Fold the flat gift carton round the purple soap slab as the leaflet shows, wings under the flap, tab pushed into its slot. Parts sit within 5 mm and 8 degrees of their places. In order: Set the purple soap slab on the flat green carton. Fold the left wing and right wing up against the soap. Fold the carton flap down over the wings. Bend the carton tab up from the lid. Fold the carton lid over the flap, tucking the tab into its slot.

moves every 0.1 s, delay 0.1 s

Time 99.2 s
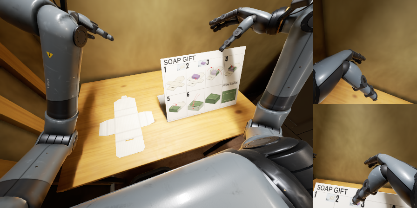C552 R557539363428568517488464593096t517487622i529606624m506607625r482607621e596596288 L446537365553559560572505431096t517513622i529394624m506393625r482393621e416590279

hold
R500498500 L500499500
R500495500e500495500 L500495500e500495500
R500491500e500491499 L500490500e500490500
R500486499e500486499 L500485499e500486499
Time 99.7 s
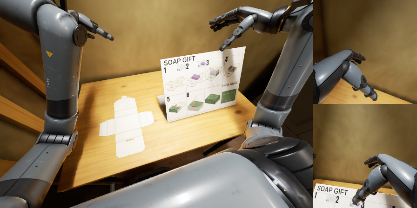C552 R557538363428568517488464593096t517487622i529606624m506607625r482607621e596595288 L446537365553559560572505431096t517513622i529394624m506393625r482393621e416590279

R500481499e500482500 L500482499e500482499
R500477500e500478501 L500478500e500478501
R500474500e501475503 L500474500e500475503
R500475500e501476502 L500474500e500476502
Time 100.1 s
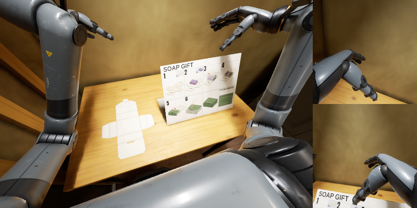C552 R557538363428568517488464593096t517487622i529606624m506607625r482607621e596596289 L446536365553559560572505431096t517513622i529394624m506393625r482393621e416591280

R500477500e501477501 L500476500e500477501
R500478500e500479500 L500478500e500479500
R499478499e500479500 L499479499e500479500
R499480500e500480499 L499480500e500480499
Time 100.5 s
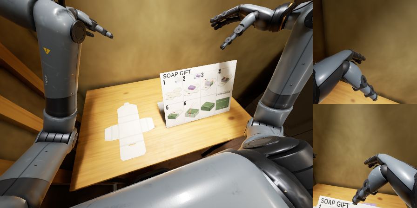C552 R557537363428568517488464593096t517487622i529606624m506607625r482607621e597595289 L446535365553559560572505431096t517513622i529394624m506393625r482393621e416590280

R500480500e500480499 L500480500e500480500
R500480500e500480500 L500480500e500480500
R500480500e499480500 L500480500e500481500
R500479500e500480500 L500479500e500480500
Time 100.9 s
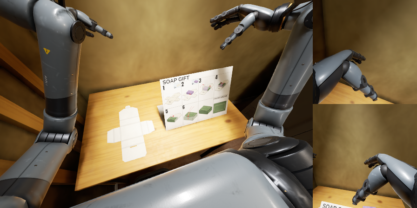C552 R557537363428568517488464593096t517487622i529606624m506607625r482607621e597594289 L445535365553559560572505431096t517513622i529394624m506393625r482393621e416589280

R500479499e500480500 L500480499e500480500
R500480499e500481499 L500481499e500481500
R500481500e499481499 L500481500e500481499
R500480500e499480499 L500480500e500479499
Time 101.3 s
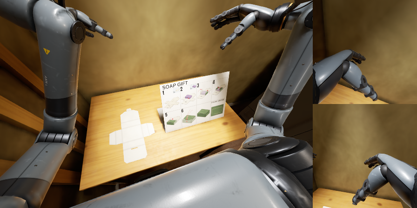C552 R557537363428568517488464593096t517487622i529606624m506607625r482607621e597595289 L445535365553559560572505431096t517513622i529394624m506393625r482393621e416590280

R500478500e500478500 L500477500e500477500
R500478500e500478500 L500477500e500478501
R500479500e500479500 L500479500e500479500
R500479500e500479500 L500480500e500480500
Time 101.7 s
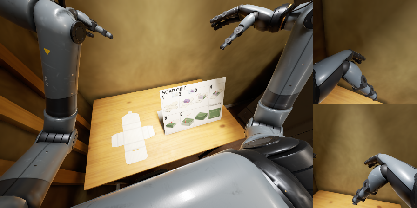C552 R557537363428568517488464593096t517487622i529606624m506607625r482607621e597595289 L445535365553559560572505431096t517513622i529394624m506393625r482393621e416590280

R500479500e500479500 L500479499e500480500
R500479499e500480500 L500479499e500479500
R500479499e500479500 L500479500e500479500
R500480500e500480499 L500480500e500480500
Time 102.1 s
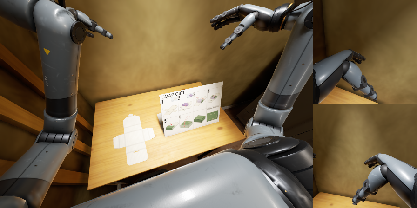C552 R557537363428568517488464593096t517487622i529606624m506607625r482607621e597595289 L446535365553559560572505431096t517513622i529394624m506393625r482393621e416590280

R499483500e499482498 L500482500e500482498
R499487500e498485497 L500487500e500485496
R500492500e499491498 L500492500e500491497
hold
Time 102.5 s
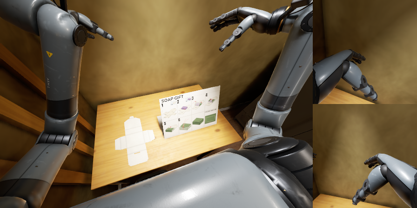C552 R557539363428568517488464593096t517487622i529606624m506607625r482607621e596596288 L446537365553559560572505431096t517513622i529394624m506393625r482393621e416591279

hold
L500499500
hold
hold
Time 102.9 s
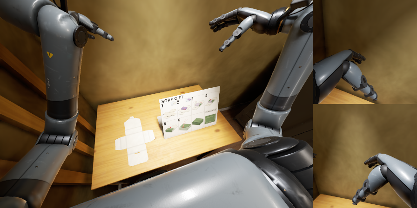C552 R557539363428568517488464593096t517487622i529606624m506607625r482607621e596596288 L446537365553559560572505431096t517513622i529394624m506393625r482393621e416590279

hold
L503503500499501500500
L512513501497502500500e501502498
R500499500 L523528502493503501500e501505497
L535542501489505502500e502508495
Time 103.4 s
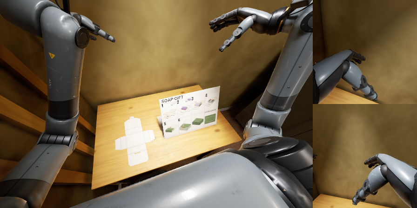C552 R557539363428568517488464593096t517487622i529606623m506607625r482607621e596596288 L448540365554561558571504430096t517513622i529394623m506393625r482393621e416591279

L545557497486506502500e504510494
L553571490483507503500e505513491
L557583482480508503500e506515490
L559591471477509504500e507516489
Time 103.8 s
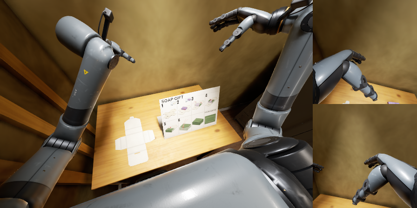C552 R557539363428568517488464593096t517487622i529606623m506607625r482607621e596596288 L466564363556572541565492425096t517513622i529394623m506393625r482393621e418595276

L559597459475509505500e507517487
L555598448475509506500e507516486
L549596437475508507500e506516484
L541591429476508508500e506516484
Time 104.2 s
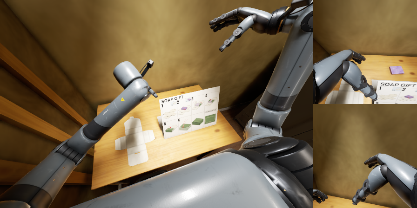C552 R557539363428568517488464593096t517487622i529606623m506607625r482607621e596595288 L490605346553585506558469424096t517513622i529394623m506393625r482393621e420603270

L533581425478507509500e506515484
L525570426480506508500e506513485
L517558431482506508500e504511487
L511546439485505507500e504509489
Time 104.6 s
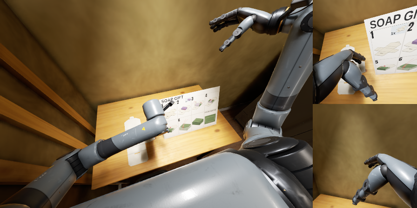C552 R557539363428568517488464593096t517487622i529606624m506607625r482607621e596596288 L505642314541587473556453432096t517513622i529394623m506393625r482393621e423609263

L507533451489504505500e503507491
L504521465493503504500e502504493
L501511482496502502500e501502497
hold
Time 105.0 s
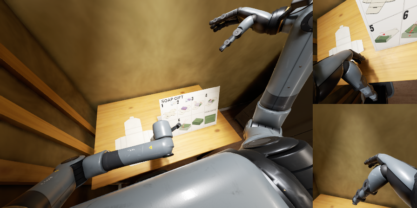C552 R557539363428568517488464593096t517487622i529606624m506607625r482607621e596596288 L508657292531585457556447437096t517513622i529394623m506393625r482393621e424612259

L500500500
L500499500
hold
B498500500
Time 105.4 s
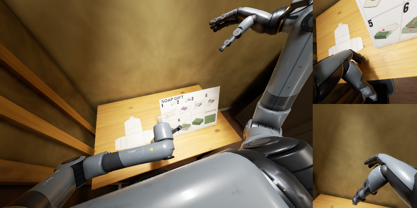C552 R557539363428568517488464593096t517487622i529606624m506607625r482607621e596596288 L508658290531584455556446437096t517513622i529394623m506393625r482393621e424612259

B490500498
B476500494
B461500491
L502498495 B450501488
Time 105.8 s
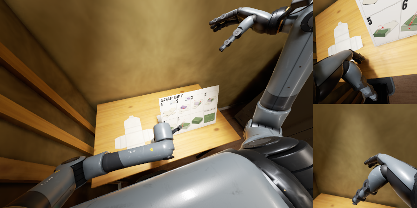C552 R557539363428568516488465593096t517487622i529606623m506607625r482607621e597595286 L508658289531584455556445438096t517513622i529394623m506393625r482393621e425612256

B443501486
B440501486
B443501489
B451500490
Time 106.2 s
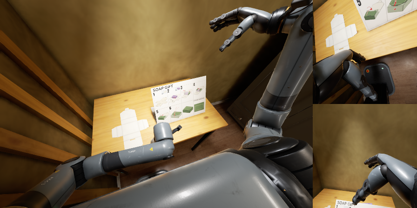C552 R557539363428567517488464593096t517487622i529606623m506607625r482607621e596596289 L508658290531584455556446437096t517513622i529394623m506393625r482393621e424612260

B461500493
B475500495
B490500496
B502500493
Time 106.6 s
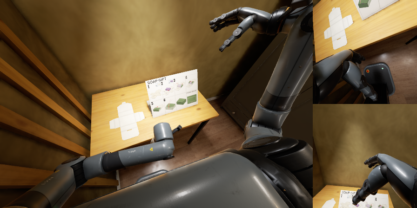C552 R557538363428567517488464592096t517487622i529606623m506607625r482607621e596596290 L508658291531584456556446437096t517513622i529394623m506393625r482393621e424612260

B509500484
B514500471
R501500500 L501500500 B519499459
B524499449
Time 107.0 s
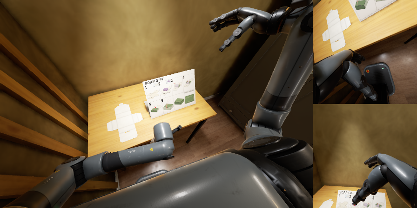C552 R557539363428568517488464593096t517487622i529606623m506607625r482607621e597596288 L508658290531584455556446437096t517513622i529394623m506393625r482393621e425612258

R503500499 B528499441
B531498435
R500501502 B534498428
B537497424
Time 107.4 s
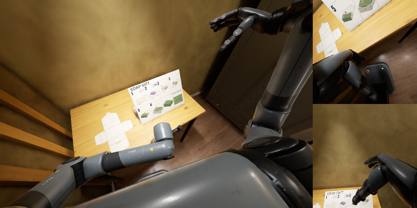C552 R558539363428568517488464593096t517487622i529606623m506607625r482607621e596596289 L508658290531584455556446437096t517513622i529394623m506393625r482393621e424612259

B538497421
R502500500 B539497419
B538497421
L501500500 B537497423
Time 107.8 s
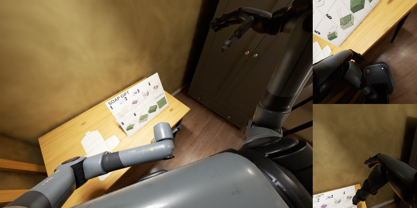C552 R558539363428568517488464593096t517487622i529606623m506607625r482607621e596596288 L508658290531584455556446437096t517513622i529394623m506393625r482393621e424612259

B535497426
B533498433
B530498440
B526498448
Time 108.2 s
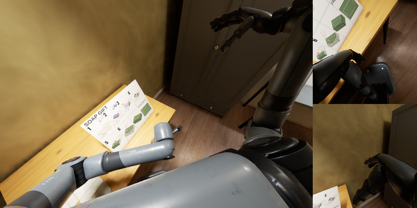C552 R558539363428568517488464593096t517487622i529606623m506607625r482607621e598596287 L508658290531584455556446437096t517513622i529394623m506393625r482393621e425612262

R499499499 B522499455
B516499467
R499499498 B511499478
R498499498 L499499498 B506499488
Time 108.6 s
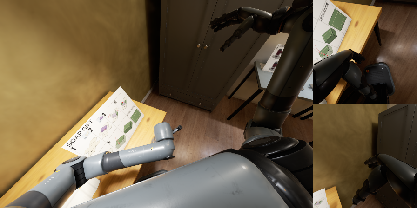C552 R558539363428568517488464593096t517487622i529606623m506607625r482607621e597595287 L508658290531584455556446437096t517513622i529394623m506393625r482393621e425612260

L498499498 B502499498
B499499506
B499499512
L500500500 B499499518
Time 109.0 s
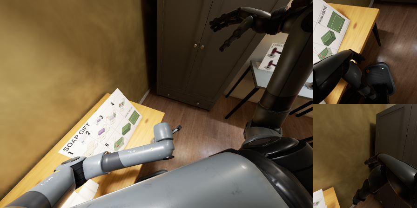C552 R557539363428568517488464593096t517487622i529606623m506607625r482607621e596596288 L508658290531584455556446437096t517513622i529394623m506393625r482393621e424612258

B499499524
R498500501 B498499531
B498499537
B498499541
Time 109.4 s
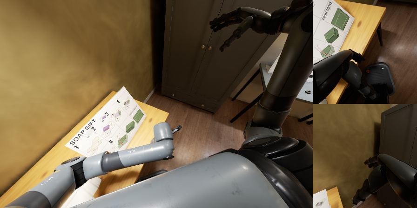C552 R557539363428568517488464593096t517487622i529606623m506607625r482607621e595596289 L508658290531584455556446437096t517513622i529394623m506393625r482393621e423612257

B498499546
R499500500 B497499552
B497499557
R499500500 L499500500 B497499561
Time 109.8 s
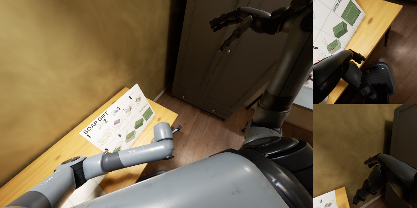C552 R557539363428568517488464593096t517487622i529606623m506607625r482607621e595595290 L508658290531584455556446437096t517513622i529394623m506393625r482393621e423612257

B497499565
R499500500 B497499569
B497499572
B496499576
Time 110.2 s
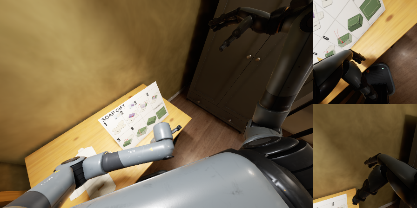C552 R557539363428568517488464593096t517487622i529606623m506607625r482607621e596596288 L507658290531584455556446437096t517513622i529394623m506393625r482393621e424612259

B496499579
B496499581
B497499582
B497499584
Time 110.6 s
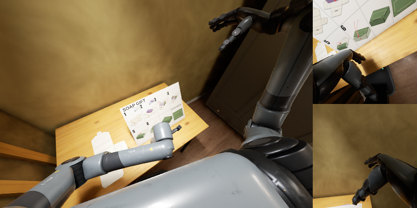C552 R557539363428568517488464593096t517487622i529606623m506607625r482607621e596596288 L507658290531584455556446437096t517513622i529394623m506393625r482393621e424612259

B496499586
R499500500 B496499587
B496499587
B497499586
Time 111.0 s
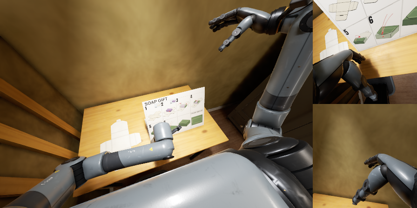C552 R557539363428568517488464593096t517487622i529606623m506607625r482607621e594595291 L507658290531584455556446437096t517513622i529394623m506393625r482393621e423612255

B497499585
B496498585
B496498584
B497498581
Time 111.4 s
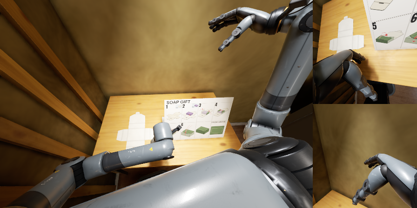C552 R557539363428568517488464593096t517487622i529606623m506607625r482607621e594596291 L508658290531584455556446437096t517513622i529394623m506393625r482393621e423612256

B497498578
B497498576
R501500500 B497498574
B497498570
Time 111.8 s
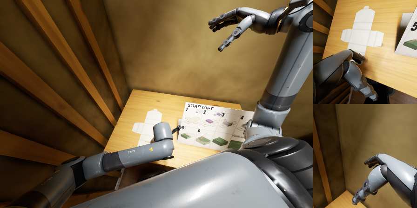C552 R557539363428568517488464593096t517487622i529606623m506607625r482607621e596596288 L508658290531584455556446437096t517513622i529394623m506393625r482393621e424612259

B498498566
B498498561
B498498558
R501500499 B498498554
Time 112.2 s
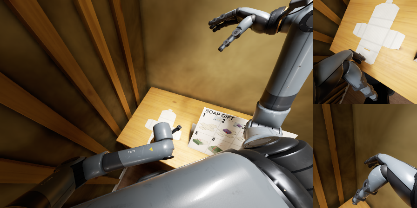C552 R557539363428568517488464593096t517487622i529606623m506607625r482607621e596595288 L508658290531584455556446437096t517513622i529394623m506393625r482393621e424612259

B498498548
B498498542
B499498536
B499498531
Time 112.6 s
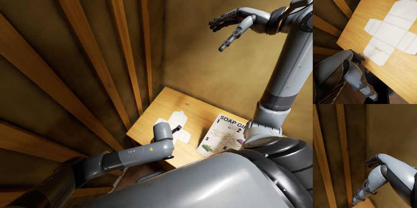C552 R557539363428568517488464593096t517487622i529606623m506607625r482607621e595596289 L508658290531584455556446437096t517513622i529394623m506393625r482393621e424612257

R501500500 L501500500 B499498527
B500498521
B500498513
R502500500 B501498508
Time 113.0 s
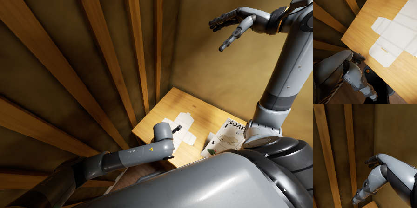C552 R557539363428568517488464593096t517487622i529606623m506607625r482607621e596596288 L508658290531584455556446437096t517513622i529394623m506393625r482393621e424612259

hold
hold
R500500500
hold
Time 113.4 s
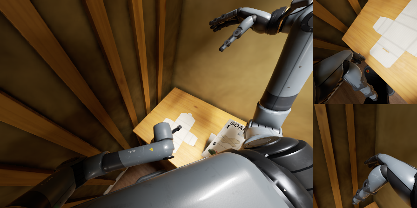C552 R558539363428568517488464593096t517487622i529606623m506607625r482607621e596596288 L508658290531584455556446437096t517513622i529394623m506393625r482393621e424612259

R499499499
hold
hold
hold
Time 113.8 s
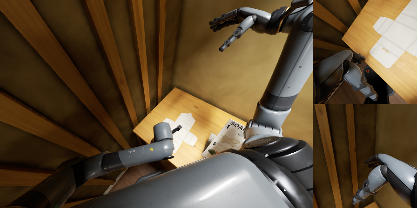C552 R557539363428568517488464593096t517487622i529606623m506607625r482607621e596596288 L508658290531584455556446437096t517513622i529394623m506393625r482393621e424612259

B500500500
R499502501500499498500
R498506502501497496500
R496512504501496493500
R495518507501494490500
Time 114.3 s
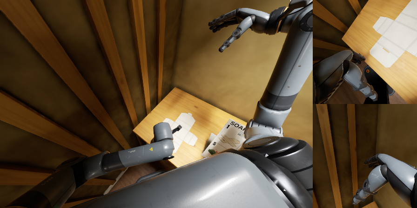C552 R557540363430570516485464592096t517487622i529606623m506607625r482607621e597595289 L508658290531584455556446437096t517513622i529394623m506393625r482393621e424612259

R494524508501491487500
R494529508502489485500e508493497
R495534508502486482500e510491496
R496540508502484480500e509490498
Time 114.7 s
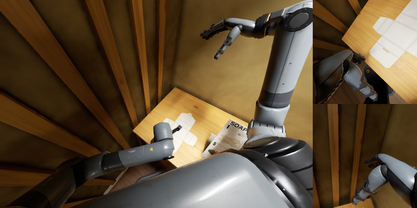C552 R555550366442581509468467589096t517487622i529606623m506607625r482607621e599593288 L508658290531584455556446437096t517513622i529394623m506393625r482393621e424612259

R498546508502482479500e509490498
R501551507502479479500e510490497
R505556506502477479500e510488497
R510559503501475479500e510487496
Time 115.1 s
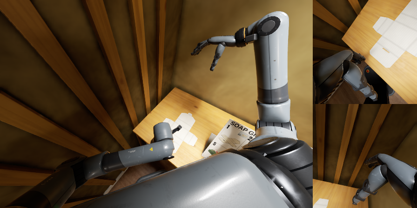C552 R555570369468595500437479575096t517487622i529606623m506607625r482607621e603589287 L508658290531584455556446437096t517513622i529394623m506393625r482393621e424612259

R516562499500473480500e510486496
R521564495499471481500e510486496
R527565491498469483500e510486496
R532564487497468485500e510485495
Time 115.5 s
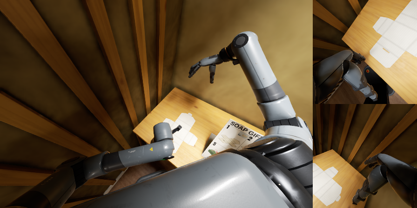C552 R563597369499600493410502544096t517487622i529606623m506607625r482607621e607584285 L508658290531584455556446437096t517513622i529394623m506393625r482393621e424612259

R538562482496468487500e510484495
R543558478495469489500e509484496
R548554474494470492500e509484495
R552550470492470494500e508484495
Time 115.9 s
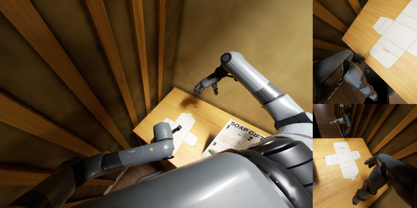C552 R580624362523597492403523498096t517487622i529606623m506607625r482607621e611577283 L508658290531584455556446437096t517513622i529394623m506393625r482393621e424612259

R554543467492472497500e507485496
R556536464491474499500e507484495
R556530462491476500500e506485497
R555524462491478501500e505486497
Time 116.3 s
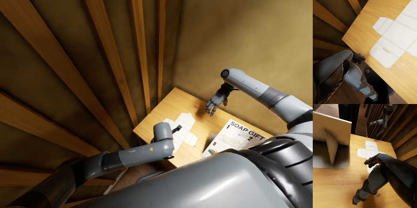C552 R600641350531595493412525460096t517487622i529606623m506607625r482607621e614570281 L508658290531584455556446437096t517513622i529394623m506393625r482393621e424612259

R552517462491481502500e505485496
R549511464491483503500e504486496
R545506466492485503500e503487498
R541503468492488503500e502489498
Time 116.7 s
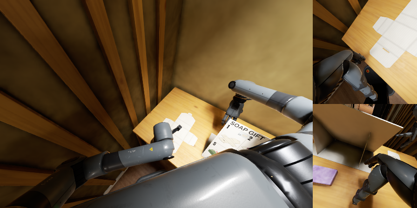C552 R626651331531594489430515430096t517487622i529606623m506607625r482607621e616564279 L508658290531584455556446437096t517513622i529394623m506393625r482393621e424612259

R535501471493490503500e502492498
R530498476495492503500e502492498
R524497480496493502500e502494498
R518497485496495502500e500495499
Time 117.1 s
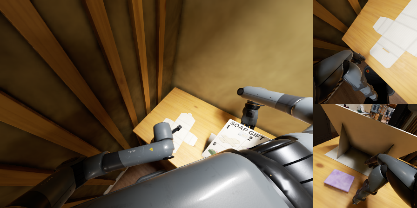C552 R642652319528595485442504419096t517487622i529606623m506607625r482607621e617560278 L508658290531584455556446437096t517513622i529394623m506393625r482393621e424612259

R511498490497497501500
R506498496
hold
R500500500500500500500
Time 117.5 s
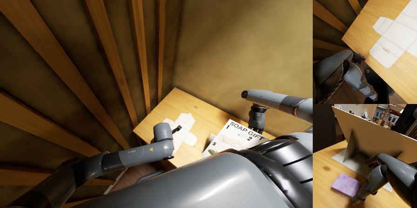C552 R647651314527595483446500416096t517487622i529606623m506607625r482607621e617559278 L508659290531584455556446437096t517513622i529394623m506393625r482393621e424612259

hold
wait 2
Lm500513500r500505501
Lm500539491r502527499
Li500501500m500557469r505559479
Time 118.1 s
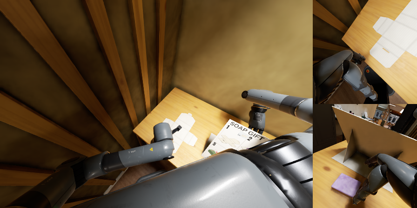C552 R648651314528595482446500416096t517487622i529606623m506607625r482607621e617559278 L508659290531584455556446437096t517513622i529394623m506400625r482396622e424612259

Lm500548455r504560453
Lm500525460r502537449
hold
Lr500501487
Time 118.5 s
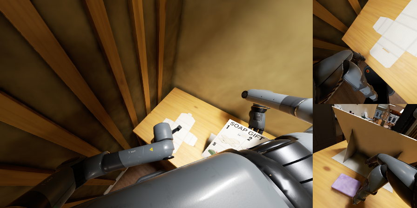C552 R648651314528595482446500416096t517487622i529606623m506607625r482607621e617559278 L508659290531584455556446437071t517513622i529395624m506456579r487460574e424612259

Lr500500496
R504507497t500501500i500499500r500498500 Lt500498501i500502501m500500499r500500498
R514525492501500501500t500506502i500497501m500498500
R521540489t500502500i500499500m500499500 Lt500496501i500504501
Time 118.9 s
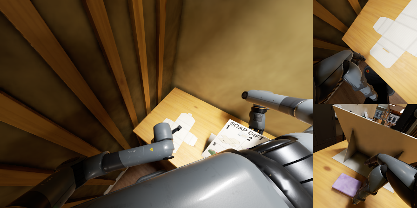C552 R648652313528595482446500416096t517487622i529606624m506607625r482606621e617560278 L508659290531584455556446437071t517513622i529395624m506456575r487460567e424612259

R521542490500499501500m500498500 Lt500497501
R516535492t500498499 Lt500495501i500504501
R510527494t500498500 Lt500490502i500507502m500500499r500500499
R507521496 Lt500495500i500505500m500501500r500500499
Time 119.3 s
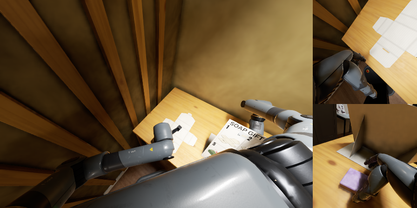C552 R657670308526595482446499416096t517490622i529604624m506605625r482605621e612576281 L507659290531584455556446437063t517507624i528400625m506456575r487460567e424612258

R506518497 Lt500492501i500508501m500500499
R505515498 Lt500502499i501497499m500500501r500500501
R503509499 Lt500499499i500501499r500500501
R501504500 Lt500493501i500506501m500500499r500500499
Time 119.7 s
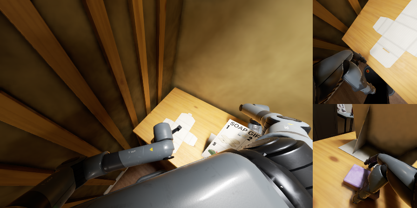C552 R659677307526595483447499415096t517489622i529605624m506605625r482605621e605585286 L508659290531584455556446437054t517501624i528405626m506456575r487460567e424612259

Lt499500500i500499500m500500499r500501500
R499500500501500500500 Lt500498500i500501500m500500499r500501500
R500499500 Lt500490500i499509500m500500499r500500499
Lt501478500i498522500m500500497r500500497
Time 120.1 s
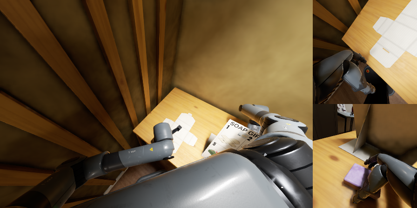C552 R659678307526595483447500415096t517489622i529605624m506605625r482605621e605586286 L508659290531584455556446437051t517499624i528406626m506456574r487460567e424612259

Lt500504499i500498499m500500501r500499500
Lt500511499
hold
Lr500500501
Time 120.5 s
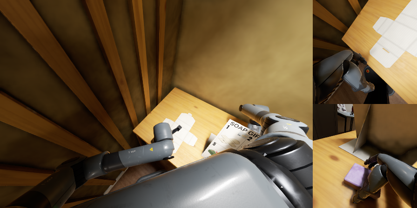C552 R659678307526595484447500415096t517489622i529605624m506605625r482605621e605586286 L508659290531584455556446437047t517497624i527410625m506456574r487460566e424612259

hold
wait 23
Rt500509501i499492501m500495500r500496500
Rt500514501i499486501m500490500r501490500
Rt500515501i499486501m500488500r501488500
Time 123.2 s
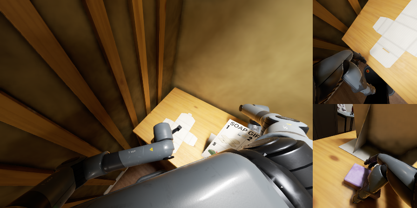C552 R659678307526595484447500415096t517489622i529604624m506605625r482605621e605586286 L508659290531584455556446437053t517501623i528407625m506456575r487460567e424612259

Rt500512500i499488500m500488500r501488500
Rt500505500i500495500m500488500r501489500
Rt500501500i500496500m500495500r500495500
Ri500501500m500496500r500495500
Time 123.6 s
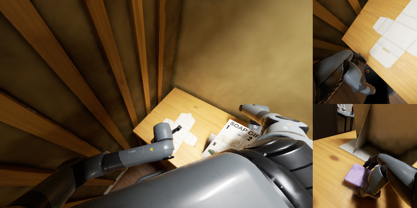C552 R659678307526595484447500415068t517504624i527588625m506589625r484589621e605586286 L508659290531584455556446437053t517501623i528407625m506456575r487460567e424612259

Rt500510500i500497500m500501500r500500499
Rt501518500i500493500m500498500r500499500
Rt501524499i499489500m500497500r500498500
Rt501521499m500495500r500496500
hold
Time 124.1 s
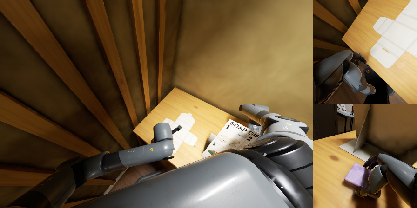C552 R659678307526595484447500415065t517506624i527588625m506588625r484588621e605586286 L508659290531584455556446437053t517501623i528407625m506456575r487460567e424612258

hold
R495495509i499489500m500495499
R490489518
R488486523
R487486523
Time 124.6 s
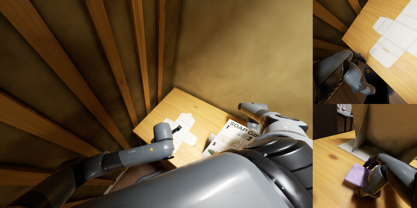C552 R657676311526595484447500415065t517506624i527588625m506588625r484587621e605585287 L508659290531584455556446437053t517501623i528407625m506456575r487460567e424612259

R484487522
R481488521
R476489520
R471490522
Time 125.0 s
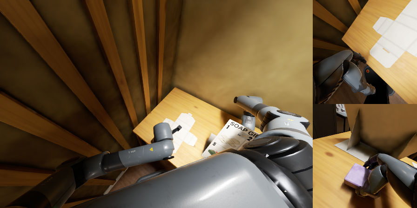C552 R652671319526595483447500415065t517506624i527588625m506588624r484587621e605582290 L508659290531584455556446437053t517501623i528407625m506456575r487460567e424612258

R465491524
R460491525500501500500
R456491525e498496508
R454492524500501500500e496497510
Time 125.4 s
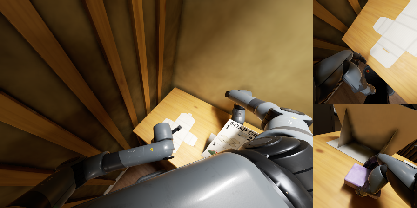C552 R636667331526595483446500416065t517506624i527588625m506588624r484587621e605580291 L508659290531584455556446437053t517501623i528407625m506456575r487460567e424612259

R452492523500502500500
R451493523
R451494521500502500500
R453494518
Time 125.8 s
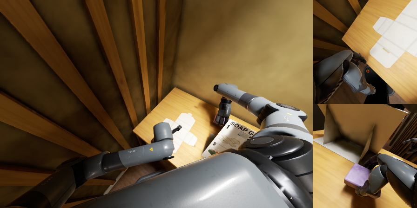C552 R619664340526595483445500417065t517506624i527588625m506588624r484587621e602580295 L508658290531584455556446437053t517501623i528407625m506456575r487460567e424612259

R454495514
R457497510500501500500
R460498505500502500500
R461499500
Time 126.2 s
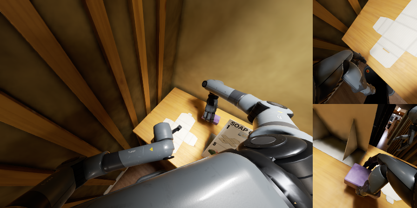C552 R597662348526595482443500418065t517506624i527588625m506588624r484587621e598582299 L508658290531584455556446437053t517501623i528407625m506456575r487460567e424612259

R461500495500501501500
R460502490500501501500e501503497
R458504485e502503496
R457505482500502500500
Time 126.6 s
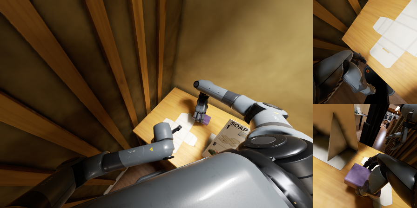C552 R580663346526595482442500419065t517506624i527588625m506588624r484587621e596584299 L508658290531584455556446437053t517501623i528407625m506456575r487460567e424612259

R456506479
R455505478
R454506477500501501500
R455506477500502501500
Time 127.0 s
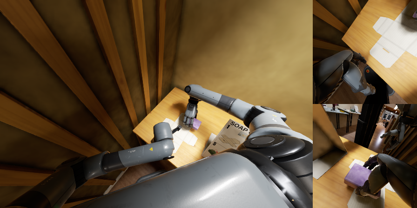C552 R561665338526595481440500420065t517506624i527588625m506588624r484587621e596587297 L508658290531584455556446437053t517501623i528407625m506456575r487460567e424612259

R458505479
R462504482t502520499
R475503489500501500500
R488501495
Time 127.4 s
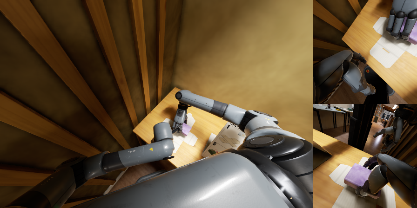C552 R545668330525595481439500421065t517506624i527588625m506588624r484587621e593592296 L508658290531584455556446437053t517501623i528407625m506456575r487460567e424612259

hold
R500499499500500501500
R500499500
hold
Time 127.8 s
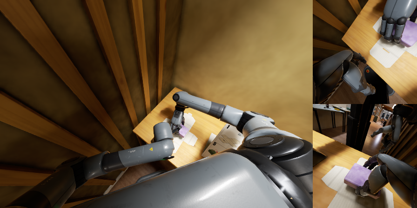C552 R540669328525595481438500421065t517506624i527588625m506588624r484587621e592593296 L508658290531584455556446437053t517501623i528407625m506456575r487460567e424612259

hold
R500499500
R501505501
R503514503
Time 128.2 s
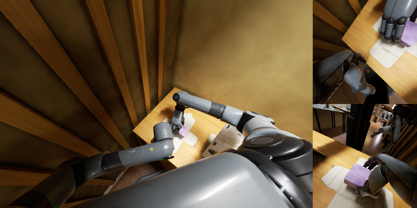C552 R540669328525595481438500421065t517506624i527588625m506588624r484587621e592593296 L508658290531584455556446437053t517501623i528407625m506456575r487460567e424612259

R503519504
R502516503
R500512502
R499508501
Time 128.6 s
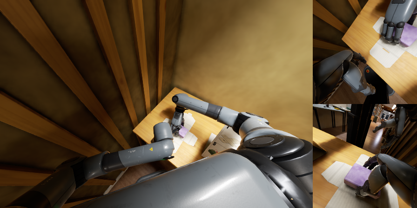C552 R541675329525595480438500421065t517506624i527588625m506588624r484587621e589596296 L508658290531584455556446437053t517501623i528407625m506456575r487460567e424612259

R499505499
hold
hold
hold
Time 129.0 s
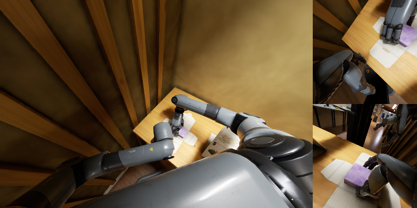C552 R541678330525595481439500421065t517506624i527587625m506588624r484587621e588597297 L508658290531584455556446437053t517501623i528407625m506456575r487460567e424612259

R500499500
hold
R500500500
hold
R500499500
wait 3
R500500500t500514499i499492500m500497500r500497500
Rt500504500i500498500m500499500r500499500
Rt500499500i500501500m500501500r500501500
Rt500499500i500502500m500502500r500502500
Rt500498500i500502500m500502500r500502500
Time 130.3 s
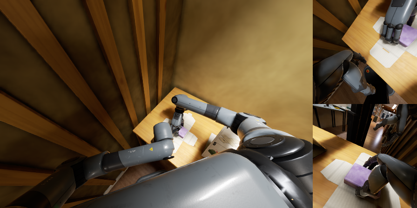C552 R541677330525595481438500421069t517504624i527590625m506589624r484588621e588597296 L508658290531584455556446437053t517501623i528407625m506456575r487460567e424612259

Rt500498500i500502500m500503500r500503500
Rt500496500i500504500m500504500r499506500
Rm500504500
Rr500503500
hold
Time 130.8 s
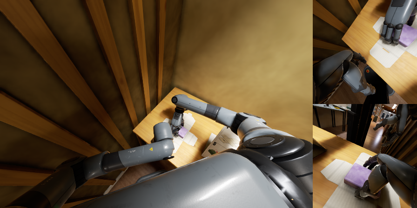C552 R541677330525595481438500421077t517500624i528593625m506594624r483594621e588597296 L508658290531584455556446437053t517501623i528407625m506456575r487460567e424612259

Rt500496500i500503500m500503500r500503500
R500498499t500493500i501506500m500506500r499506500
R501495499
R501489499t500497500
R500483500
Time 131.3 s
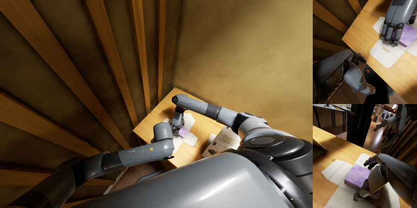C552 R541676330525595481439500421089t517493624i528599625m506599624r483600621e589596296 L508658290531584455556446437053t517501623i528407625m506456575r487460567e424612259

R500477500
R500475500
R500482499
R500491500
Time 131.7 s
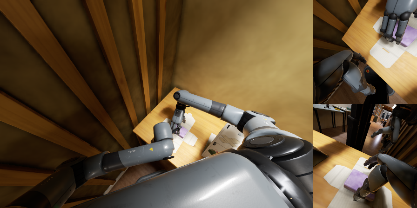C552 R541666330525595481438500421090t517493624i528600625m506600624r483600621e592593296 L508658290531584455556446437053t517501623i528407625m506456575r487460567e424612259

hold
hold
hold
hold
Rm500499500
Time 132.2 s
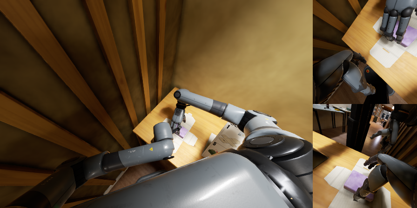C552 R541665330525595481438500421090t517493624i528600625m506600624r483600621e593592296 L508658290531584455556446437053t517501623i528407625m506456575r487460567e424612259

Rt500498500i500502500m500484497r501490501
Rt500496499i500504500m500456481r503466493
Rt500494498i501505499m500451463r504443467
Rm500462459r503452449
Rm500484471r501475454
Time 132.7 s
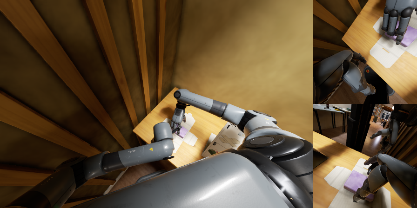C552 R541665330525595481438500421075t517490623i529604624m506559607r486565613e593592296 L508658290531584455556446437053t517501623i528407625m506456575r487460567e424612259

Rm500495488
Rm500499494
Rm500500496r500500498
hold
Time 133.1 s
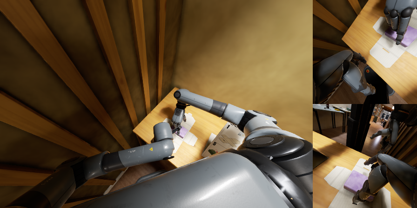C552 R541665330525595481438500421070t517487622i529604624m506544579r487540567e593592296 L508658290531584455556446437053t517501623i528407625m506456575r487460567e424612259

R501499500501501500500t500510502i500497501m500500498
R503498501503507500500t500511502i499491501
R504496501506513500500t500510501i499490500
R505495501507517499500t500506501i500497501
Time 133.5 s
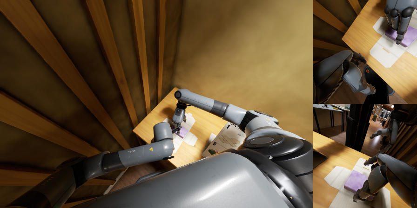C552 R541665330524595482435502424061t517494623i528600625m506544575r487540567e595592295 L508658290531584455556446437053t517501623i528407625m506456575r487460567e424612259

R506495502508517499500t500519501i499487501m500500498r500500498
R505495502508517498500t500501500i500499500m500501500r500501500
R504495502508517498500t500511500i499488500m500500499r500500499
R504495502508517497500t500491499i501509498m500500501r500500501
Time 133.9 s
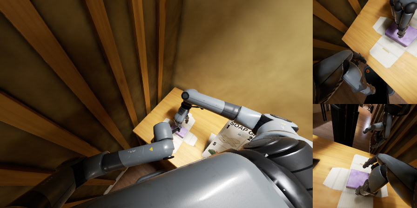C552 R543663331522597487419511443041t517508625i527587627m506544574r487540566e602588288 L508658290531584455556446437053t517501623i528407625m506456575r487460567e424612259

R505494502507517497500t500499500i500502500
R505495502507516497500t500492499i501506498
R504496502506516496500i500501499
R504496502506516496500
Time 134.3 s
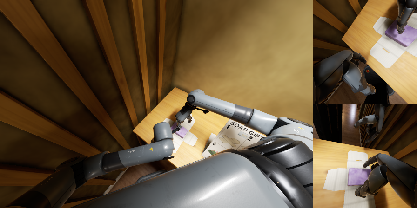C552 R546661332524597492408520466048t517503624i528592626m506544575r487540567e608584282 L508658290531584455556446437053t517501623i528407625m506456575r487460567e424612259

R504496502506515496500
R504496502505514497500
R504497501504514498500
R503498501504513498500
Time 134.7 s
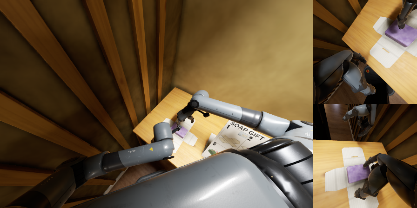C552 R547659333528596494404527490052t517500623i528593625m506544575r487540567e612580278 L508658290531584455556446437053t517501623i528407625m506456575r487460567e424612259

R503498501504512499500e506492493
R502499501504512500500 L500499499
R501500500503512502500 L501499499
R501502501504511503500 L502499501
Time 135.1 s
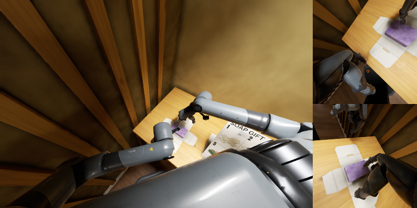C552 R549658334528596494405529507052t517500623i528593625m506544575r487540567e615577274 L508658290531584455556446437053t517501623i528407625m506456575r487460567e424612259

R500503501504511504500 L503499502
R500503501505512505500 L504499505
R501503501506512506500 L504500508
R502504501506512506500 L505501510501500500500e503495508
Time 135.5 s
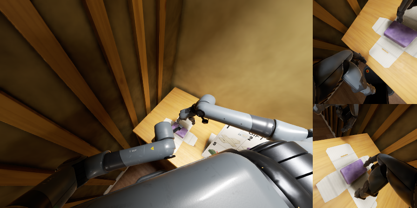C552 R549659334522598496406522528052t517500623i528593625m506544575r487540567e616577268 L509657291531584455556446437053t517501623i528407625m506456575r487460567e425612260

R502505501506512506500 L505501511e502492513
R503505502508513507500 L505502513e501488517
R504505502509513507500 L506503515501500499500e501486519
R505504501509513507500 L506503517e502486519
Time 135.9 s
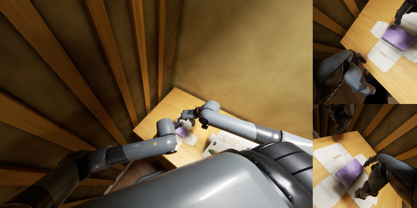C552 R549661335512599502412510546052t517500623i528593625m506544575r487540567e617580258 L511658296531584456556446437053t517501623i528407625m506456575r487460567e427609265

R505504502510513507500 L506503518e505490514
R506504502510514507500 L506503518e508494510
R507504502511514507500 L506504518501500499500
R508504502512514506500 L506504519
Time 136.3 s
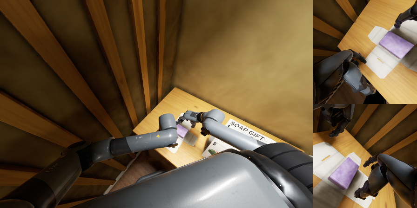C552 R551663336503599514422493563052t517500623i528593625m506544575r487540567e613587243 L514659303531584456556446436053t517501623i528407625m506456575r487460567e429605271

R508504501512514505500 L507504520
R508503501511515505500 L507504520501500500500
R509503502512515505500 L506504519
R510503502512515504500 L506504518502500499500
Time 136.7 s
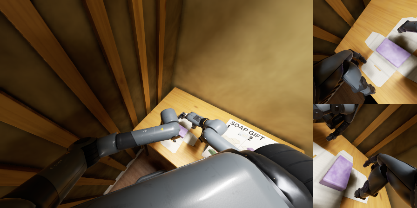C552 R554665337499596529436477573052t517500623i528593625m506544575r487540567e601598226 L517661311532584457555447436053t517501623i528407625m506456575r487460567e434603274

R509502502512515502500 L506504517
R508502502511514501500 L506503515
R507501501509512501500 L504502513501500500500
R505501501506508501500 L503501509
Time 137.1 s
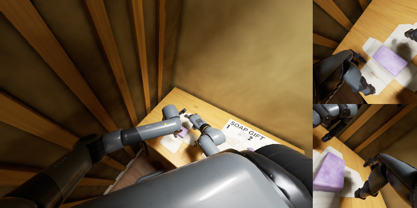C552 R558666338502589546456459580052t517500623i528593625m506544575r487540567e580607213 L520663319532585458555447435053t517501623i528407625m506456575r487460567e439601277

R502501500503504500500 L501501504
R501500500
hold
L500500500
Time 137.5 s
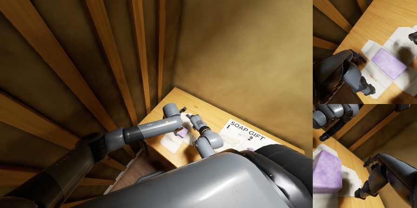C552 R559666338506586551463455581052t517500623i528593625m506544575r487540567e571609210 L520663322532585459555448435053t517501623i528407625m506456575r487460567e441600277

hold
R499503500 L500503500
R497514499 L497513500
R495524497500499501500 L495523500
R496524497 L495523500
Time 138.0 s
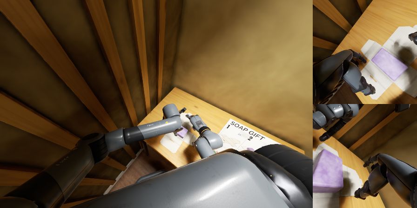C552 R559668338506586551463455581052t517500623i528593625m506544575r487540567e570610211 L520666322532585459555448435053t517501623i528407625m506456575r487460567e441601277

R497519498 L497519500
R498513499 L499514500
R499509500 L500509500e501499500
hold
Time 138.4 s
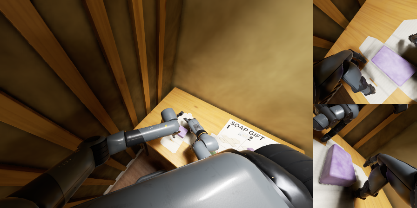C552 R557676337504586551462454581052t517500623i528593625m506544575r487540567e569611212 L519674322532585458555448435053t517501623i528407625m506456575r487460567e442603275

hold
Li500499500
Rt502497500
L501502500i500498500
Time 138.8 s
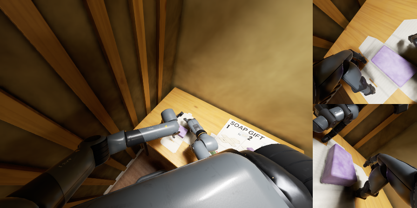C552 R557677338505586550462455581050t515501623i528593625m506544575r487540567e569612213 L519675322532586459554448434052t517501623i528409625m506456575r487460567e442602276

R499504501t503497500 L504502501i500497500e503497503
R496502501t503496500 L506502501e504495505
R492501500500499501500 L505502500499499499500e501495505
R490501498500498501500t505497500 L500502497499498499500i500496500e496496504
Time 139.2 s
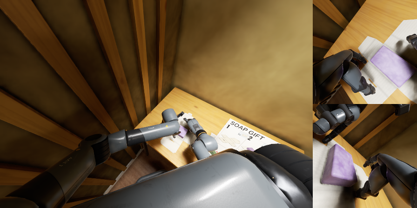C552 R557677338505586550462455581051t515500623i528593625m506544575r487540567e569612213 L520675323532586459555448434052t517501623i528409625m506456575r487460567e443601277

R487501496501497501500 L494502493499497499500
R484501494501496501500t505498501 L488502488499495500500
R481502493500494500500 L483503485498494500500
R480502493500494500500 L480503484498494500500i500496499
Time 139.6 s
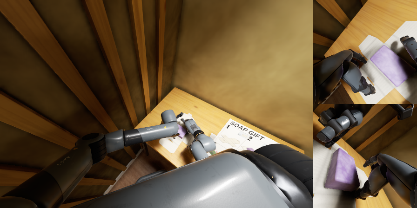C552 R551676336502586551459455579053t516499623i528593625m506544575r487540567e568611212 L518674320534586461557449436052t517501623i528408625m506456575r487460567e439601277

R479503493500495501500 L479503486498494500500
R480503494500496501500t505499500 L480503488498495500500
R480503495 L480503491
R480503496500499502500 L481502493499498500500
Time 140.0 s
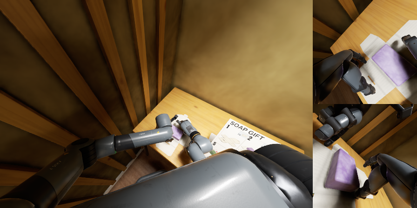C552 R543676334499586551452455575054t516498624i528593625m506544575r487540567e570611212 L510675315537585464562448441052t517501623i528408625m506456575r487460567e430604273

R479503496t506500499 L480502495
R479503496500500501500 L479502496
R480503496t507501500 L480503496i501495499
R482502497500500501500t506502500 L482503496
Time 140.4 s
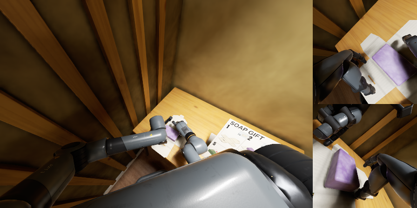C552 R536676332498586551451455575054t516498623i528593625m506544575r487540567e564611211 L504675313538586465563448442052t517501623i528408625m506456575r487460567e422604270

R488502498 L488502497498499500500
R494502499 L494502499
R497502500t505502501
R498502500
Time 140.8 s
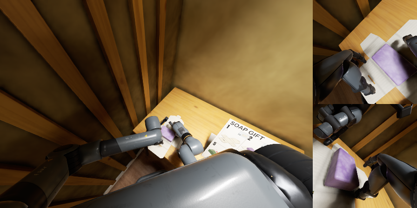C552 R531676331498586551450455574053t517499623i528593625m506544575r487540567e561612210 L498675312538585464563448443053t517501623i528407625m506456575r487460567e419604268

Rt505502501
hold
R497502500 L498503498
R494502501 L496503493
R492502501t504503501 L494503488i501495500
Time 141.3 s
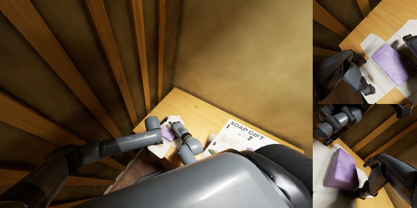C552 R530676331498586551450455574053t517499623i528593625m506544575r487540567e560612210 L497675311538585464563448443053t517501623i528407625m506456575r487460567e418604268

R493502501 L495503489499500500500
R495502500 L497503493
Li500497500
Li500498500
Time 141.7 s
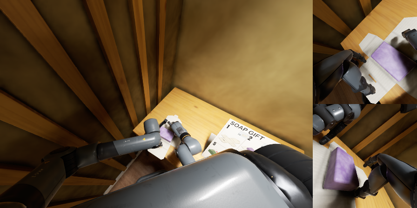C552 R528676332498586551450455574052t517500624i528593625m506544575r487540567e558612210 L496674308538586465563449442054t517501623i528405625m506456575r487460567e416605266

Rt504501500 L499504498i500499500
R499502500500500501500
Li500500499
hold
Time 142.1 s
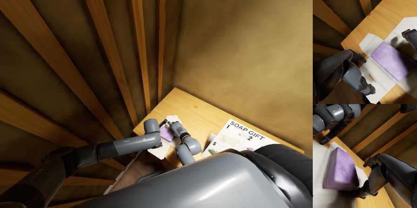C552 R528676332498586551450455574051t517500624i528593625m506544575r487540567e559612210 L496674308538586465563449442054t517501623i528405625m506456575r487460567e416605266

Le502505495
Li500501500e505511488
Rt503500500 Li500501501e508516482
Le510518480
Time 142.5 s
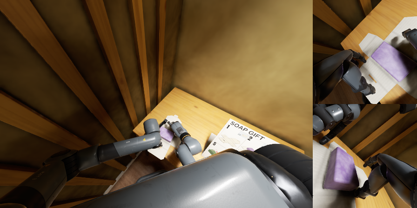C552 R528676331498586551450455574051t517500624i528593625m506544575r487540567e559612210 L496675308537586465563449442053t517501623i528406624m506456575r487460567e417607264

Li500501501e509514483
L500503498
hold
hold
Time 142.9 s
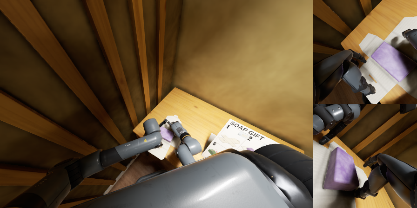C552 R528677332498586551450455574052t517500624i528593625m506544575r487540567e559612210 L496675308537586465564449442053t517501623i528406625m506456575r487460567e420612258

R503500500500501501500t501501500i500498500 L496501499t500495500i500504500
R507498500500502501500t500508501i499492501m500500499r500500499 L493500500499501500500t500489500i499509500
R511496498500501501500t500517500i499483500m500500497r500500497 L490497503499500499500t500487500i499511500
R512494496500498502500t500524499i498477499 L488493506500498499500t500488500i499511500
R514491493499493503500t500517499i499484499m500500497r500500497 L485491508502492499500t500489500i499511500
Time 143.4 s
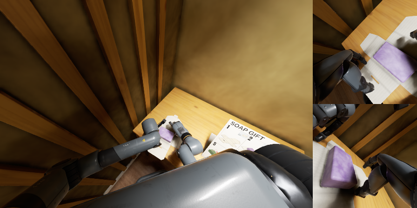C552 R531676331497586550452455575041t518507624i527585625m506544574r487540566e561611209 L494674308538585464563448443040t517492624i527414625m506456575r487460567e418611257

R515488489498488505500t499489499i501512499m500500503r500500503 L484490511503487499500t500491500i499511500
R514488486498486507500t499482499m500500503r500500503 L485492514503484499500t500492500i499512500
R511491484497486507500 L488494517503484498500t500493500i500506500
R508494481497487506500 L491497521503484498500t500496500i500503499
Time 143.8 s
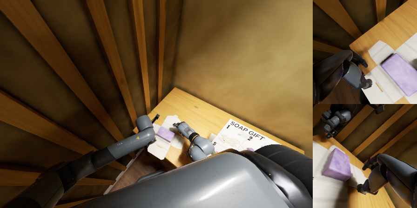C552 R537671327485587548444453568036t517511623i527583625m506544574r487540566e586604213 L487670313544586474571449452022t517480624i526428625m506456575r487460567e415611254

R505497478497489504500 L494499526503485499500t500493498i499511497m500500499r500500499
R503498475497490504500 L497501531503486500500t499500500i500503500m500500501r500500501
R503499473497490504500 L499502534504486500500t500498500i500501500m500500501r500500501e513498515
R503500473497490504500 L498503533504487500500t501488497i499509497m500500498r500500498
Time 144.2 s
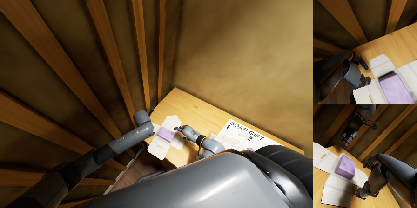C552 R539669317472587540437452560046t517504622i527589624m506544575r487540567e605590220 L485669325550586488579449466011t517474623i525437624m506456574r487460566e418612255

R502500477498491504500 L495504531503489500500t500500501i500498500m500500499r500500499
R501500484499494503500 L495503521502492500500t501497500i500503500
R501501492499497501500 L497502510t500506502i501493503m500500501r500500501
L499500503501498500500m500500501r500500501
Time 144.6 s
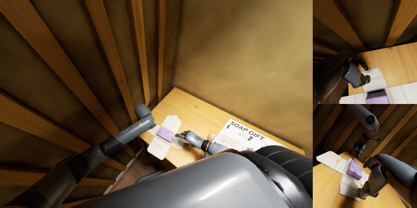C552 R540669308463587534432450554046t517504622i527589624m506544575r487540567e613580226 L483670337551586499583450477006t517470623i525439623m506456574r487460565e423611261

Lt499502500
Li500499500
hold
R500502500 L500502499
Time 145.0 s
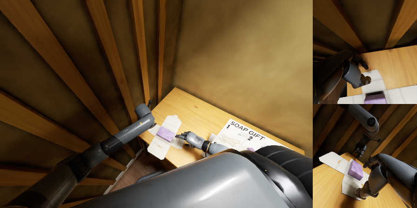C552 R540669307462587533432450553046t517504622i527589624m506544575r487540567e613580227 L483671338551586502584450478012t517473623i525434625m506456575r487460567e423611261

R502511501500501500500 L500510499
R504520502 L501519498
R502520502500501500500 L503519498
R499515502 L504515498501499500500
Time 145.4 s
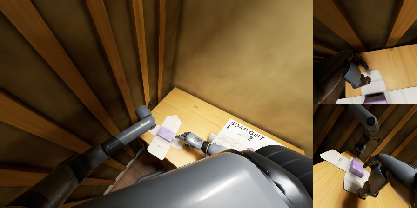C552 R541672307463587533432450554046t517504622i527589624m506544575r487540567e612583228 L484673338551586502584450478012t517473623i525434625m506456575r487460567e424611261

R497509502 L504509497
R496505502 L504504497
R494505503 L505503496i500497500
R493505505 L506503497
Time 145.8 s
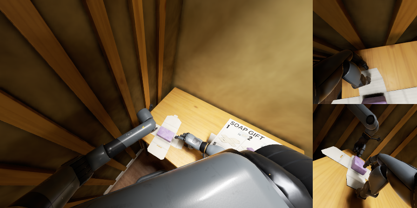C552 R540677309463587533432451554045t516505622i527589624m506544575r487540567e611586229 L485679338551586503584450478011t517473623i525436625m506456575r487460567e426612260

R493504506t501498501 L507502497
R493504505t501497501 L508502496i500496501
R494504505
Rt502501500 L505504497
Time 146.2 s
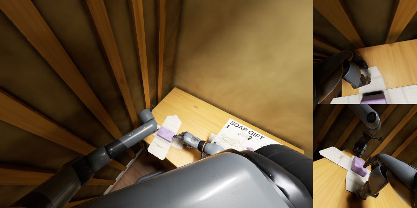C552 R538677310464588532432452555047t516503622i527589624m506544575r487540567e610587229 L487678337551586504584451478012t517473623i525433624m506456575r487460567e427613260

R497506503t503503500 Li500502500
Rt503504500 L504505498
Rt503504500 Li499503500
R497504503t504505500
R496502503t504505500 L505504497i499504500
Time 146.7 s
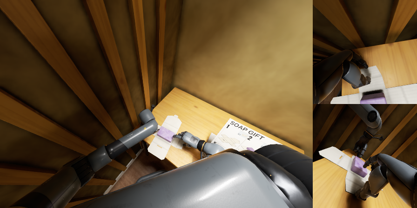C552 R538676310465588532431453555049t515500622i527589624m506544575r487540567e610587230 L487678337550586504585452478013t517473623i526431625m506456575r487460567e427613260

R496499504t504506500 L505500497498501498500i499505500e499498502
R495495504 L505497497
R494491504t504507500 L506494496i499508499
R492489504t503508500 L507491495i499510498
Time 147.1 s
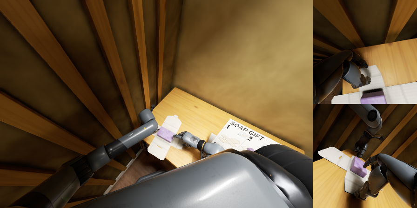C552 R537676310465588532431452555050t518500623i527589624m506544575r487540567e610587228 L487677335551586503584451478015t517473623i526427627m506456575r487460567e426612259

R491488504502501502500t502509499 L509490495i499514497
R491488505t502510499 L510491494i498518496
R490489506t502511499 L512492494i498521496
R489492507 L513494493i498524495
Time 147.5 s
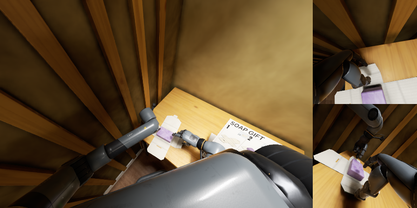C552 R536672311465588532431452555050t517499623i527589624m506544575r487540567e610586227 L489673335550586504585452478018t517473623i526421627m506456575r487460567e426612260

R488496507t501509499 L515497492i498524494
R490500507 L515501493i498520494
R499496503t500501500 L504496500
R507492498t499499501 L495492503i500501500
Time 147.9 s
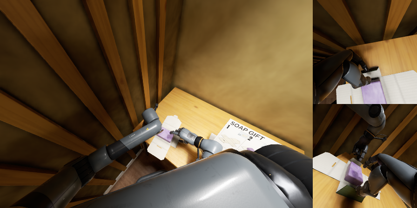C552 R532669313464587533432451555040t519510622i527589624m506544575r487540567e609588227 L493671332551586503584451478006t517473623i524445621m506456575r487460567e428613259

R514497494t499498501 L485496505i500497501
R519505494t499497501 L479504505i501489504
R519512497t499496500 L480512503i501488504
R515516500 L485516500i501490503e491500496
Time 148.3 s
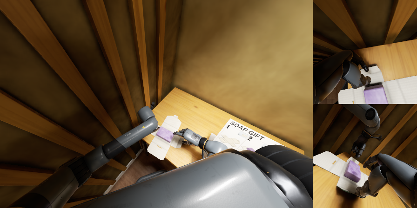C552 R537668312463587534433450555042t518507623i527589624m506544575r487540567e612584227 L488670334552586502584450478007t517473623i524444622m506456575r487460567e425613259

R506515503t499498500e502504511 L493515497
R499512505e500507511 L500512495
R498507503e498506506 L502507496
R499503501e498503501 L501503498
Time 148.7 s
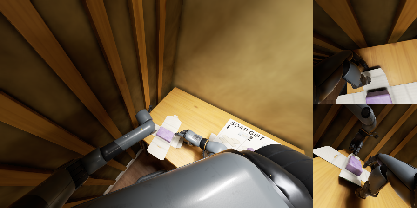C552 R540674313463587534433450555046t517504623i527589624m506544575r487540567e612585231 L485676333552585502584450478012t517473623i525434625m506456575r487460567e423613257

Re499501500
hold
hold
R497501505 L503501496
R495502509 L506501492
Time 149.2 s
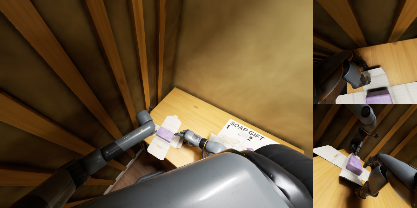C552 R540675313463587534433450555046t517504623i527589624m506544575r487540567e612586231 L485677333552585502584450478012t517473623i525434625m506456575r487460567e423613257

R494499508 L507498492
R494495505 L507495495
R493492504500499500500 L507493496
R492493504 L507493495499500500500
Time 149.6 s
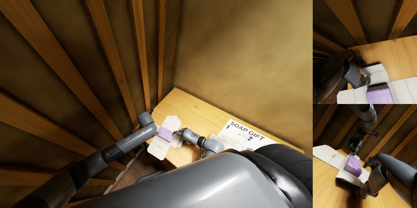C552 R538675316463587534433450555046t517504623i527589624m506544575r487540567e611588233 L487676330552585502584450478012t517473623i525434625m506456575r487460567e424614256

R490492505498499498500 L508491495498503499500
R488490507495499497500 L510488494498507497500
R486489509494499497500 L511487493498510495500
R484489510494499496500t501501500 L512488492497512495500
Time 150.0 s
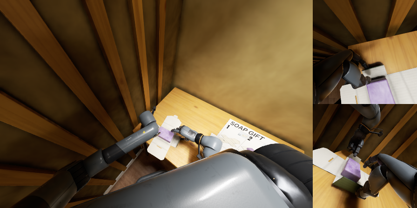C552 R534671318465589530431454555047t516503623i527589624m506544575r487540567e611588234 L491672327553585498582448475012t517473623i525433625m506456575r487460567e424614256

R482491511493499496500 L514490492497512495500
R482495511493498496500t501501499 L515493492496511495500i500502499
R482498510493498496500t501502499 L515496492496511495500i500502499
R483501510494499496500 L514498492496511496500e500497507
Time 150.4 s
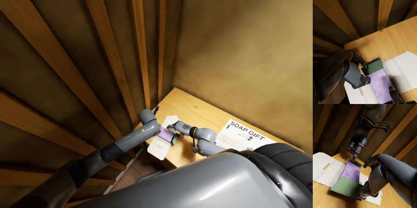C552 R527668323470593520427464558047t517503622i527589624m506544575r487540567e612590241 L497668324558580485573441465012t517473623i525433625m506456575r487460567e423613257

R484503509494499497500 L511500494497511496500
R487504507494499497500 L508502495497510496500
R492504505 L506503496497506497500
R496503503499500499500t500500501 L504502498499502499500i500500501
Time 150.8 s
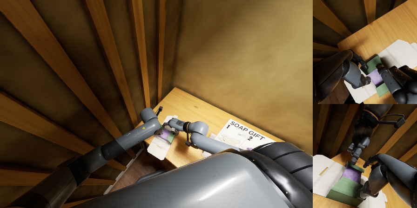C552 R521668326474596512425472560045t517504622i527589624m506544575r487540567e610594250 L501667320559576473564436458012t517473623i525435624m506456575r487460567e424612259

L502501499i500499501
Rt500499501
hold
R500501500t500498500
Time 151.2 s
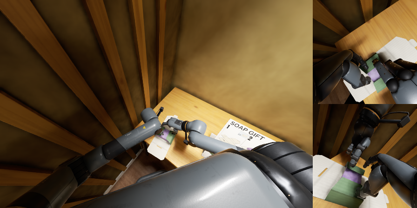C552 R520669327476596510424475560045t517505622i527589624m506544575r487540567e609595251 L503668320559575470562434457012t516473623i525435625m506456575r487460567e424612259

hold
Rt499498500 Li500498500
hold
hold
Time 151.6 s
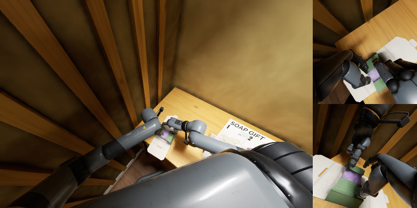C552 R520669327476596510424475560045t517505623i527589624m506544575r487540567e609595251 L503668320559575470562434457012t516473623i525435625m506456575r487460567e424612259

Rt499498500 Li500498501
hold
R500503502496500498500 Li500498501
R499505504489499494500t499498499
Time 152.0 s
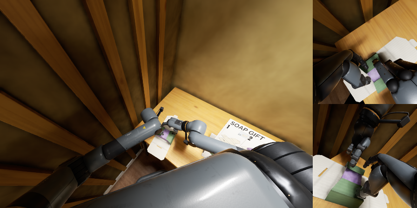C552 R520669327476596510424475560046t517504623i527589624m506544575r487540567e609595251 L503668320559575470562434457012t516473623i525434625m506456575r487460567e424612259

R498507505485498491500 Li500498500
R498507506485499490500t500497499
R500506505488499492500
R500504503493500496500
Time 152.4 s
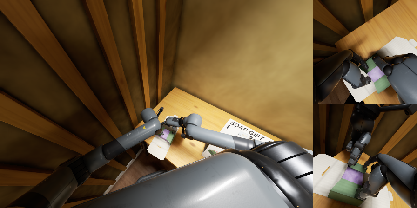C552 R519672328487599492422495562047t517503622i527589624m506544575r487540567e609593264 L503668319559575470562434457012t516473623i525434625m506456575r487460567e424612259

R501503501497500498500t499499500
R501505500 Li500501500
R501506500t499501501
hold
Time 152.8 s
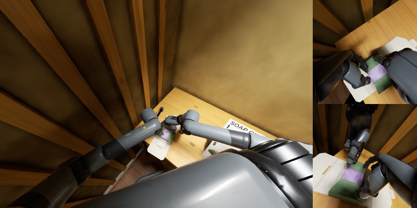C552 R520672329491598485422502562048t517502622i527589624m506544575r487540567e608593269 L503668320559575470562434457013t516473623i525432625m506456575r487460567e424612260

R501506499
Rt499501501
R500500501t498502500
hold
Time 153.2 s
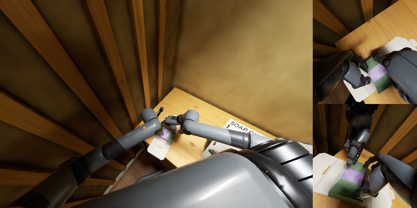C552 R520672329491598485422502562047t517502623i527588624m506544575r487540567e608593269 L503668320559575470562434457012t517473623i525433625m506456575r487460567e424612260

R500501501
hold
hold
R500500500500500500500
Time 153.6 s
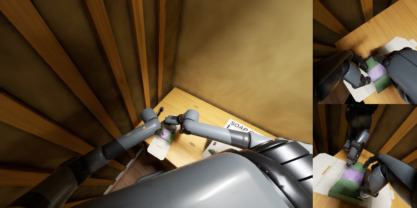C552 R519672329491598485422503562046t516504623i527589624m506544575r487540567e608593269 L503668320559575470562434457012t517473623i525433625m506456575r487460567e424612259

Rt500500499i500500499
hold
hold
R500500500500500500500
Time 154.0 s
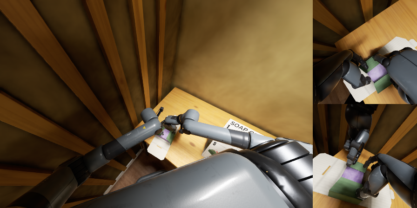C552 R520672329491598484422503563046t516504622i527589623m506544575r487540567e608593269 L503668320559575470562434457012t517473623i525434625m506456575r487460567e424612259

Rt500500501
Ri500500501
hold
Rt500498502i500502502
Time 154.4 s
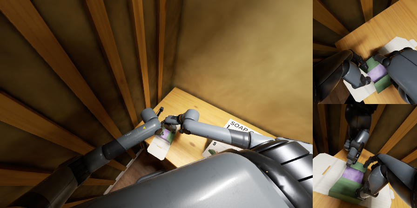C552 R520672329492598484422504563046t517504622i527589623m506544575r487540567e608592269 L503668320559575470562434457012t517473623i525434625m506456575r487460567e424612259

R500504499t500497502i500504502 L498496499
R501507498500500501500 L495491497
L491489494499499500500
R502505498500500500500t501502500i500496500 L487490491498496500500
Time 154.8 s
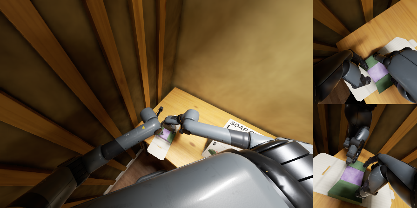C552 R519672329491598485422503562052t516500624i528593625m506544575r487540567e608593269 L502666319559575470562434457012t517473623i525434625m506456575r487460567e423612259

R501505498t501514500i499485500m500500498r500500498 L482492487497491501500
Rt502527499i498472498m500500497r500500497 L478492483496487501500
Rt502534497i497467496 L477493481495484501500
Rt501521498i499483498m500500497r500500497 L478495480494483501500
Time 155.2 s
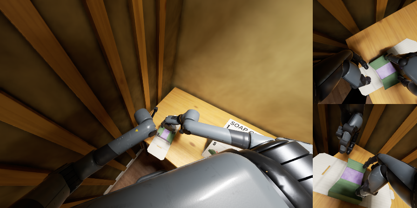C552 R520672329491598485422503562038t517508624i527581625m506544573r487540565e608593269 L495662314562574475567433467012t517473623i525434625m506456575r487460567e418614252

Rt499483499i502523501m500500503r500500503 L482498481494483501500
Rt499469500 L488501481494484500500e494505480
Rt498464499 L495505479494486501500e498505481
Rt500473496 L501510475494487502500e503506479
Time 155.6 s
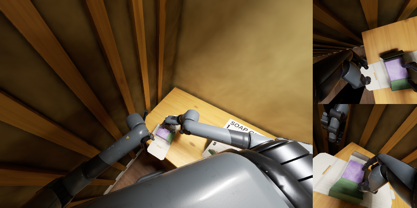C552 R520672329491598485422503562034t517513624i527584626m506544574r487540566e608593269 L487661305566573485573432490012t517473623i525434625m506456575r487460567e414616242

Rt500485497 L505514471494487502500e505507476
Rt500493498 L506516468494487501500e506507475
Rt500499500 L505516469494487501500e505507475
Rt500505501 L504514473494488500500
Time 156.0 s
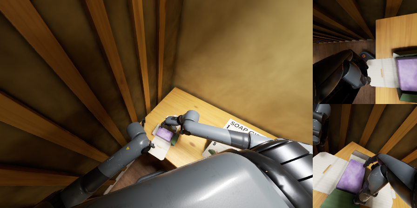C552 R520673329491598484422503562065t516486621i528592625m506544575r487540567e608593269 L488666294567574492574434510012t517473623i525434625m506456575r487460567e415619232

Rt500508502 L503509483496492500500
Rt500509502 L502504491
Rt500509501 L501502497
Rt500509501
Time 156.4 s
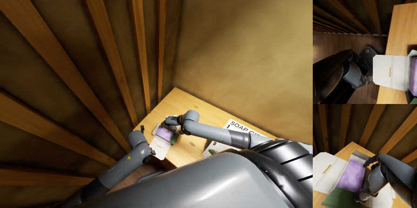C552 R520673329491598485422503562059t517492622i528592625m506544575r487540567e608593269 L490670286568574497572435523012t517473623i525434625m506456575r487460567e417620225

Rt500508500
hold
Rt500506500
Rt499505501
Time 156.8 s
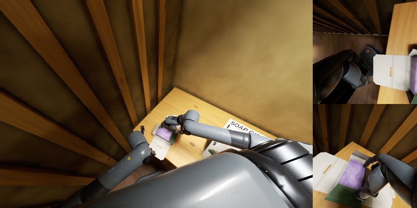C552 R520673329491598484422503562053t517499623i528592625m506544575r487540567e608593269 L489670285568574496572435523012t517473623i525434625m506456575r487460567e417620225

hold
Rt499505500i500499500
R502500499505500504500t499505500i500498500 L497497508501504500500
R504497497512501508500t500510501i500492501m500500498r500500498 L493494518502510501500
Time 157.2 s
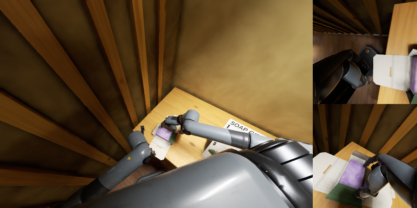C552 R520673329491598484422503563051t517501623i528592625m506544575r487540567e608593269 L489670286568574496572435523012t517473623i525434625m506456575r487460567e417620225

R504495496516501509500t500515500i499487500m500500497r500500497 L491492523503514501500
R504495497516501510500t500516499i499486500 L491493524504515500500
R503495498516502510500t499496499i500504498m500500502r500500501 L492495524504514500500
R504494498516503510500t499488499 L493497523504514500500
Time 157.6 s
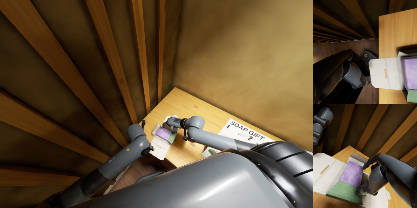C552 R521671328480598503423483562031t518514623i527580625m506544572r487540564e610593257 L486668294566575487575435507012t516473623i525434625m506456575r487460567e414619233

R504494497516503510500t499484499m500500502 L494500523504514500500e493491522
R505494496516503509500t499489499r500500501 L494501524504514499500
R503496497511502506500t500493499 L495502523504514499500
L496503523504514499500
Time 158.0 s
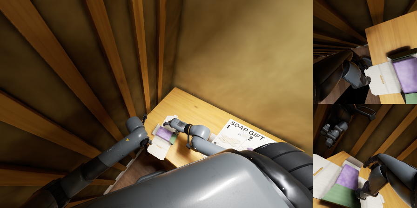C552 R522668327469592523429462559047t517503622i527588624m506544575r487540566e607596241 L484667302562575479575435490012t516473623i525434625m506456575r487460567e412615243

L498504521504514499500
Rt500499500 L499504520503514498500
Rt500501500 L501505518504515498500
Rt500502500 L503506517505516498500
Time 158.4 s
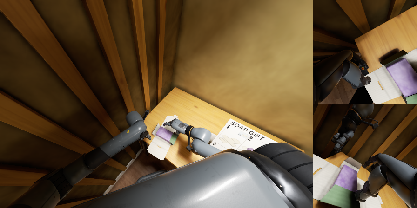C552 R522667327466589529431455557051t517499622i527589624m506544575r487540566e606597238 L482669312558575468568434469012t516473623i525434625m506456575r487460567e412612250

Rt500503500 L505507516504517497500
Rt499503500 L506507516504517497500
L506506514503514497500
Rt499502501 L506505511502511498500
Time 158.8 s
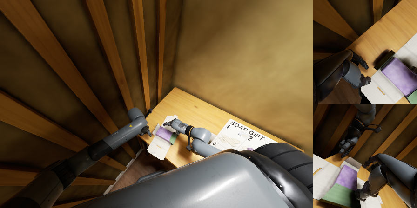C552 R522667327466589529431455557048t517502622i527589624m506544575r487540566e606597238 L484671319551575459555434449012t516473623i525434625m506456575r487460567e414609257

L507503506502506499500
L509502501
L510501498
L510500496500500500500
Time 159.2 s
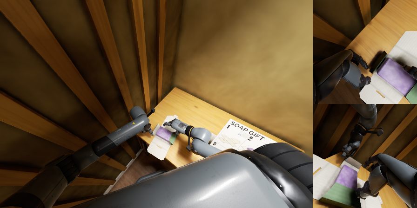C552 R522667327466589529431455557046t516504623i527589624m506544575r487540566e606597238 L487673322548575455548434442012t516473623i525434625m506456575r487460567e416609260

L509500496e502499502
L508500496
Rt501500500 L506499496
L506499496
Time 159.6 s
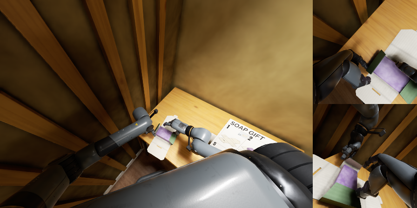C552 R522667327466589529431455557046t516504623i527589624m506544575r487540566e606597238 L491673321548575455548434442012t516473623i525433625m506456575r487460567e418609261

Rt501499500 L505499497
L505500497i500501499
L505500497
Rt500499499 L504499497
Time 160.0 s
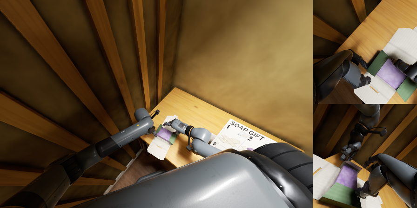C552 R522667327466589529431455557045t517504623i527589624m506544575r487540566e606597238 L493673319548575455548434442012t516473623i525433625m506456575r487460567e419609260

L503499498i500501500
Rt500499499
hold
hold
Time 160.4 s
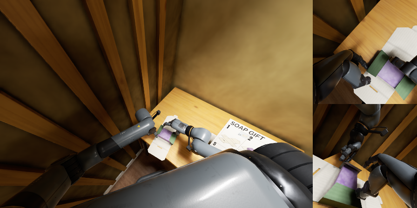C552 R522667327466589529431455557046t517504622i527589624m506544575r487540566e606597238 L494673318548575455548434442012t516473623i525433625m506456575r487460567e419610260

R503497505501501500500
R507495510t500499501
R508496513501502500500
R507499515
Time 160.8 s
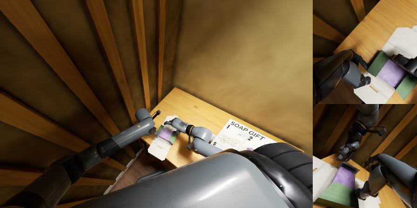C552 R524666329466589530431455557046t517503622i527589624m506544575r487540566e607596239 L494673318548575455548434442012t516473623i525433625m506456575r487460567e419610260

R507503515501501500500 Li500502500
R506507515501501500500t500501500
R504515511501502501500
R501520506501502500500
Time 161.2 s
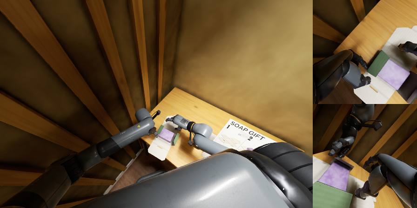C552 R526667334467589532432454558047t517503623i527589624m506544575r487540566e607597243 L494673318548575455548434442012t516473623i525434625m506456575r487460567e419610260

R500520502 Li500501500
R500516501501501500500
R500511500
R500507499
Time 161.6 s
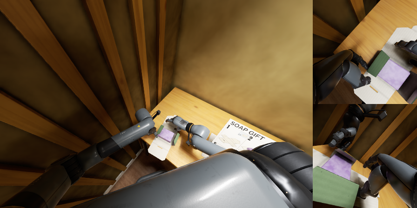C552 R527675337467588534434453558046t517504623i527589624m506544575r487540566e603601244 L494673318548575455548434442012t516473623i525434625m506456575r487460567e419610260

L501500499
L502500499
L503500499i500500499
Rt500498500 L503500499
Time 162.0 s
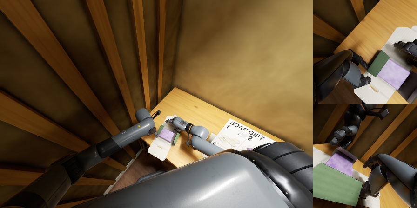C552 R527676337467588534434453558045t517505622i527589624m506544575r487540567e603602244 L494673318548575455549434442012t516473623i525434625m506456575r487460567e419610260

hold
hold
Rt501497500 Li500502500
hold
Li500503500
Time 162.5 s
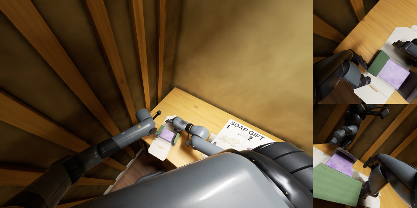C552 R527676337467588534434453559045t516505622i527589624m506544575r487540567e603602244 L495673318548575455549434442013t516473623i525433625m506456575r487460567e419610260

L502500500
R501502500 L502500500500499500500
R504498498499499500500t501497500 L498501502
R507492496 L492500505500499500500
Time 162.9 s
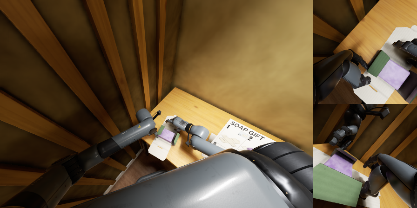C552 R527676337468588534434453559046t517504622i527589624m506544575r487540567e603602244 L495673318549575456549434443012t516473623i525433625m506456575r487460567e420610260

R512486495499499500500t500499500 L486499507
R517483492498498500500t500501500 L485497506i500501500
R518482489498498500500 L486496504500499500500i500499500
R518484486498499499500t499501500 L488494504500498500500
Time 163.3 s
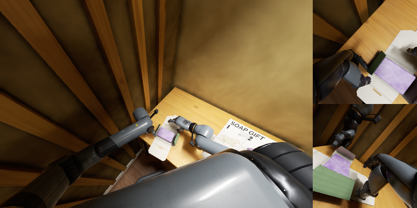C552 R532671335467589531432455558048t517502622i527589624m506544575r487540567e609595244 L491672320549575456550434443011t516473623i525435625m506456575r487460567e417609260

R514487482498499499500 L493489504500496500500
R509490479499498500500 L497485503500492500500
R502494479499498500500 L500486502500489500500
R496497480498499499500 L503490503500487500500
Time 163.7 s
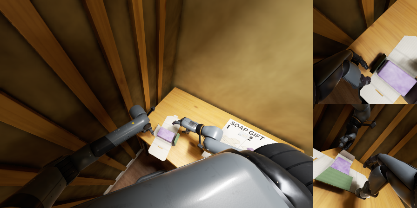C552 R538665327467590528431457558047t517503622i527589624m506544575r487540567e615584241 L487668322552575460553434446012t516473623i525434625m506456575r487460567e415609259

R490499484498499499500 L508495505499488500500
R487501488 L510499506500490500500
R490501493499499500500 L508501505500493500500
R495501496 L504501502
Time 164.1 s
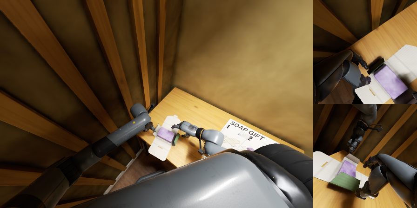C552 R535665321468591526429459558047t517503622i527589624m506544575r487540567e614584236 L490665324558575468561434456012t516473623i525434625m506456575r487460567e418610259

hold
L500500500
hold
hold
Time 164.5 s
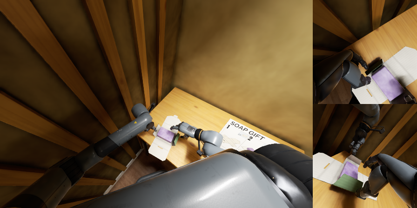C552 R533665319468591525429459558047t517503622i527589624m506544575r487540567e614585236 L491665325559575471563434458012t516473623i525434625m506456575r487460567e419611259

R495502504498499499500 L504501498
R489503508496498498500 L507501496
R487503509496498497500 L510501494e502500501
R487502508496498497500 L512500493
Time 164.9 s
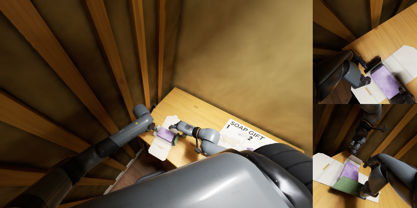C552 R530666321469593521427463558047t517503622i527589624m506544575r487540567e614586239 L493666324559575471563434458012t516473623i525434625m506456575r487460567e419611259

R486502507496498497500 L514500492
R487503506496498497500 L514501492
R489504505495499498500 L513503493
R490504506495499498500t501501500 L511504494
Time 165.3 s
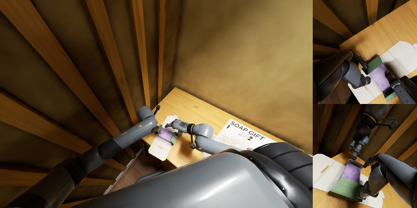C552 R525668324473595514424470558047t516503622i527589624m506544575r487540567e613589247 L499666321559575471563434458012t516473623i525434625m506456575r487460567e422612259

R491504505496498498500 L509504496
R492503504 L507503496
R494503503 L506503497i500499501
R496502501500500500500 L504502497
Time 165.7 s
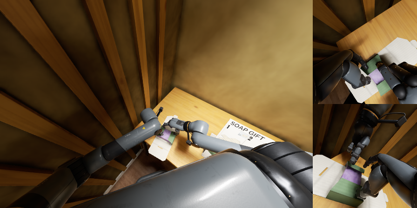C552 R522669326475596509423474558046t517504622i527589624m506544575r487540567e612590253 L503667319559575471563434458012t516473623i525435625m506456575r487460567e424612258

R498501500 L502501498i500498501
hold
Rt500499500
Li500499500
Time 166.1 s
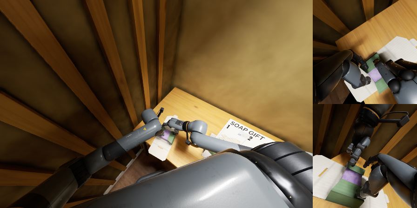C552 R521669326475596509423474558046t517504622i527589624m506544575r487540567e611592254 L503668318559575471563434458012t516473623i525434625m506456575r487460567e425613258

R500501501499500499500
R499503503493499496500
R498505505487499492500
R498506506485499490500
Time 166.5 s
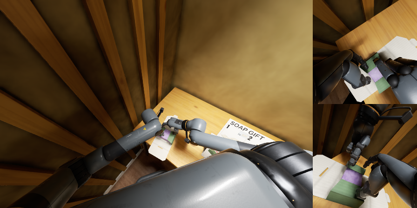C552 R521670327479598503422481559046t517504622i527589624m506544575r487540567e611591258 L503668318559575471563434458012t516473623i525434625m506456575r487460567e425613259

R499506505486499490500 Li500499499
R500505504490499493500
R500504502494499497500
R500504500498500499500t499500500
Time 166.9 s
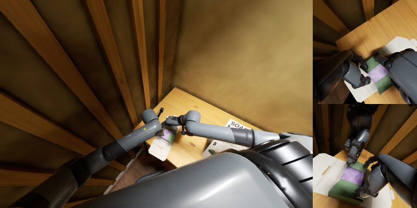C552 R521672328490599486420500560046t518503622i527589624m506544575r487540567e610588272 L503668318559575471563434458012t516473623i525434624m506456575r487460567e425613258

R500506499 Li500501500
hold
Rt499500500
hold
hold
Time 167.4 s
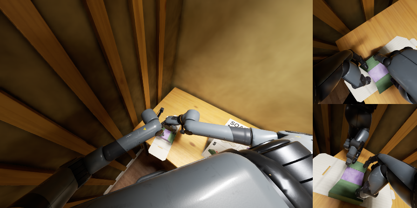C552 R520672329491598484420502560047t517503622i527589624m506544575r487540567e610588274 L503668318559575471563434458012t516473623i525434624m506456575r487460567e425613259

Rt498500500 L498495499500499500500
L496491497
Rt498501500 L492490494499497500500
L488491491499494499500
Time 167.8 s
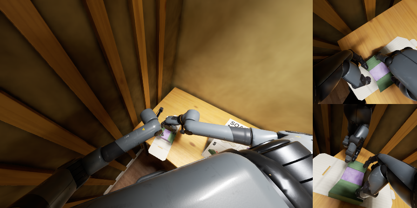C552 R520672329491598484420503560047t517503622i527589624m506544575r487540567e610588274 L502665317560575472563434459012t516473623i525434624m506456575r487460567e424613258

L482491487497491500500
Rt498502500i500500501 L478492482496487501500
L477493480495484501500e485505476
L479495479494483500500e487504475
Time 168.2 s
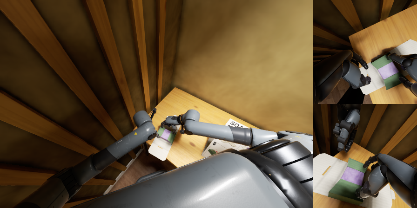C552 R520672329491598484420502561046t517504623i527589624m506544575r487540567e610588274 L494662311564574479569433472012t516473623i525434624m506456575r487460567e418615251

L484498481494483500500e492505477
Rt498502500 L489501482494484501500
L496506479494486501500
Rt498503500i500501500 L501510476494487501500
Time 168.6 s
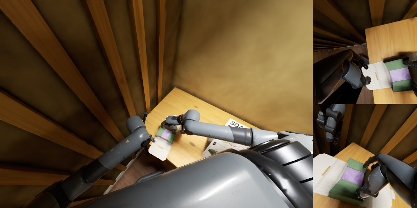C552 R520672329491598485421502561046t517504622i527589624m506544575r487540567e610588274 L488661304567573488573432493012t516473623i525434624m506456575r487460567e414617240

L505514472493487501500
L507516470493487501500
Rt499503500 L508516470494488501500
Ri500500499 L506514474495489500500
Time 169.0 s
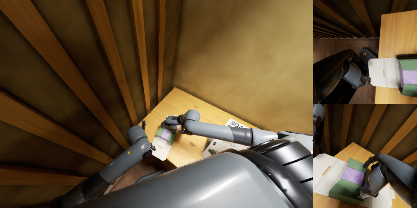C552 R520672329491598485421502561045t517505622i527590624m506544575r487540567e610588274 L490667290568573496573434516012t516473623i525434624m506456575r487460567e417620230

L504510483496492500500
R501506500t499503501 L502505492
Ri500499500 L501502499499499500500
L500501501
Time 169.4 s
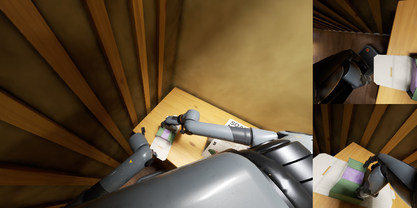C552 R520672329491598484420503561044t517506622i528589623m506544575r487540567e610588274 L492670284568573499571434525012t516473623i525434624m506456575r487460567e419621223

hold
hold
Ri500500501
Rt498503500
Rt498502500 L500500502
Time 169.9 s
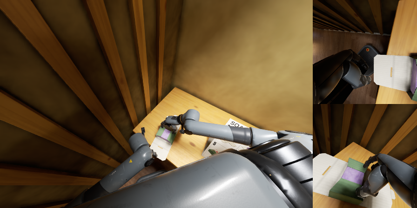C552 R520672329492598484420503560044t517506623i527589623m506544575r487540567e610588274 L492671284568573499571434526012t516473623i525434624m506456575r487460567e419621223

Le498499503
hold
Rt498500500
hold
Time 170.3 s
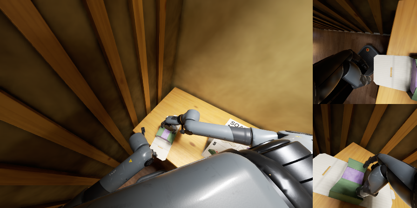C552 R520672329491598484420502560043t517507623i527589624m506544575r487540567e610588274 L492671284568573499571434526012t516473623i525434624m506456575r487460567e418621223

L500502501
R502506499 L500513502
Rt498499500 L501524503500500501500
R503506499t498499499 L502525505501501501500
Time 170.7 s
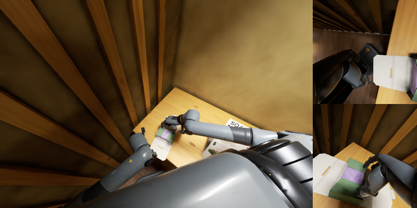C552 R520672329491598484420502560043t517507623i527589624m506544575r487540567e610588274 L492673284568573499571434526012t516473623i525434624m506456575r487460567e419621223

R503506498500499499500i500500499 L503520506
R503506498 L504514508501502500500
R503506498i500498500 L505508509502502499500
R503506499499500500500 L505501510503502499500
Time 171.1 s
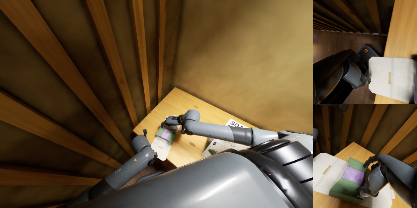C552 R521672329492598484420503560044t517507622i528590623m506544575r487540567e610587274 L493681287567574499572435523012t516473623i525434624m506456575r487460567e421622225

L505495509502502500500
L504489508502502500500e498499508
Ri500497500 L503483506502502499500i500500501
L502479504502503499500
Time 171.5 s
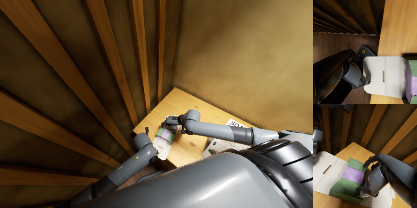C552 R521672329491598484420503560044t517507622i528590623m506544575r487540567e610587274 L495680290568573499572433519012t516473623i525434624m506456575r487460567e421622228

Rt498499501 L502477505
Ri500497501 L503477508502502500500
L503478511502502499500i500501500
Rt498499500 L503480513502503499500
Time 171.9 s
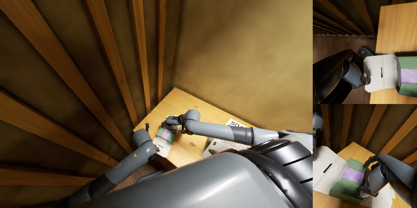C552 R521672329492598484420503560043t517507623i527589623m506544575r487540567e610587274 L496670292569573499572432515012t516473623i525433625m506456575r487460567e421621230

L503482515
L504483518501502499500e502497517
L504485519502502499500i500502499
Ri500498500 L504487521502502499500
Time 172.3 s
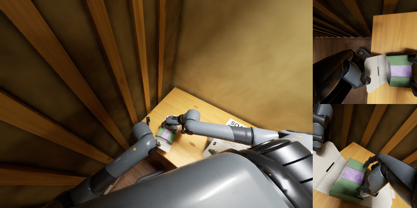C552 R521672329491598484420503560043t517507623i527589624m506544575r487540567e610587274 L497662298570572498571431511012t516473623i525433626m506456575r487460567e422621235

Rt498498500 L505490522502503499500
L507492523502505500500
L508495523502507500500
L508497524503508500500
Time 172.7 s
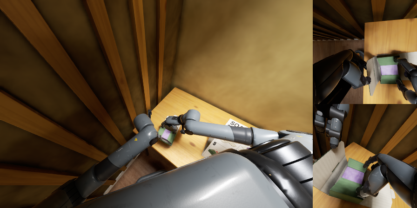C552 R521672329491598484420503560043t517507623i527589624m506544575r487540567e610587274 L499657307570571497571430505011t516473623i525435625m506456575r487460567e424619243

L508500524503509500500t500498500i500502500
L507505522503509501500t500496500i499504500
L506509520503507500500e499490521
L501512513502504500500t500496500i499504500e494492513
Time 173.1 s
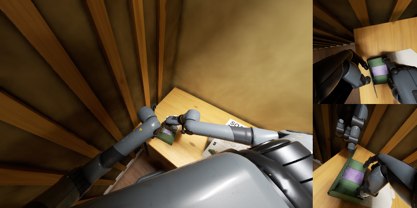C552 R521672329491598484420503560043t517507623i527589624m506544575r487540567e610587274 L502657315570571491571430495010t517472623i525436625m506456575r487460567e427617252

L496513506t500497500i499504500
Rt498498500i500499501 L494513500t500497501i500502501
L494512498t500497500i500501501
L494512498t500496500
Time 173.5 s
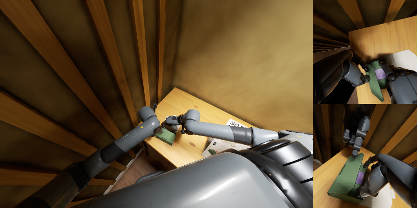C552 R521672329491598484420503560043t517507623i527588624m506544575r487540567e610587274 L502662319569572489571430489002t517468623i524444624m506456575r487460567e425615255

Ri500499500 L495511499t501494498i500503499m500500499
L496508500t501489497i499508497m500500497r500500497
L496506500t501486496i499510496
Rt498498500 L498504500t501492498i500504499m500500497r500500497
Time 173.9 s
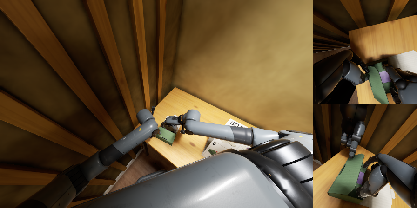C552 R521672329491598484420503560043t517506623i527589624m506544575r487540567e610587274 L499666318569572489571430489000t517462623i524451622m506456574r487460566e424615253

Lt501502501i501492503m500500503r500500502
Lt501503501m500500503r500500503
Ri500500499 Li501492503
Li500492502
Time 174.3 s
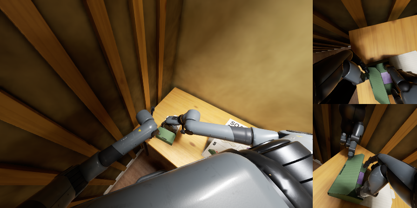C552 R521672329491598484420503560043t517506623i527589624m506544575r487540567e610587274 L499667318569572489571430489000t517463623i524450623m506456574r487460566e423616253

R502506499 Li501492502
R502504501501500501500t498497499 L500503501i501491503
R503502504502501502500t499499497i500496496 L500505501i501491503
R502499507503507500500t500504491i500491489 L500507501i501490503
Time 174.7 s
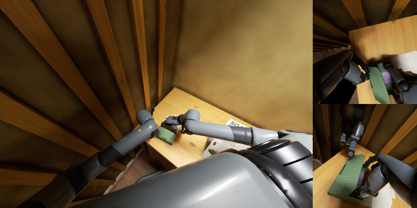C552 R521672329492598484420503560044t517506623i527589623m506544575r487540567e610587274 L499667318569572489571430489000t517464624i524448623m506456575r487460567e423616252

R502495509503513497500t500511486i499488487 L500507500
R504487513502517495500t500511488i499489490 L500507499i501490503
R510482517502518494500t500510493i499492496 L499506499i501490503
R524486519502517494500t500502498i500498499 L500505499i501489503
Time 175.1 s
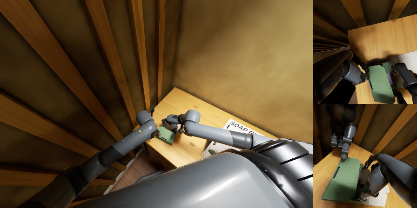C552 R522670332493599488431504572028t517515610i527576610m506544575r487540567e609592267 L498669318569572490571430489000t517464624i524446624m506456575r487460567e423616252

R537493519501517494500t500504500i500497500
R542500519500517494500t501507498i500493497m500500499r500500499 L500504499i501489503
R538504520500517493500t500501500i500498500m500499500r500500501
R525509522499517493500t501502499i500497499m500500499r500500499 Li501489503
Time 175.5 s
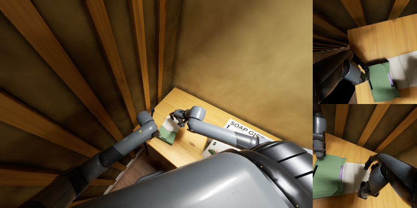C552 R536666340499600490452508588020t517521608i526571609m506544575r487540566e610592262 L499670318569572490571430489000t517464624i524445624m506456575r487460567e423616252

R512513525498517493500t499499500i500503501m500500501r500500501 Li501488503
R503517530498517493500
R499520532498517494500
R498520531498516494500t500499500
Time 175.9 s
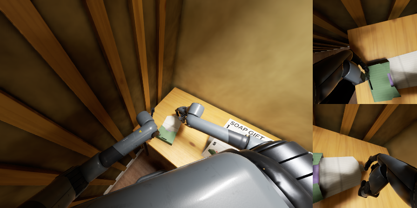C552 R544671351505599487477514596018t517522607i526570608m506544575r487540567e604599266 L499670318569572490571430489000t517464624i524445624m506456575r487460567e423616252

R498517527498515494500
R498511518499510496500 Li501487503
R499506509500504498500
hold
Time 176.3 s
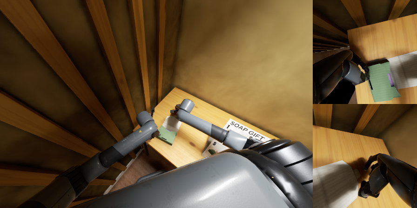C552 R544678361509598482499518598019t517521607i526571609m506544575r487540567e593607274 L499670318569572490571430489000t517464624i524445624m506456575r487460567e423616251

R500501500500500500500 Li501486504
hold
hold
R498509499 L499506500i501485503
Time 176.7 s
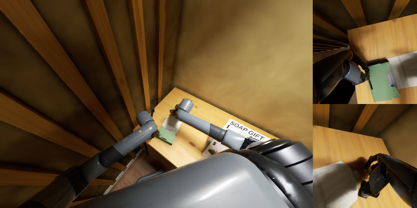C552 R544678362510598483500518598019t517521607i526571609m506544575r487540567e592608274 L499669318569572490571430489000t517464624i524445625m506456575r487460567e423616252

R498518498 L500507500
R498518498 L500506499
R499511498 Li502482503
R498506497 Li502481503
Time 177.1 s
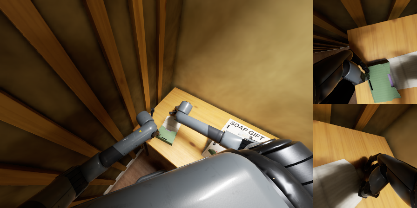C552 R543684361510598482500518598019t517521607i526571609m506544575r487540567e590609274 L498670318569572490571430489000t517464624i524447624m506456575r487460567e423616252

R497504494
R496503493 Li502481504
R497503493i500501502 Li502481504
R497503495499500500500
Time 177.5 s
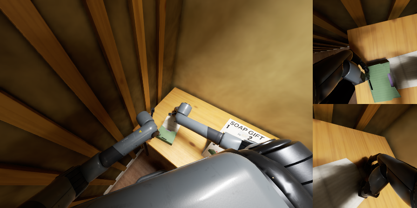C552 R542684360510598484500517599020t517521607i526572608m506544575r487540567e590610273 L498670318569572490571430489000t517464624i524446624m506456575r487460567e423616252

R497504496i500498501 Li502480504
hold
hold
R498505496505500500500i499496501 Li502479505
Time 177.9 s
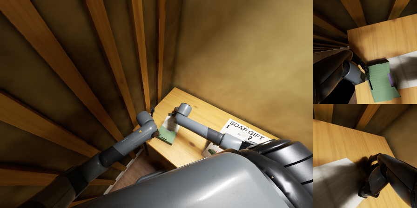C552 R542684359509598484501516599021t517521607i526573609m506544575r487540567e590610272 L498670318569572490571430489000t517464624i524445624m506456575r487460567e423616252

R498505496512500500500
R498503496517499500500
R498502496517499500500 Li502478504
R498499497511499500500i499496498 Li502477503
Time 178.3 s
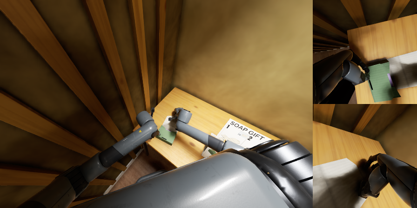C552 R542685359510600500501500600020t517521607i526572611m506544575r487540567e590611265 L498670318569572490571430489000t517464624i524446625m506456575r487460567e423616252

R497497497 Li502476503
R496496497497500500500t500500501
R496495496492500501500i499494497 Li502475502
R495494495490499501500i499493496 Li502474501
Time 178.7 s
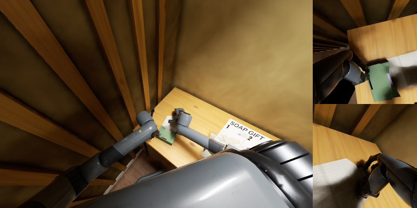C552 R542683358510599506501494600021t517521607i526574611m506544575r487540567e590612261 L498669318569572490571430489000t517464624i524447626m506456575r487460567e423616252

R494495493489499500500i499492496
R494497492488498500500 Li502477500
R495499492487498500500i499494499 Li502479502
R497501494489499499500
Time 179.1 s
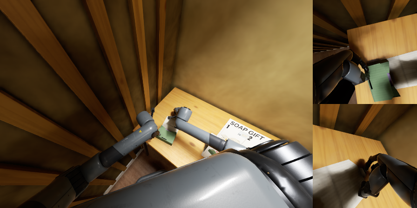C552 R540680356509599491500509600018t517521608i526567606m506544575r487540567e591611266 L499670318569571490571430489000t517464624i524444622m506456575r487460567e423616252

R497502495493500499500i500500501e501498509 Li502480505
R497502495496500500500i500502502e501498504
R497502496497500500500i500503502 Li502480506
R497504497i500503502
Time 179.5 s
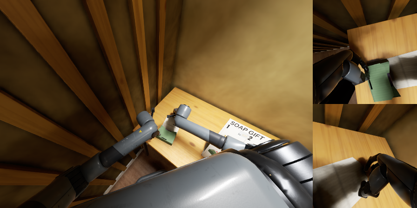C552 R539681353509598482500518598017t517521608i526567607m506544575r487540567e592610269 L499670318569572490571430489000t517464624i524444622m506456575r487460567e423616252

R498505499498500500500i500503502 Li502480506
R499505500i500504502
R500504501499500500500
R500500502i500503501
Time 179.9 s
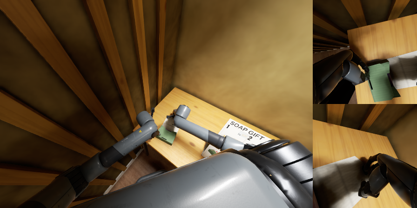C552 R538682352509598480500520598019t517521608i526570609m506544575r487540567e591610269 L499670318569572490571430489000t517464624i524445625m506456575r487460567e423616252

R501495503 Li502478504
R503491505501500500500i500502500 Li502477504
R504491508
R505495510501500500500i500500499 Li502476503
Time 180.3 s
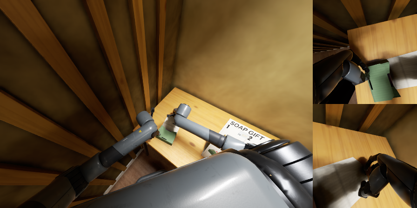C552 R539680353509598481500519598020t517521608i526572610m506544575r487540567e592610270 L499670318569572490571430489000t517464624i524446625m506456575r487460567e423616252

R506500512502500500500
R505505510i500499500 Li502475502
R503509507i500499500 Li502474502
R501512503 Li502474501
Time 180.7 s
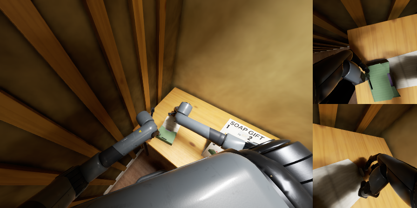C552 R541680357509598483500517598020t517521608i526572609m506544575r487540567e592609271 L499669318569571490571430489000t517464624i524446626m506456575r487460567e423616252

R499513500 Li502476500
R498510498 Li502479500
R498507497
R497504496
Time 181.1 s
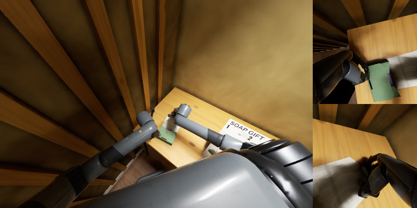C552 R541684357509598483500517598020t517521608i526571609m506544575r487540567e590610271 L499670318569572490571430489000t517464624i524444622m506456575r487460567e423616252

R497503494 Li502481505
R496503493
R497502494 Li502481506
R497503495
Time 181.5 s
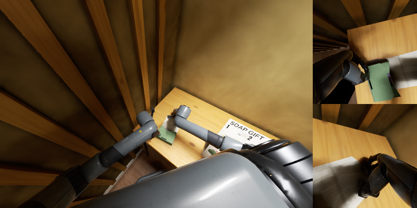C552 R540684355509598483500517599020t517521608i526572609m506544575r487540567e590611270 L499670318569572490571430489000t517464624i524444622m506456575r487460567e423616252

hold
Ri500497500 Li502480505
hold
R497503497
R498500497i499496500
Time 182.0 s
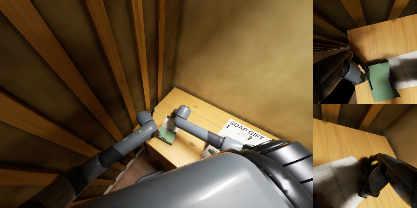C552 R540684355509598484501516599021t517521608i526573609m506544575r487540567e590611269 L498670318569572490571430489000t517464624i524445625m506456575r487460567e423616252

R498496498 Li502479504
R498493498i499494500 Li502478504
R498489497498499500500i499493499
R497485495496499500500i499493498
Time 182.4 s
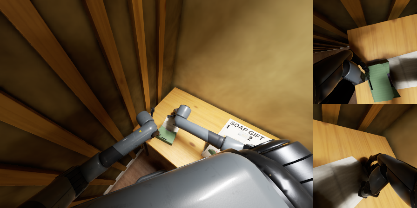C552 R540682354509598483500517599021t517521608i526574610m506544575r487540567e591610269 L498670318569572490571430489000t517464624i524445625m506456575r487460567e423616252

R495481494493499501500 Li502477504
R493481491492499501500i499492497
R492482489492499501500e505495507
R492485487492499501500i499492497 Li502476504
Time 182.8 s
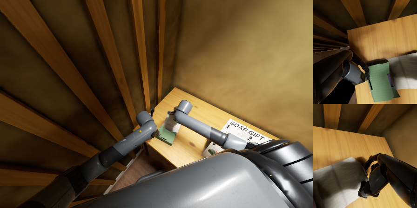C552 R539674353508597476501524597020t517521608i526573610m506544575r487540567e592609271 L498670318569572490571430489000t517464624i524445625m506456575r487460567e423616252

R492487486491499500500
R492488484491499500500 Li502475503
R492490484492499500500i500498501
R492492483492499500500i500500502 Li502474502
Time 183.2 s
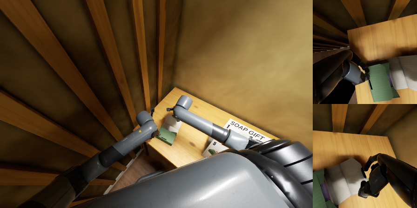C552 R536667348507594467500534594017t517521608i526566606m506544575r487540567e593607273 L499669318569572490571430489000t517464624i524446626m506456575r487460567e423616252

R492493484492500501500t500498499i500504502 Li503473502
R499495494493500501500t500492501i501512504 Li503473501
R508497506495500501500t500487508i502521511 Li502475501
R515499513497500501500t500485514i502525516 Li502478500
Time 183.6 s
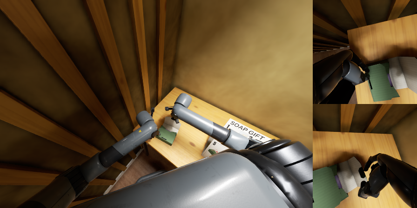C552 R533663342506590458499542591021t517519608i526569608m506544575r487540567e593607274 L499669318569571490571430489000t517464624i524446626m506456575r487460567e423616252

R518502514498500502500i502521514
R520508510497500502500t500494507i501510507
R522509508497500501500i500502502 Li502480505
R522510504498501502500t500499501i499495500
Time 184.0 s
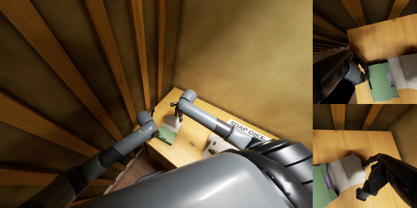C552 R541663347504589454499546589049t517504621i528595624m506544575r487540567e595605274 L499669318569572490571430489000t517464624i524443622m506456575r487460567e423616252

R519512499498501502500i499495499 Li502480506
R515514494498500501500
R510514491499500501500i500498499
R505512489 Li502480505
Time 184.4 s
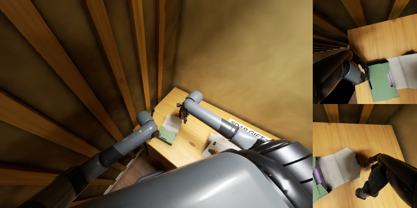C552 R549668346501587452498548587046t517504622i527590624m506544575r487540567e597604272 L499669318569572490571430489000t517464624i524444624m506456575r487460567e423616252

R501508488 Li502479505
R499505492
R499503496
R499502500
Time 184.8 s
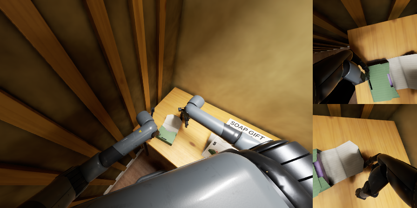C552 R550672341501588452498548587046t517503622i527589624m506544575r487540567e599604267 L499669318569572490571430489000t517464624i524445625m506456575r487460567e423616252

Li502477503
hold
Li502476503
hold
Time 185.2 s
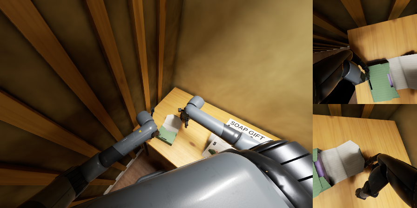C552 R550672341501587452498548587046t517503622i527589624m506544575r487540567e599604267 L498669318569572490571430489000t517464624i524445625m506456575r487460567e423616252

hold
Li502476504
R500501502
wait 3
R496498492499501500500
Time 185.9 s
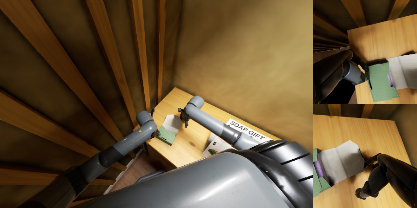C552 R550672341501587452498548587046t517503622i527589624m506544575r487540567e599604267 L499669318569572490571430489000t517464624i524444625m506456575r487460567e423616252

R492496484499502500500
R490496480
R489497481497501500500
R489496482494500500500 Li502476503
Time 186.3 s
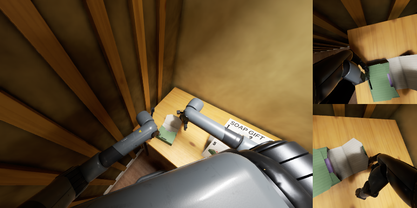C552 R547671334500587451500549587046t517503622i527589624m506544575r487540567e599604264 L499669318569572490571430489000t517464624i524444625m506456575r487460567e423616252

R489494484493499500500
R489490485493499500500
R489487486492499500500 Li502475504
R488487485492499500500
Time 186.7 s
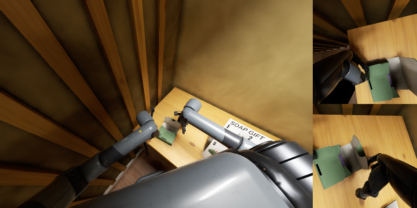C552 R542667327500582443499557582047t517503622i528590623m506544575r487540567e599605263 L499669318569572490571430489000t517464624i524444624m506456575r487460567e423616252

R487489484493499500500i500498501
R487494484492499500500i500497501
R487498485490499500500
R490501490490499500500
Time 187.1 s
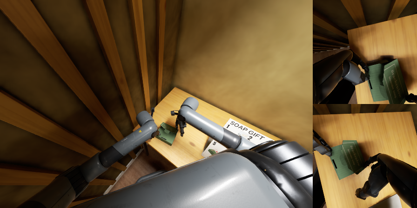C552 R537662320501576434499566576046t517503622i527589624m506544575r487540567e598606264 L499669318569572490571430489000t517464624i524444625m506456575r487460567e423616252

R493503494491499500500
R496503498493499500500
R498502500
Ri500502499
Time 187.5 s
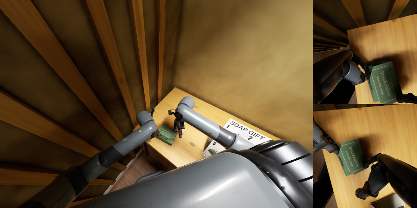C552 R534662317501568427498573568045t517503622i527586624m506544575r487540567e595608267 L499669318569572490571430489000t516463623i524444625m506456575r487460567e423616252

hold
Ri500503499
Ri500503500
Ri500504500 L499508500499501500500
L499508500499507500500
L499507501499514501500t501501501
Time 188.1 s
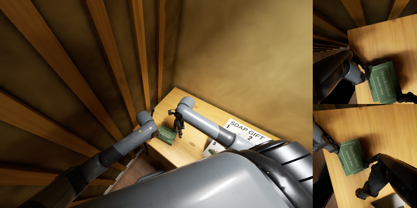C552 R534663317501568426498574568045t517503622i527587623m506544575r487540567e595608267 L499669318569571490570430488000t516463623i524444625m506456575r487460567e423616252

R499501499i500504500 L499507501498517501500
R497501497i500505500 L498508501498516501500
R496501495 L499508500499511500500t501500500
R495501494
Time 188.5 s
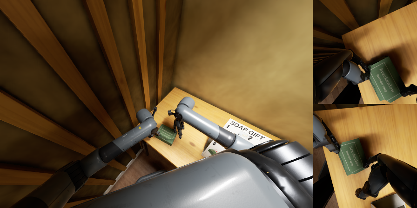C552 R534662316501568426498574568046t517503622i527588624m506544575r487540567e595608267 L498669318566572476567430475000t517464624i524444625m506456575r487460567e422613256

R495502493 L499507499
R495504493i500504500
R494505492
R493506491 Lt503500500
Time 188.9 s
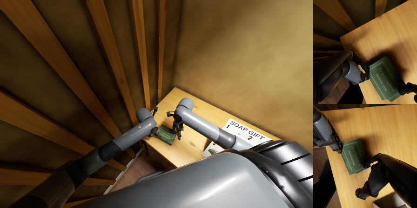C552 R532662314501568427498573568046t517503622i527589624m506544575r487540567e595608266 L498669318564571472565430471000t515463624i524444625m506456575r487460567e422613257

R494507492 Lt504500500
R495508493 Lt505500500
Ri501508501
Lt506500500
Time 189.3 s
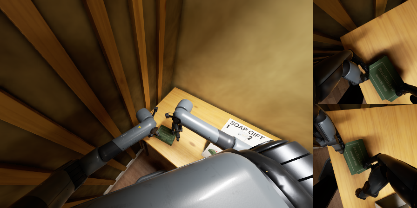C552 R530662313501569428499572569045t517503622i527586623m506544575r487540567e594609265 L498669318564571472565430470000t514464624i524444625m506456575r487460567e422613257

Ri501511500
R498508494i501512500 Lt506500500
Ri501513499 Lt506500500
Ri501514499 Lt506500500
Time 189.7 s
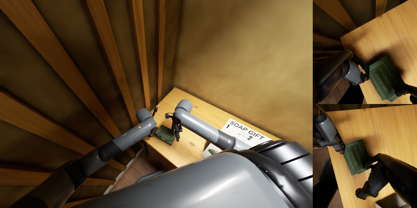C552 R530662312501570428499572570044t517503622i527584624m506544575r487540567e594609265 L498669318564572472565430470000t515464623i524444625m506456575r487460567e422613257

Ri501515499 Lt506500500
Lt506501500
Ri501516499
hold
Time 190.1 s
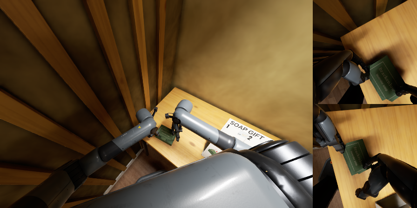C552 R530662312501570429499571570044t517503622i527585624m506544575r487540567e594609265 L498669318564572472565430471000t517463623i524444625m506456575r487460567e422613257

Ri501517498 Lt502501500i501492502
Ri502518498 Lt500497499i500503499m500500498r500500498
Lt500493498i499508497m500500497r500500497
Ri501515498 Lt500491497i499508496
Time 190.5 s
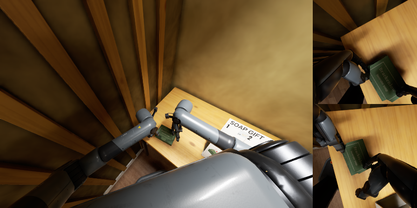C552 R530662312501570428499572570045t517503622i527586624m506544575r487540567e594609265 L497670318564572472565430471000t518463623i524446624m506456575r487460567e422613257

Lm500500497r500500497
L502501500500501500500i500504498m500500497r500500497e499497503
R500502499i501513498 L502501501500507500500i500505498m500500497r500500497
R500500501 L501502502499514499500t500503502i501494503m500500505r500500504
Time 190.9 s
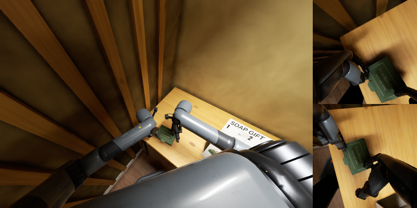C552 R530663311501569427498573569047t517503622i528591624m506544575r487540567e594609264 L498671318564572472566430471000t517460622i524450622m506456570r487460562e422613257

R501499502i501511498 L501502502499517499500t500500501i500497501m500500505
R501499504 L501502502500516499500m500500501r500499501
R502499504i501507499 L501502501500515499500t500501500i500493502m500500501r500500502
R502499504i500505499 L501502501499514499500i501491503m500500501
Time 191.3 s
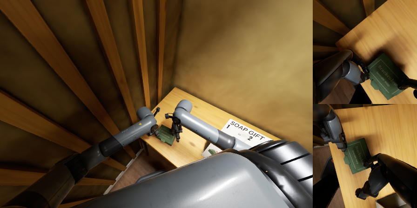C552 R530662311502568426498574568049t517503622i528595623m506544575r487540567e594609265 L497671318558571460559430460000t517462623i524450622m506456574r487460566e422610261

Ri500502499 L500502501499509500500i501490504
Ri500499500 L500502500500505500500i501489504
Ri500498500 Li501488504
Ri500497501 Li501487504
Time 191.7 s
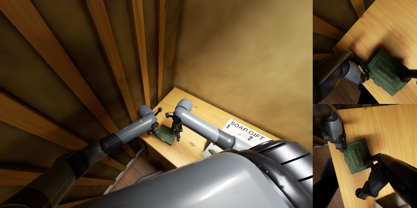C552 R530662312502568426498574568050t517503622i528597623m506544575r487540567e594609265 L497670318550570450550429451000t516464623i524449623m506456575r487460567e422609264

Ri499496501 Li501486504
Ri499496501 Li501485504
Ri499496500 Li501484504
R500501501499500500500i500497500
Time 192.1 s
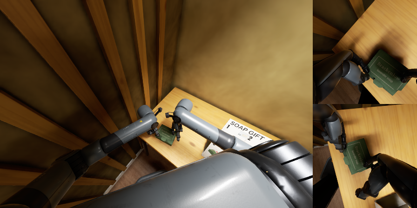C552 R530662312501568426498574568048t517503622i528592624m506544575r487540567e594609265 L498670318550570450550429450000t516464623i524449623m506456575r487460567e422608264

Ri500498500 Li501483505
R500500501i500499500 Li501482505
Ri500499500
Li502481504
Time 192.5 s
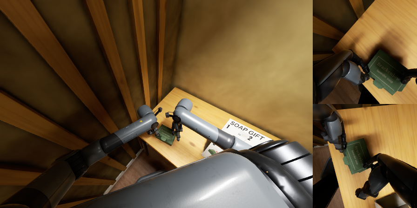C552 R530662312501567426498574567046t517503622i527589624m506544575r487540567e594609266 L498670318550570450550429450000t516464623i524448624m506456575r487460567e422608264

Li502480504
Li502479504
R502500504 L499506500
R506499509 L499507500i502478504
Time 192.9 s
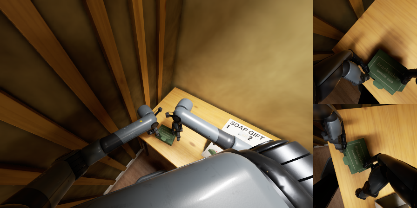C552 R530662312501567426498574567046t517503622i527588624m506544575r487540567e594609266 L498670318551570450550429450000t516464623i524447624m506456575r487460567e422608264

R510499514501500500500i500501500 L499507500i502477504
R513499515503500500500i500502500 Li502476504
R515500515508501500500 Li502475504
R516502514513502499500i500502499 Li502474505
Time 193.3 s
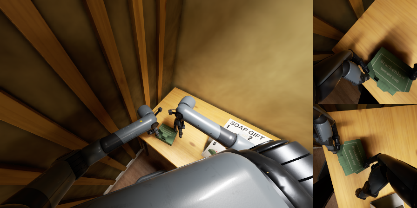C552 R535661318501570428498572570046t517503622i527588624m506544575r487540567e595608267 L498670319551570450550429450000t516464623i524448623m506456575r487460567e422608264

R517501515516502498500t501504495i500495492 Li502473505
R517499515516502498500t501512485i500489485e515488486 Li502472505
R514496515516502498500t501513493i500493498m500500499r500500499 Li502472504
R511494514515503498500t500514498i499488499m500500497r500500497 Li502472504
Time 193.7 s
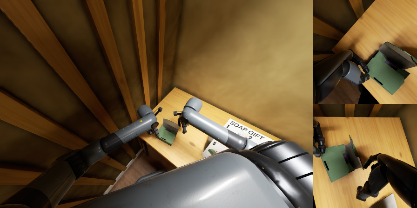C552 R542661324501584446502554584033t518512614i527580613m506544575r487540567e601604262 L498670319551571450550429450000t516464623i524447624m506456575r487460567e422609265

R505489512514503498500t499498498i500499496m500500499r500500499 Li502471504
R498482510514503498500t499497495i500501493m500500501r500500501 Li503471505
R492480508515502498500i501504494 Li503470505
R489483507515502497500t500500499i500502500m500500501r500500501 Li503470505
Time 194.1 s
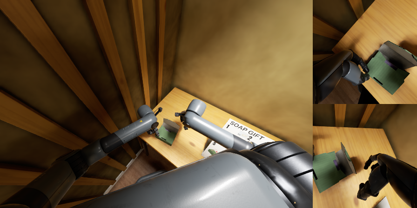C552 R543655329502594466506534594029t517515610i527577611m506544574r487540566e604601257 L498670319551571450549429450000t516464623i524446623m506456575r487460567e422609265

R485487505514503497500t501509499i499490497m500500498r500500498 Li503469505
R480490505514503497500t500501498i500499499m500499500r500499500
R477493504513503497500t501504499i500496498m500500499r500500499
R476494503512503497500t500496499i501505501m500500501r500500501 Li503468503
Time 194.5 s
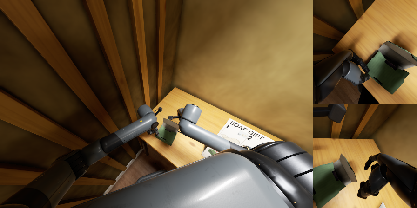C552 R537650332506599487511513599023t517519608i526573609m506543574r487540566e602603256 L498670319551570450549429450000t516464623i524446625m506456575r487460567e422608265

R481496502510502498500i500503500
R490498501505501499500 Li503467503
R497500501502501500500i500501500 Li503467504
R499501502 Li503467504
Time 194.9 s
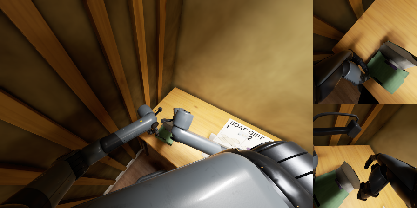C552 R530648332509600499514500599028t517516608i527577609m506544575r487540567e598607257 L498670319551570450549429450000t516464623i524446624m506456575r487460567e422609265

Li503466503
Li503466503
hold
Li503465503
R500503503499498500500
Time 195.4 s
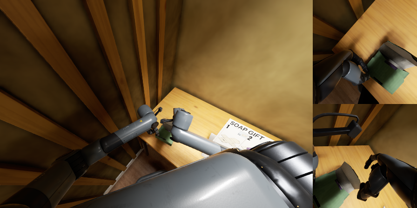C552 R530648332508600499514500599028t517516608i527577609m506544575r487540567e597608257 L498670319551570450549429450000t516464623i524445625m506456575r487460567e422608265

R500513507499492500500
R501523511500488500500e511490505
R502526512500491500500
R503525511
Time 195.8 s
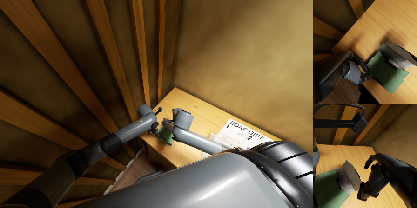C552 R530651334509600499507501600028t517516608i527577609m506544575r487540567e600605258 L498670319551570450549429450000t516464623i524445624m506456575r487460567e422609265

R503523511500501500500 Li503465503
R504520513500503500500
R508515520500504500500
R512511526500504500500 Li503465503
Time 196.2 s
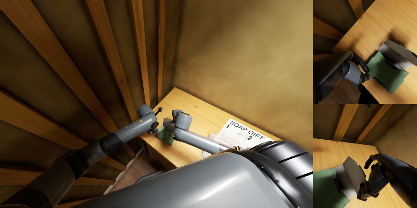C552 R532661338509600499503501600028t517516608i527577609m506544575r487540567e598606259 L498669319551571450549429449000t516463623i524445624m506456575r487460567e422608265

R514513528500503500500
R514517528500503500500
R514522527500504500500
R512526524500504500500e493503511
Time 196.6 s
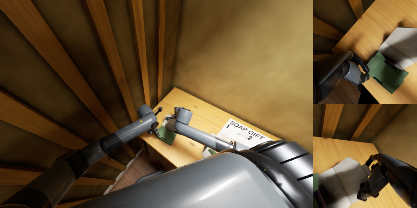C552 R538668349509600498509501600028t517515608i527577609m506544575r487540567e597607264 L498669319551571450549429449000t516463623i524444624m506456575r487460567e422608265

R509528519500503500500 Li503466503
R506527515
R503524510
R502520506
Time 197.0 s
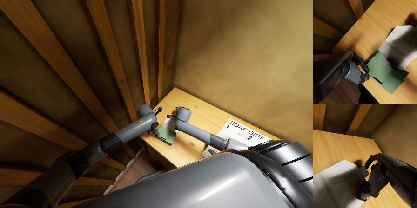C552 R542677357509600498513501599028t517515608i527577609m506544575r487540567e593609268 L498669319551571450549429449000t516463623i524445624m506456575r487460567e422608265

R501515504t500500499
R500510503
R500505502 Li503467503
hold
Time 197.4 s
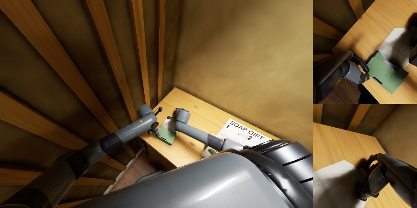C552 R543685359509600498513501599028t517516607i527577609m506544575r487540567e590611268 L498669319551571450549429449000t516463623i524444624m506456575r487460567e422608265

hold
R499502498501501500500
R498501496503501500500
R497501494504500499500 Li503468504
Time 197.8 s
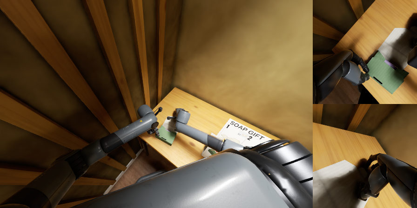C552 R543685359509600499513500599027t517516607i527577609m506544575r487540567e591611268 L498669319551571450549429449000t516463623i524445624m506456575r487460567e422608265

R497500495504500499500t499499500
R498500496506500499500
R498500497508500499500 L497510499
R498499497508500499500t500499500
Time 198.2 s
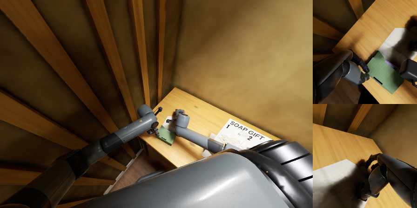C552 R542684356510599508513491599028t517516607i527578609m506544575r487540567e591612264 L498670319551570450549429450000t516463623i524446625m506456575r487460567e422608264

R497499496508500499500 Li503466503
R497499496508500499500i500499500e501501492 Li503465503
R497500497506500499500t501500500
R498500497504500499500 Li503466502
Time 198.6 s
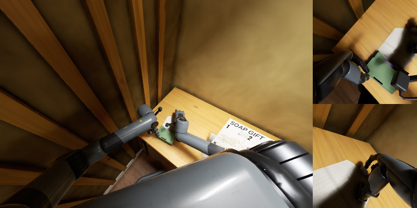C552 R541683355512597519513479597029t517515608i527578609m506544575r487540567e591612260 L498669319551570450549429450000t516463623i524446625m506456575r487460567e422608265

R497500496i500499500 Li503468502
R496501495
R496501495 Li503469504
R496502495499500500500
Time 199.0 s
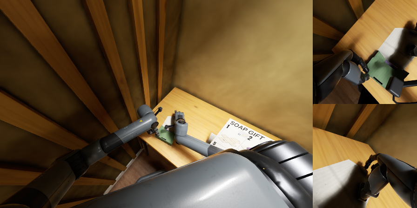C552 R539683352512597522513477596028t517516608i527577609m506544575r487540567e590613258 L498670319551570450549429450000t516464623i524445623m506456575r487460567e422608265

R496502496497500501500 Li503469504
R497503497495500501500i500499499 Li503469504
R499503498494500500500
R499503499492500500500 Li503468504
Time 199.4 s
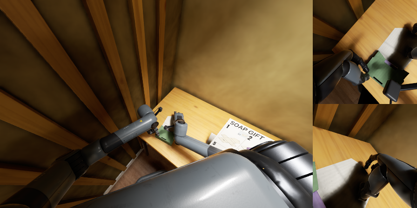C552 R538683350511598517513482597028t517516608i527577609m506544575r487540567e590613257 L498669319551571450549429449000t516464623i524445624m506456575r487460567e422608265

R499504500492500501500
R500502502497500501500i500499500
R500500503504500499500 Li503468504
R502498505511500498500
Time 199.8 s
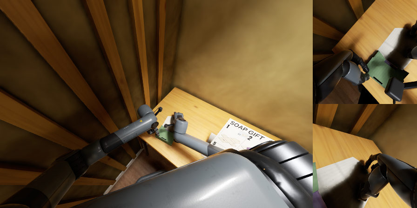C552 R538684350510599510513489598028t517516608i527577608m506544575r487540567e590613259 L498669319551571451549429449000t516464623i524445624m506456575r487460567e422608265

R502496506516500498500i500500501
R503497508514500498500 Li503468504
R504499509509500499500
R503500508505500500500
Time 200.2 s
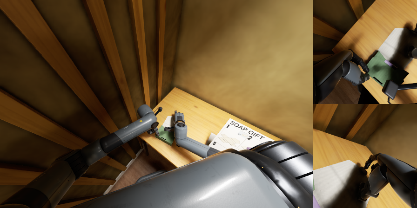C552 R539682353513595529513469594028t517516608i527576609m506544575r487540567e590613255 L498669319551571451549429449000t516464623i524445625m506456575r487460567e422608265

R502500505i500501500
hold
Li503466503
Li503465503
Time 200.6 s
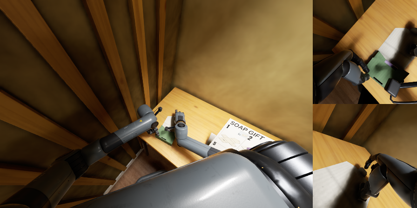C552 R540682354513594532513466593028t518515608i527577609m506544575r487540567e590613255 L498669319551570450549429450000t516464623i524446625m506456575r487460567e422608265

hold
Rt499500500 Li503466503
hold
R503499502497499500500 Li503467503
R508495503490498502500e513490506
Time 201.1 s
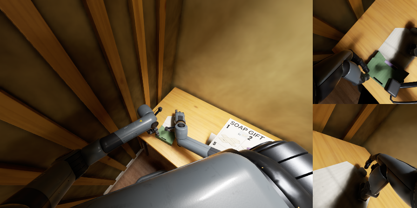C552 R540682354513594532513466593028t517516608i527577609m506544575r487540567e590613255 L498669319551570450549429450000t516464623i524446625m506456575r487460567e422608265

R512490502485497503500t500494506i500505506
R513487500484497503500t500490513i501511514
R515484497483497503500t500490513i500507512
R517479495483497503500i500503507
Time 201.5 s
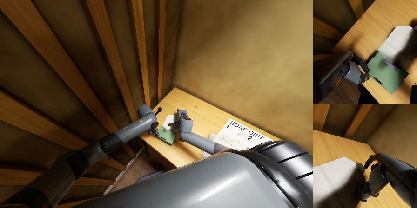C552 R544678353509598515510484598036t517511614i527583616m506544575r487540567e596608258 L498670319551570450549429450000t516464623i524446624m506456575r487460567e422608265

R518477492483497503500i500502502
R518479490483497503500e525468512
R518482488483497503500t500499501
R518486485483497502500
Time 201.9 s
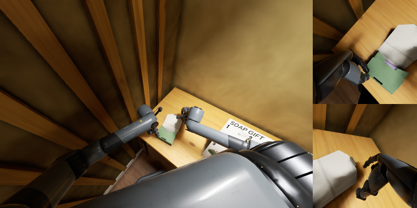C552 R552669349504600491506508599044t516505622i527588623m506544575r487540567e607597262 L498670319551571450549429449000t516464623i524445624m506456575r487460567e422608265

R515491484482498502500 Li503467503
R509497487482498502500
R502503491483498501500
R497509493484498501500
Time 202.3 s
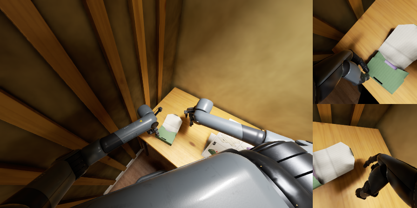C552 R558664342501595470503530595046t516504623i527589623m506544575r487540567e613586266 L498670319551571451549429449000t516464623i524445624m506456575r487460567e422608265

R495509495488499501500 Li503467504
R497506497493499500500
R499503499
R499502501499500500500 Li503466503
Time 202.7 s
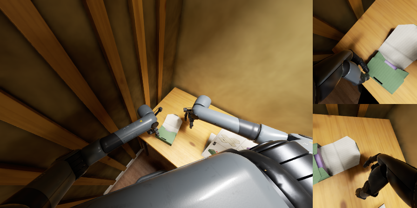C552 R557667337500587452500548587046t516504623i527589623m506544575r487540567e611587270 L498670319551571451549429449000t516464623i524445625m506456575r487460567e422608264

hold
Li503465503
hold
R496504503
R490512505
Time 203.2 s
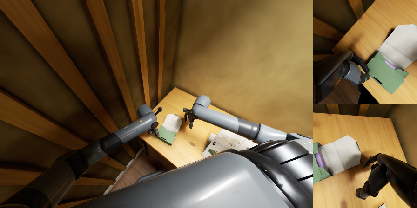C552 R556667337500587451500549587046t516504623i527589623m506544575r487540567e611587271 L498669319551570450549429450000t516464623i524445625m506456575r487460567e422608265

R487514506499501500500 Li503466503
R487510505
R488504502499500501500 Li503467503
R490498500498500501500
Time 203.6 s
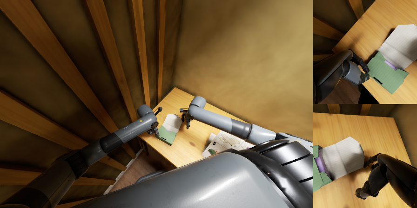C552 R552671339500587450500550587046t516504623i527589623m506544575r487540567e607592273 L498670319551570450549429450000t516464623i524446625m506456575r487460567e422608264

R492493497497500500500 Li503467503
R493489494497499500500 Li503468503
R493486491
R493485488497500500500
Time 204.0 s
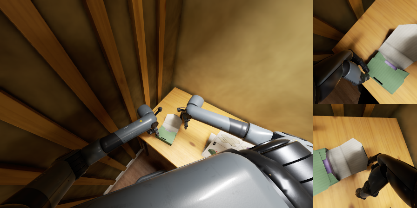C552 R548668337499585447499553585046t516504623i527589623m506544575r487540567e607592274 L498670319551570450549429450000t516464623i524446624m506456575r487460567e422608264

R492486486
R490487485497500500500
R489488483497499500500
R488490482497499500500
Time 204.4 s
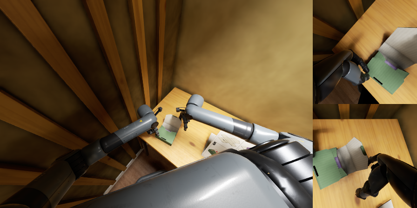C552 R544662331499583445499555583046t516504623i527589623m506544575r487540567e608590273 L498670319551571450549429450000t516464623i524445624m506456575r487460567e422608265

R488493481497500500500 Li503468503
R487496480496500500500
R486500481494499500500
R486503483491499500500i500499501 Li503467504
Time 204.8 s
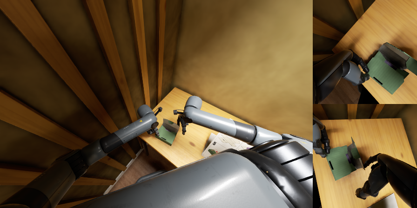C552 R540658323500582442499558582046t516504623i527589623m506544575r487540567e609591271 L498670319551571450549429450000t516464623i524445624m506456575r487460567e422608265

R488505488489499500500
R491508494487499500500
R494508499489499500500
R497506502493499500500
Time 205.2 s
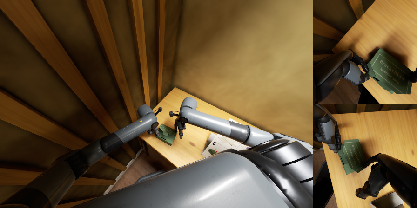C552 R534660315500572430498570572045t516504623i527588624m506544575r487540567e605594275 L498669319551571451549429449000t516464623i524444624m506456575r487460567e422608265

R498503502
Li503468504
Ri500503499 Li503469504
hold
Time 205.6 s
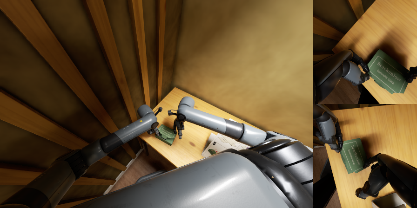C552 R533661315501567426497574567045t516504623i527587624m506544575r487540567e603596276 L498669319551571451549429449000t516464623i524444624m506456575r487460567e422608265

Ri500503499
Ri500503500
Ri500503500 Li503469504
R500502502i500504500
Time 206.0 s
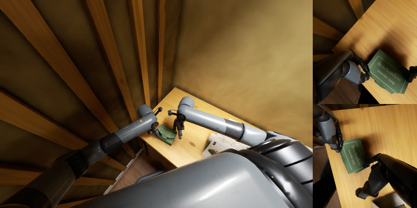C552 R533661315501567426497574567045t516504623i527588624m506544575r487540567e603596276 L498669319551571451549429449000t516463623i524445624m506456575r487460567e422608265

R501503503
R501504504
R501504503 Li503467503
R500504502
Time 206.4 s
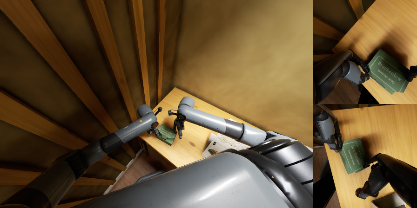C552 R534661316501567426497574567046t516504623i527588624m506544575r487540567e603596276 L498670319551570450549429450000t516463623i524446625m506456575r487460567e422608265

R500504502 Li503466503
Li503466502
Li503468502
Li503469502
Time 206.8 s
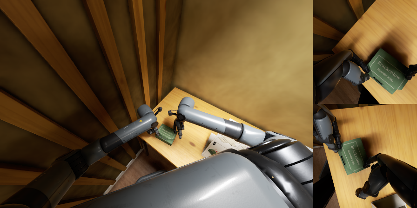C552 R534662316501567426497574567046t516504623i527589624m506544575r487540567e603596276 L498670319551570450549429450000t516464623i524447625m506456575r487460567e422608265

R500501501 Li503471502
Li502473501
R499501500 Li502474501
R499502499 Li502476501
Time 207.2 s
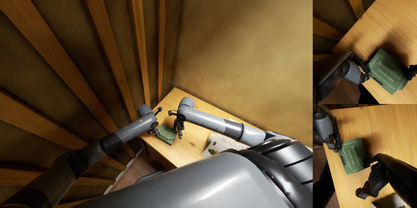C552 R534662316501567426497574567046t516504623i527589624m506544575r487540567e603596276 L498670319551570450549429450000t516464623i524448625m506456575r487460567e422608265

R499503499i500503500
R498504499 Li502477505
R498504498 Li502476505
R498504498 Li502476506
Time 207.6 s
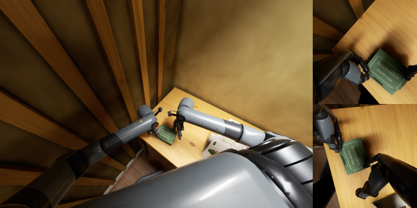C552 R533663315501568426497574568045t516504623i527588624m506544575r487540567e603596276 L498670319551571450549429450000t516464623i524446621m506456575r487460567e422609264

Ri500504500 Li502475506
Li502475507
R500503500i500505500 Li502474506
hold
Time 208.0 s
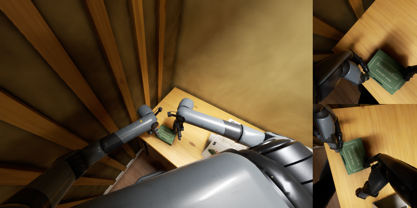C552 R533663315501568427497573568045t516504623i527588624m506544575r487540567e603597276 L498670319551571450549429450000t516464623i524446623m506456575r487460567e422608265

Ri501506499 Li502473505
R499503499 Li502472505
R498504498i501507499
R498504498
Li502471504
Ri501508500
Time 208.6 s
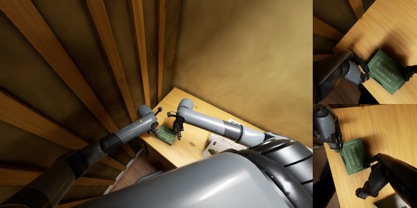C552 R533664315501568427498573568045t516504623i527587623m506544575r487540567e603597276 L498670319551571450549429450000t516464623i524446624m506456575r487460567e422608265

Li503470504
Lt500502500i503468503
R499499499i501509500 L499502498t501508501i504461502
R500493499 L499493498t500513500i504453499
R503487500 L496487497t500511500i504458499
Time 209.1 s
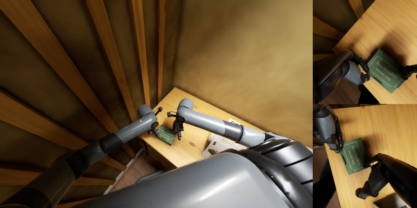C552 R533663314501568427498573568047t516504623i528591624m506544575r487540567e603597276 L498668318551570450549429450004t517468624i525439625m506456575r487460567e422608265

R507483500i500501500 L493483497i503467498
R513479499i500495500 L490479494i502478498e488495499
R517475496i499494500 L489473491i499504500
R520474494i499495500 L489470490i498523501
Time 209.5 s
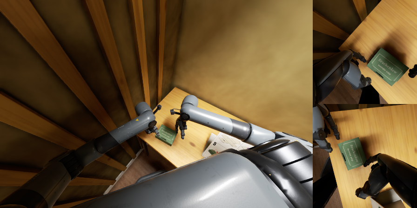C552 R536656313501568426497574567048t516504623i528594624m506544575r487540567e607593273 L496661316550571450550429450030t517476623i528404624m506456575r487460567e418607263

R520475493 L490472489i497525501
R515483496 L492480492i498517499
R507492499 L496490496i499508499
R502498500 Li500503500
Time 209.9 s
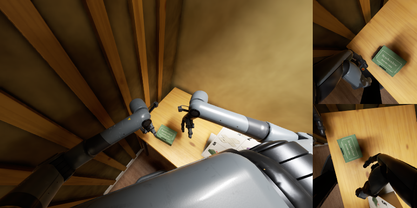C552 R544646311501568426497574568046t516504623i527589624m506544575r487540567e613584270 L491650312550571450550429450018t516477623i526429625m506456575r487460567e413606261

hold
R500500500 L500500500
hold
hold
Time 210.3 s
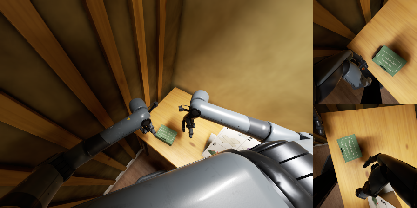C552 R544645311501567426497574567046t516504623i527589624m506544575r487540567e613584269 L491649312550570450550429451017t516477623i526431625m506456575r487460567e412606261

hold
hold
R500500499
hold
L499500499
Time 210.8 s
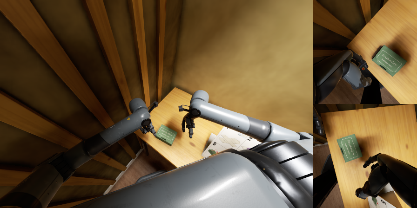C552 R544645311501567426497574567046t516504623i527589624m506544575r487540567e613584269 L491649312550570450550429451017t516477623i526431625m506456575r487460567e412606261

hold
hold
hold
hold
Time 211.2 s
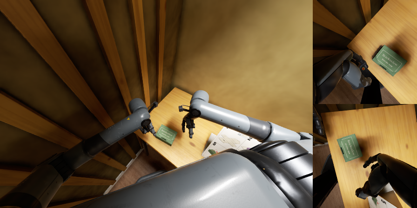C552 R544645311501567426497574567046t516504623i527589624m506544575r487540567e613584269 L491649311550570450550429451017t516477623i526431625m506456575r487460567e412606261

hold
hold
hold
hold
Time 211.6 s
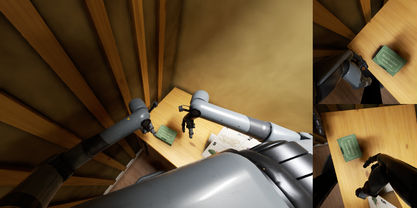C552 R544645311501567426497574567046t516504623i527589624m506544575r487540567e613584269 L491649311550570450550429451017t516477623i526431625m506456575r487460567e412606261

hold
hold
hold
hold
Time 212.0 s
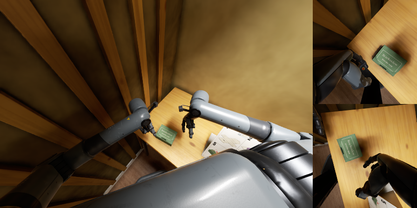C552 R544645311501567426497574567046t516504623i527589624m506544575r487540567e613584269 L491649311550570450550429451017t516477623i526431625m506456575r487460567e412606261

done
